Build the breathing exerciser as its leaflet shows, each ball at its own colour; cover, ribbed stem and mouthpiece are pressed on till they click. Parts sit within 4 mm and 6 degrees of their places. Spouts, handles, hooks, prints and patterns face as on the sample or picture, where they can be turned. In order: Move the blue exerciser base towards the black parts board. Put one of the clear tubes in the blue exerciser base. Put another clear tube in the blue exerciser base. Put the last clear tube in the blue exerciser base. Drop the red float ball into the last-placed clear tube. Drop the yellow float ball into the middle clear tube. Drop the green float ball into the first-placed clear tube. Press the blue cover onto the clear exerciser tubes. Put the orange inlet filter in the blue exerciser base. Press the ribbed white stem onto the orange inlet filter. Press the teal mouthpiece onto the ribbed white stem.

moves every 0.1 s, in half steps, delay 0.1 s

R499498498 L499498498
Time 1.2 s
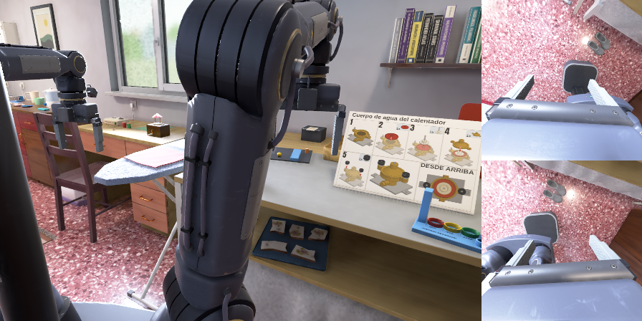C518 R530538387500600500598500479110e498496318 L386557451500600500598500479110e369499374

R499494498 L499494498
R501482498e500482500 L499482498e500482500
R501466498e500464500 L501464498e500464500
R501450498e500452500 L501450498e500452500
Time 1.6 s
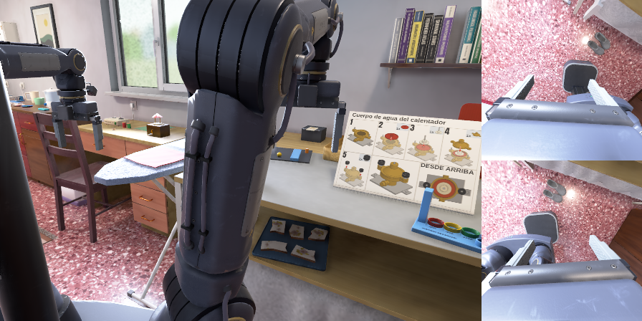C518 R530536387500600500598500479110e499495318 L385554451500600500598500479110e369498374

R499444496e502454501 L499444498e500454500
R499446498e502456501 L499446498e500456500
R499452498e502456501 L499452498e500456500
R501456498e500456500 L501456498e500456500
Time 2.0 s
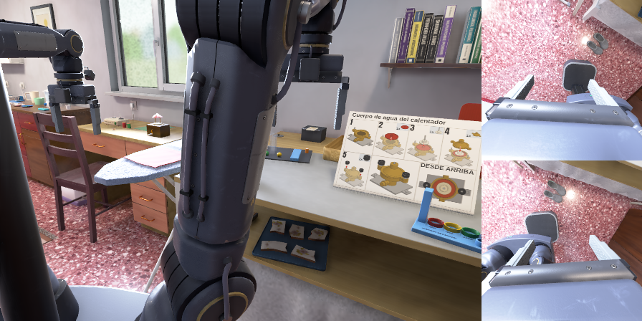C518 R530525387500600500598500479110e499486318 L385543451500600500598500479110e369488374

R501456498e500456500 L501456498e500456500
R499462498e498456499 L499460496e501456498
R499476496e495462497 L499474496e501462498
hold
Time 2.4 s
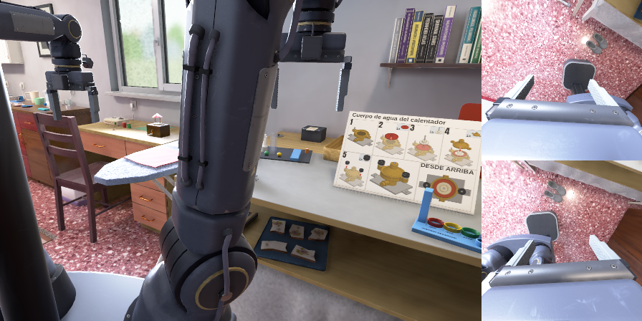C518 R530517388500600500598500479110e499476318 L385535451500600500598500479110e369479374

L501498498
hold
hold
hold
B502501501
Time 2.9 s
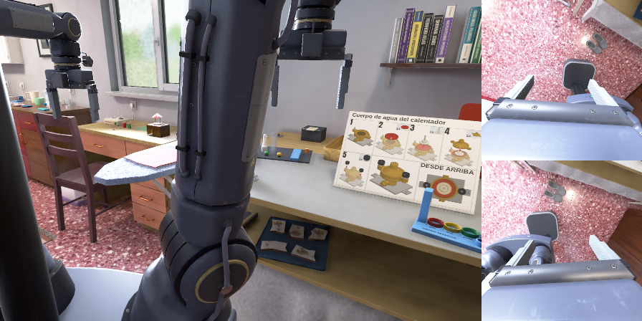C518 R530516387500600500598500479110e498474318 L386535451500600500598500479110e369477374

B509506503
B520514506
B533523510
B542530513
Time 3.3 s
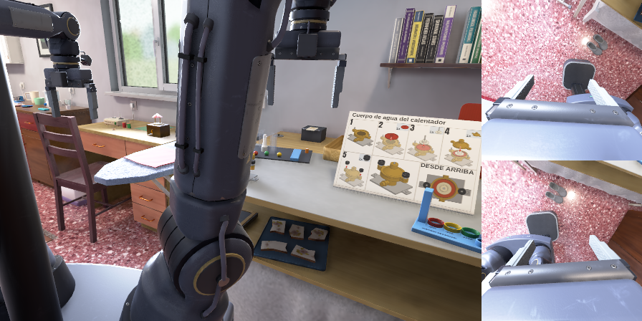C518 R528516393500600500598500480110e497474322 L382534455500600500598500480110e367477377

B548533514
B553537516
B553537517
B552537517
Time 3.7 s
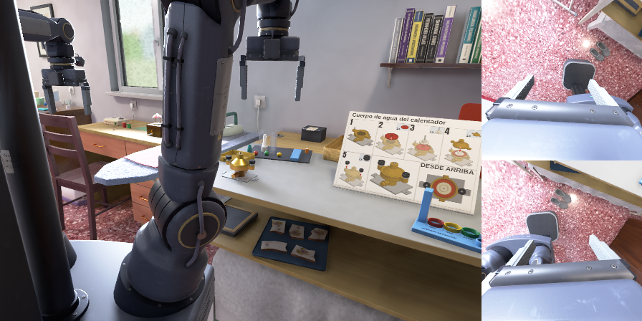C518 R515516421500600500599500485110e488474346 L367534476500600500599500485110e356477396

B547533514
B541529512
B531522510
B521514507
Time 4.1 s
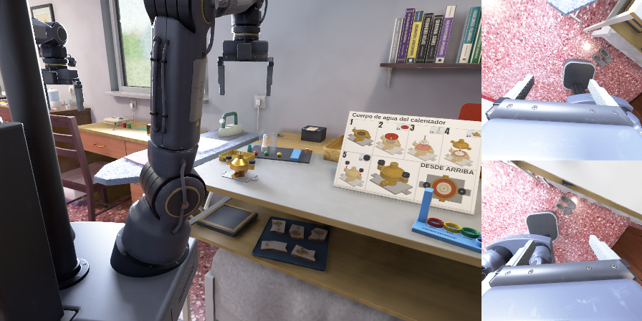C518 R501516445500600499599500489110e477474370 L351535495500600500599500489110e344477414

hold
hold
hold
hold
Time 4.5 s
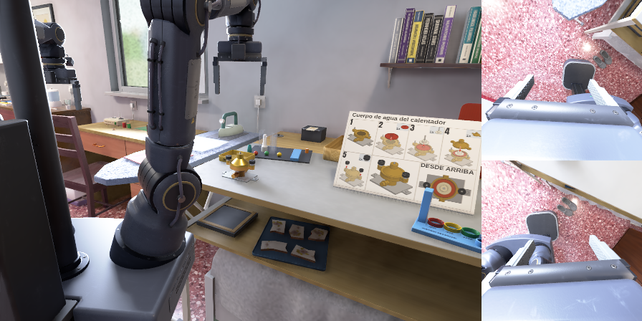C518 R499516449500600500599500489110e474474377 L349534497500600500599500489110e340477419

hold
hold
hold
hold
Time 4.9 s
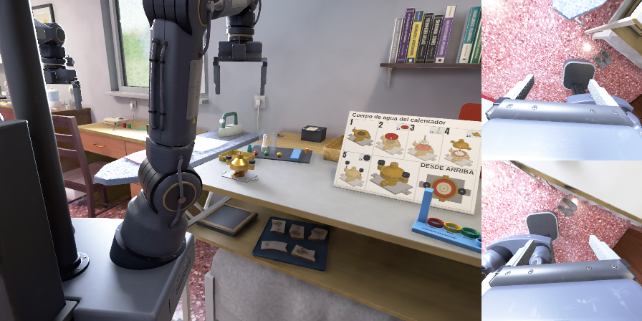C518 R499516449500600500599500489110e475474377 L349535498500600500599500489110e341477420

R531514494504504499460
R564530492511508499460
R590540489513512497460
R599542487515514498500
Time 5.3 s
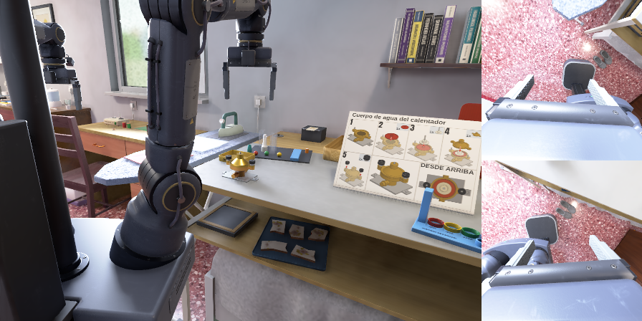C518 R508520449500600504599500486110e474474377 L349534497500600500599500489110e341477419

R607546487516514496500
R609548488516514496461
R607548487516514494500
R605548487516514494500
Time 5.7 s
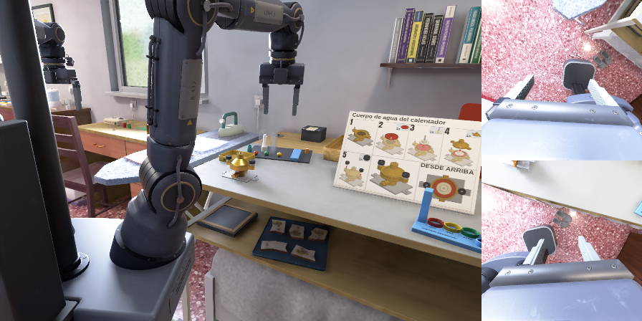C518 R530530447503599515597501476059e475474379 L349534497500600500599500489110e341477419

R605546487516514494500
R607546487516514494500
R609546488516514494500
R607546487516514494500
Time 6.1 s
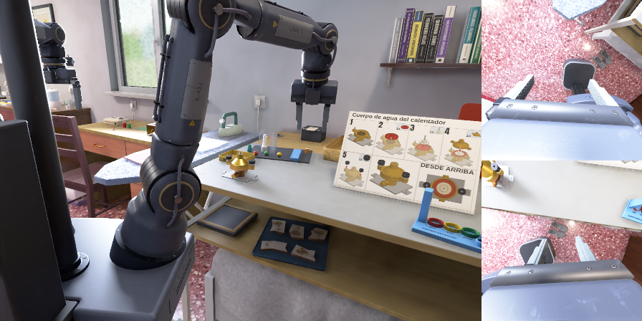C518 R551540445508596525594500467056e482475383 L349534497500600500599500489110e341477419

R609548488515514492500
R607546487515514492500
R607544487515514492500
R607544487515516492500
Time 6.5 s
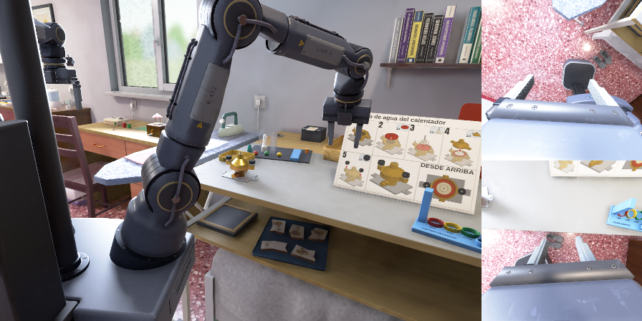C518 R574550442516593534590500457056e494478389 L349534497500600500599500489110e341477419

R607544487515514492500e571536515
R606546489515514492500e572544509
R605544487515514492500
R605544489515514492500
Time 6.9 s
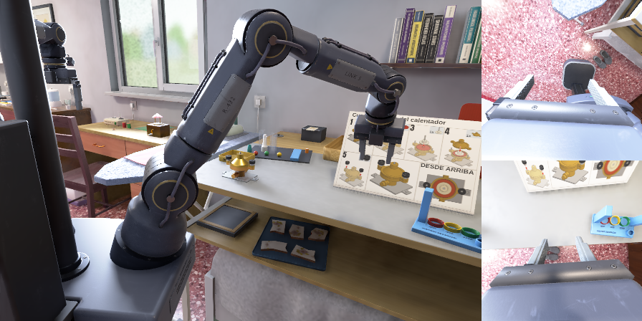C518 R596560440524588541586500448056e508485393 L349534497500600500599500489110e341477419

R607544487515514490500
R605544489515514490500
R603544488513514489500
R596540491513514489500
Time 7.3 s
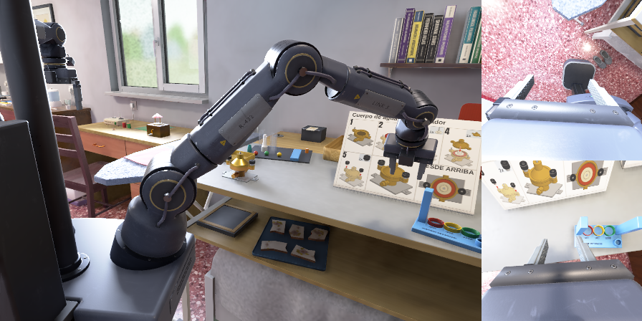C518 R619570437534582546580501440056e523498394 L349534497500600500599500489110e341477419

R577534492511512490500
R558528493508508492500
R532514498505504495500
hold
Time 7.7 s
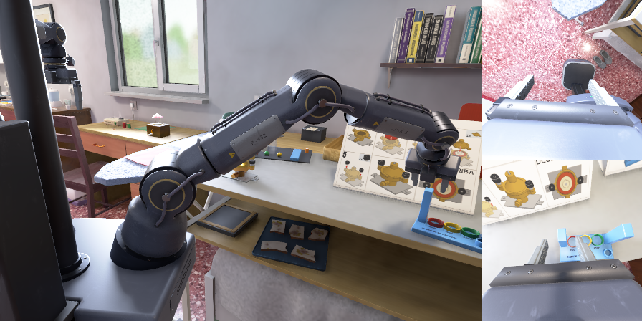C518 R634577436542577548576500435056e534511394 L349534497500600500599500489110e341477419

R498496499
hold
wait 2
R497496497
R495494497
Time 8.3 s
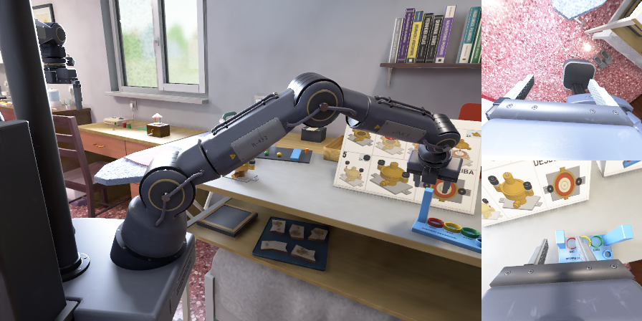C518 R635577436542577549576500434056e535513394 L349534497500600500599500489110e341477419

hold
hold
hold
R504520507
R508542515
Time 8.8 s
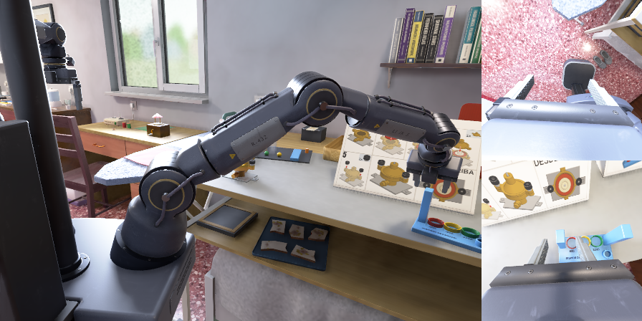C518 R634577436542577549576500434056e535512394 L349534497500600500599500489110e341477419

R511554520
R512546518
R507534512
R504522507
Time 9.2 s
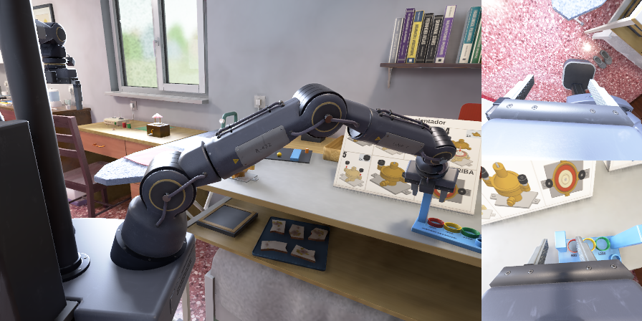C518 R637586440542577549576500435056e538519396 L349534497500600500599500489110e341477419

hold
hold
R497498497
R497498497500500500460
R499498498500500500460
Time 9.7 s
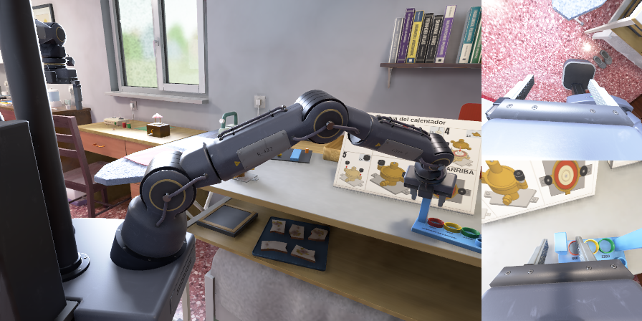C518 R638590441542577549576500435056e539522397 L349534497500600500599500489110e341477419

R499498498500500500460
hold
R498496499500500500472
hold
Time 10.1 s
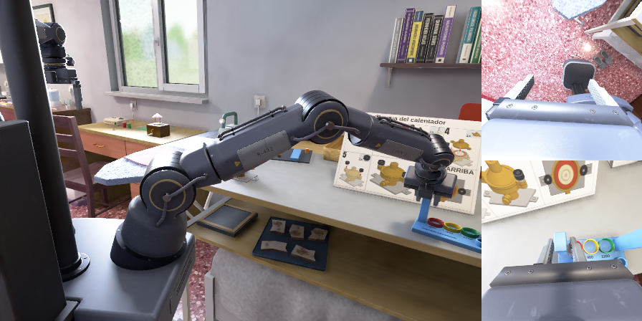C518 R638590441542577549576500435026e539522397 L349534497500600500599500489110e341477419

hold
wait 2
R497496497501500498490
hold
hold
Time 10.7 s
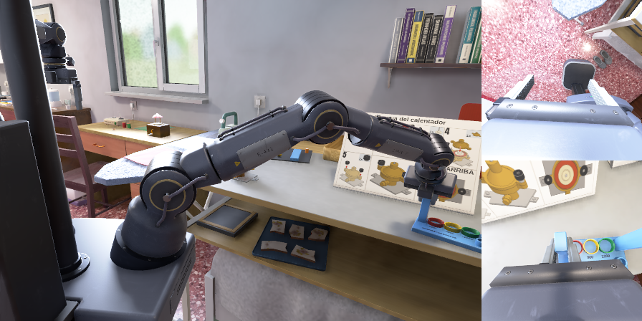C518 R638590441542577549576500435019e539522397 L349534497500600500599500489110e341477419

hold
R499496498
R499492498
R499486498
R498484499
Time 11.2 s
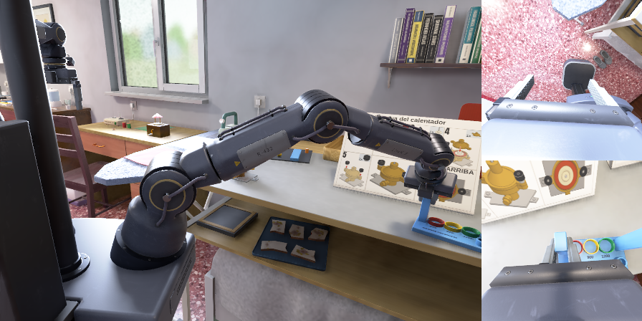C518 R638589441542576549576500435019e539522397 L349534497500600500599500489110e341477419

R496484499
R496484499
R499484498
R499490498
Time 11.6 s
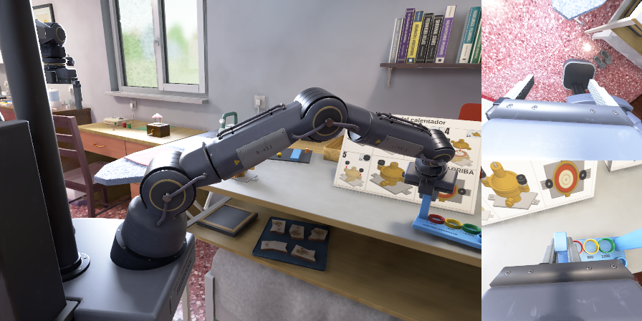C518 R637587441542576549576500434019e539520397 L349534497500600500599500489110e341477419

hold
hold
R493496502
R470492519
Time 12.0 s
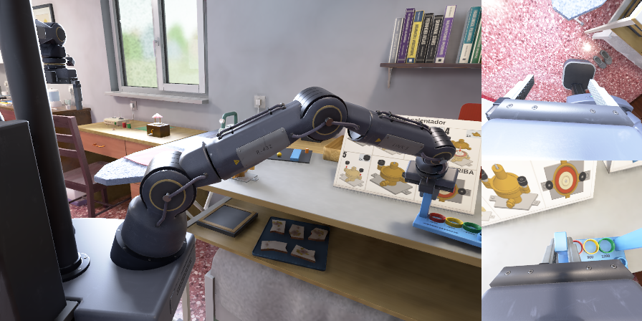C518 R638586441542576549576500434019e538520397 L349534497500600500599500489110e341477419

R442488540
R416486558
R406486564
R403486569
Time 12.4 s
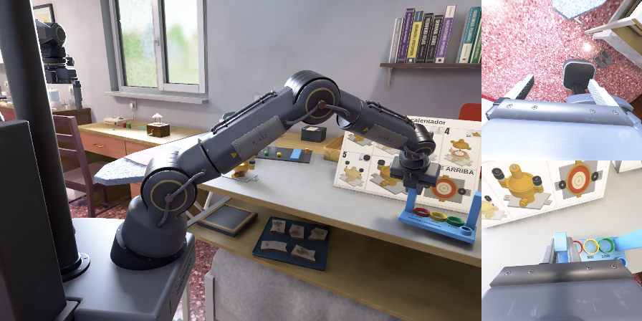C518 R628584448543576549575500434019e533510399 L349534497500600500599500489110e341477419

R402486571
R403486569
R403486567
R401484569
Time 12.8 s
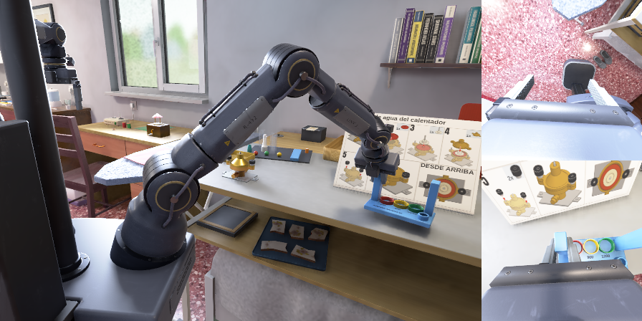C518 R608582463543576549575500434019e523498403 L349534497500600500599500489110e341477419

R403484567
R402484571
R405486570
R404488573
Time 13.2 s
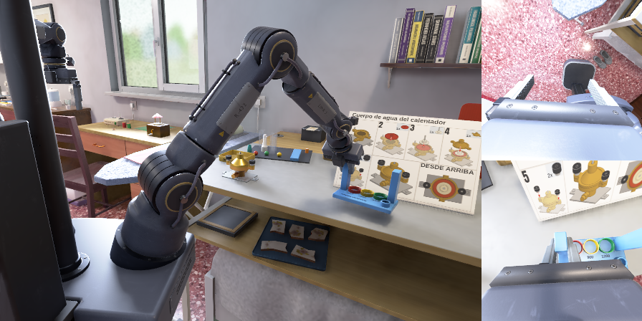C518 R588579477543576549575500434019e512490408 L349534497500600500599500489110e341477419

R407486575
R408486579
R408486579500498500500
R409486585500486500500
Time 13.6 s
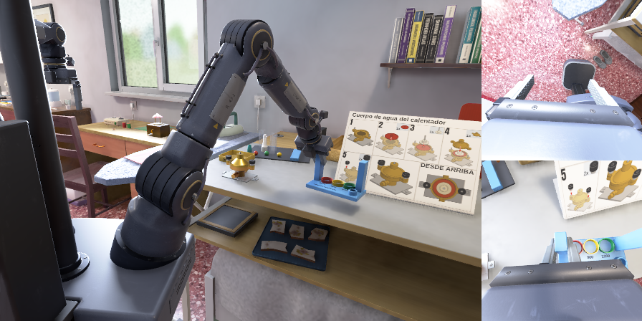C518 R569577492542576549575500434019e501486418 L349534497500600500599500489110e340477419

R412488588500474500500
R421490593500466500500
R426490598500462500500
R440492606500460500500
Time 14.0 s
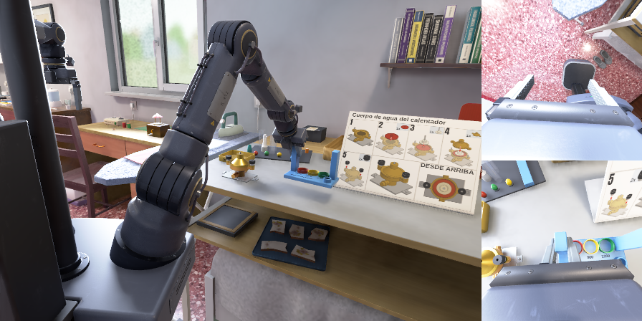C518 R551575511535577554585500447019e495486425 L349534497500600500599500489110e340477419

R457494615502460501500
R485502616502460501500
R509508614500460500500
R523522606500462500500
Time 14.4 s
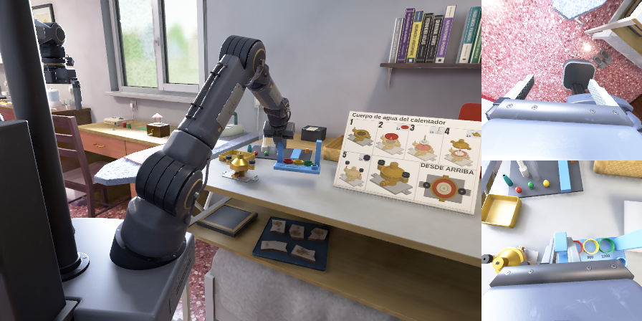C518 R542575534518577561596500472019e502495434 L349534497500600500599500489110e340477419

R523536593502464501500
R515548560502472501500
R509548529502480499500
R502530509
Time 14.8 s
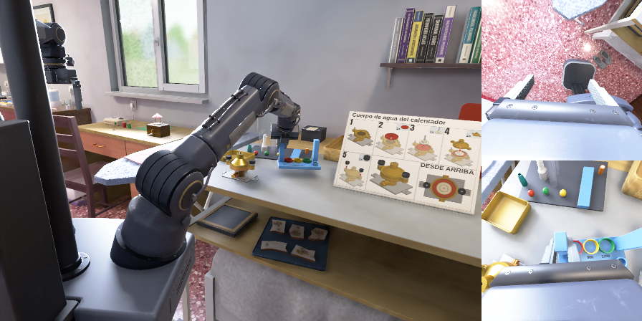C518 R546582553502577564600500497019e512517447 L349534498500600500599500489110e340477419

hold
R499498498500500500500
hold
hold
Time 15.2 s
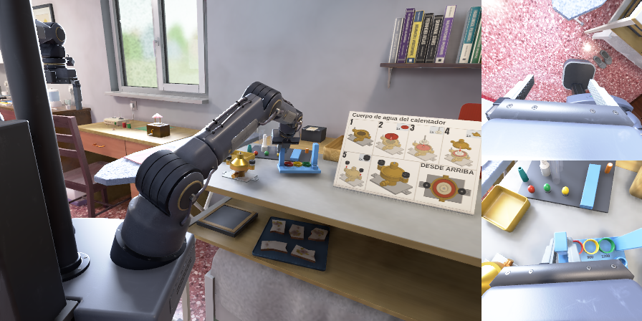C518 R547586554499577564600500501019e514521448 L349534497500600500599500489110e340477419

R499500498
R499504498
R499508498
R499510498
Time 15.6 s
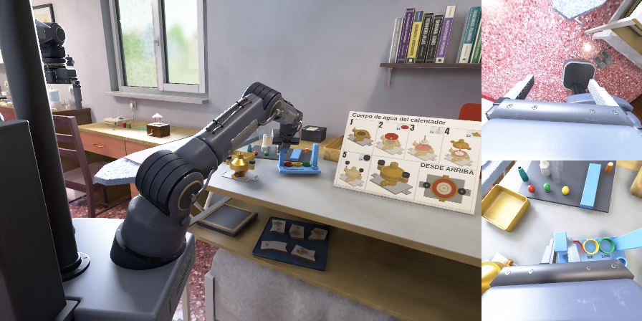C518 R547586554499577564600500501019e514521448 L349534497500600500599500489110e340477419

R499510498
R499508498
R499506498500500500523
R499504498
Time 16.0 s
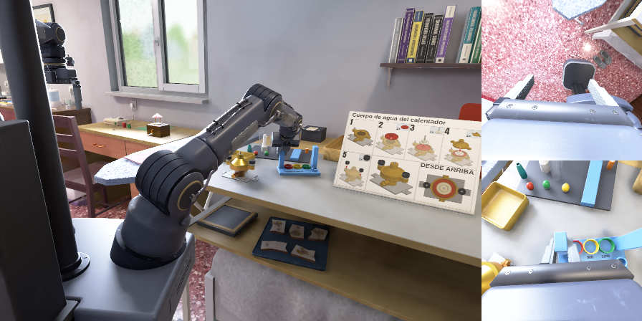C518 R547589554499577564600500501019e514522449 L349534497500600500599500489110e340477419

hold
hold
hold
hold
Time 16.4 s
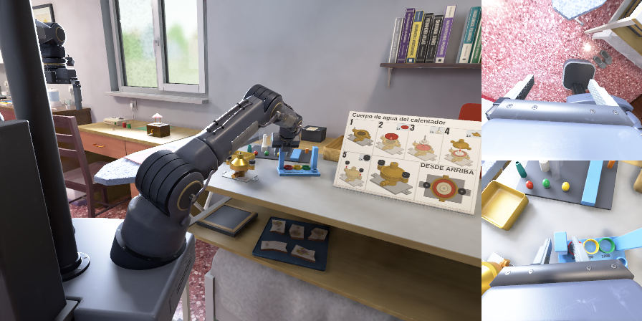C518 R547590554499577564600500501042e514523449 L349534497500600500599500489110e340477419

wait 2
R499472475 L471504476500488500500
R497446449498500499500 L442508453500476500500
R492426423490502499500 L416510434500468500500
R483428408477504500500 L407512429500464500500
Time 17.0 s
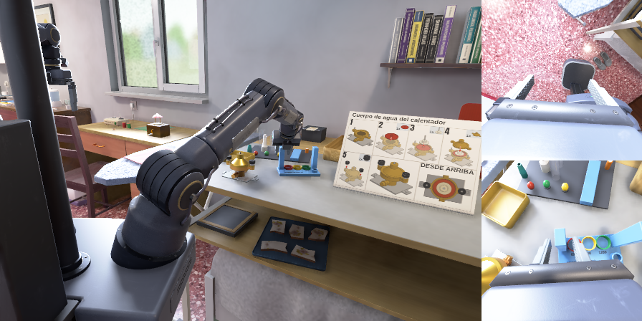C518 R547585550499577564600500501042e515516444 L344535493500600500600500497110e338477414

R478434403471504500500 L405512429500462500500
R475440400469506500500 L405512429500462500500
R471444393467506501500 L404512426500460500500
R467448392467506501500 L406512427500462500500
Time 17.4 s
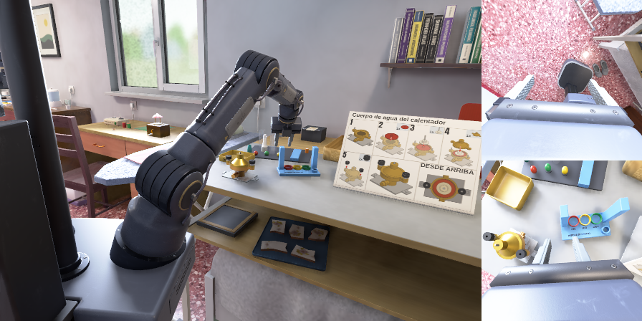C518 R543571531501587550600500498042e508500434 L325538479500600500597500524110e332478401

R465454391468504502500 L408514428500462500500
R463456391468504502500 L406514427499462502500
R462456388468506502500 L406512427499462502500
R459456390468506504500 L408512428500462500500
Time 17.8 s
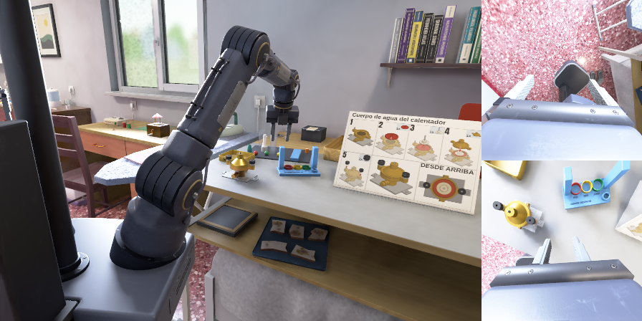C518 R536562509502596530600500494042e501488423 L305541464500600500587500550110e331479390

R461458392470504504500 L411512430500464500500
R464460401470504502500 L416510434500466500500
R469466415475504501500 L428508443499470502500
R476474434481504503500 L445506458499478502500
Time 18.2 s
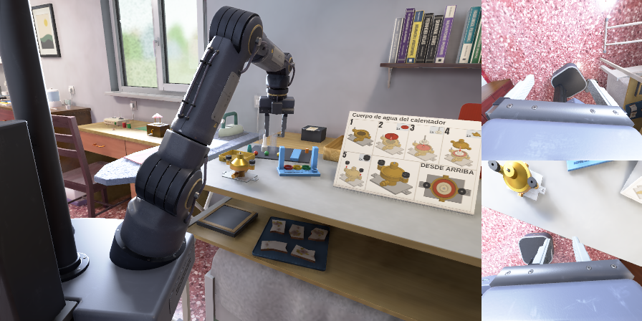C518 R529553487501600509600500491042e496482411 L287544450501600501571499571110e333479387

R488486461489502503500 L469504477499488502500
R496494484
L501500498
L501498498500500500500
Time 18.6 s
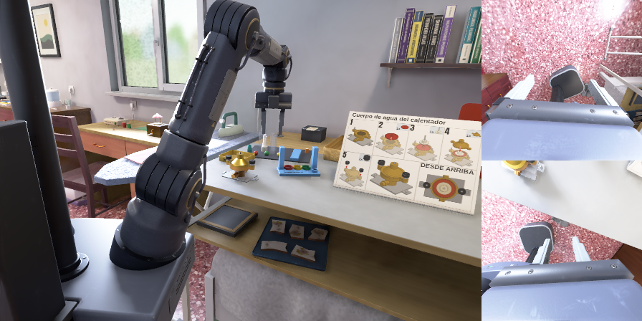C518 R526550478500600501599500489042e495480407 L279545444500600500563500578110e333478388

hold
hold
R502500499
L501498496
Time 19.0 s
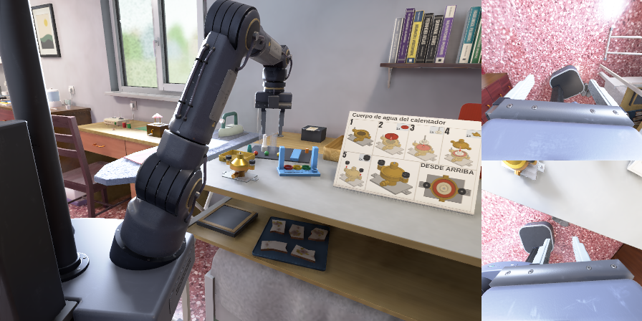C518 R526550478500600501599500489042e495480407 L279545444500600500563500578110e333478388

hold
hold
hold
B500500499
B501502495
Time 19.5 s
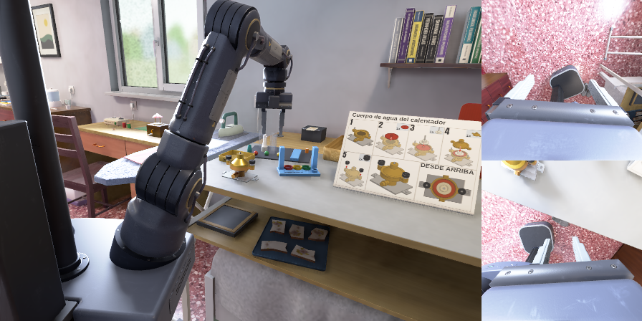C518 R526550478500600501599500489042e495480407 L279544444500600500563500578110e333478388

B502503489
B502505483
B503507478
B504509472
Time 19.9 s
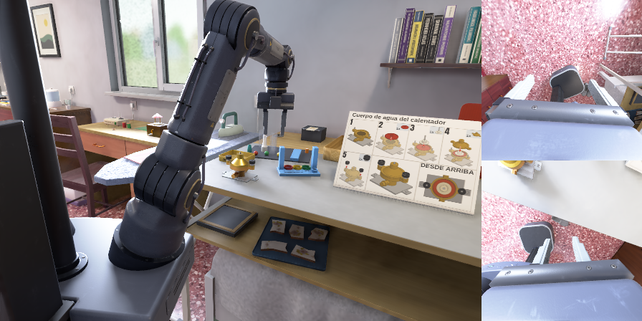C518 R528550476500600501599500486042e495480405 L280544448500600500565500576110e332478391

B505511466
B505512461
B506513456
B507515450
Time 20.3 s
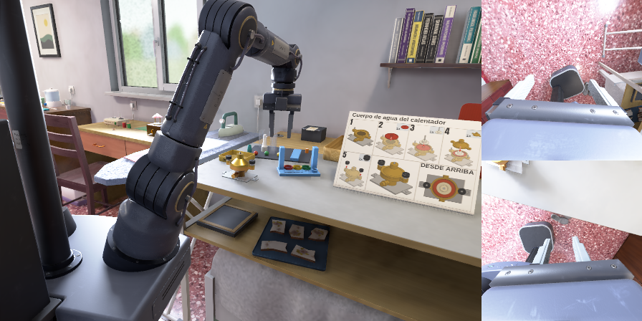C518 R532550467500600501597500477042e493480400 L282544462500600500572500570110e330478400

B508517445
B509518440
L498500499 B510519436
B510520433
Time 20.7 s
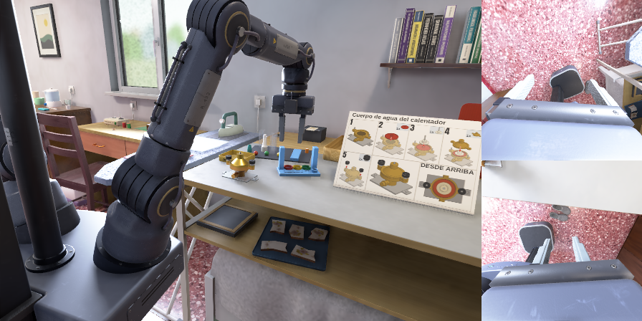C518 R537550451500600501593500462042e488480391 L290544485500600500582500558110e327478417

B511522428
B512522426
B512523423
B512524420
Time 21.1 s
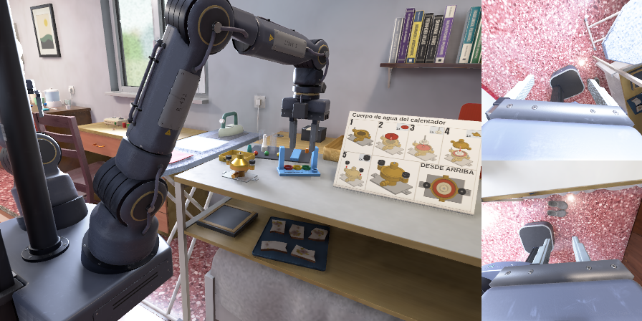C518 R541550430500600501583500444042e481480381 L306544513500600500592500540110e328478439

B513525417
B514526414
B514526413
B513526412
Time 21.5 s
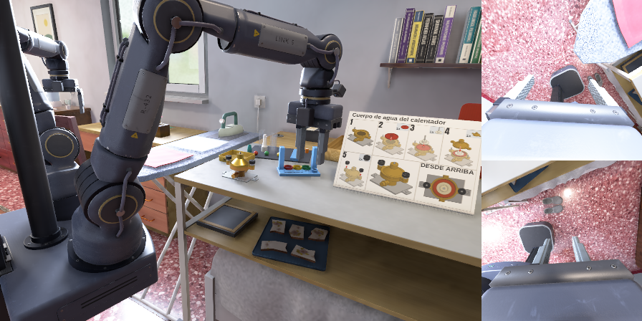C518 R539550405500600501568500426042e469480371 L331544541500600500599500517110e335478463

B514526411
R499500498 B514527410
B514527410
B514527410
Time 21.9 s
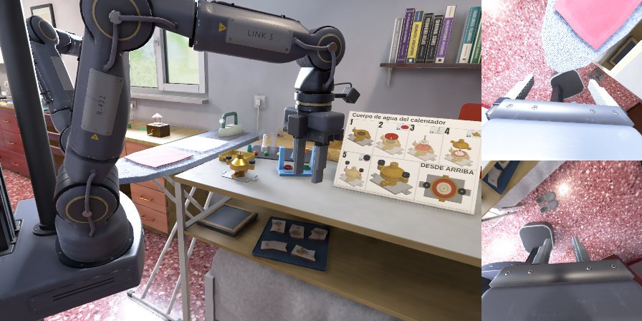C518 R531550378500600501547500411042e455480364 L364544564500600500600500491110e348478487

B515527409
B514527410
B514526411
B513525414
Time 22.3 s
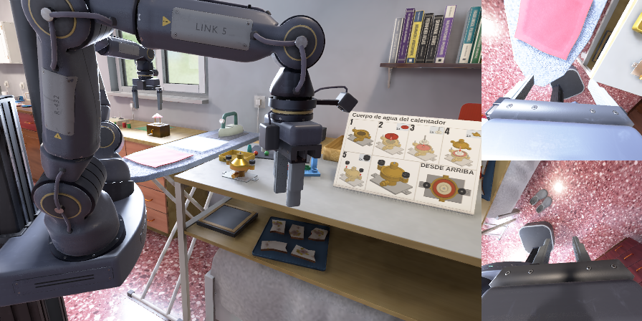C518 R516550355500600500522500402042e439480361 L402544577500600500594500466110e367478508

B513525417
B513524419
B512524421
B512523423
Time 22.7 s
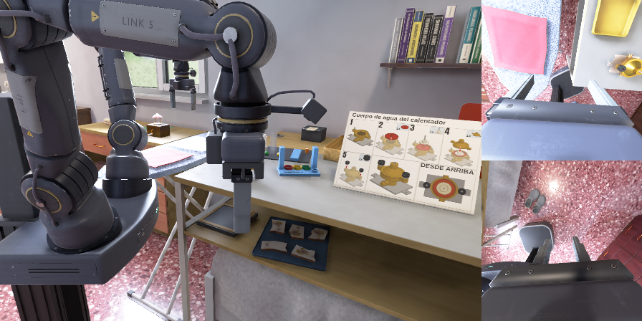C518 R497550338501600500498500400042e423480362 L440544580500600500583500445110e389478521

B511522427
B510520432
B510520434
B509518441
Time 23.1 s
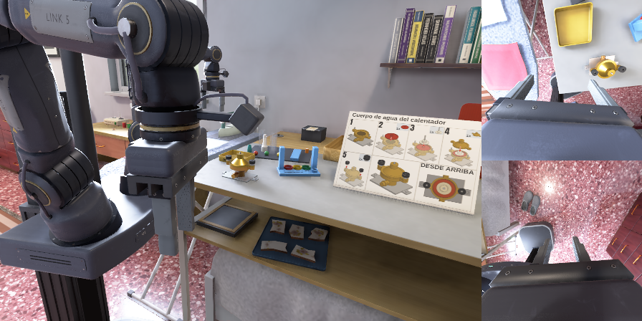C518 R477550326501600500477500403042e410480365 L473544575500600500569500428110e411478528

B508517444
B507515449
B507514455
B506512460
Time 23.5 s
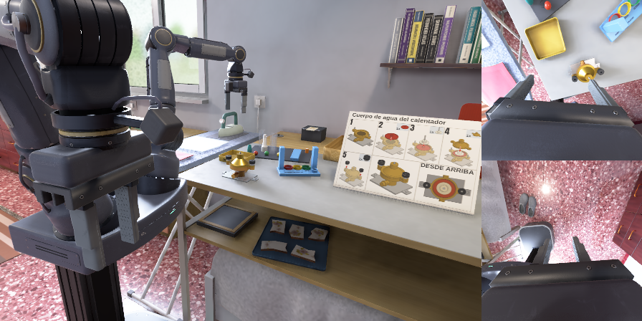C518 R461550321501600500461500408042e401480370 L498545567500600500557500418110e428478531

B505510466
B504509471
B503507477
B503506481
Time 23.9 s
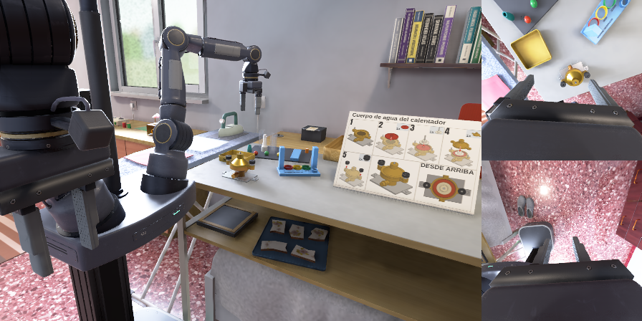C518 R450550318501600500452500412042e396480374 L512544560500600500548500412110e440478531

B502504487
B501502494
hold
hold
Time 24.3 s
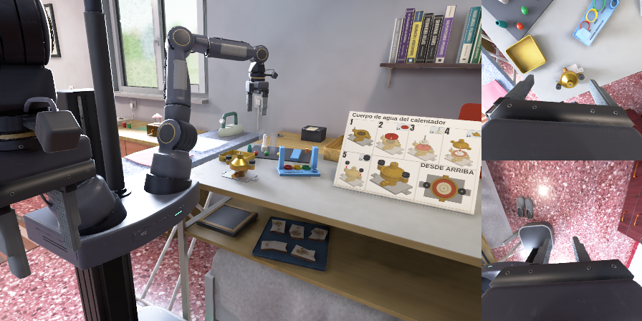C518 R446550318501600500449500414042e394480375 L518545557500600500544500410110e444478531

hold
hold
L511516530501500498460
L526532559501502496460
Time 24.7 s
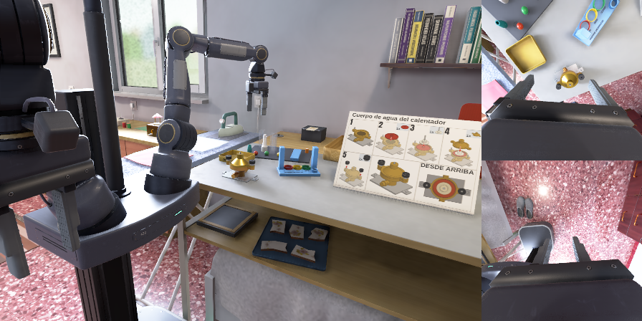C518 R446550318501600500449500414042e394480375 L517544557500600500545500410110e444478531

L536544582501502496460
L542548592503502495500
L542548596506502493500
L541550600506502493460
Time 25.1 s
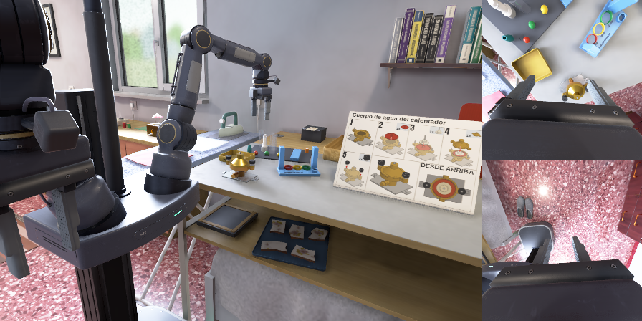C518 R446550318501600500449500414042e394480375 L524553571503600500544499410099e465478521

L542552605504502493466
L541554600502502492500
L542554598502502492500
L542554598504502493500
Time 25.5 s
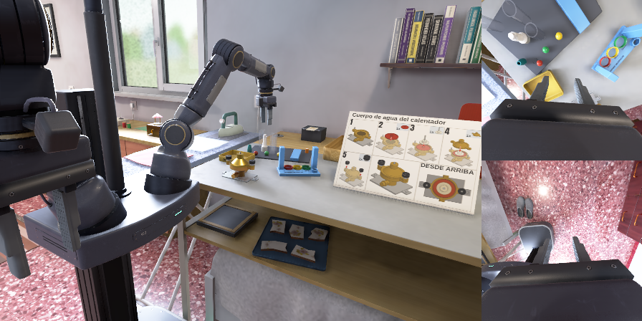C518 R446550318501600500449500414042e394480375 L533563591507600503542500409050e490490523

L541552596504502493500
L538550589
L530542572502500494500
L523534554502500494500
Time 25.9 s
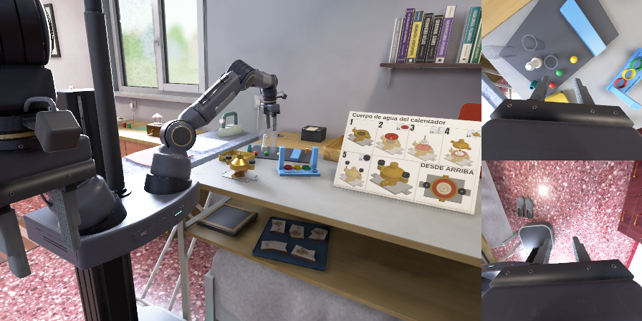C518 R446550318501600500449500414042e394480375 L542574611510599505541500409050e501508538

L512518526
hold
hold
hold
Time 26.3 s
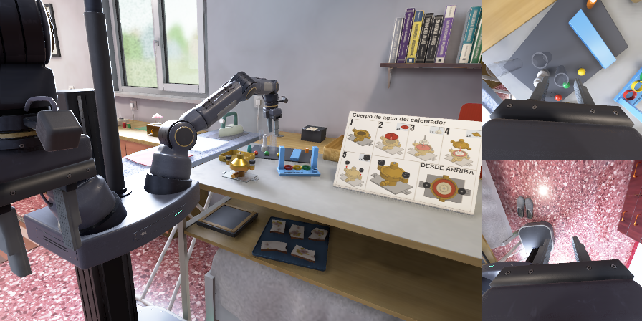C518 R446550318501600500449500414042e394480375 L545579618512599505541500409050e502516545

L498496501
hold
L498512501
L496538501
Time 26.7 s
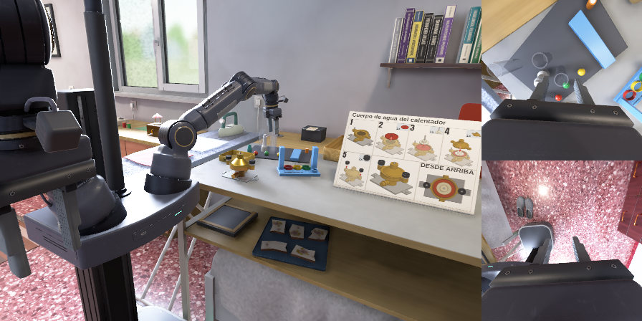C518 R446550318501600500449500414042e394480375 L545579618513599506541500409050e502516545

L496550501
L496536501
L498516499
hold
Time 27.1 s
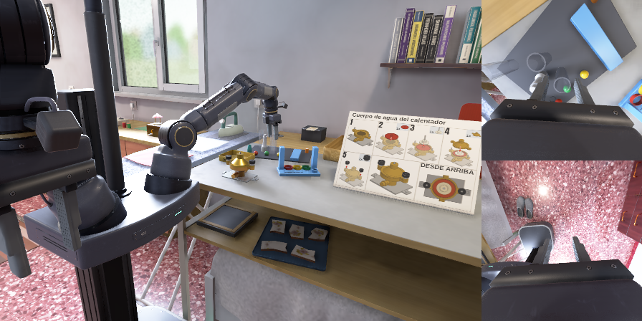C518 R446550318501600500449500414042e394480375 L545587618512599505541500409050e503518546

hold
hold
L496498499501500498478
hold
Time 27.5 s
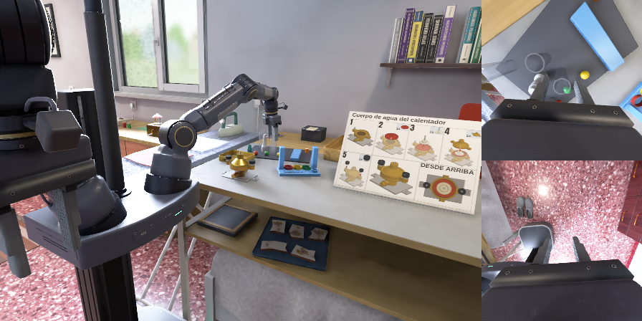C518 R446550318501600500449500414042e394480375 L545588618513599506541500409050e503518546

hold
hold
hold
hold
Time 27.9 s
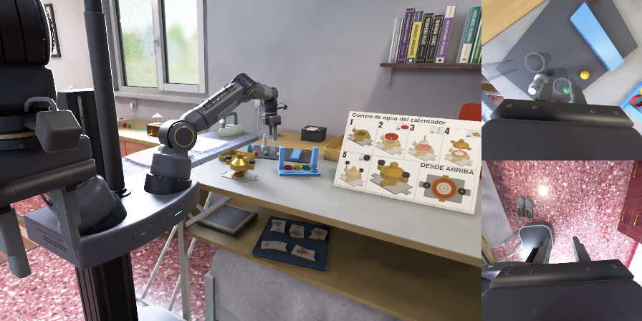C518 R446550318501600500449500414042e394480375 L545588618513599506541500409031e503518545

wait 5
L496496499
hold
hold
hold
L498462499500502500500
L499426496500504500500
L501394490500506500500
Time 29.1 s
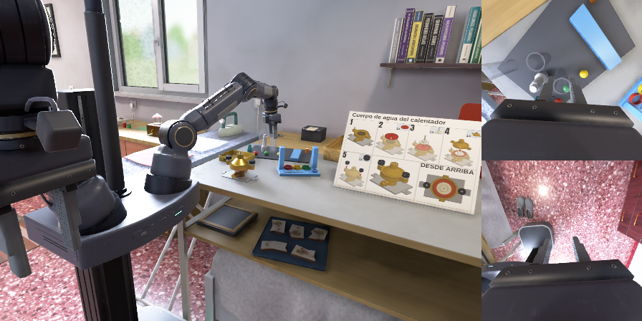C518 R447550318500600500449500414042e394480375 L545583618513599506540500408031e503517545

L506386477500508500500
L515392460500508500500e494470478
L524402442500508500500
L535416423500510500500
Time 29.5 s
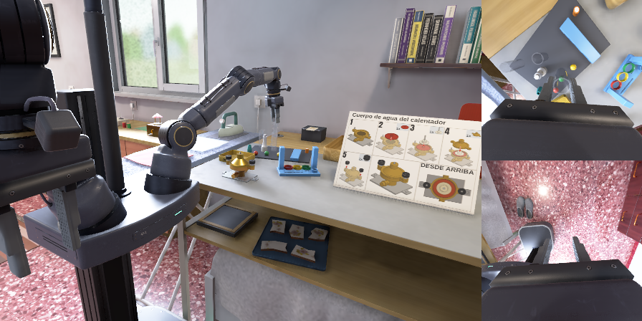C518 R446550318501600500449500414042e394480375 L547561612513599505535500406031e500511543

L539436409500508500500
L544458400500508500500
L545472396500508500500
L545484394500508500500
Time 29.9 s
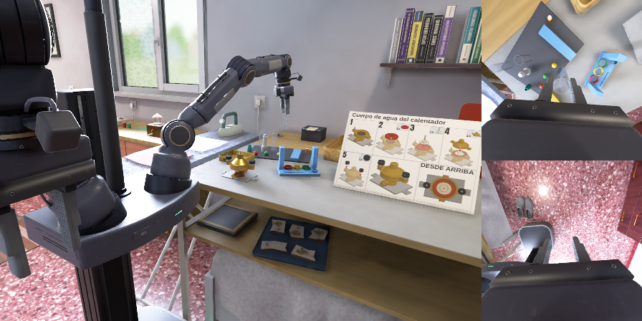C518 R446550318500600500449500414042e394480375 L556550593513599505529500404031e500502532

L546490390500508500500
L548496393500508500500
L548502393498508499500
L546512397498508499500e506492448
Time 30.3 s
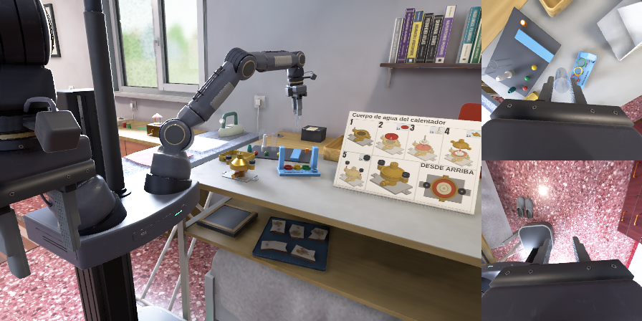C518 R446550318501600500449500414042e394480375 L567548571514599504524501403031e499495519

L540522405500508500500e509496453
L528534433500508500500e507500465
L515540460e506504479
L504528486498502499500
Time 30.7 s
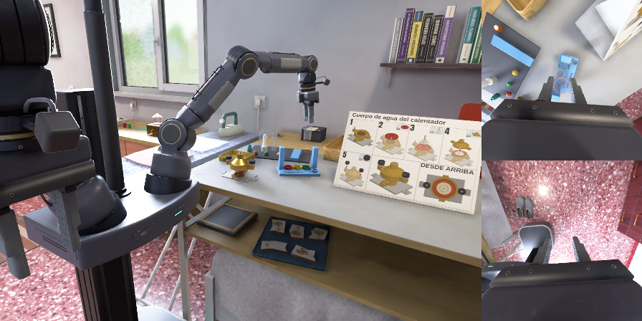C518 R446550318501600500449500414042e394480375 L575554554514599503519501402031e500494510

hold
L499500502
hold
L498504499
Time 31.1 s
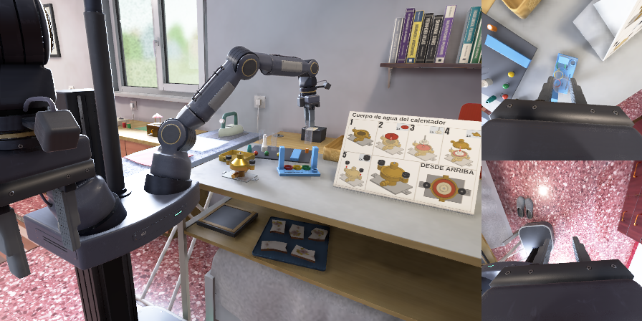C518 R446550318501600500449500414042e394480376 L575557553514599502518500402031e501495509

L498528501501500498500
L498560501
L498590501
L498602499
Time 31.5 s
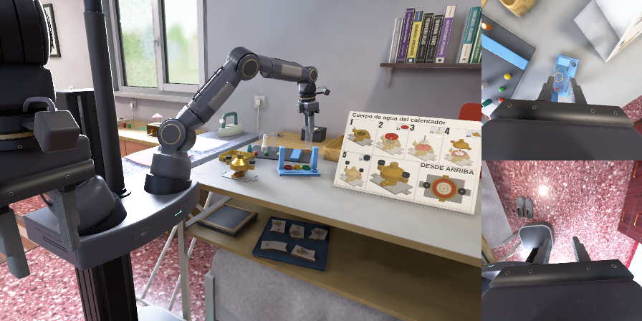C518 R446550318501600500449500414042e394480375 L575565553515599503518500402031e502495509

L496584499
L496554501
L498524501
hold
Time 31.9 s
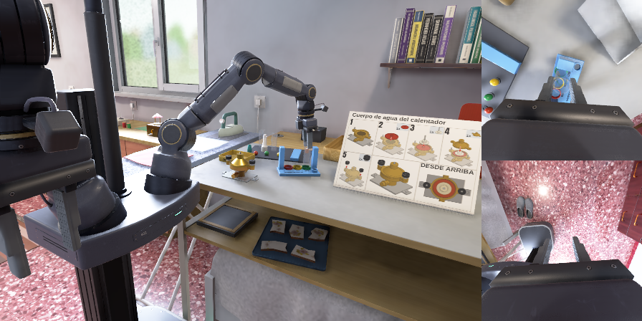C518 R446550318501600500449500414042e394480375 L575581553515599503518500402031e505499509

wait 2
L496500499
L496504499
L496508501
L498510501
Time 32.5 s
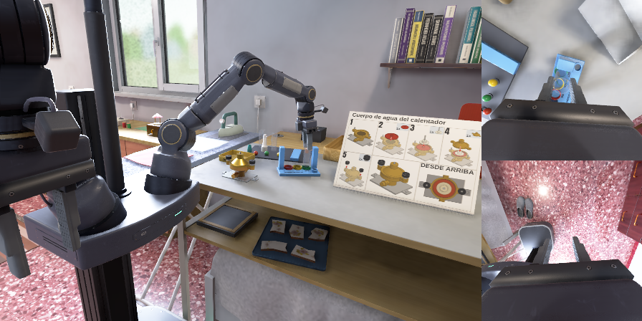C518 R446550318501600500449500414042e394480376 L575582553515599503518500402031e505499509

L498510501
L498508499
L498508499
L498506499
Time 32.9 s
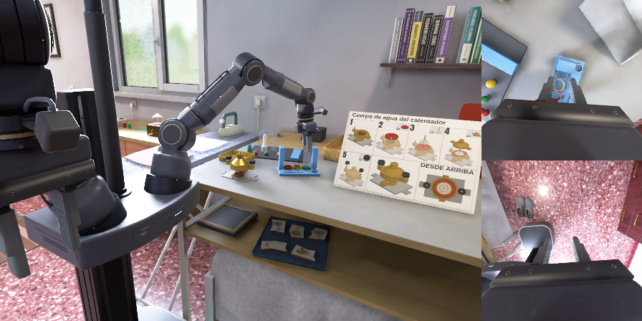C518 R446550318501600500449500414042e394480375 L575584553515599503518500402031e506500509

L498504501500500500513
hold
hold
hold
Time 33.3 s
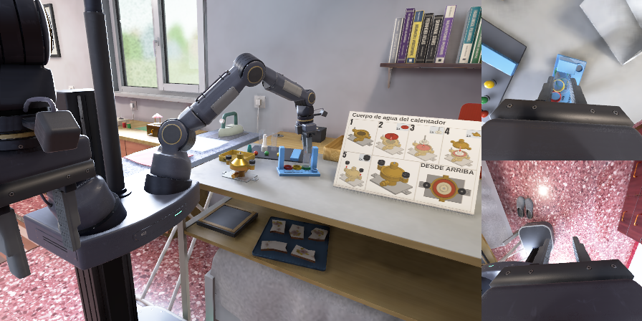C518 R446550318501600500449500414042e394480376 L575585553515599503518500402031e506500509

hold
hold
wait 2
L497464503500496500500e494492492
L495434511501492498500e485482494
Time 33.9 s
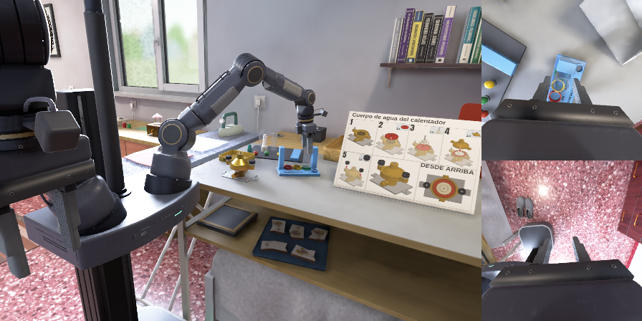C518 R446550318501600500449500414042e394480376 L575585553515599503518500402044e506500509

L485428540501490496500
L473446571501486496506
L466472596501486496500
L464492604501486496500
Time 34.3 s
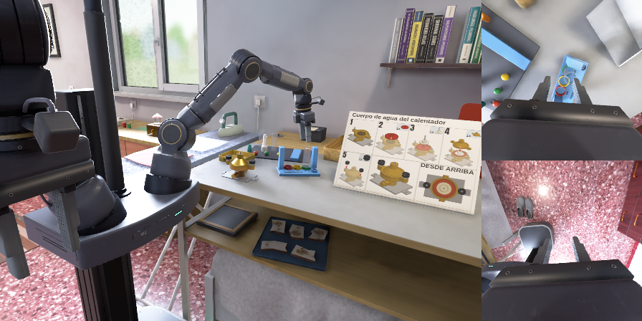C518 R446550318501600500449500414042e394480375 L572573561516599504525500403044e503497511

L462502610501486496500
L461504606501486496500
L461504607501486496500
L463504606501486496500
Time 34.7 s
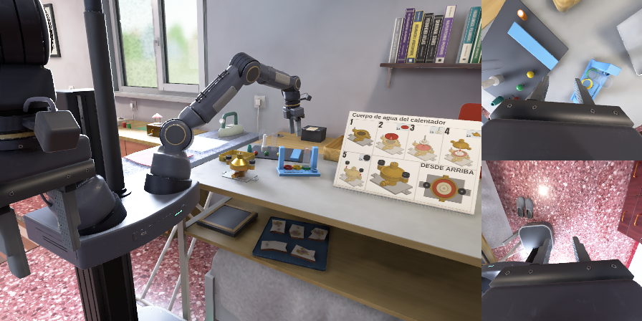C518 R446550318501600500449500414042e394480375 L565573582518598507535500406050e503500521

L463504606503486497500
L461504607503486495500
L461502607503486495500
L461502606503486497500
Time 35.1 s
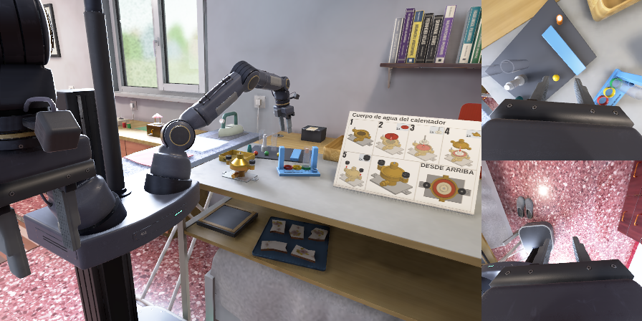C518 R446550318501600500449500414042e394480375 L558574605520598510544500410050e503507534

L464504602501486496500
L466506596501486496500
L472514573503490497500
L480522551503492497500
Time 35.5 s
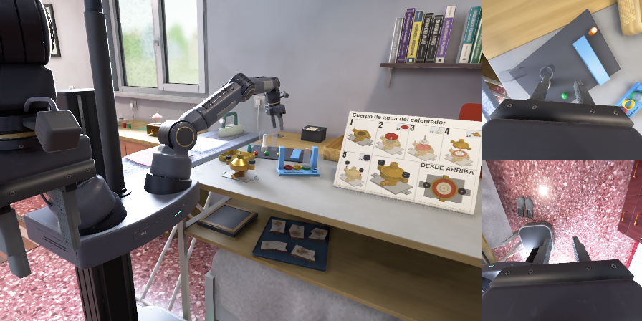C518 R446550318501600500449500414042e394480375 L550575626521597513553500415050e500519550

L491516525
hold
hold
L496496499
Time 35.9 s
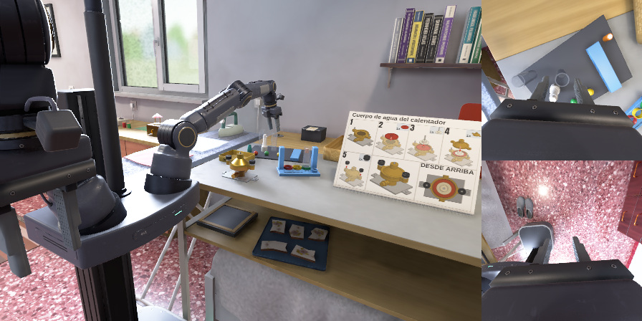C518 R446550318501600500449500414042e394480375 L548578633522597514556500417050e498525556

hold
hold
L500524500
L502546499
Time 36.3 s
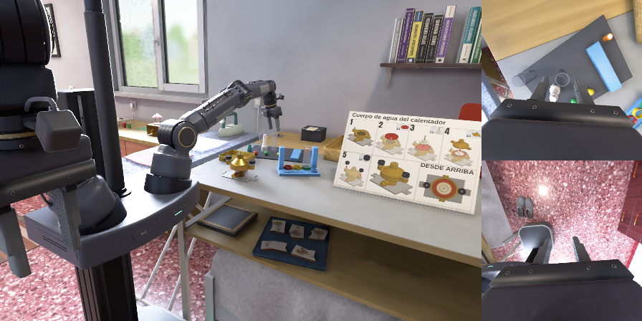C518 R446550318501600500449500414042e394480375 L548578633522597515556500417050e498525555

L501546498
L498524499e510510494
hold
hold
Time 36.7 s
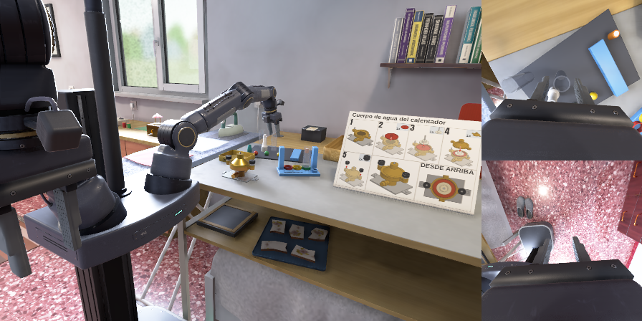C518 R446550318501600500449500414042e394480375 L549586633522597515556500417050e500527555

L498496499
L498498499500500500479
hold
L496498499
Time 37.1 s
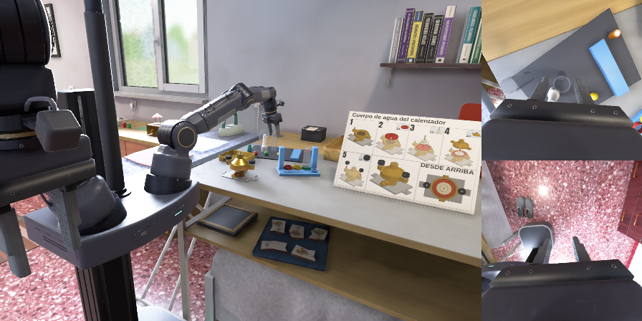C518 R446550318501600500449500414042e394480375 L549587633522597515556500417050e500528555

hold
hold
hold
hold
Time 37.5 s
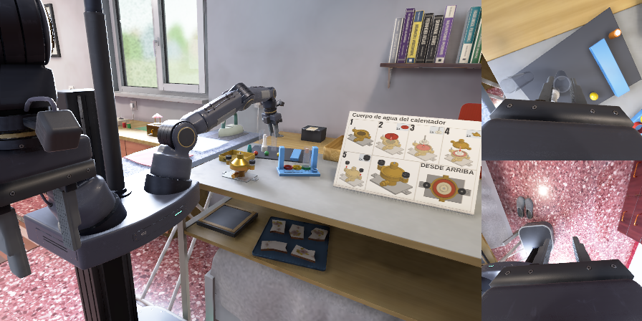C518 R446550318501600500449500414042e394480375 L549587633521597514556500417031e500527554

L498496499500500500497
hold
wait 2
L498476483
L504452464
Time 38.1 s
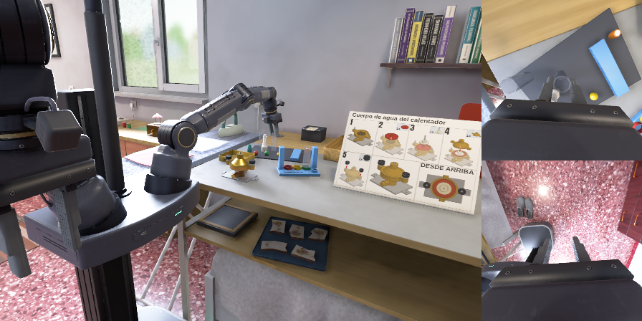C518 R446550318501600500449500414042e394480375 L549587633521597514556500417031e500528555

L511440435501502498500
L515448415500502500500
L517454405500502500500
L518458401500502500500
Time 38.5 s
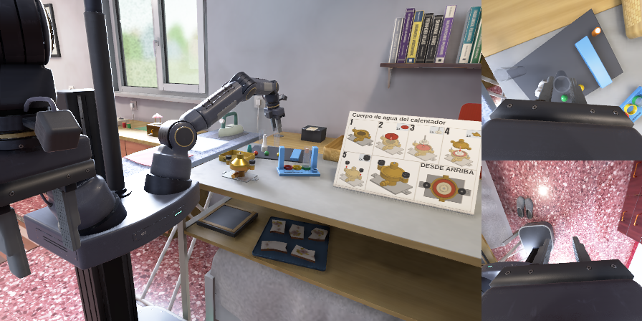C518 R446550318501600500449500414042e394480375 L551577621522596514555500417031e502514543

L516462401
L517464399500502500500
L519466399e483448431
L518466401499502502500e482456435
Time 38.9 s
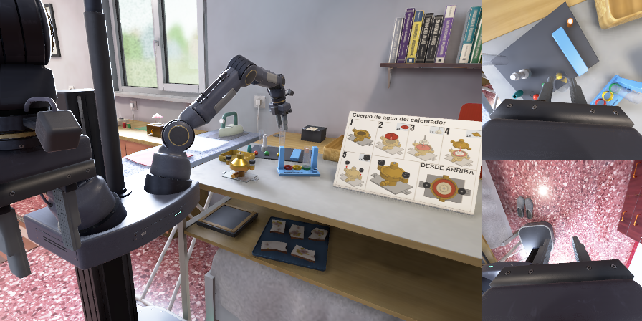C518 R446550318501600500449500414042e394480375 L555569601522596515554500416031e500500528

L519466399e477458440
L518468401500504500500e473462447
L519468399
L518470401
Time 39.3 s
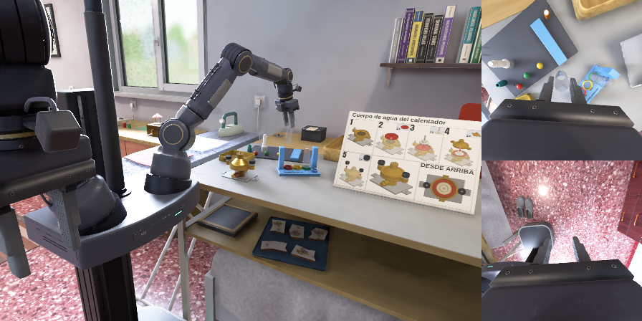C518 R446550318501600500449500414042e394480375 L560563580522596514553501415031e495491515

L518472403498502499500
L515474413
L513480427499502502500
L511488445499502502500
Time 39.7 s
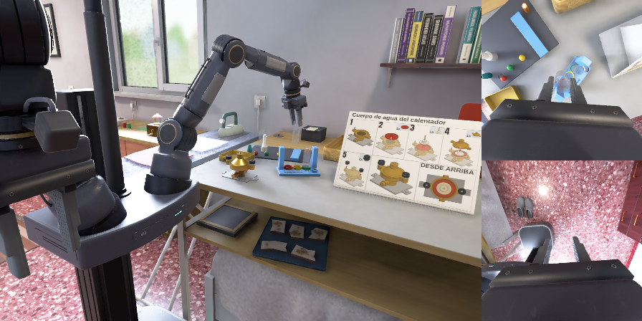C518 R446550318501600500449500414042e394480375 L564557560523596514552500414031e489485507

L506494471
hold
hold
L498500501
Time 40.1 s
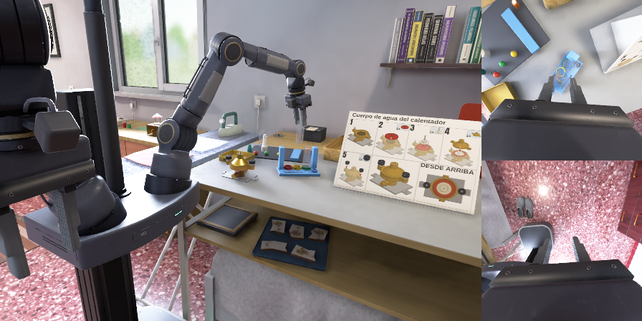C518 R446550318501600500449500414042e394480375 L565556553522597514551500414031e488484504

L498504499
L496530499
L494562498
L494592500
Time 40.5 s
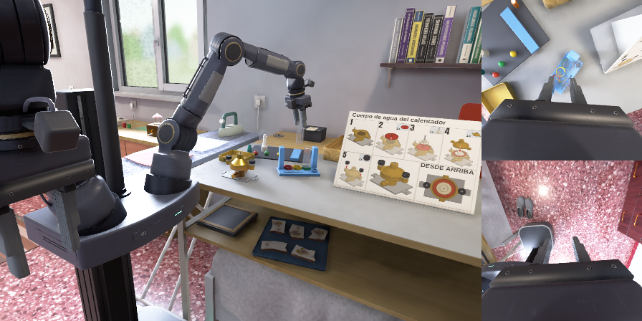C518 R446550318501600500449500414042e394480375 L565558553522597513551500414031e488484504

L496600501
L498582501
L498556499
L498526501
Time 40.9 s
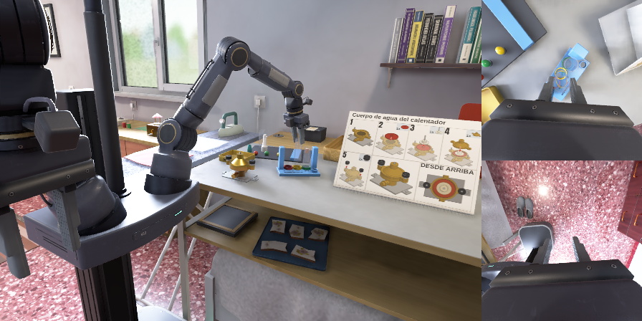C518 R446550318501600500449500414042e394480375 L565577553522597513551500414031e494488504

hold
hold
hold
L498500499
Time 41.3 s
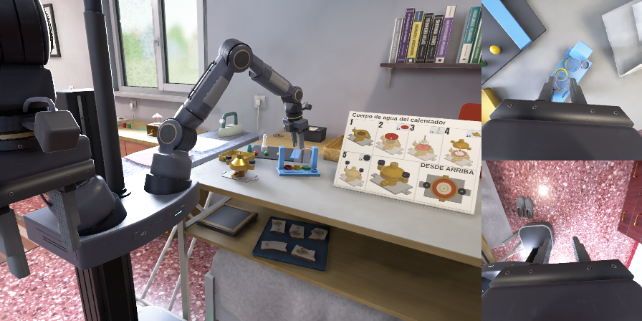C518 R446550318501600500449500414042e394480375 L565580553522597513551500414031e495489504

L498504499
L498510499e508504492
L498510499
L498510499
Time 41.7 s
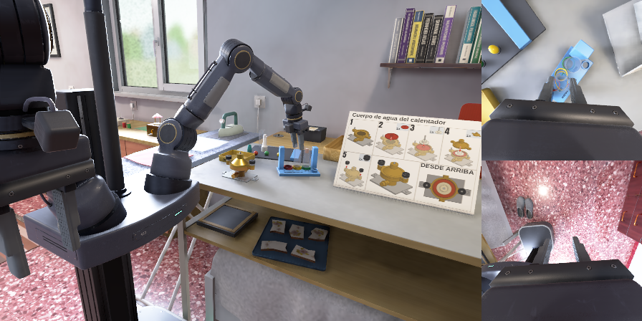C518 R446550318501600500449500414042e394480375 L565582553522597513551500414031e496489503

L498510501
L498498501
hold
hold
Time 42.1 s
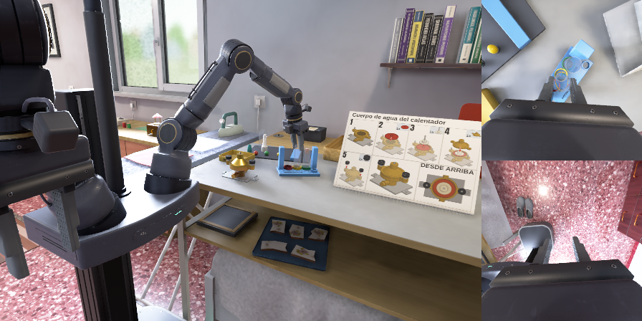C518 R446550318501600500449500414042e394480375 L565582553522597513551500414031e496490503

hold
L498498499
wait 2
L498502501
L498508501
L498510501
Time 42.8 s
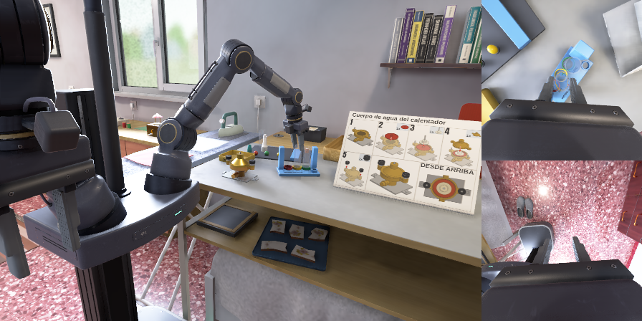C518 R446550318501600500449500414042e394480375 L565582553522597513551500414031e496490503

L498498499
hold
L498498501
hold
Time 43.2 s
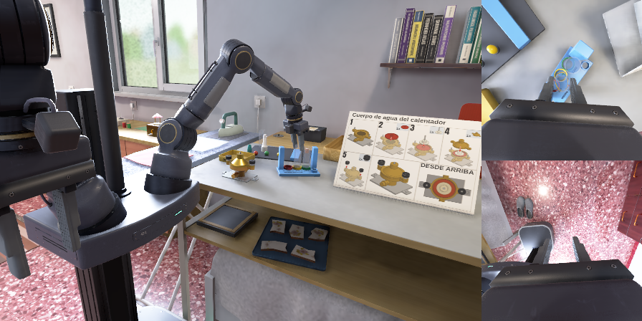C518 R446550318501600500449500414042e394480375 L565582552522597513551500414031e496490503

hold
hold
L498490499
L498484499
hold
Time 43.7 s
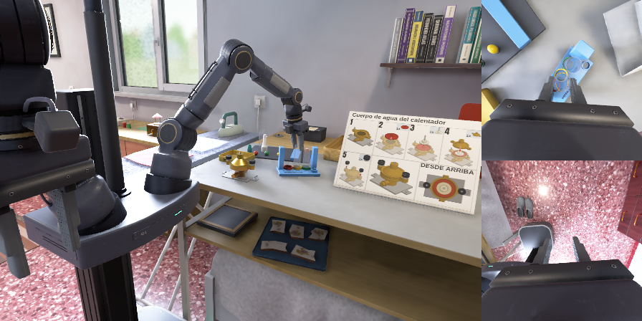C518 R446550318501600500449500414042e394480375 L565582553522597513551500414031e496489503

hold
hold
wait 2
L498500501
L496504501500498500500
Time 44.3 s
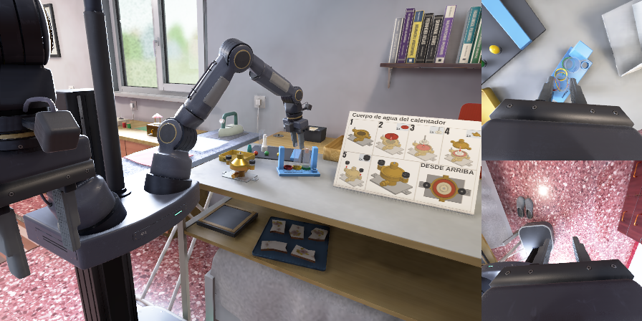C518 R446550318501600500449500414042e394480375 L565581553522597513551500414031e495489503

L496508499
L498510499
L498510499
L498510501
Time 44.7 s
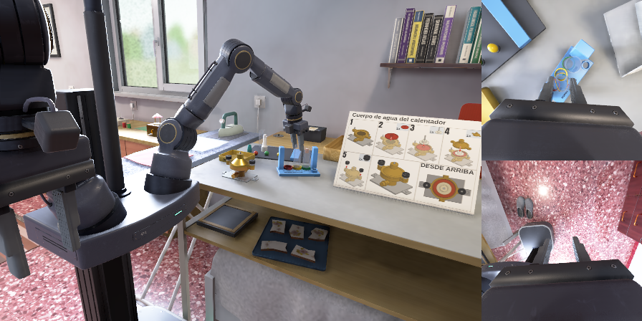C518 R446550318501600500449500414042e394480375 L565582552522597514552500414031e496490503

L498498501
hold
hold
hold
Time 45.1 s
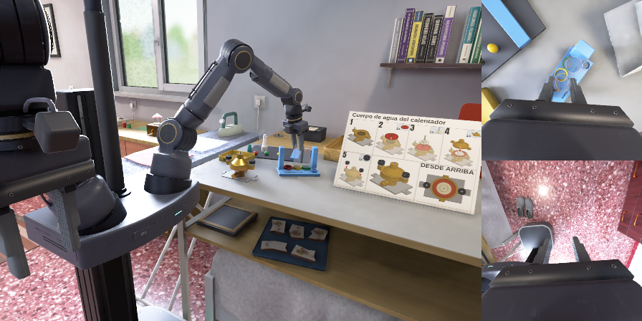C518 R446550318501600500449500414042e394480375 L565582553522597514552500414031e496489503

hold
hold
L498500499
L498504499
L498508499
L498498501
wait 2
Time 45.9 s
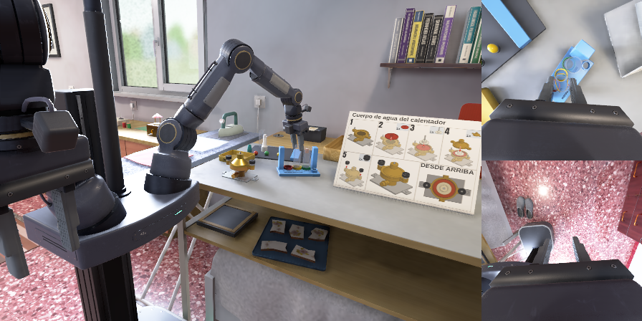C518 R446550318501600500449500414042e394480375 L565583552522597514552500414031e496490503

hold
L498498499
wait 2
L498492501
L498486501
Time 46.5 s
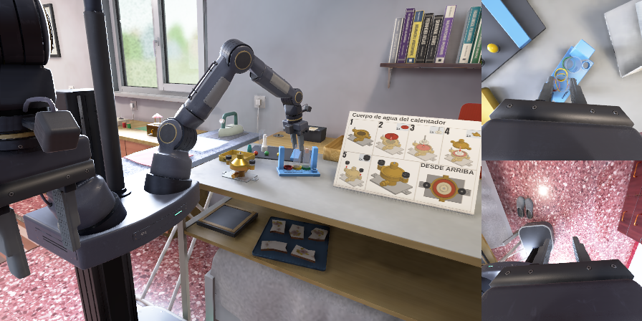C518 R446550318501600500449500414042e394480375 L565583552522597514552500414031e496490503

L498486499
L498492499
hold
hold
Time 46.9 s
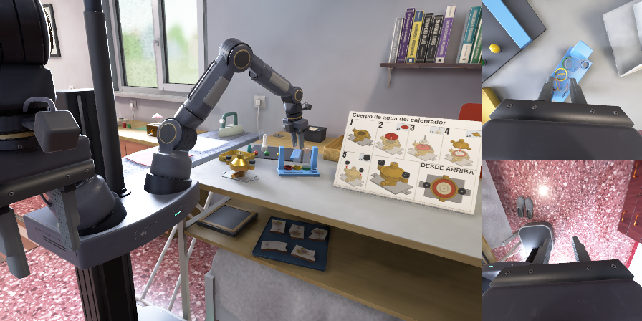C518 R446550318501600500449500414042e394480375 L565581552522597514551500414031e495489503

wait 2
L498500499502500494500
L498502499505500491500
L498502501505500491500
L498500501
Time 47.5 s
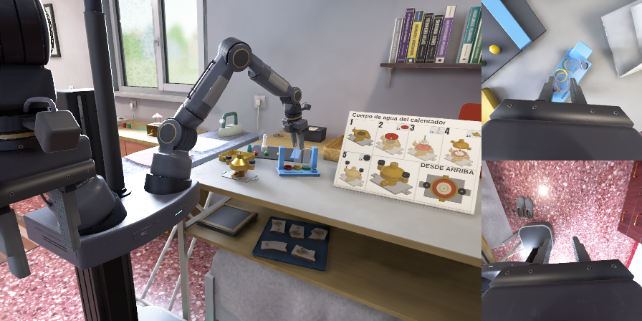C518 R446550318501600500449500414042e394480375 L565581552525596515552500414031e494488503

hold
hold
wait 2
L499498502
hold
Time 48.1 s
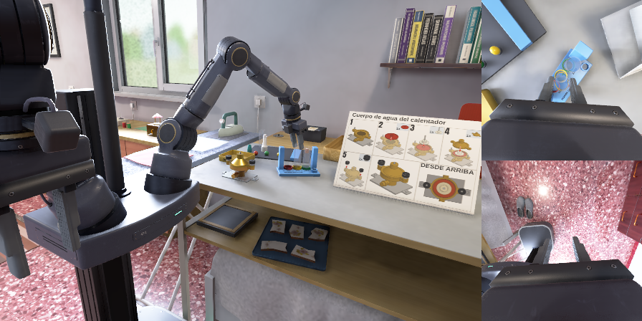C518 R446550318501600500449500414042e394480375 L565581553527595516552500414031e493487503

hold
hold
L496502501
L496506499
L496508499
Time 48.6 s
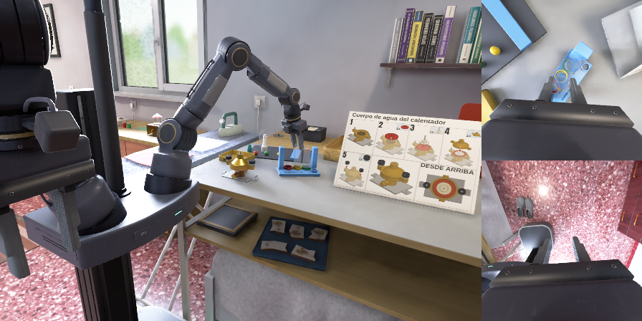C518 R446550318501600500449500414042e394480375 L565582553527595516552500414031e494488503

L496508499
L498506501
L498506501
L498506501
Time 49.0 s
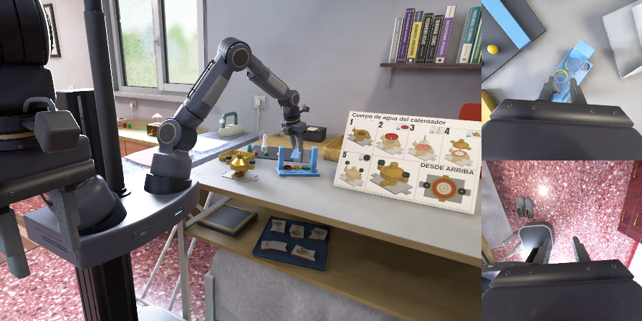C518 R446550318501600500449500414042e394480375 L564583553527595516552500414031e494488503

L498506501
L498504501500500500513
hold
L498498499
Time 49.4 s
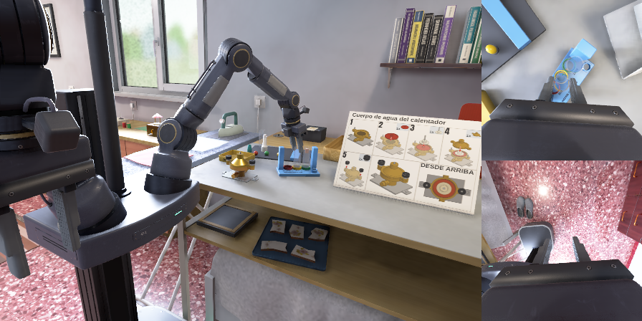C518 R446550318501600500449500414042e394480375 L564585553527595516551500414031e495488503

hold
hold
hold
hold
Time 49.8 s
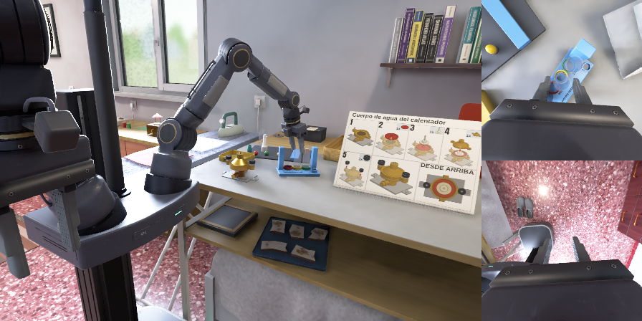C518 R446550318501600500449500414042e394480375 L564585552527595516551500414044e495488503

hold
L497464505500496500500
L494432515500494500500
L483428547501490498500
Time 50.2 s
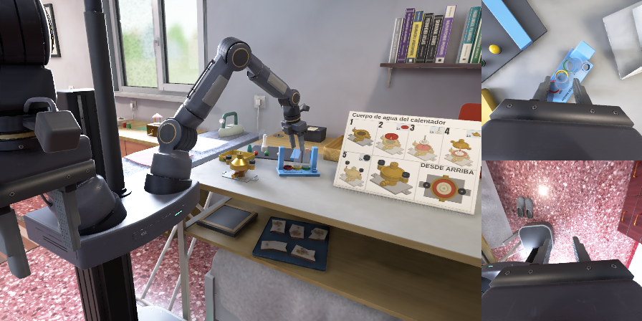C518 R446550318501600500449500414042e394480375 L564580553526595516553500415044e494488503

L472450581501488498506
L465478607501488498500
L464498612501488498500
L461506614502488499500
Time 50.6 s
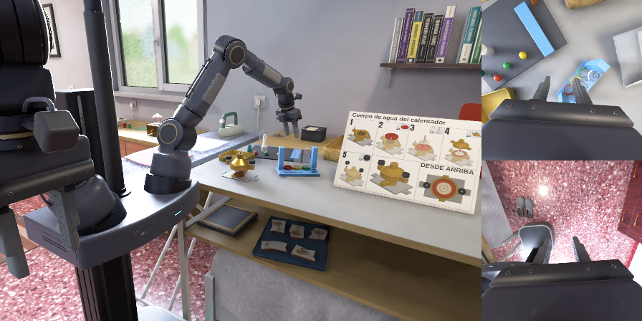C518 R446550318501600500449500414042e394480375 L559572570526595519559499420050e490486508

L464506612502488499500
L464506612502488499500
L461506616503488497500e526536550
L461506616503488497500
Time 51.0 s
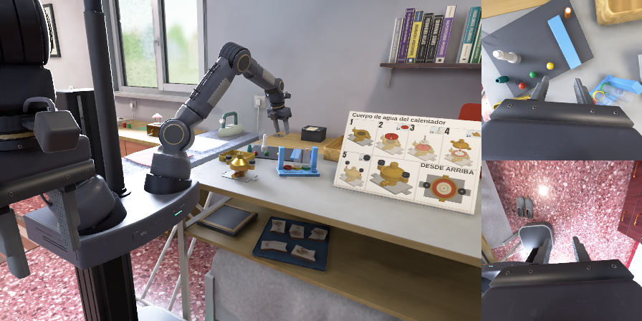C518 R446550318501600500449500414042e394480375 L551573593525594522566500425050e494491518

L461506614501488498500
L461506614501488498500
L460506618502486499500
L461506616503486497500
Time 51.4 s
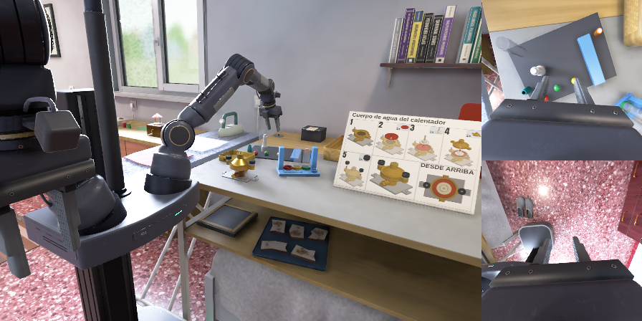C518 R446550318501600500449500414042e394480375 L544575617524594525572500431050e498500531

L461504614503488497500
L462504612502488499500
L464506604502488499500
L468510587502490499500
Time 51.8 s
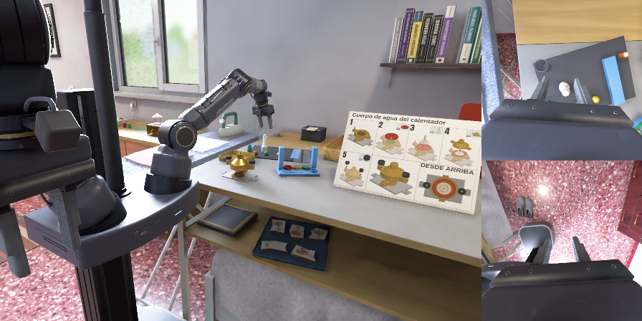C518 R446550318501600500449500414042e394480375 L536576640522593528578500438050e498514548

L477510564502494499500
L489504532502496499500
L495500511
hold
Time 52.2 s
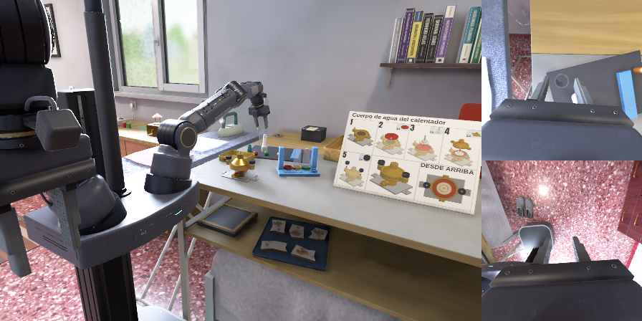C518 R446550318501600500449500414042e394480375 L532579651522593530581500442050e493526560

hold
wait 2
L497496497
L497494497
hold
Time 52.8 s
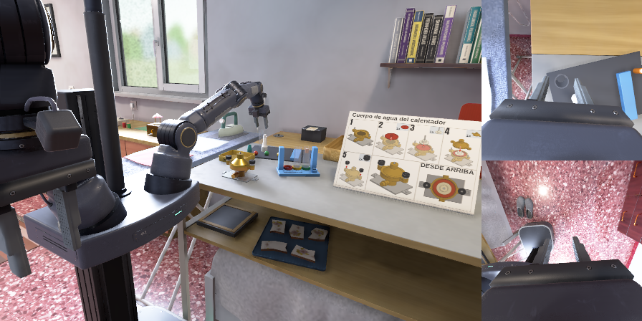C518 R446550318501600500449500414042e394480375 L532578651522593530581500442050e493525560

hold
hold
L498522499
L498544499
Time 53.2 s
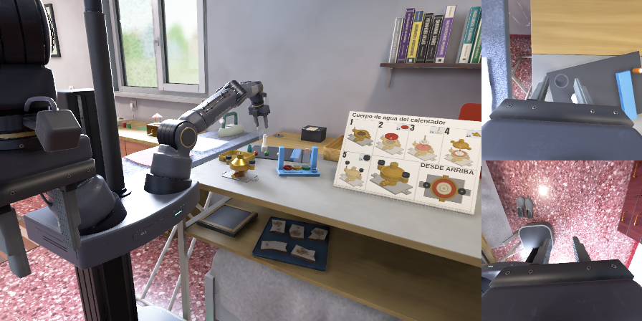C518 R446550318501600500449500414042e394480375 L532578651522593530581500442050e493525560

L498544499
L498524499
hold
L497502497
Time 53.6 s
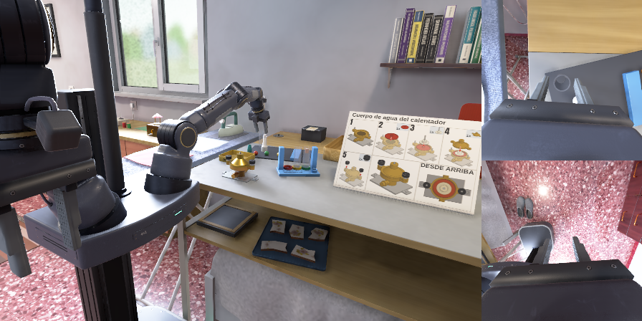C518 R446550318501600500449500414042e394480375 L533586651522593530581500442050e494527560

hold
L498498499500500500479
hold
hold
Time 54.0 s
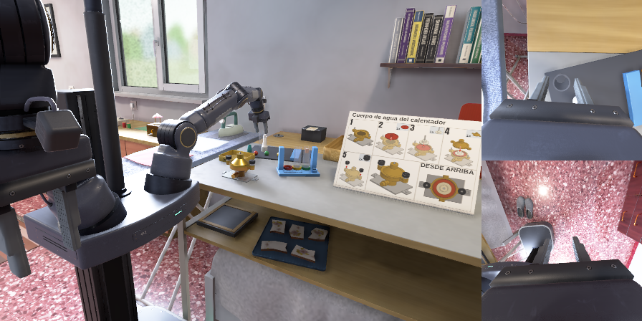C518 R446550318501600500449500414042e394480375 L533586651522593530581500441050e495527559

hold
hold
hold
hold
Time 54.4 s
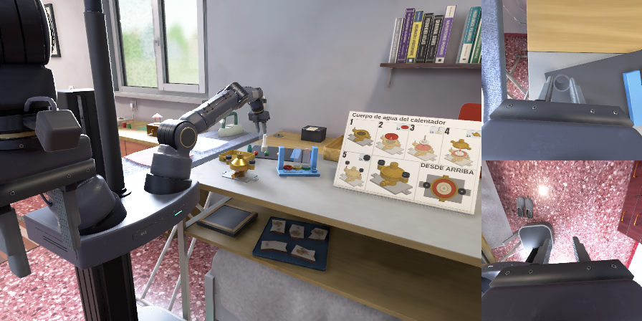C518 R446550318501600500449500414042e394480375 L533586651522593530581500442032e495527560

hold
L496498499501500498497
hold
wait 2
L499462498500508500500
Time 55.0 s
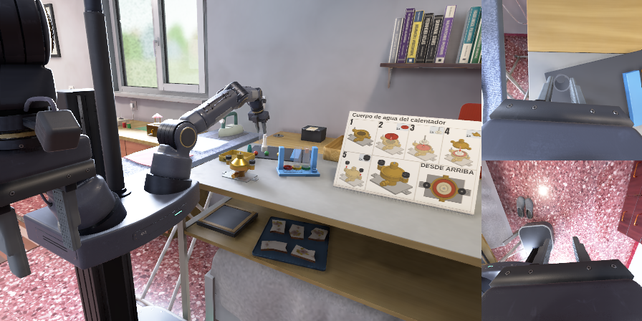C518 R446550318501600500449500414042e394480375 L532586651522593530581500442031e495526559

L499426496500514500500
L501398488500520500500
L503392474500524500500
L509396453500526500500
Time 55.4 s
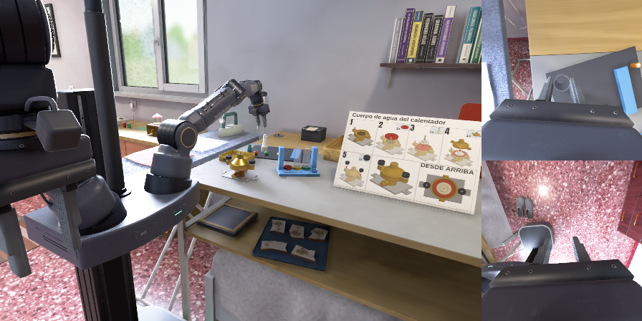C518 R446550318501600500449500414042e394480375 L533574650525593528576500435031e491523560

L512408433500524500500e508432448
L520428410500526500500
L522452396500526500500
L522474386500526500500
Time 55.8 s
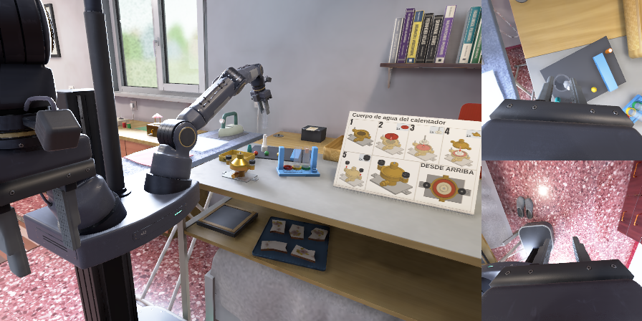C518 R446550318501600500449500414042e394480375 L536556638529593524563500422031e492510551

L520488385500524500500
L521494383498524499500
L521496383498526499500
L522496386500526500500
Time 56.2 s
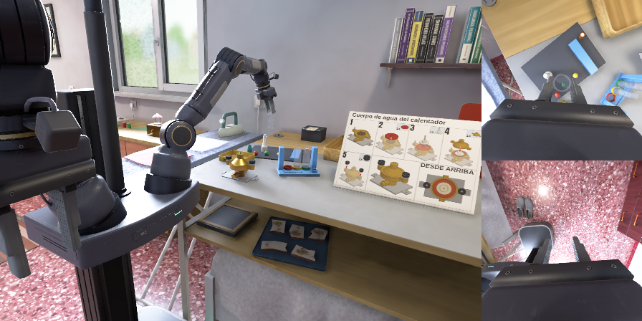C518 R446550318501600500449500414042e394480375 L541552614534592518547500412031e488493533

L523496384500526500500
L523498382499526502500
L523498382498526501500
L522500386498524499500
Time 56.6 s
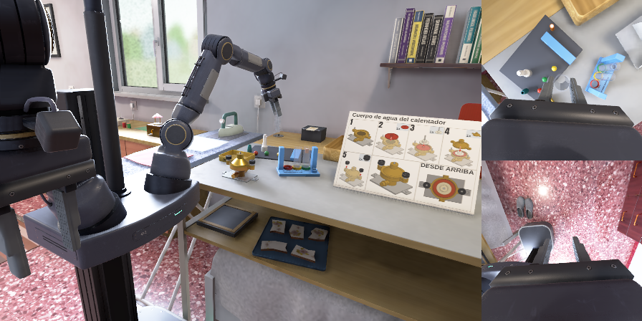C518 R446550318501600500449500414042e394480375 L547552590536592512530501405031e477482523

L522500386498524499500
L522502386500526500500
L520506394500524500500
L515514415500520500500
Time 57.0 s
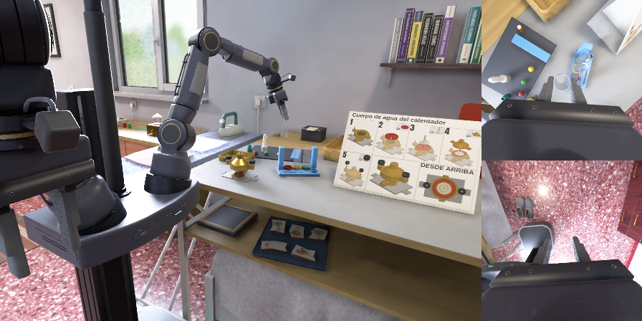C518 R446550318501600500449500414042e394480375 L552552566538593505513500401031e467478521

L510518439498516499500
L504512470
hold
L498498501500500500500
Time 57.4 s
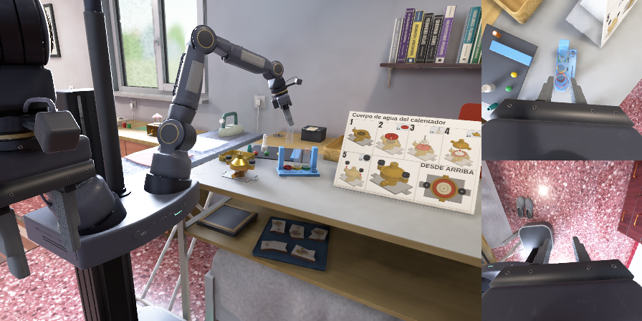C518 R446550318501600500449500414042e394480375 L555556552538593501502500400031e464477521

hold
L498504501
L498530501
L496562501500502500500
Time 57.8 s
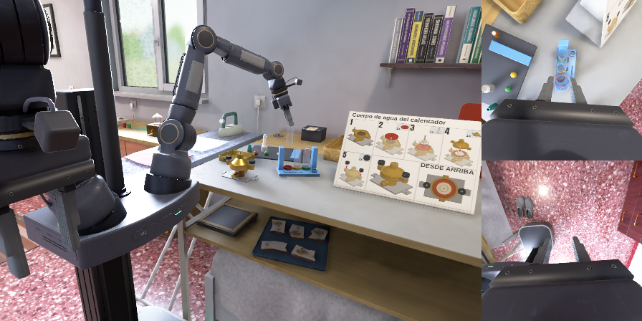C518 R446550318501600500449500414042e394480375 L555556552538592501502500400031e465477521

L496590501
L498600501
L498584501
L496558501
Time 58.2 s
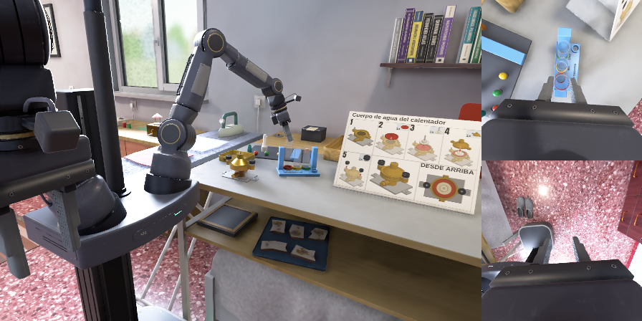C518 R446550318501600500449500414042e394480375 L555575552538593500501500400031e473479520

L496524501
hold
L498498499
hold
hold
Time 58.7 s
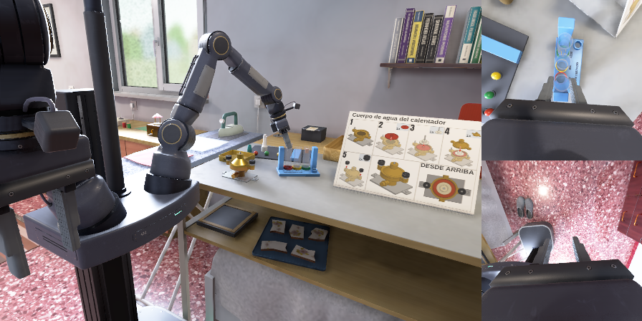C518 R446550318501600500449500414042e394480375 L555580552538593500501500400031e477481520

L498502499
L500508500500498500500
L500512500
L498510501
L498510501
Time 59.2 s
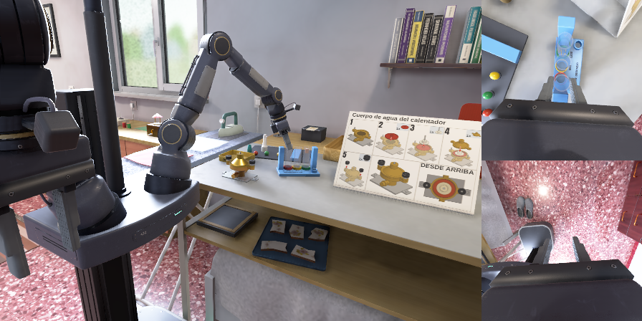C518 R446550318501600500449500414042e394480375 L555582552538593501502500400031e478482519

L498508501
L498508499
L498504499500500500513
hold
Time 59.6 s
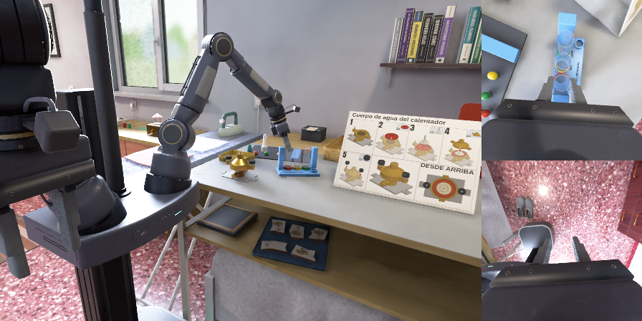C518 R446550318501600500449500414042e394480375 L555584552538593501502500400031e479482519

hold
L498498501
hold
hold
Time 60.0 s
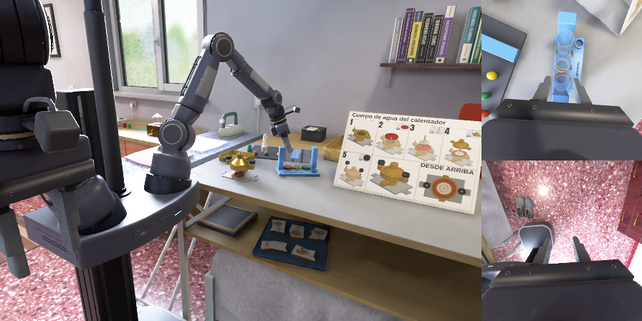C518 R446550318501600500449500414042e394480375 L555584552538593501502500400044e479482519

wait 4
L498500501
hold
hold
hold
L495470503499496502500
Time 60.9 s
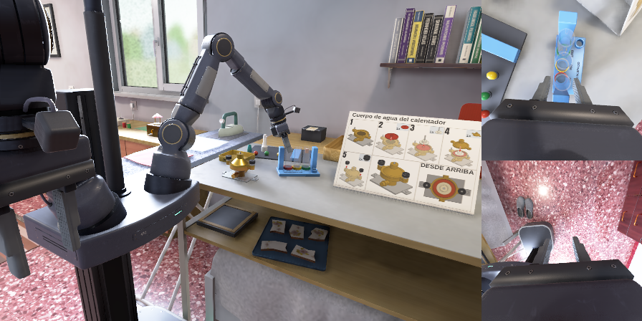C518 R446550318501600500449500414042e394480375 L555584553538593501502500400044e479482520

L491442512500492506500
L476438537499488512500
L462456564498486514497
L453492583498484516500e520510501
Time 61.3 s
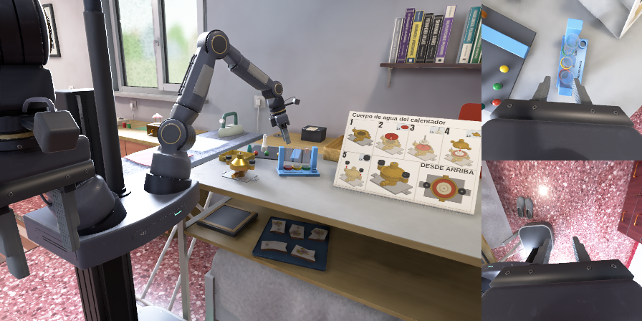C518 R446550318501600500449500414042e394480375 L552574557532595502508500400044e475480519

L447520589498484516500e541520503
L448540587498484516500e551528510
L448544587498484516500
L448546585498484516500
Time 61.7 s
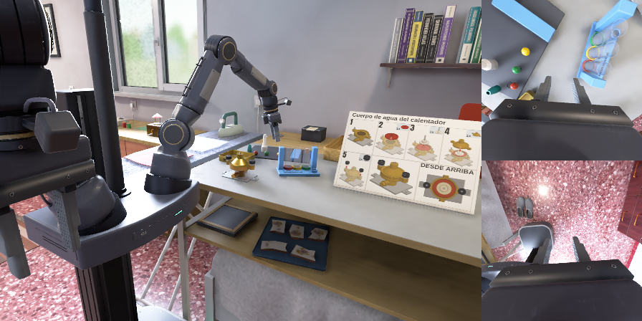C518 R446550318501600500449500414042e394480375 L542579575521598504519500402041e482484521

L448544585496484514500
L450544584496484514500
L449544583496484514500
L452544580496484514500
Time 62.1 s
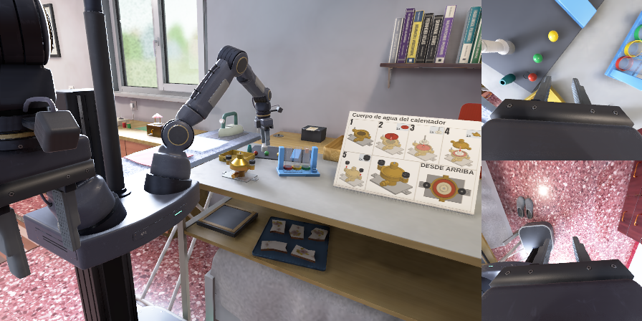C518 R446550318501600500449500414042e394480375 L531588592510599503530499405041e492493528

L456540573496486514500
L464536559497488512500
L472528542498490508500
L484514523
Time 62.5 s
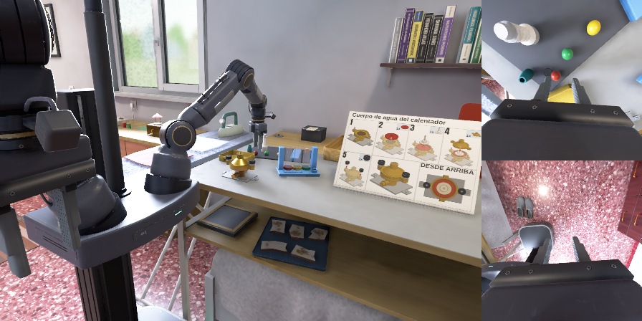C518 R446550318501600500449500414042e394480375 L523597606501600500540500408041e499505538

L492504508
hold
hold
L498518499
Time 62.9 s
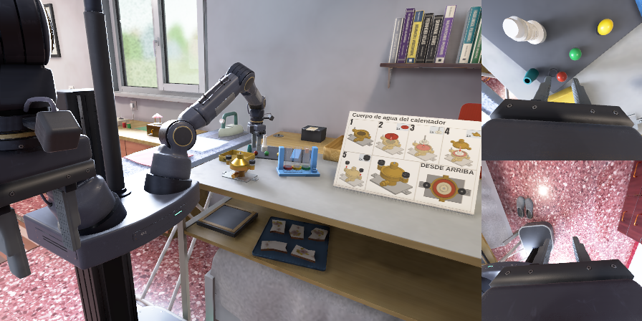C518 R446550318501600500449500414042e394480375 L522598608500600500541500409041e499508540

L498536499
L498536499
L498520499
L498508499
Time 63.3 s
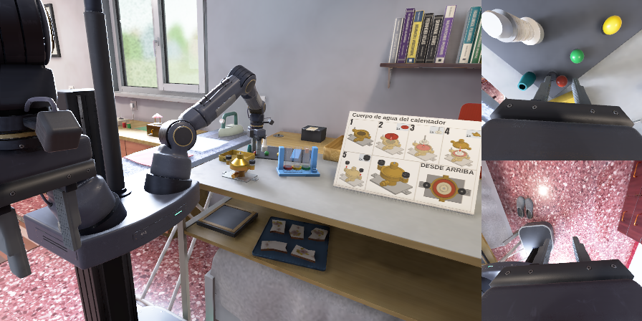C518 R446550318501600500449500414042e394480375 L522604608500600500541500409041e501510541

hold
hold
L498498499500500500479
hold
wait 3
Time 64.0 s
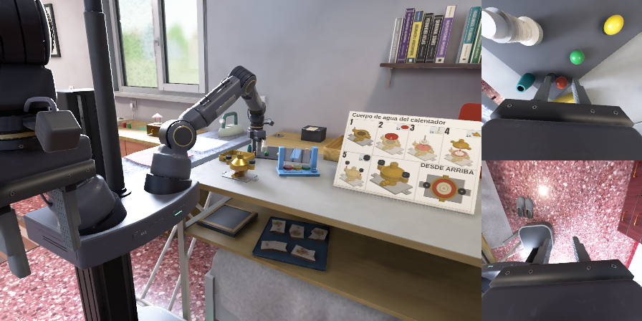C518 R446550318501600500449500414042e394480375 L522605608500600500541500409041e501511541

hold
hold
hold
L506470485500498500500
L518442465
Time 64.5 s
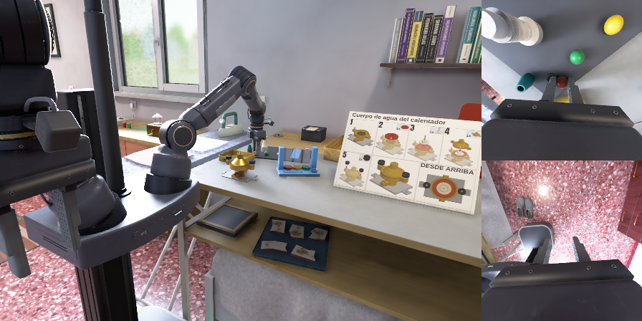C518 R446550318501600500449500414042e394480375 L522605608500600500541500409023e501511541

L533428438500496500500e494450447
L542434422500494500500e496452439
L551440412
L553444411500496500500
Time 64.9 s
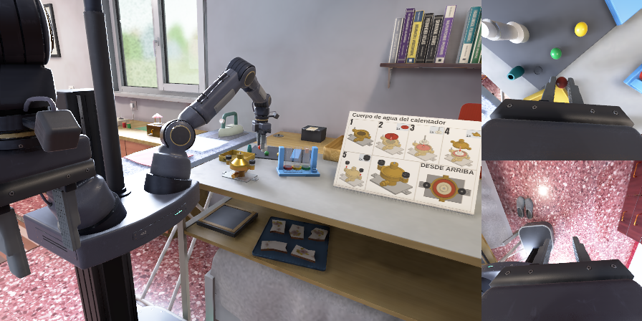C518 R446550318501600500449500414042e394480375 L528593597500600500543500410023e500502532

L554448409498494499500
L552448408498494499500
L552452408500494500500
L555452405500494500500
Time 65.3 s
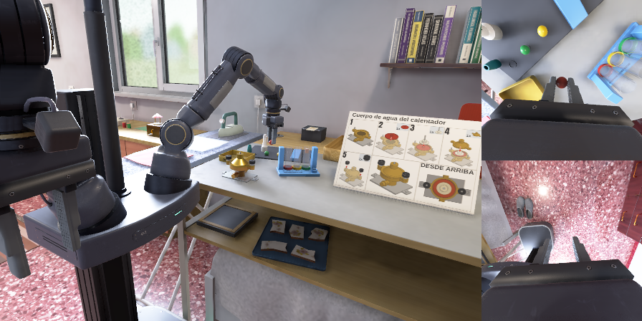C518 R446550318501600500449500414042e394480375 L540582578500600500547500412023e496493521

L554458407
L550466414500496500500
L542488430500496500500e509500465
L528506451e516508473
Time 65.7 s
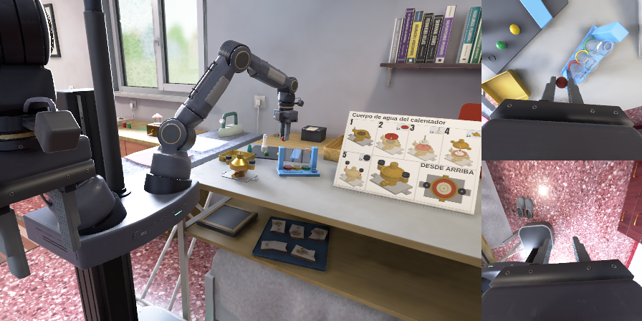C518 R446550318501600500449500414042e394480375 L551573560500600500550500413023e494489512

L513512475498498499500e512508487
hold
hold
L498498501
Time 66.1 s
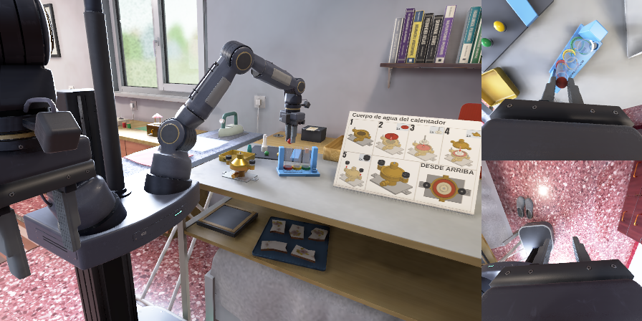C518 R446550318501600500449500414042e394480375 L555575553500600500551500414023e496490508

L498500499
L498512499
L498524499
L498524499
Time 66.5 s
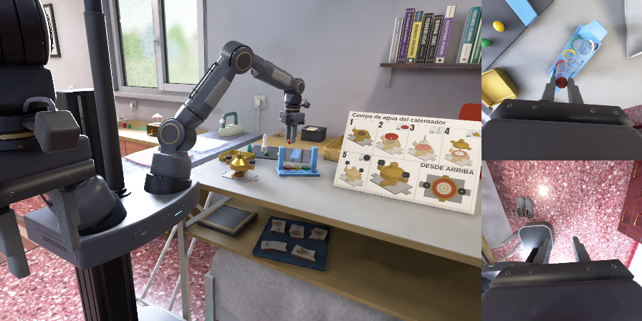C518 R446550318501600500449500414042e394480375 L555576553500600500551500414023e496490508

L500514500500500500509
L498508501
hold
hold
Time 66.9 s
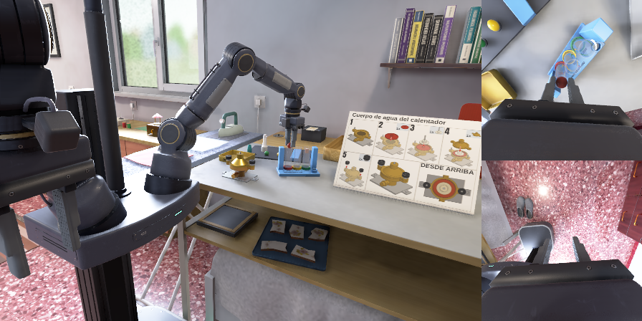C518 R446550318501600500449500414042e394480375 L555580553500600500551500414031e498492508

L498498499
hold
hold
L497478520
L494464544500498500500
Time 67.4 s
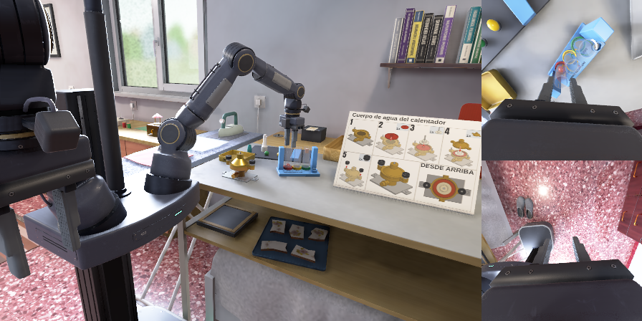C518 R446550318501600500449500414042e394480375 L555579553500600500551500414032e498492508

L492478577
L492508599500498500510
L493532612500496500500
L491542609
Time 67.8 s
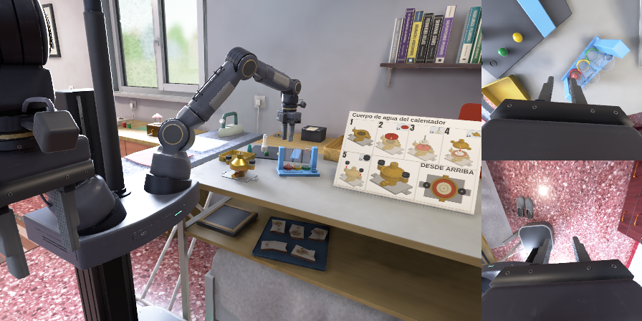C518 R446550318501600500449500414042e394480375 L554577569500600500553500415032e500495515

L490544605501496498500
L491546603
L492550597
L493554587500498500500
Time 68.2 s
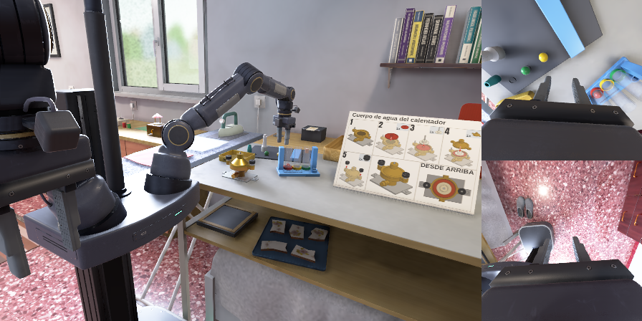C518 R446550318501600500449500414042e394480375 L553587591500600500555500416042e507508528

L494552562
L495546540502498499500
L498526516502498499500
L497508503
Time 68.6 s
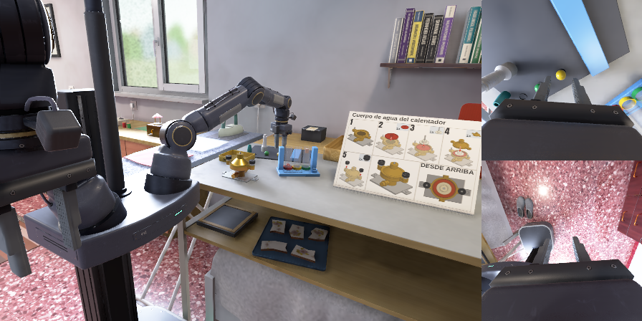C518 R446550318501600500449500414042e394480375 L552598603500600500556500417042e509521540

hold
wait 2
L498498499
L498508499
L498528499
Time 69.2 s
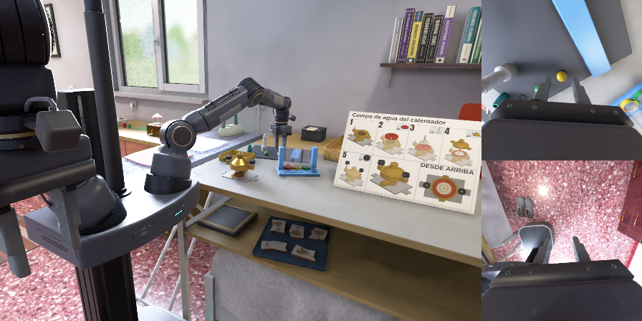C518 R446550318501600500449500414042e394480375 L552598603500600500556500417042e509522540

L498538499
L498528501
L498514501
hold
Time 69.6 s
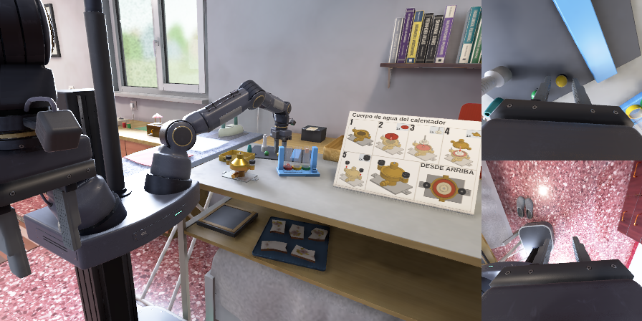C518 R446550318501600500449500414042e394480375 L552604603500600500556500417042e510524540

hold
L498498499500500500479
hold
hold
hold
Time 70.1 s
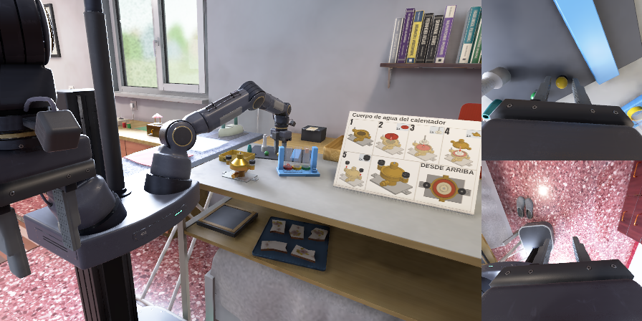C518 R446550318501600500449500414042e394480375 L552605603500600500556500417042e510525541

hold
hold
hold
hold
L499472487
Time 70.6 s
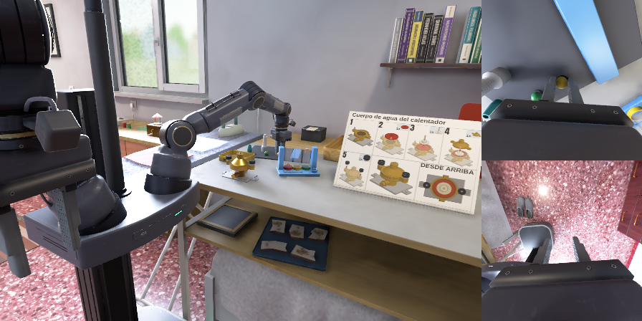C518 R446550318501600500449500414042e394480375 L552605603500600500556500417023e510525541

L503446472500498500500e500464471
L512430449501496498500e500448454
L517432430500494500500
L517438420500494500500
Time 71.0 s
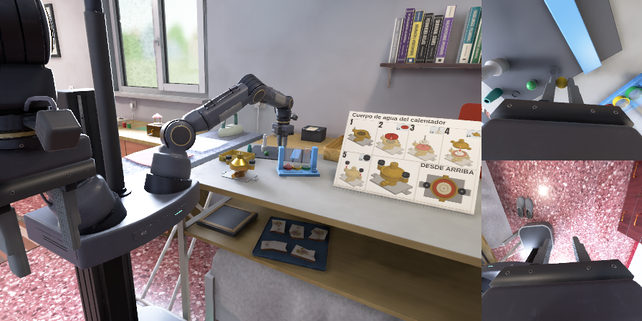C518 R446550318501600500449500414042e394480375 L555593594500600500558500419023e510515532

L518442416500494500500
L520444412500494500500
L519446414498494501500
L521448413498494501500
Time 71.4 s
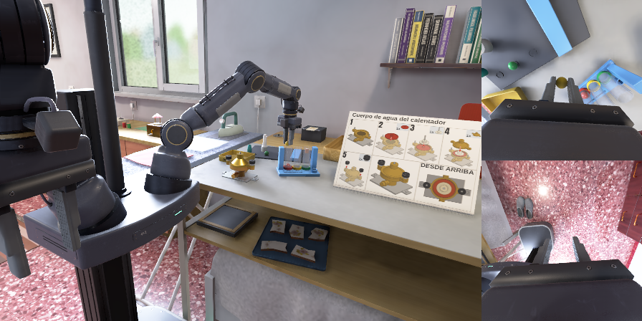C518 R446550318501600500449500414042e394480375 L559583579500600500561500421023e508506523

L521452413500494500500
L519458414500496500500
L517466420500496500500
L515488438500496500500
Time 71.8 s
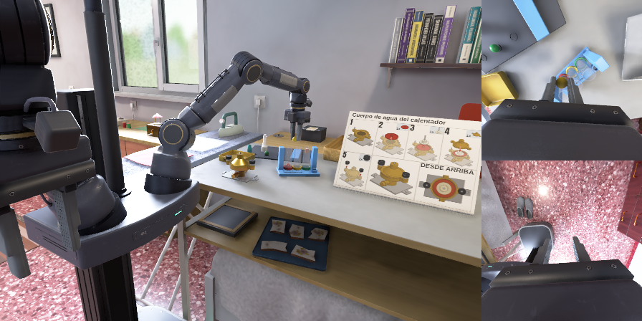C518 R446550318501600500449500414042e394480375 L563574561500600500564500423023e504499513

L509508459
L503512480
hold
hold
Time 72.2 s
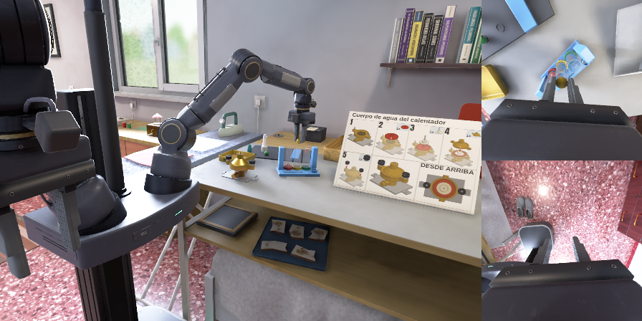C518 R446550318501600500449500414042e394480375 L565575553500600500565500424023e504497508

hold
L498512499e510508494
L498524499
L498526499
L498516501500500500509
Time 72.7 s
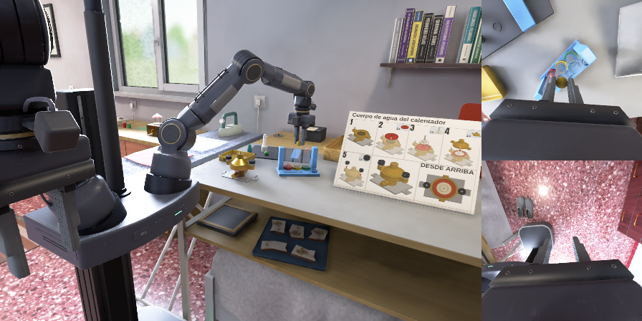C518 R446550318501600500449500414042e394480375 L565578553500600500565500424023e505498508

hold
hold
L498500499
hold
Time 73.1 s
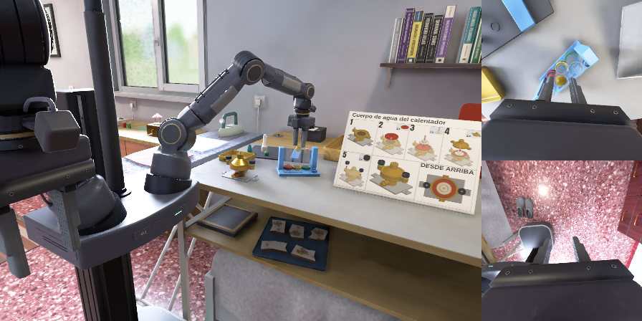C518 R446550318501600500449500414042e394480375 L565580553500600500565500424032e505499508

hold
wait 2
L487480517
L477466539498498499500
L463478567
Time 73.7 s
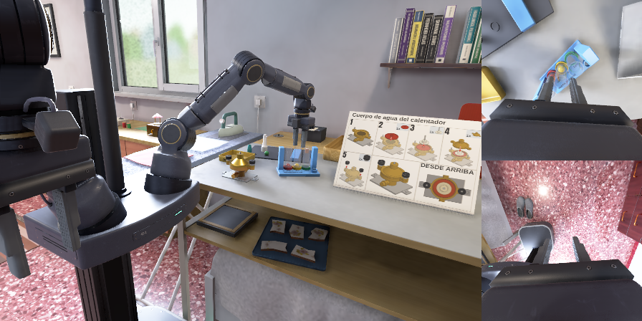C518 R446550318501600500449500414042e394480375 L565579554500600500565500424032e505498508

L454506585500498500510
L448528594500496500500
L448534594
L451538590
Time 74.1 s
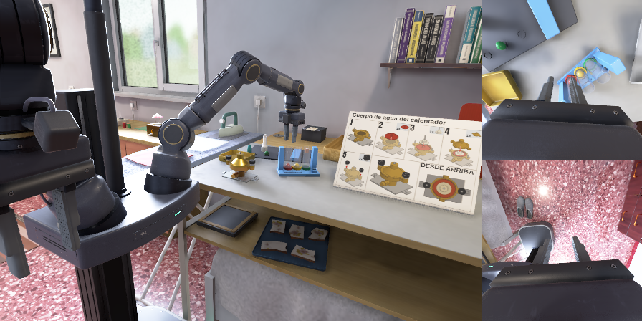C518 R446550318501600500449500414042e394480375 L556579570500600499567500426035e504499516

L451542590502498501500
L451544590502496501500
L451544590e511542553
L452542586501498498500e508544554
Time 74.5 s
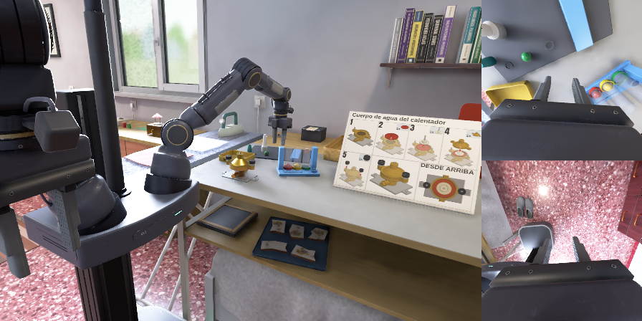C518 R446550318501600500449500414042e394480375 L546587588499600500568500427042e505505527

L456540579501498498500
L464534565
L472528549500498500500
L485514525
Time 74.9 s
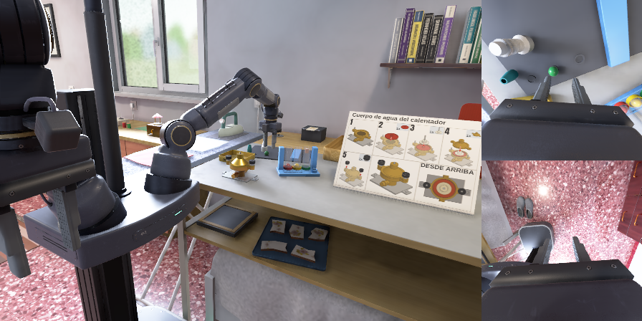C518 R446550318501600500449500414042e394480375 L538596605500600500569500428042e506513538

L492506508
L498498499
hold
L498500499
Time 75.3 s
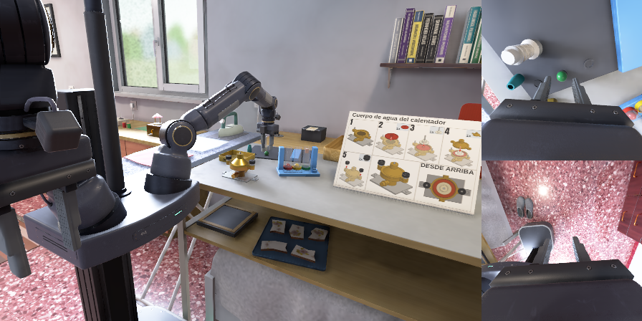C518 R446550318501600500449500414042e394480375 L536598608500600499570500428042e506516540

L498518499
L498534499
L498534499
L498520499
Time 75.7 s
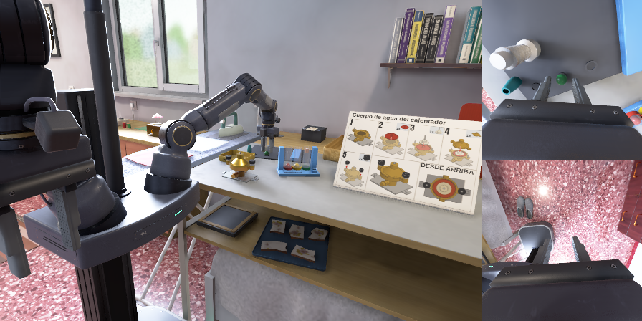C518 R446550318501600500449500414042e394480375 L536603608500600499570500428042e506518541

L496508501
L496502499
hold
L498498499500500500479
hold
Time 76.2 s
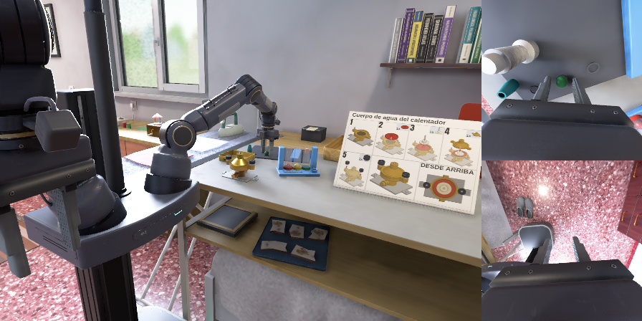C518 R446550318501600500449500414042e394480375 L536605608500600500570500428042e507519541

hold
hold
hold
hold
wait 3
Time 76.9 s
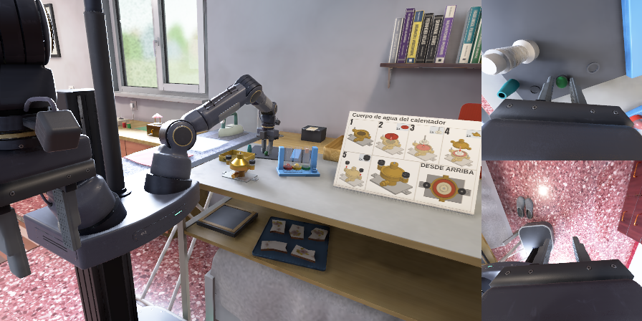C518 R446550318501600500449500414042e394480375 L536605608500600500570500428024e507519541

hold
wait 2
L506472487
L518448472501498498500
L532436451501496498500
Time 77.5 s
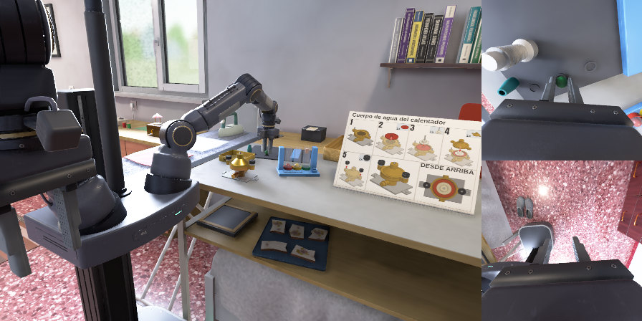C518 R446550318501600500449500414042e394480375 L537602607500600500570500428023e507518541

L542440435500496500500
L551444425500496500500
L552448423500494500500
L555452419500494500500e508478446
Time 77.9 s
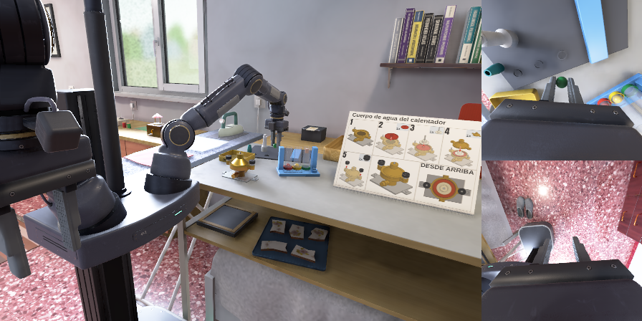C518 R446550318501600500449500414042e394480375 L548589591500600500572500431023e507508529

L555454419
L555458419499496502500
L552456421500494500500
L552460421
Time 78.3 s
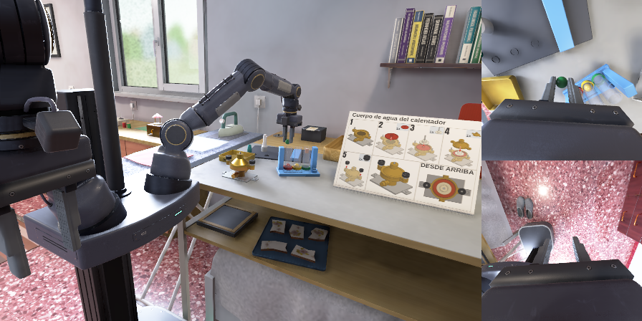C518 R446550318501600500449500414042e394480375 L559581577500600500574500433023e508505521

L555460418498496499500
L555466419498496499500
L551474427500496500500
L537494446500496500500
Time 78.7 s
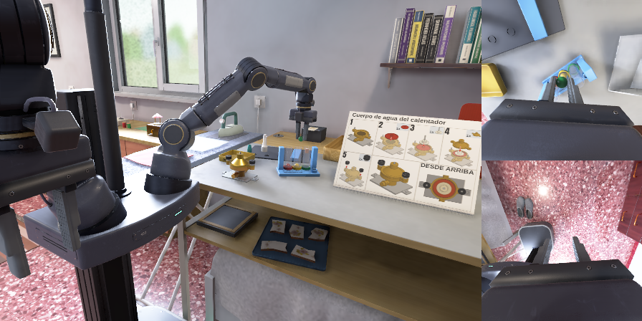C518 R446550318501600500449500414042e394480375 L570574560500600500576500436023e509504513

L525508461
L512512480
hold
hold
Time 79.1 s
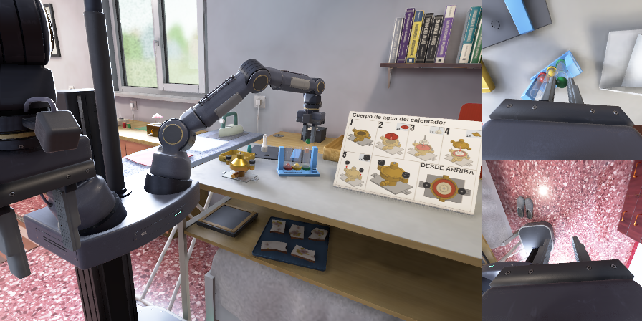C518 R446550318501600500449500414042e394480376 L575575553500600500577500437023e511505510

hold
L498512499
L498524499
L498526499
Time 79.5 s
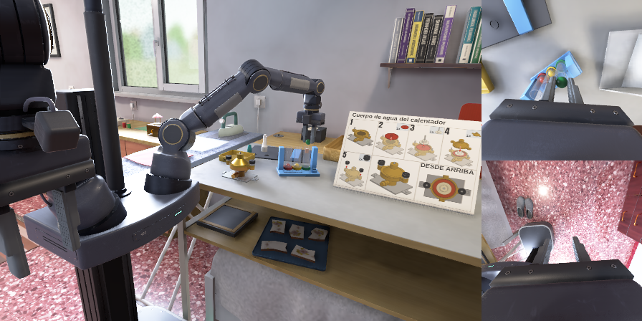C518 R446550318501600500449500414042e394480376 L575576553500600500577500437023e511506510

L496516501500500500509
L496506501
L498500499
hold
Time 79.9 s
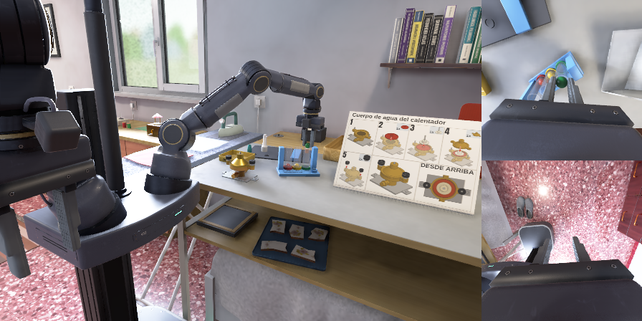C518 R446550318501600500449500414042e394480376 L575580553500600500577500437026e512506510

hold
hold
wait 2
L498480524503494497500
L497468549505488495500e503504513
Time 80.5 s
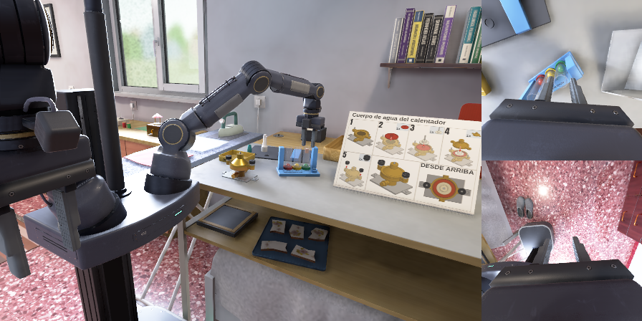C518 R446550318501600500449500414042e394480376 L575580553500600500577500437032e512507510

L497484582508484494500
L496518598510482492527
L497540611513478491500
L497548611513478491500
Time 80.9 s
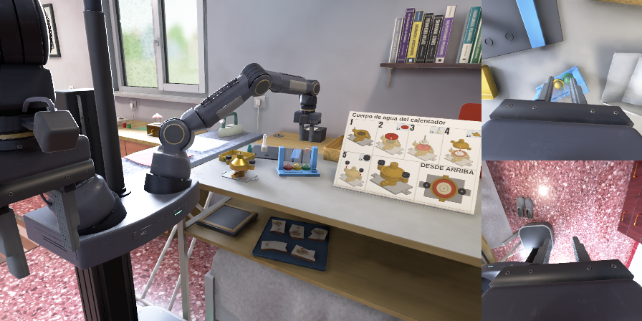C518 R446550318501600500449500414042e394480375 L575578568503600505584500445032e513510515

L498552609514478493500
L496552607514480493500
L498552601514480493500
L495550594512482493500
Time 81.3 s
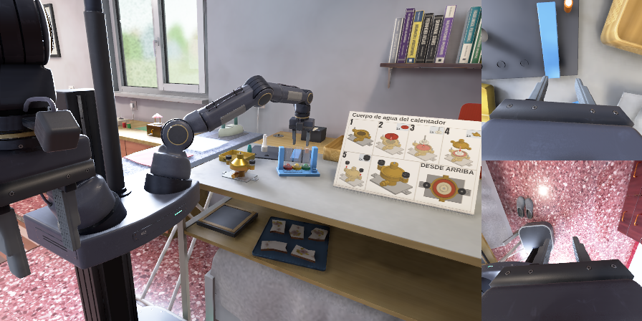C518 R446550318501600500449500414042e394480375 L575588590506599515591500459059e516521526

L496548576512484495500
L496540553509488496500
L500524525505494497500
hold
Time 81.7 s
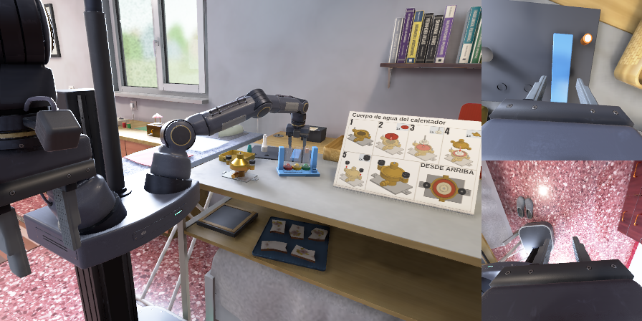C518 R446550318501600500449500414042e394480375 L574599606507597524595500469059e517533535

hold
hold
hold
hold
L496496499
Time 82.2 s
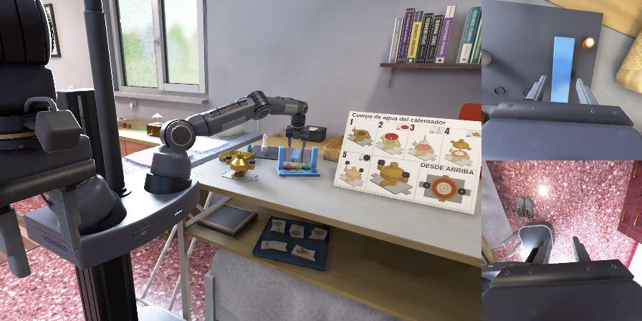C518 R446550318501600500449500414042e394480375 L574600607508597524595500470059e517534536

hold
hold
hold
L498516499
L498532499
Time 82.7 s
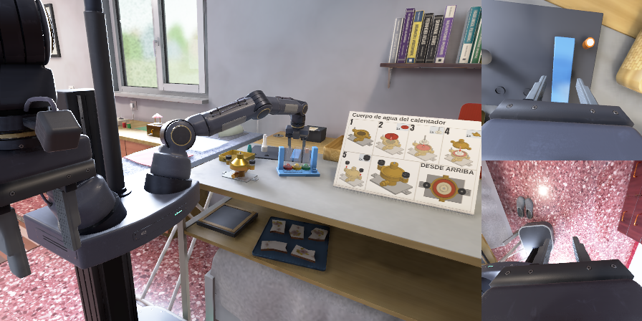C518 R446550318501600500449500414042e394480375 L574599607508597524595500470059e517533536

L498534499
L498520499
hold
hold
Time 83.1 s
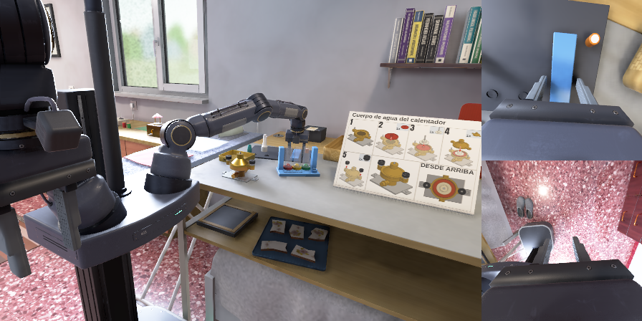C518 R446550318501600500449500414042e394480375 L574606607508597524595500470059e517536536

hold
L496498499500500500471
hold
hold
L498496499
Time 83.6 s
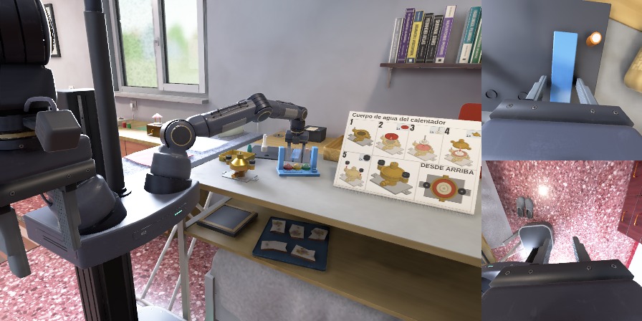C518 R446550318501600500449500414042e394480375 L574606607508597524595500470056e517536536

hold
hold
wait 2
L496468491
L493438480500506500500e499456473
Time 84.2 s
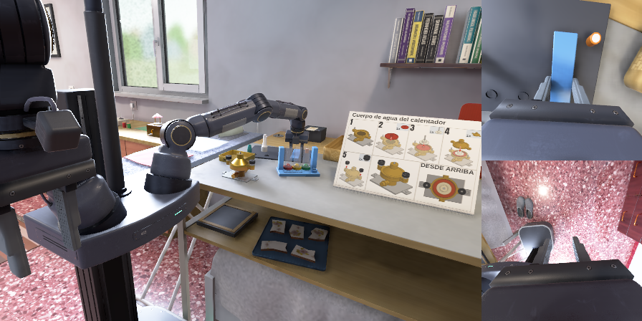C518 R446550318501600500449500414042e394480375 L574606607508597524595500470040e517536536

L492426467501520498500
L490438460500532500500
L491444456500538500500
L490448454500540500500
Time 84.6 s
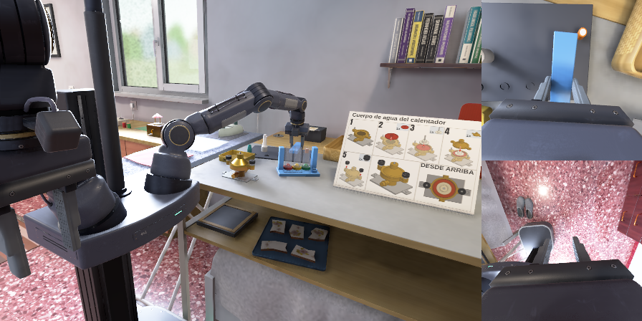C518 R446550318501600500449500414042e394480375 L573593601511597523591499458040e516524529

L490448452500540500500
L489450449499540502500
L489454447499540502500
L488458445500540500500
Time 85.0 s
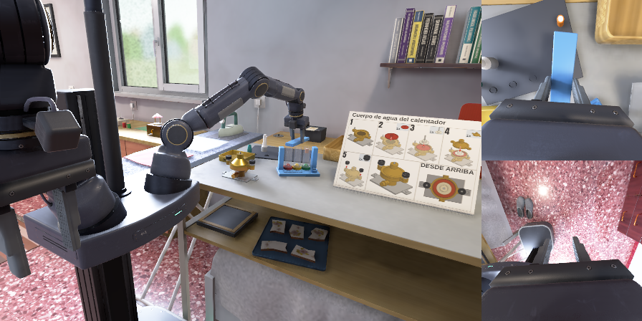C518 R446550318501600500449500414042e394480375 L572583591517597519575500434040e511510523

L486462443500540500500
L485464440500540500500
L486472436500540500500
L487478434500540500500
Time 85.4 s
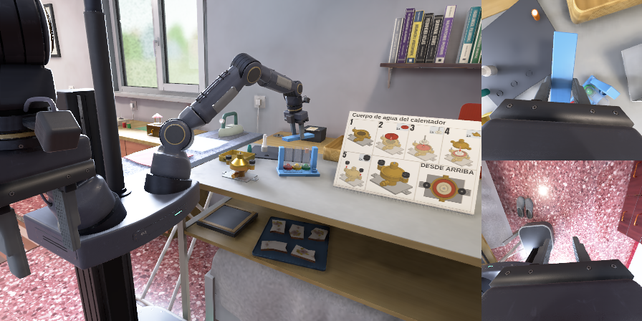C518 R446550318501600500449500414042e394480375 L570576580522597514553500415040e503499518

L485486434499540502500
L485492434498538501500e467470485
L484498429498540499500e469472485
L483504431500538500500e468474489
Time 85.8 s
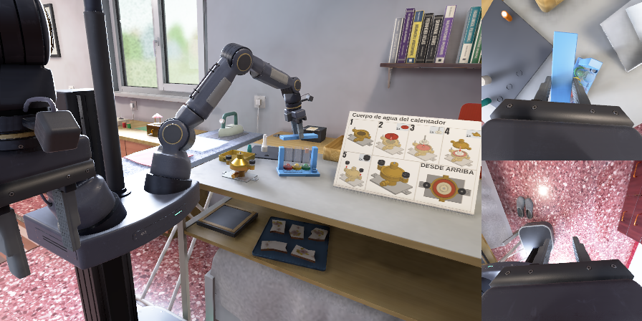C518 R446550318501600500449500414042e394480375 L567573566525597507527500404040e495491515

L485512440500532500500
L488518453500526500500
L492514475
L496506491
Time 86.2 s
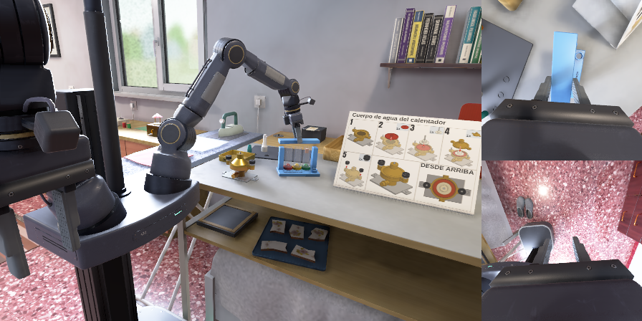C518 R446550318501600500449500414042e394480375 L565575553526597501504500400040e490486513

hold
hold
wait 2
L497500503
L499500504
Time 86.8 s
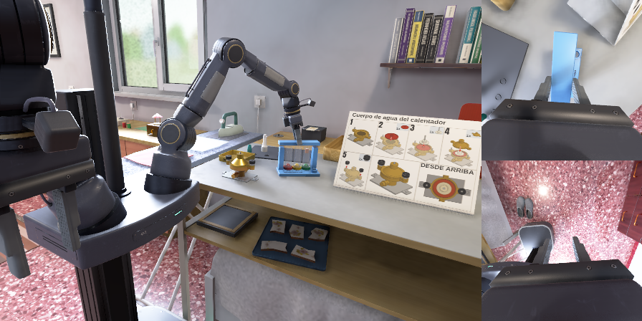C518 R446550318501600500449500414042e394480375 L564576552526597501502500400040e489486513

hold
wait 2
L498500501
L496504501
L496506501
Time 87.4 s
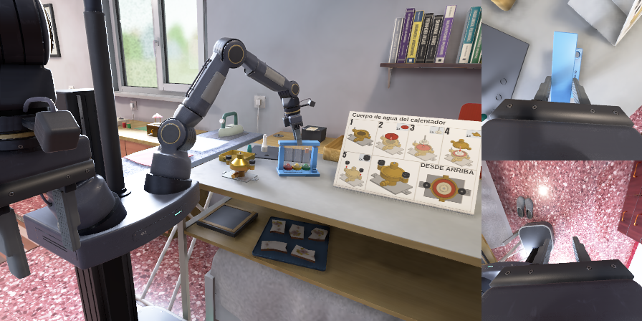C518 R446550318501600500449500414042e394480375 L564576553526597501502500400040e490487514

L498508499
L498510499
L498510499
L498510501
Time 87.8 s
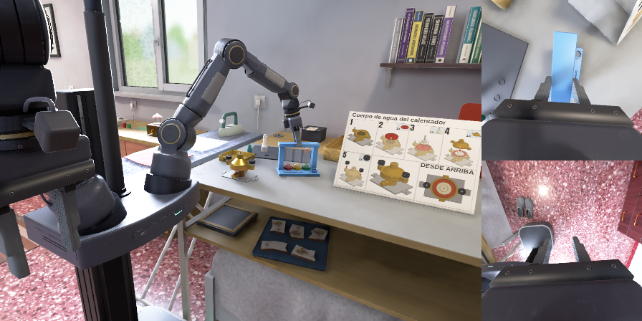C518 R446550318501600500449500414042e394480375 L564578553526597501502500400040e491487514

L498510501
L498510499
L498510499
L498514499
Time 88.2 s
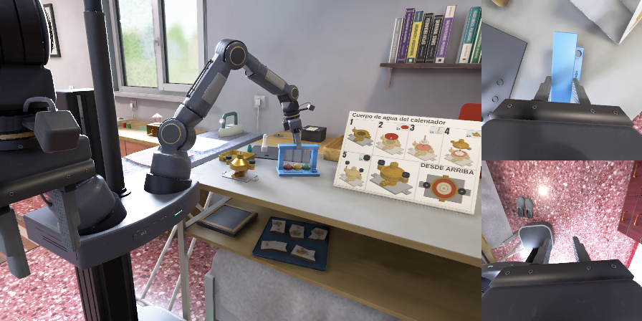C518 R446550318501600500449500414042e394480375 L564580553526597501502500400040e491488514

L498518499
L498520499
L498520499499500502500
hold
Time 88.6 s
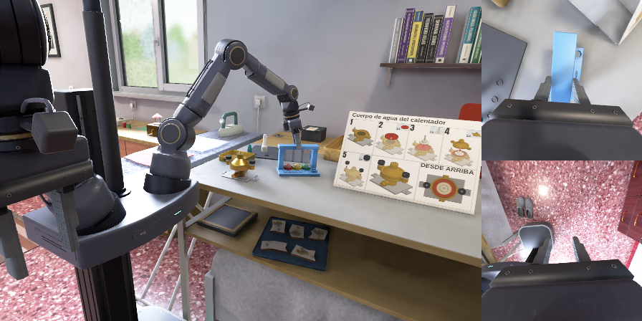C518 R446550317501600500449500414042e394480375 L564581553527596501502500400040e492488514

hold
L498522499
L498526499
L500530500
L500534500
L500538500
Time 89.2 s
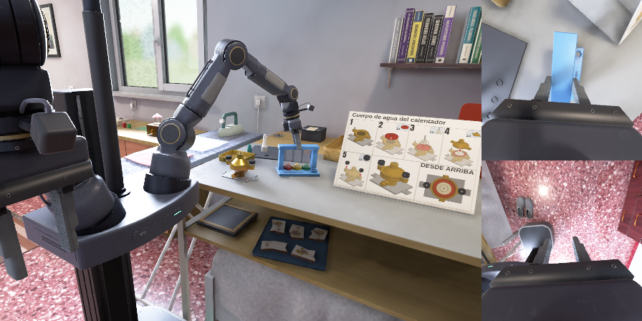C518 R446550317501600500449500414042e394480375 L564581553527596501502500400040e492488514

L500540500
hold
hold
L498532499
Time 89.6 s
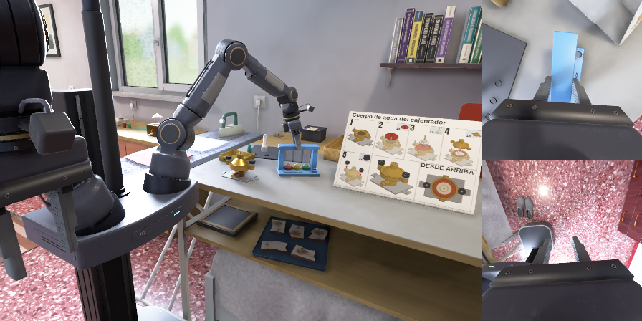C518 R446550317501600500449500414042e394480375 L565582553527596501502500400041e492488514

hold
L498526499
L498516499
L496508501
L496498501
L496494501
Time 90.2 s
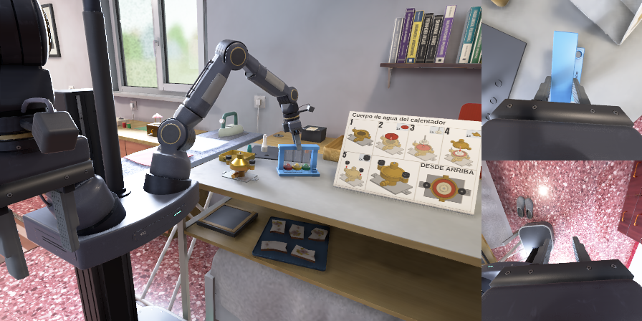C518 R446550318501600500449500414042e394480375 L565582553527596501502500400040e492488514

hold
hold
hold
hold
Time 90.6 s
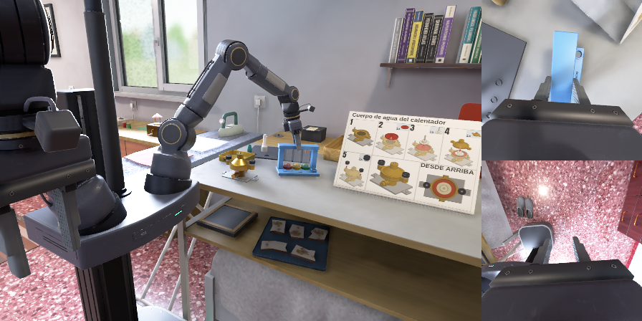C518 R446550318501600500449500414042e394480375 L564582553525597501502500400040e492488514

hold
hold
L499496498
hold
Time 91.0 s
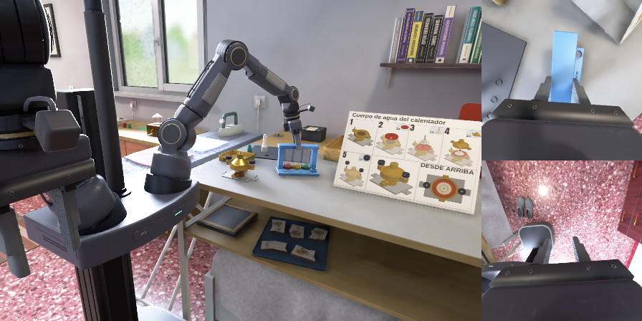C518 R446550318501600500449500414042e394480375 L564582553525597501502500400040e492488514

hold
hold
L496500501
L496504501500500500513
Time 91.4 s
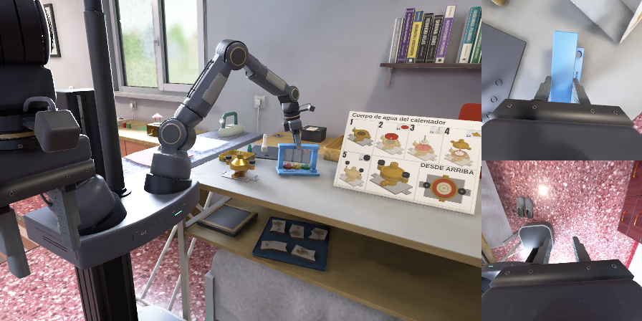C518 R446550318501600500449500414042e394480375 L564581552525597501502500400040e492488514

hold
hold
hold
hold
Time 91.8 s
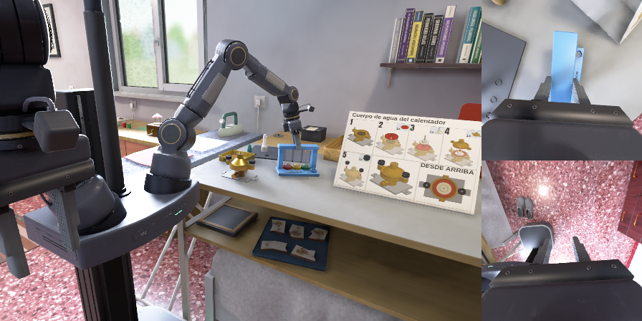C518 R446550318501600500449500414042e394480375 L564582552526597501502500400041e492488514

hold
hold
hold
L501468504499494496500
L505438512500486494500
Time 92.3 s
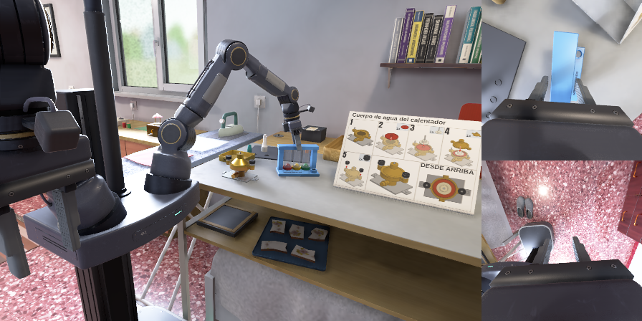C518 R446550318501600500449500414042e394480375 L564582552525597501502500400053e492488514

L514436539501480490500
L527460569501476488483
L537492595503474488500
L540516598503474488500
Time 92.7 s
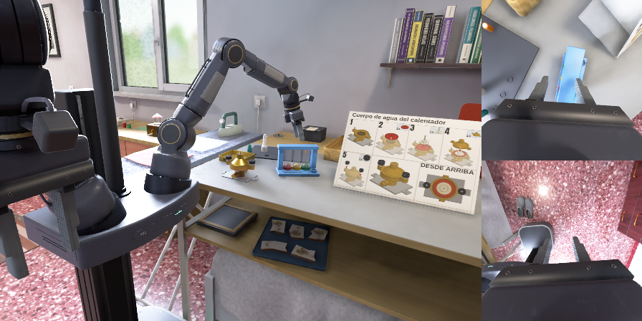C518 R446550318501600500449500414042e394480375 L567571560531595505515500401053e490487515

L539526600503474488500e557554526
L539526602504474486500e554558531
L539526602506476487500e548564536
L537524601506474487500e543568541
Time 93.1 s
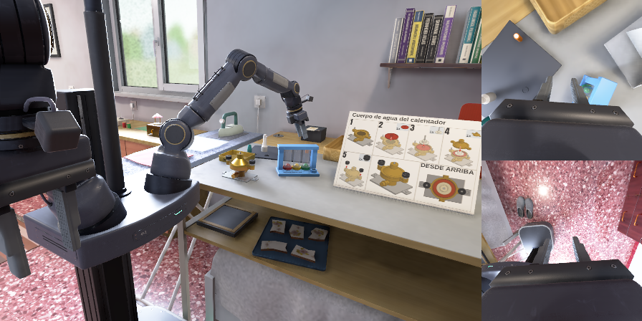C518 R446550318501600500449500414042e394480375 L576576581537592513533500406036e501498521

L538526604506474487500
L538524604506474487500
L539526602507474488500
L538526599507474488500
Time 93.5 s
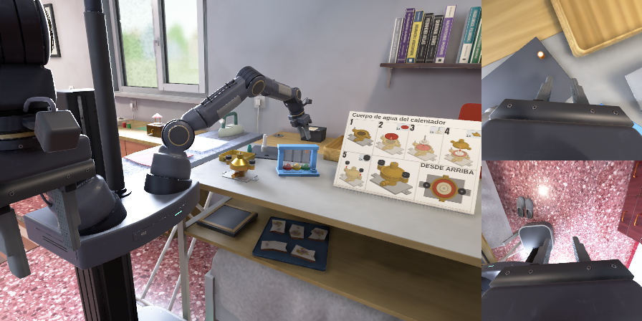C518 R446550318501600500449500414042e394480375 L584581602541588523550500413036e510513531

L532538589509474490500
L524550573509476490500
L515556545506480491500
L506550522506486493500
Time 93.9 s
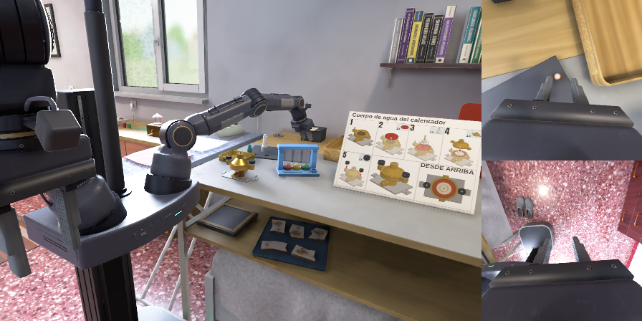C518 R446550318501600500449500414042e394480375 L591589620541584535564500424036e513534542

L503526505503492495500
L500508500
hold
hold
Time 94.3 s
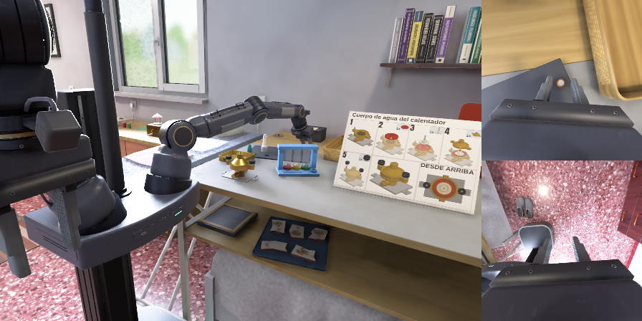C518 R446550318501600500449500414042e394480375 L592596623541582540570500428036e514539543

L498516499
L498532499
L496532499
L496516499
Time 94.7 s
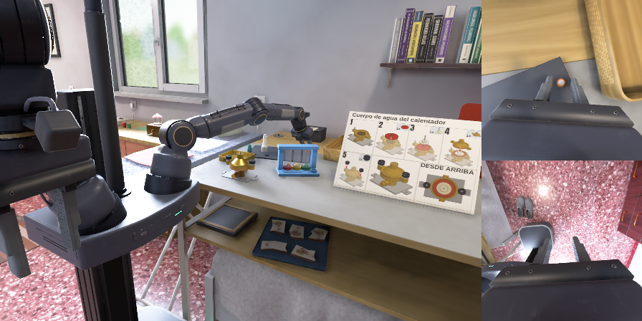C518 R446550318501600500449500414042e394480375 L592600623541582540570500428036e514541543

L496506499
hold
L498498499
L498498499500500500479
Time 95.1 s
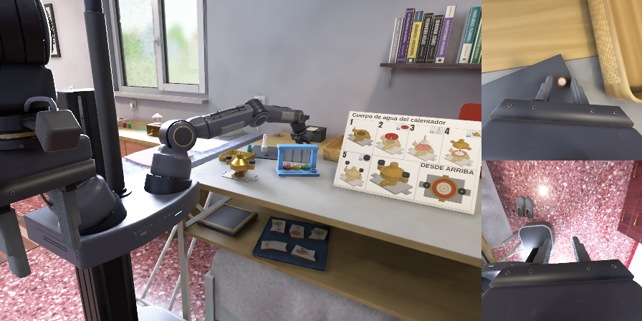C518 R446550318501600500449500414042e394480375 L592603623541582540570500428036e515542543

hold
hold
hold
hold
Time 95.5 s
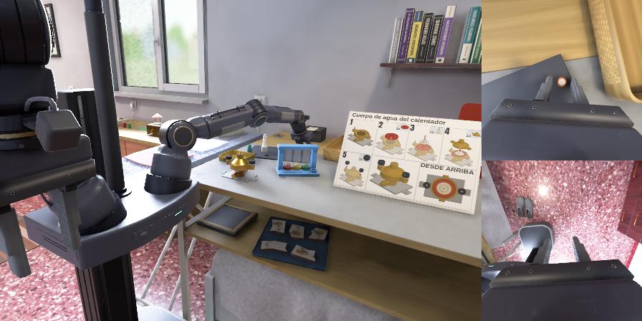C518 R446550318501600500449500414042e394480375 L592603623541582540570500428032e514543544

hold
hold
L498496499500500500497
hold
hold
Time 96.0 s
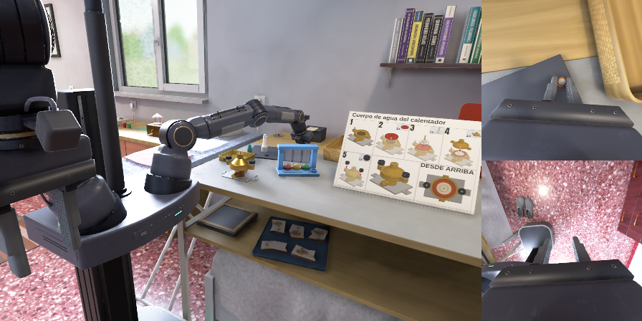C518 R446550318501600500449500414042e394480375 L592603623541582540570500428017e514543544

hold
L496468484500498500500
L499438465500496500500
L503420436501494498500
L501426418500492500500e513416412
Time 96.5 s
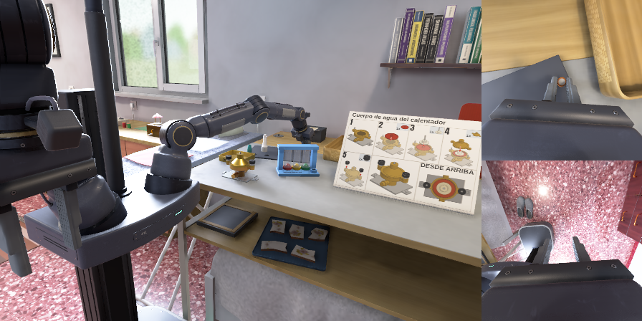C518 R446550318501600500449500414042e394480375 L592597620541582540571500429017e515536540

L501432405500492500500
L502438401499492502500
L503442395500490500500
L503448395502490501500
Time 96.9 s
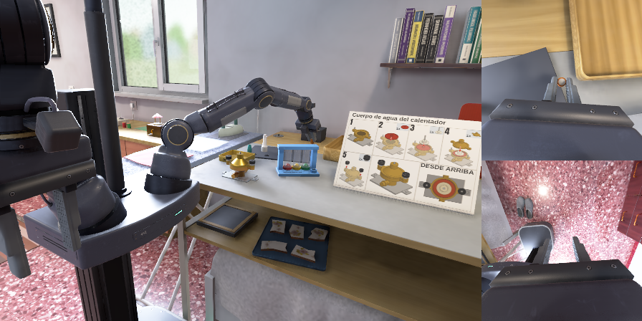C518 R446550318500600500449500414042e394480375 L593583601539582542574499433017e517520522

L503456389500492500500
L503462389499492502500
L504470385499492502500
L504478385500492500500e492488407
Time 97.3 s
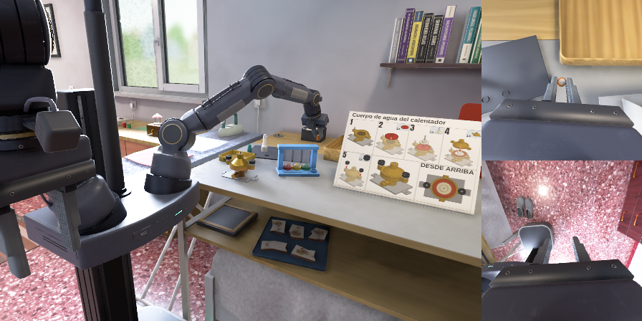C518 R446550318501600500449500414042e394480375 L594574579536582545578500438017e515510504

L502490387500492500500e491496411
L500498386500490500500
L491502386500490500500
L479506393500492500500
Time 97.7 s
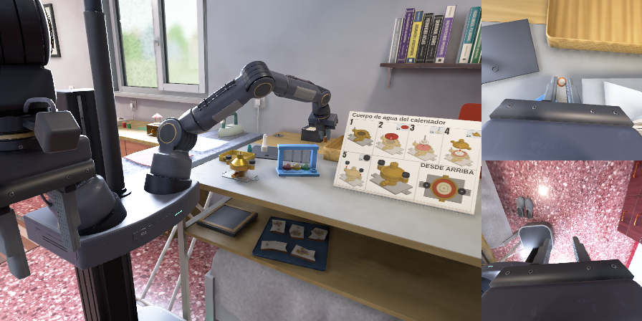C518 R446550318500600500449500414042e394480376 L595572556533582547582500443017e512508485

L449522435499492502500
L427540478499492502500
L434568505500492500500
L461586508500492500500
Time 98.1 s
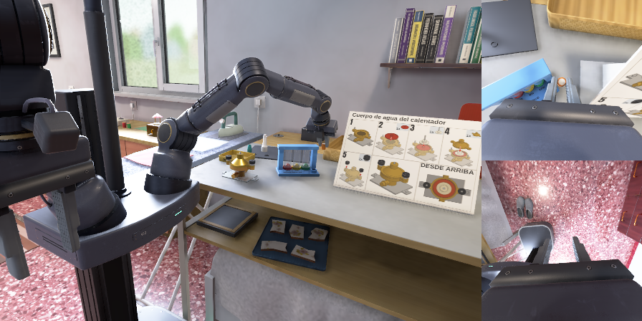C518 R446550318501600500449500414042e394480376 L586576541530582549585500448017e506505471

L481588507
L493568502500496500500
L498536501498496499500
hold
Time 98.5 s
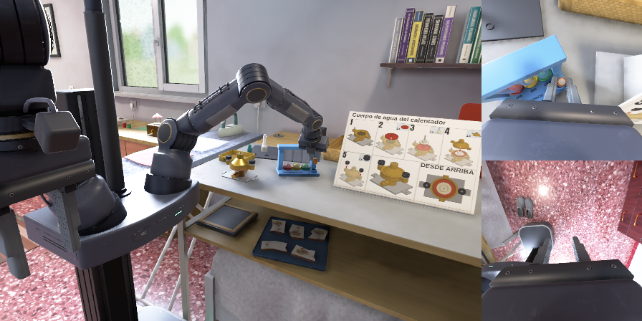C518 R446550318501600500449500414042e394480375 L582592542528582550587500451017e509510469

hold
L498498501
hold
L496502499500502500500
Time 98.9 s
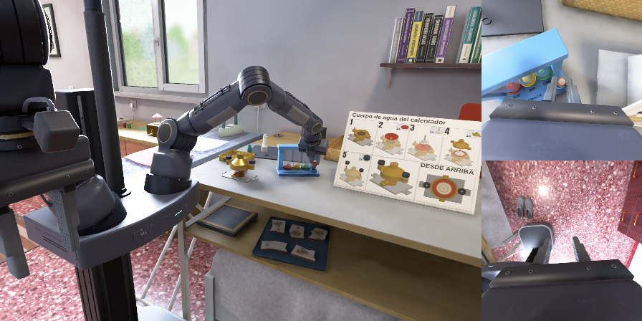C518 R446550318501600500449500414042e394480376 L581594542527582550588500452017e510511469

L493506496
L493508496500502500500
L497508497
L498510499
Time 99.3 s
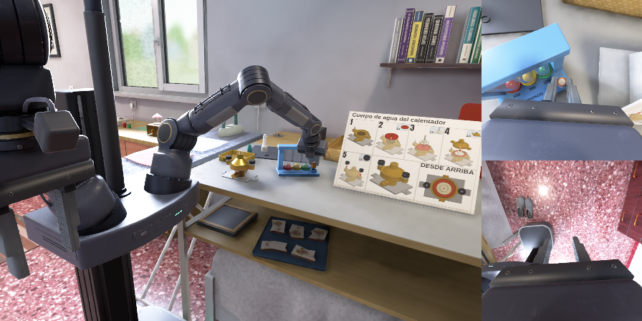C518 R446550318501600500449500414042e394480376 L580596541528582550587500451017e510511469

L498510501
L498510501
L498510501
L498510501
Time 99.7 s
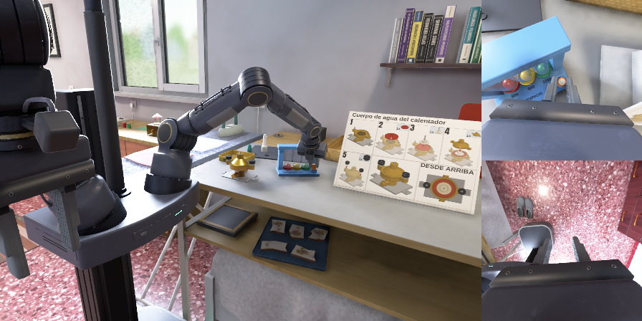C518 R446550318501600500449500414042e394480376 L581598541528582550587500451017e510512469

L499500502
L498498501
hold
L498498501
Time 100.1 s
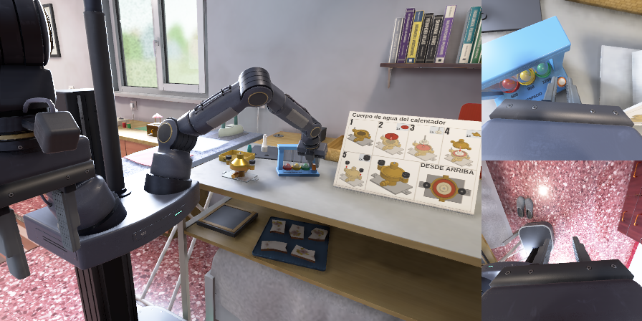C518 R446550318501600500449500414042e394480375 L581598541528582550587500451017e510512469

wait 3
L498502501
L498508501
L498512501
L498498501
L498498499
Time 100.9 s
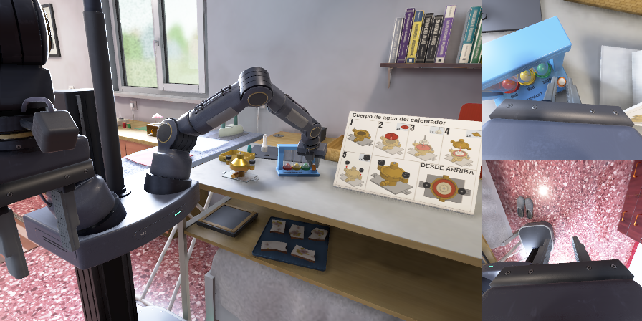C518 R446550318501600500449500414042e394480376 L581598541529582550587499451017e511512469

hold
hold
hold
hold
L498486501
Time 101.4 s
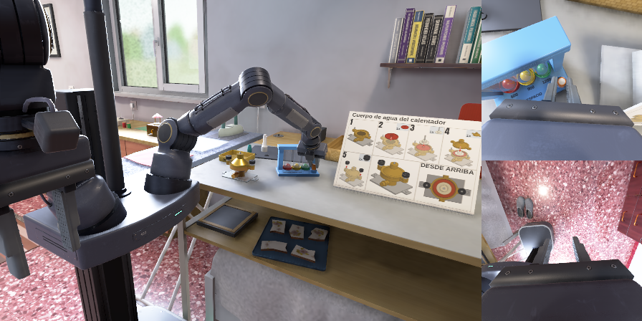C518 R446550318501600500449500414042e394480376 L581598541528582550587500451017e510512469

L498474501
L498476501
L498490499
hold
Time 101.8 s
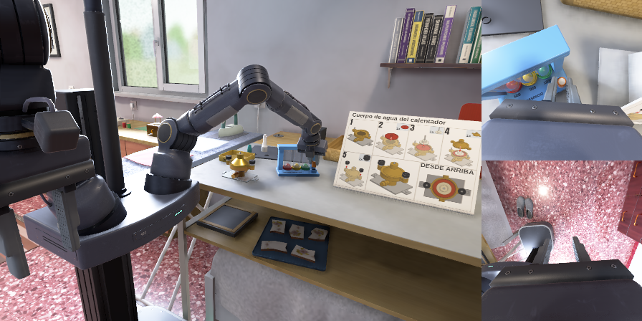C518 R446550318501600500449500414042e394480376 L580594541528582550587500451017e509510469

hold
hold
hold
L499508504512500493500
L499514504522500487500
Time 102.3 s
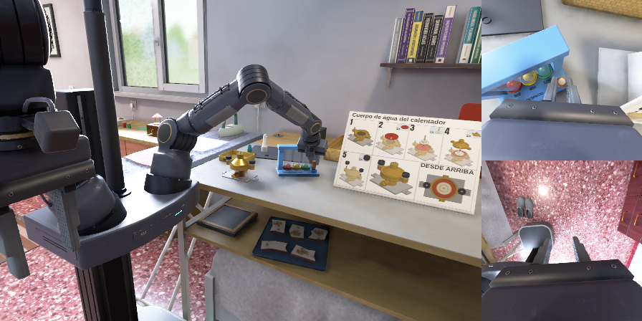C518 R446550318501600500449500414042e394480376 L580594541528582550587500451017e509510469

L498512501517502490500
hold
hold
hold
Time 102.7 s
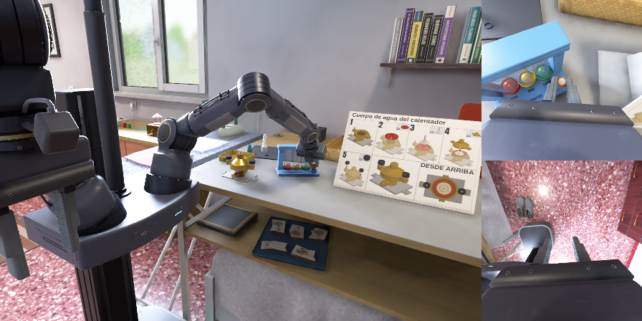C518 R446550317501600500449500414042e394480376 L580597541533575558587500450017e509515462

hold
hold
L499500502
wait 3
L499502502
L499506502
L499508502
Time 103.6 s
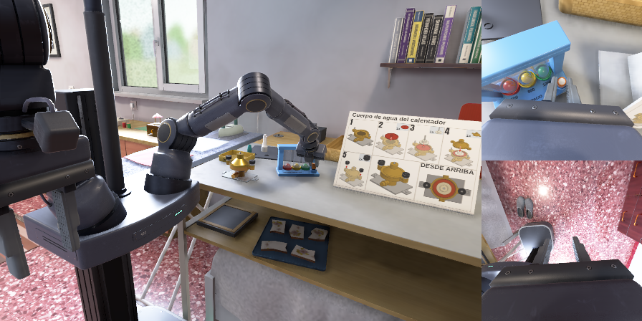C518 R446550318501600500449500414042e394480376 L581597541533575558587500451017e509516462

L498506501
L498504501
L498506501
L499506502
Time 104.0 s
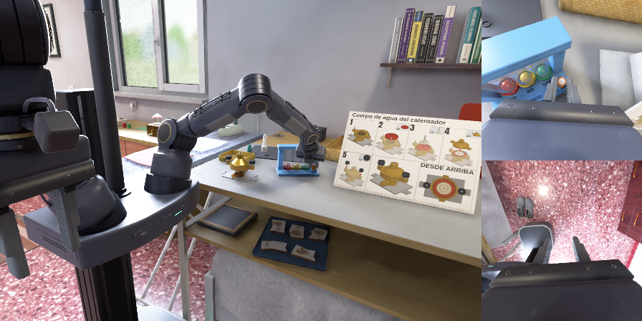C518 R446550318501600500449500414042e394480376 L581598542533575558587500451017e510516463

L499506502
L498502499500500500513
L498500499
hold
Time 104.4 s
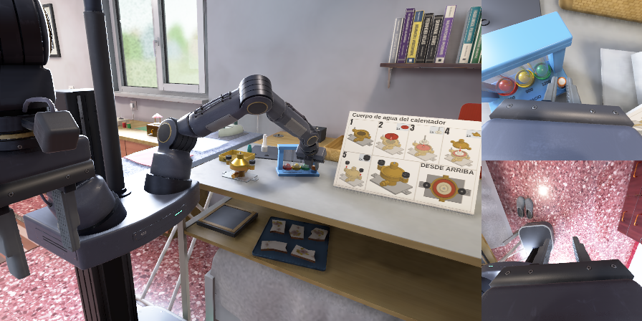C518 R446550318501600500449500414042e394480376 L581600542533575558587500451017e510517463

hold
hold
hold
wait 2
L498466501498496501500
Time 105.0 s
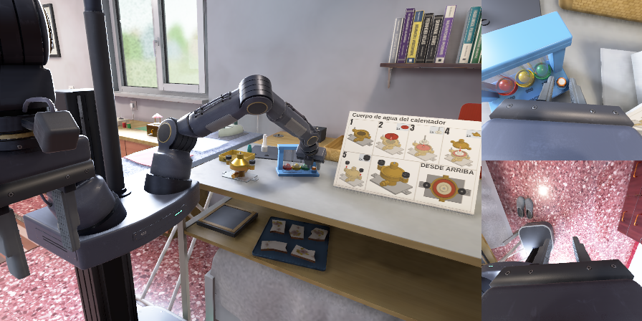C518 R446550318501600500449500414042e394480376 L581600541533575558587500451030e510517462

L496432501495494503500
L496406499490492506500
L493396502488490507500
L491396512486490507500
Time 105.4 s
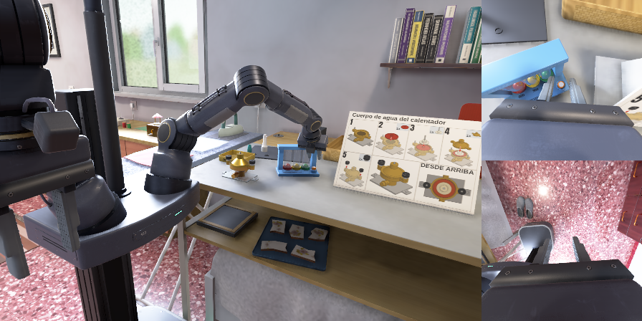C518 R446550318501600500449500414042e394480376 L580586541528578555589500455030e507511464

L482404528486490507500
L467438560486490507500
L456474586486488507509
L451502599486488505500e510486569
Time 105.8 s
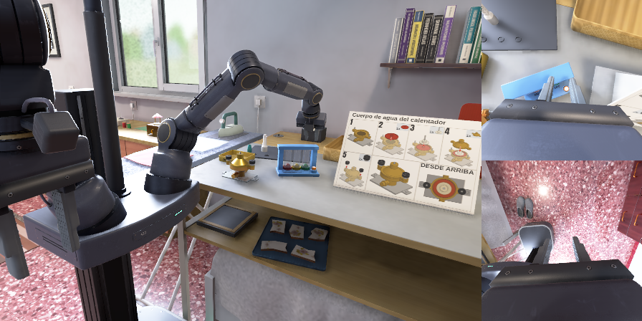C518 R446550318501600500449500414042e394480376 L575570549521585549592500461030e503501473

L448510600486490505500
L446514599486490505500
L446512599486490505500
L449512598486490505500
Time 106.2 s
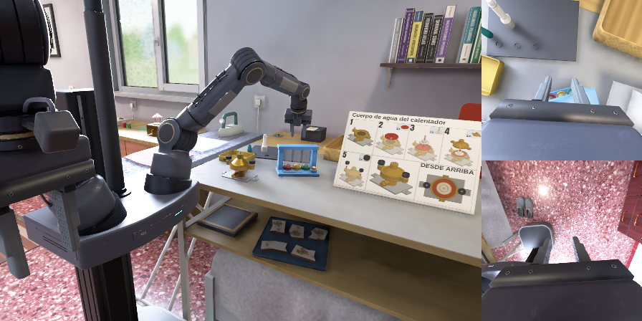C518 R446550318501600500449500414042e394480375 L565572570514590541595500468039e505498489

L449510598486490505500
L448510600487490503500
L449510598487490503500
L447510598485490502500
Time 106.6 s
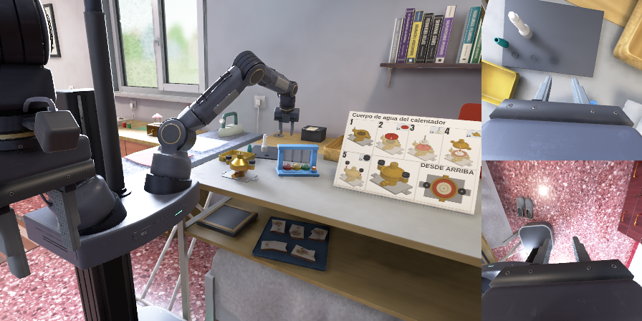C518 R446550318501600500449500414042e394480375 L555574590508594533597500475039e506499506

L449512596485490502500e510540586
L449512598487490503500
L449512596487490503500
L450510594487490503500
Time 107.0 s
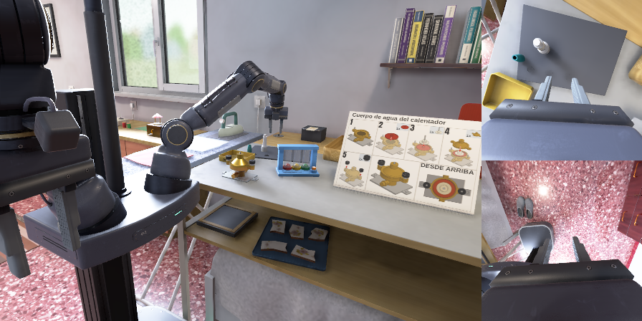C518 R446550318501600500449500414042e394480375 L545577610504597524598500482039e508507524

L451510588487490503500
L460512570489492501500
L469512554492494500500
L484508529496496499500
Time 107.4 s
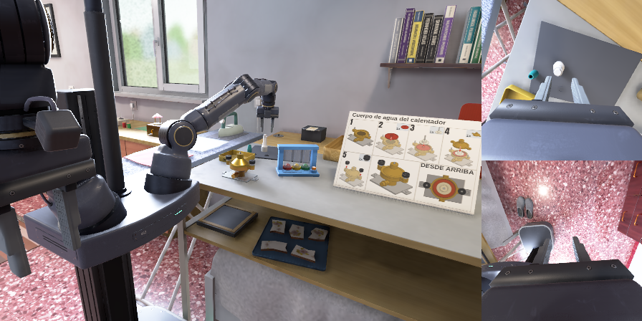C518 R446550318501600500449500414042e394480375 L536580626501599515599501488039e504519544

hold
hold
hold
hold
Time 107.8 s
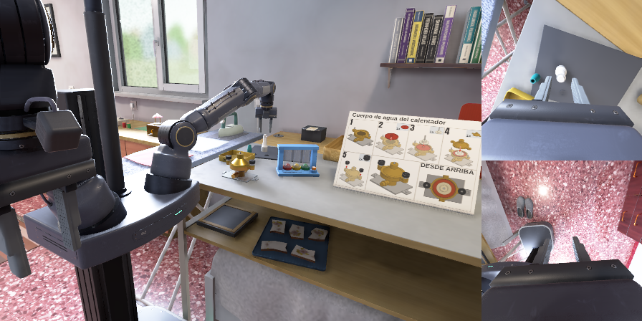C518 R446550318501600500449500414042e394480375 L535580629501599514599500490039e503522549

hold
L496496499
hold
L496496499
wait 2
L496518499
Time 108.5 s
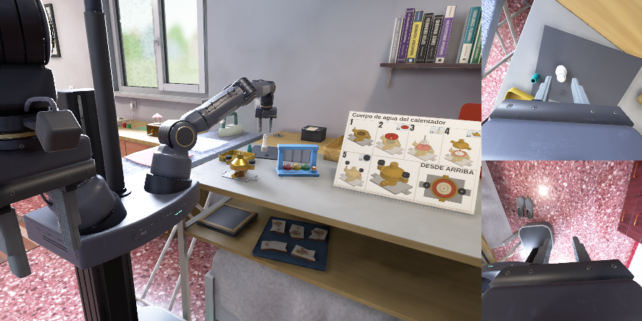C518 R446550318501600500449500414042e394480375 L535580629501599514599500490039e503522549

L496540499
L496552499
L498546501
L498532499
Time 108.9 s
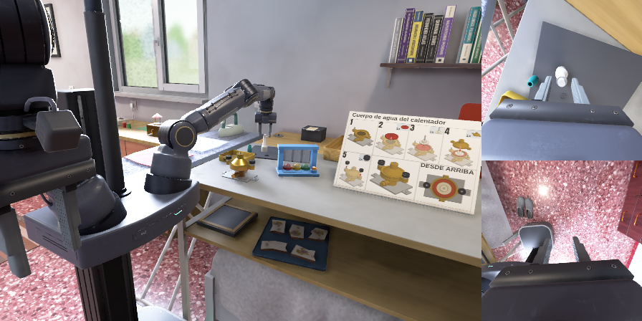C518 R446550318501600500449500414042e394480375 L535588629501599514599500490039e504523548

L496520499
L496508499
hold
hold
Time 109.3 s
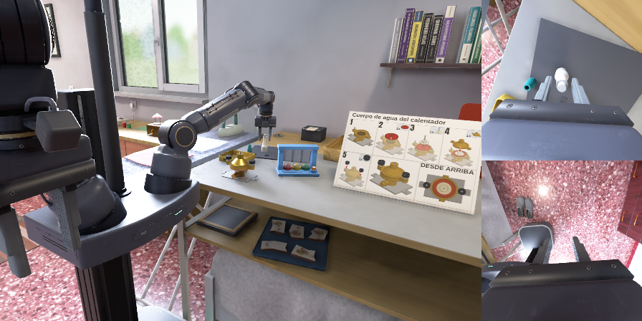C518 R446550318501600500449500414042e394480375 L535592629501599514599500490039e505525548

L498498499500500500471
hold
hold
hold
hold
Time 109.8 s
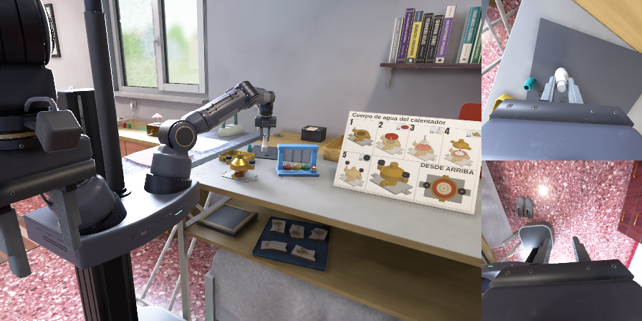C518 R446550318501600500449500414042e394480375 L535592629501599514599500490021e505525549

hold
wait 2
L504468485
L513440466500498500500
L529430439e512454447
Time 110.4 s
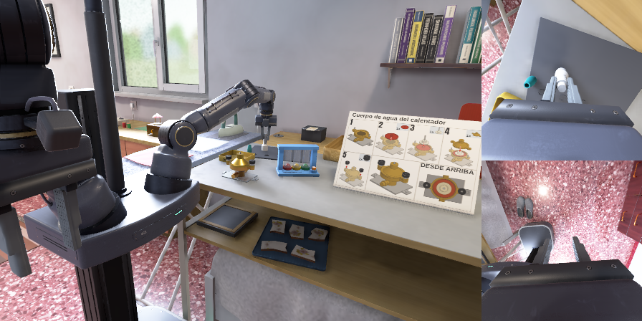C518 R446550318501600500449500414042e394480375 L536589627501599514599500490020e505524548

L539438417500498500500e519452430
L546446407500498500500
L547450403500496500500
L547456403
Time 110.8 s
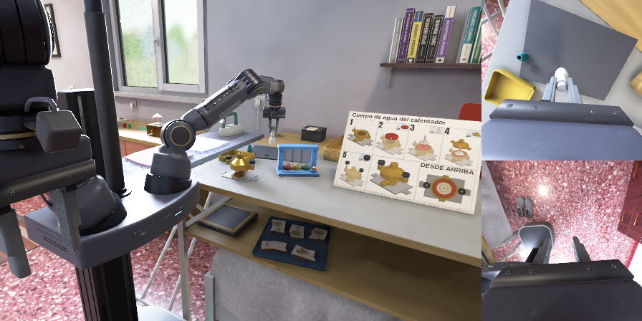C518 R446550318500600500449500414042e394480375 L545576610501599515600500492020e508514535

L547456403498496499500
L547456403
L546456405500498500500
L546456405500498500500
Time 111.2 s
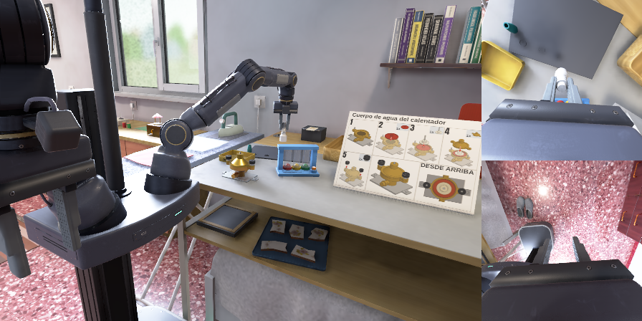C518 R446550318501600500449500414042e394480375 L555568590501599514600500494020e508505521

L549456403500496500500e504488445
L549456403
L549458403500498500500
L547458403500498500500
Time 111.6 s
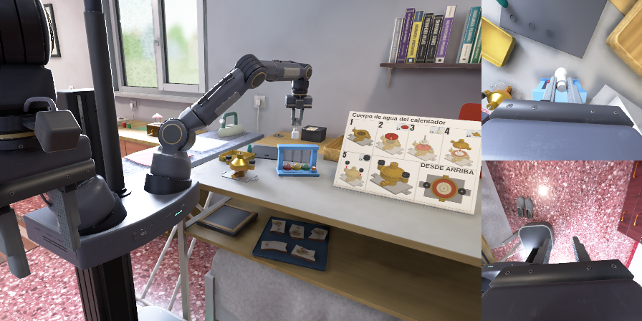C518 R446550318501600500449500414042e394480375 L566559570501599515600500496020e508502509

L547460403
L549478401498496499500
L548504407
L536550429
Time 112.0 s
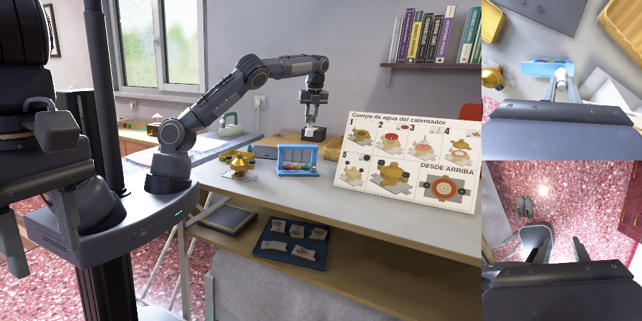C518 R446550318501600500449500414042e394480375 L576553550500599514600500498020e509502501

L521586454500498500500e520526458
L508606479500496500500
L502602494
L498590501
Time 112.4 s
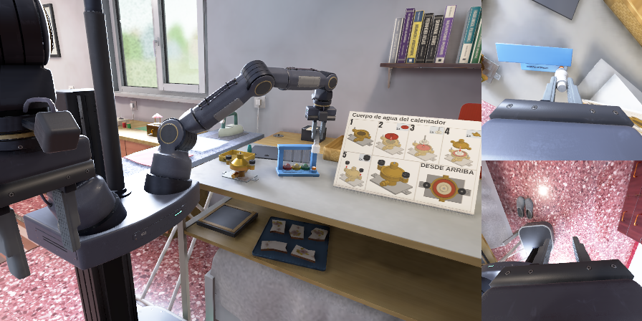C518 R446550318501600500449500414042e394480376 L581570541500599514600500500020e513507494

L498568501500498500500
L498536501
hold
L498498501
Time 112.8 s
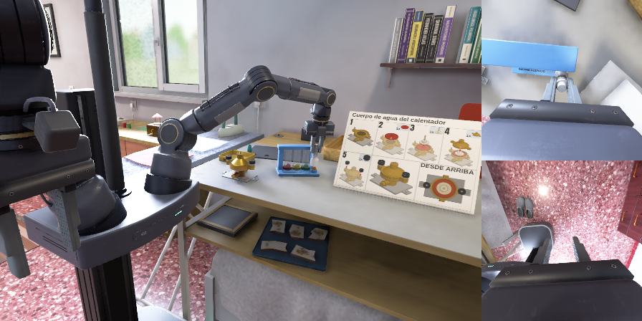C518 R446550318501600500449500414042e394480376 L581583541499599514600501501020e515511492

hold
L498498499
L498502499501502498500
L498504499
L498508499
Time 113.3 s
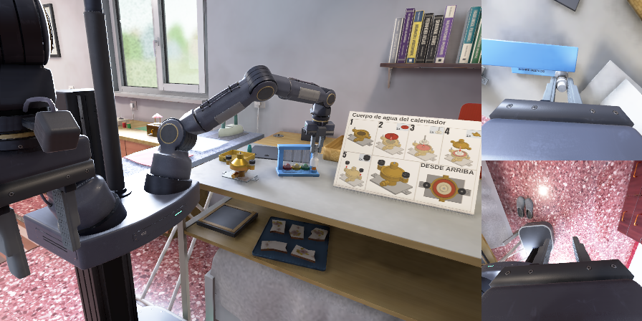C518 R446550318501600500449500414042e394480376 L581583541500599514600500501020e515511492

L498510499
L498512499
L498510499
L498510499
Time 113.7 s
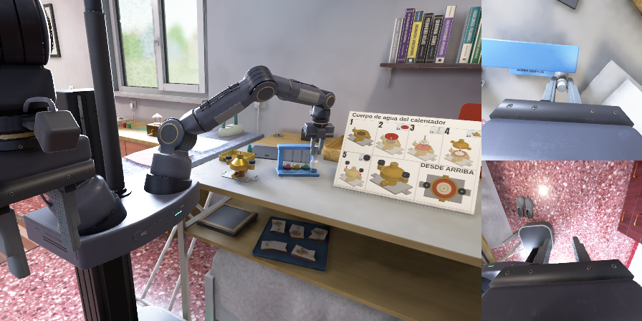C518 R446550318501600500449500414042e394480376 L581585541500599515600500500020e516511492

L498510501
L498510501
L498510501
L498510501
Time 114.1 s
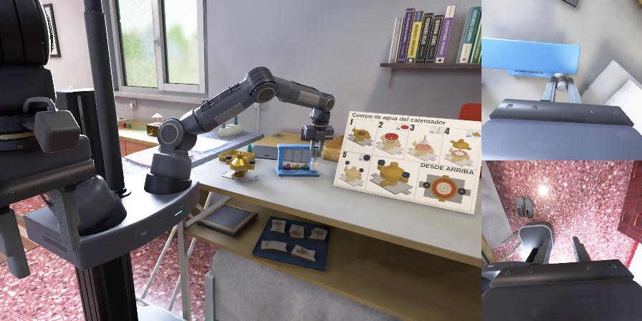C518 R446550318501600500449500414042e394480376 L581587541500599514600500500020e516512491

L498512501
L498510501
L498510501
L498510501
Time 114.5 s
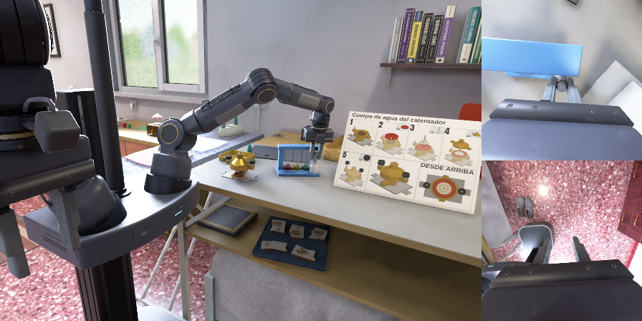C518 R446550318501600500449500414042e394480376 L581590541500599514600500500020e517513491

L498514501
L498518501
L498522501
L498526501
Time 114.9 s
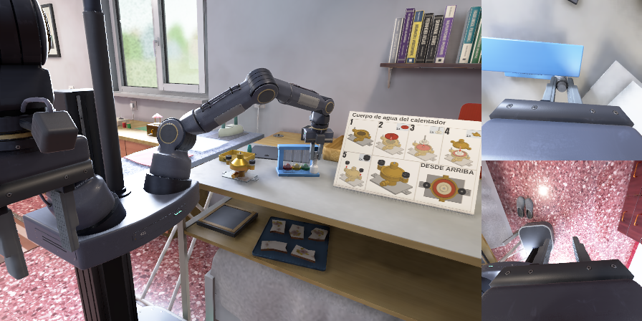C518 R446550317501600500449500414042e394480375 L581590541501599515600499500020e517513491

hold
hold
hold
L498510501
L498496501
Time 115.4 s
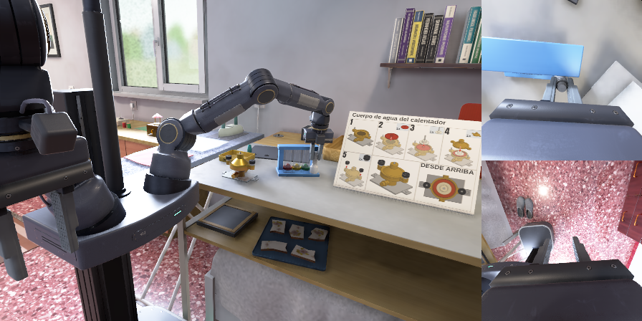C518 R446550317501600500449500414042e394480375 L581591541501599515600499500020e517513491

L498494501
hold
L496494501
hold
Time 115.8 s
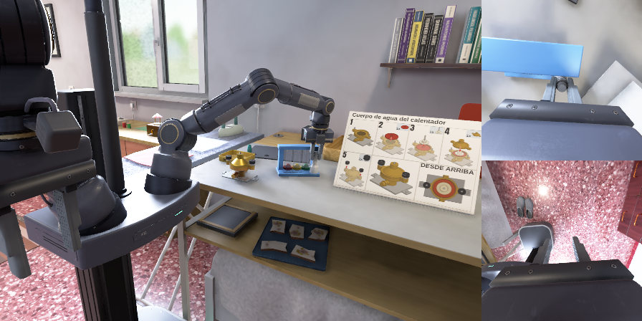C518 R446550318501600500449500414042e394480376 L581590541500599514600500500020e516513492

hold
L498498499
L498502499499500502513
hold
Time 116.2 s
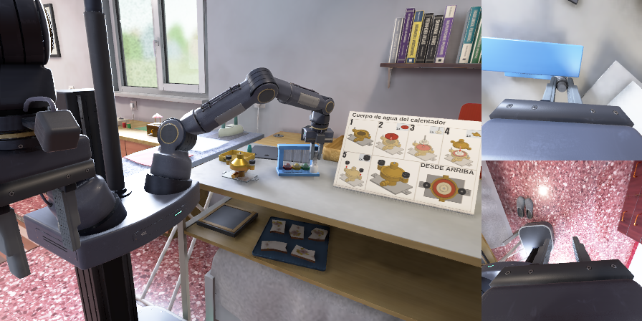C518 R446550318501600500449500414042e394480376 L581590541500599514600499500020e516512492

hold
hold
hold
hold
L498466501e495492497
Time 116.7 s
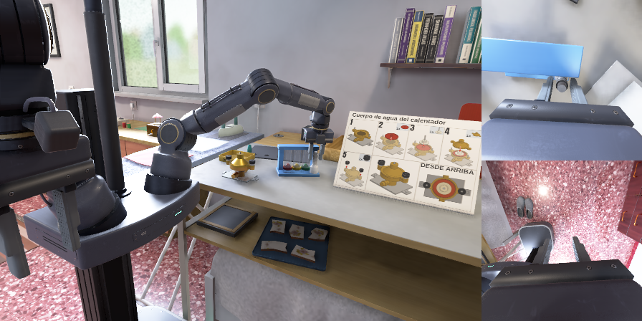C518 R446550318501600500449500414042e394480376 L581590541500599514600500500033e517513492

L496432501498500499500e489480501
L492404506
L483404518496498499500
L463432544496498499500
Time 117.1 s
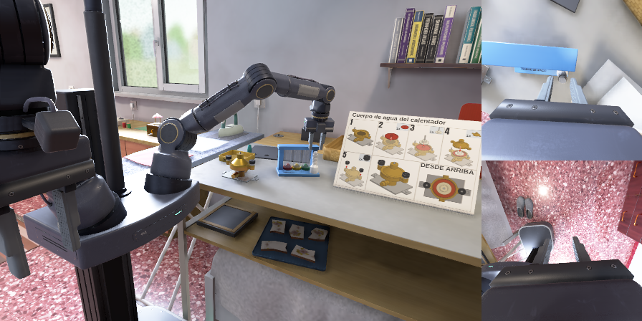C518 R446550318501600500449500414042e394480376 L580577542500599513600500500033e515509492

L444472570496498501510
L432504585496498501500
L431518587
L430522583496498499500e491492535
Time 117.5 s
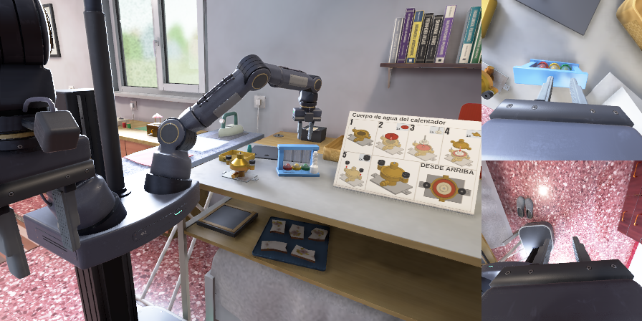C518 R446550318501600500449500414042e394480376 L569572556500600510600500502040e510502499

L430522585
L432522585498498501500
L430522585496498501500
L429522587
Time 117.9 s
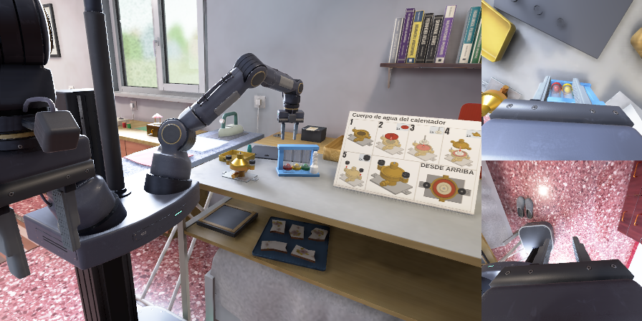C518 R446550318501600500449500414042e394480375 L555577573499600508600500503043e508501507

L430520585496498499500
L430522585
L432522585498498499500
L432522585496498499500
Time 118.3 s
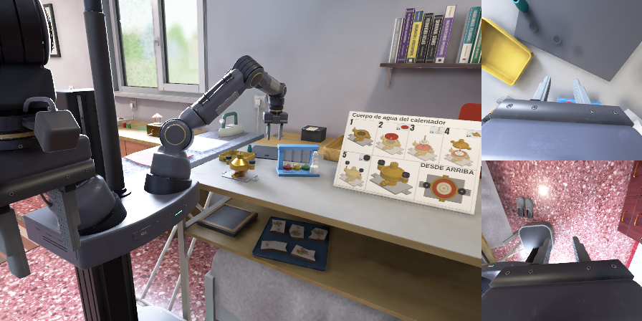C518 R446550318501600500449500414042e394480375 L540582591500600505600500504043e506502519

L432520583e498530562
L430522585498498499500
L433522581496498499500
L433522581
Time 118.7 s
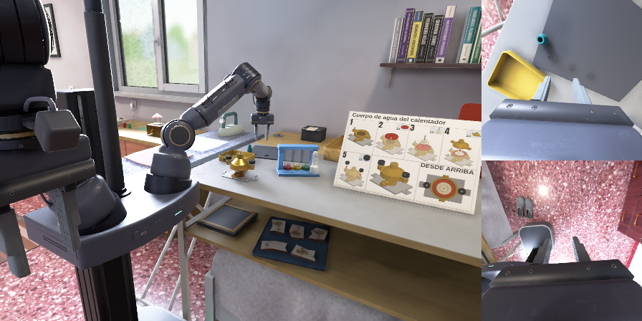C518 R446550318501600500449500414042e394480375 L527586608500600503600500506043e505508532

L436522576498498499500
L454526556498498499500
L467530537
L483522518
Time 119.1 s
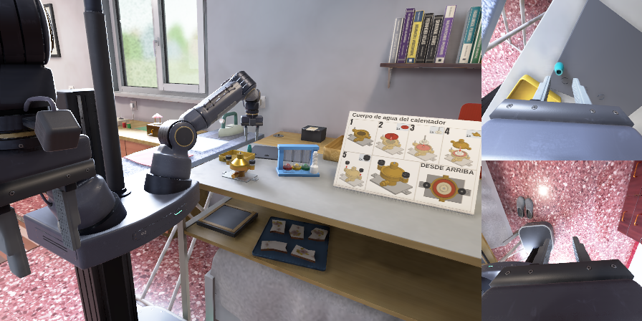C518 R446550318501600500449500414042e394480375 L516592622500600500600500507043e501516546

L492506506500500500500
L498498499
hold
L498502499
L498520499
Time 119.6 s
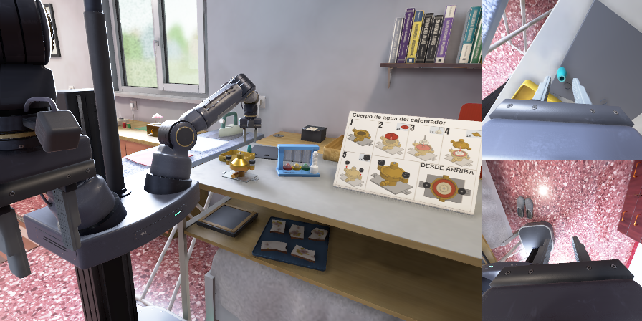C518 R446550318501600500449500414042e394480375 L514594624500600500600500507043e501518548

L498538499
L498548499
L498544499
L496534499
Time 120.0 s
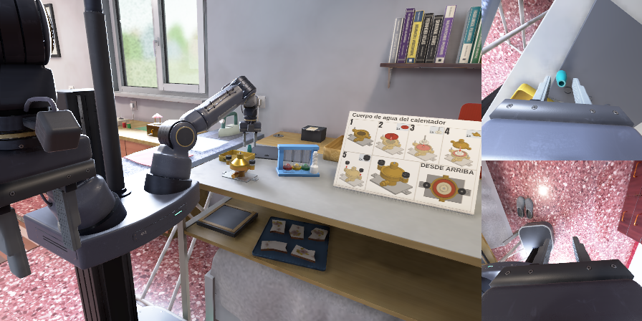C518 R446550318501600500449500414042e394480375 L514600623500600500600500507043e502521549

L496520501
hold
L498502499
hold
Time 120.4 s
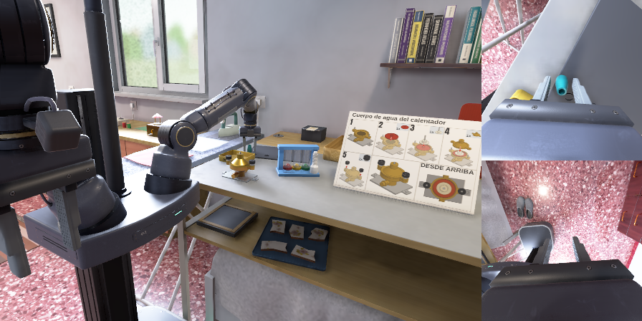C518 R446550318501600500449500414042e394480375 L514606624500600500600500507043e502523550

L498498499500500500470
hold
hold
hold
hold
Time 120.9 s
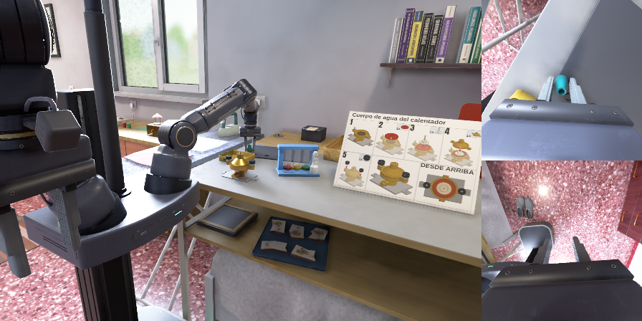C518 R446550318501600500449500414042e394480375 L514606624500600500600500507024e502523550

hold
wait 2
L510472484e509486482
L524448465
L542436443
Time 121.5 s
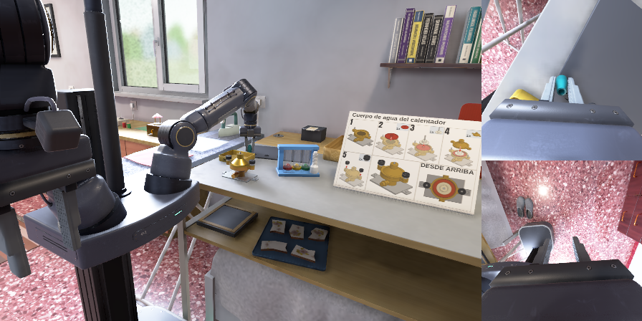C518 R446550318501600500449500414042e394480375 L515605623500600500600500507023e503523549

L553444427500502500500
L561452419
L566454416500502500500
L564458418
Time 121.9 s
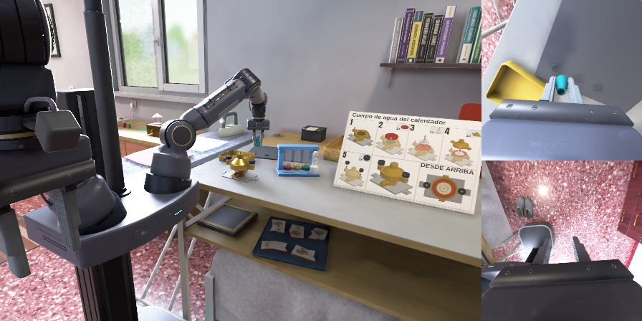C518 R446550318501600500449500414042e394480375 L526593609500600500600500506023e506512537

L564460418500502500500e508472438
L567462414e508478440
L565464414498504501500e507482444
L564462416
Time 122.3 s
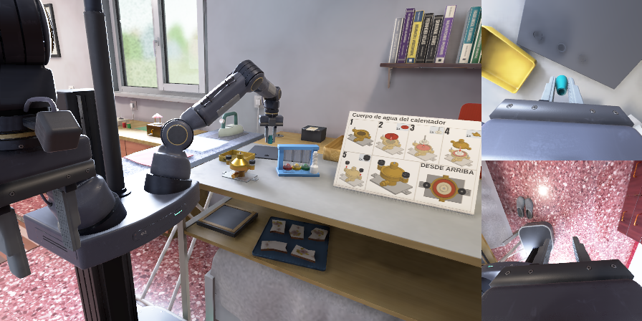C518 R446550318501600500449500414042e394480375 L540585592500600501600500505023e507505523

L566462416500502500500
L564464418
L564464416500502500500
L566466416
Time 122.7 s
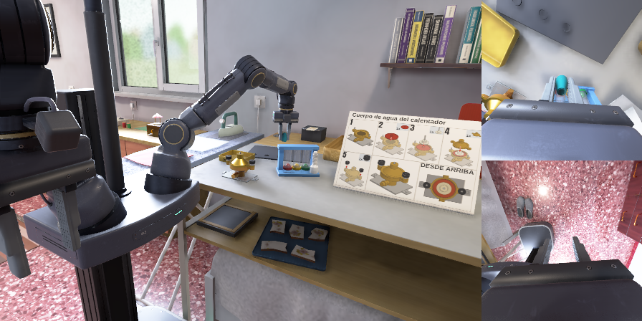C518 R446550318501600500449500414042e394480375 L554577574500600501600500503023e508502513

L566470416498502499500
L569474413
L567480412501502498500e518518463
L564498418501504498500e524528465
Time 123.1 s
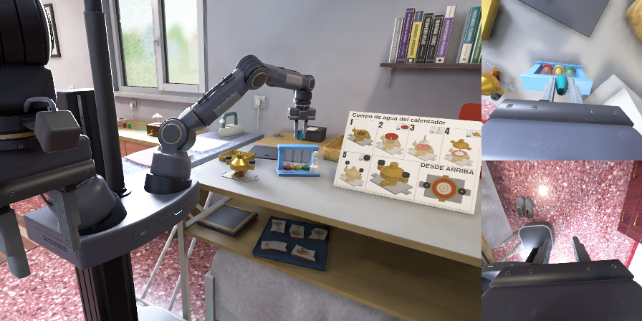C518 R446550318501600500449500414042e394480375 L568571557500600500600500502023e509503506

L555518428
L538538452
L516544479
L502532494
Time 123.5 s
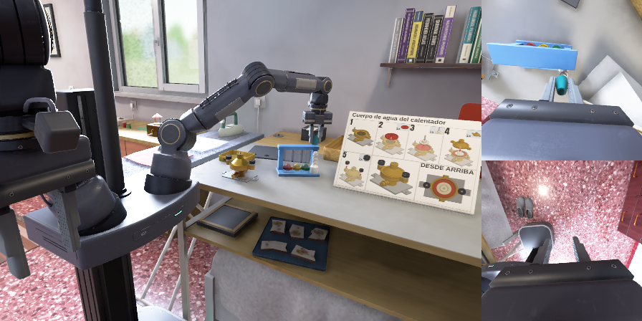C518 R446550318501600500449500414042e394480376 L580574542500600501600500500023e514508500

hold
hold
hold
hold
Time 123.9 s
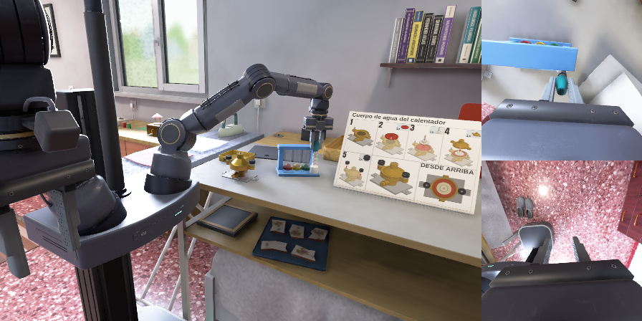C518 R446550318501600500449500414042e394480376 L580579541500600500600500500023e515509499

L499502502
L500506500
L500508500
L498510499
L498510501
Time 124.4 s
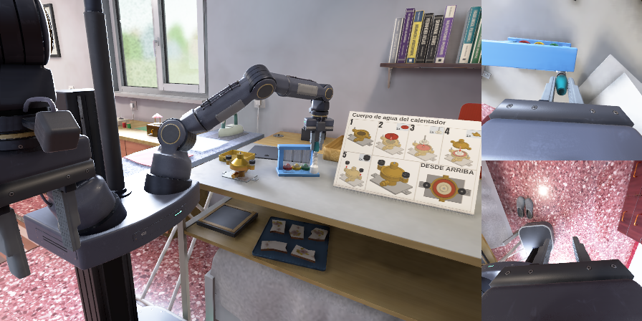C518 R446550318501600500449500414042e394480376 L581580541500600500600500500023e515510499

L498510501
L498510501
L498510501
L498512501
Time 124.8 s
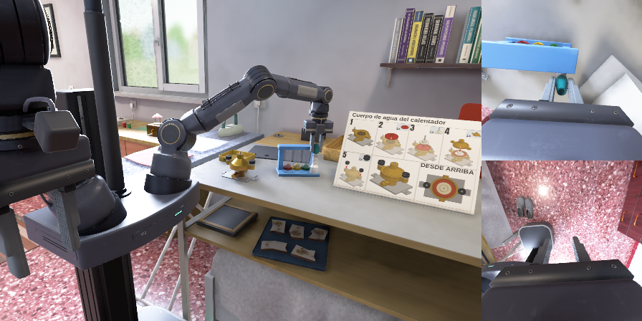C518 R446550318501600500449500414042e394480376 L581582541500600500600500500023e516511499

L498514501
L498516501
L498516501
L498520501
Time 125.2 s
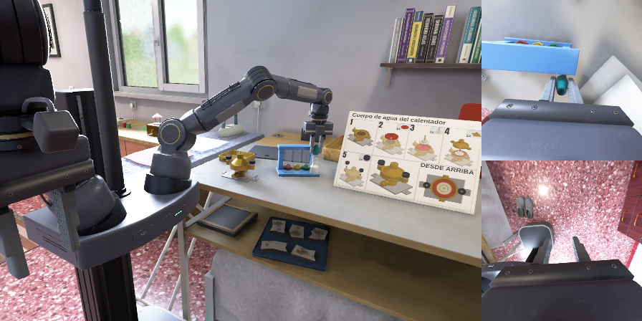C518 R446550318501600500449500414042e394480375 L581583541501600500600499500023e516511499

L498526501499500502500
hold
hold
hold
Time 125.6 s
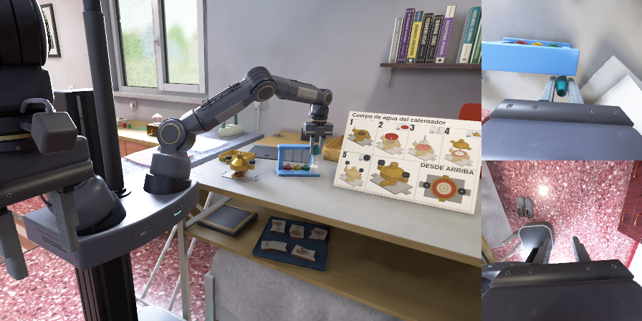C518 R446550317501600500449500414042e394480375 L581584541501600500600499500024e516512499

L498508501
L498496501
L498494501
hold
hold
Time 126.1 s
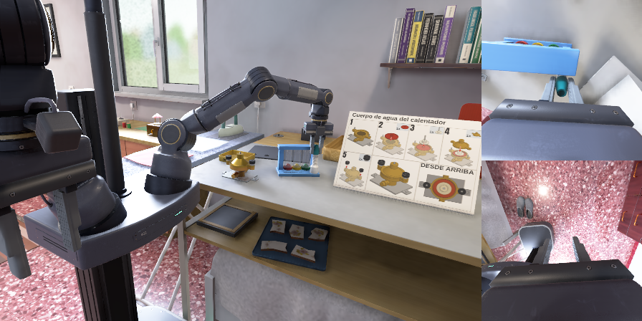C518 R447550318501600500449500414042e394480375 L581584541500600500600500500023e516512499

hold
L498498499
L498502499500500500514
hold
hold
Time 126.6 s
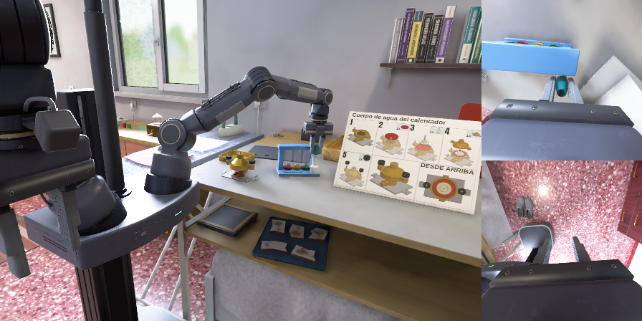C518 R446550318501600500449500414042e394480376 L581584541500600500600500500023e516511499

hold
hold
hold
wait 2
L496464499
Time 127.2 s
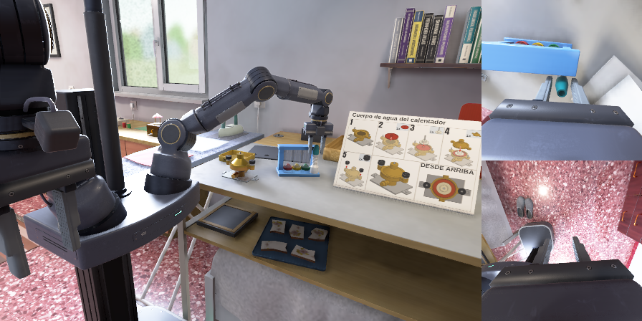C518 R446550318501600500449500414042e394480376 L581584541500600500600500500037e516512499

L495430495500500500533
L486408482
L477412469e471460478
L474430460
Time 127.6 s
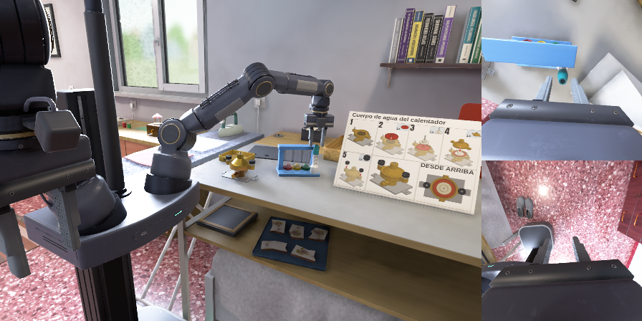C518 R446550318501600500449500414042e394480376 L580573540500600500600500500037e513507499

L475456460
L485482477
L494492492
hold
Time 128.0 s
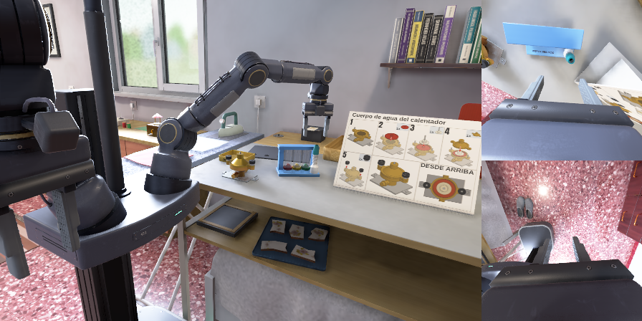C518 R446550318501600500449500414042e394480375 L576563532500600500600500500070e508500494

hold
hold
hold
hold
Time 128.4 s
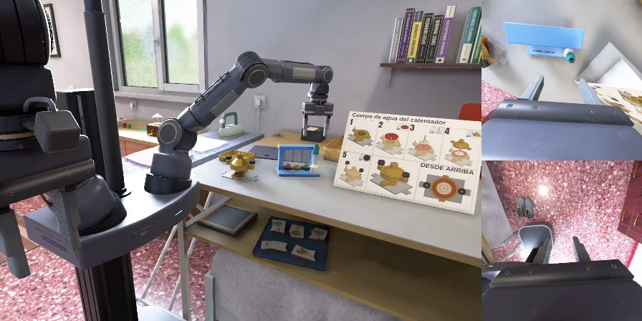C518 R446550318501600500449500414042e394480375 L576563532500600500600500500070e508500494

hold
hold
hold
hold
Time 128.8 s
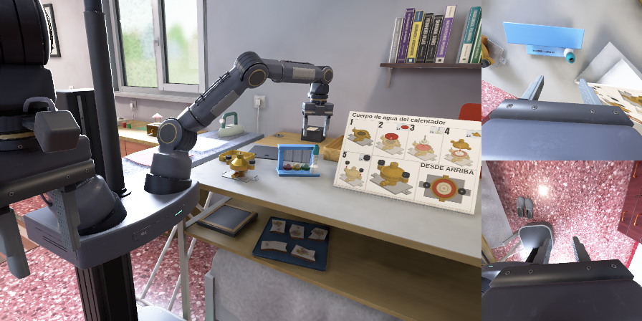C518 R446550318501600500449500414042e394480376 L576563532500600500600500500070e508500494

done
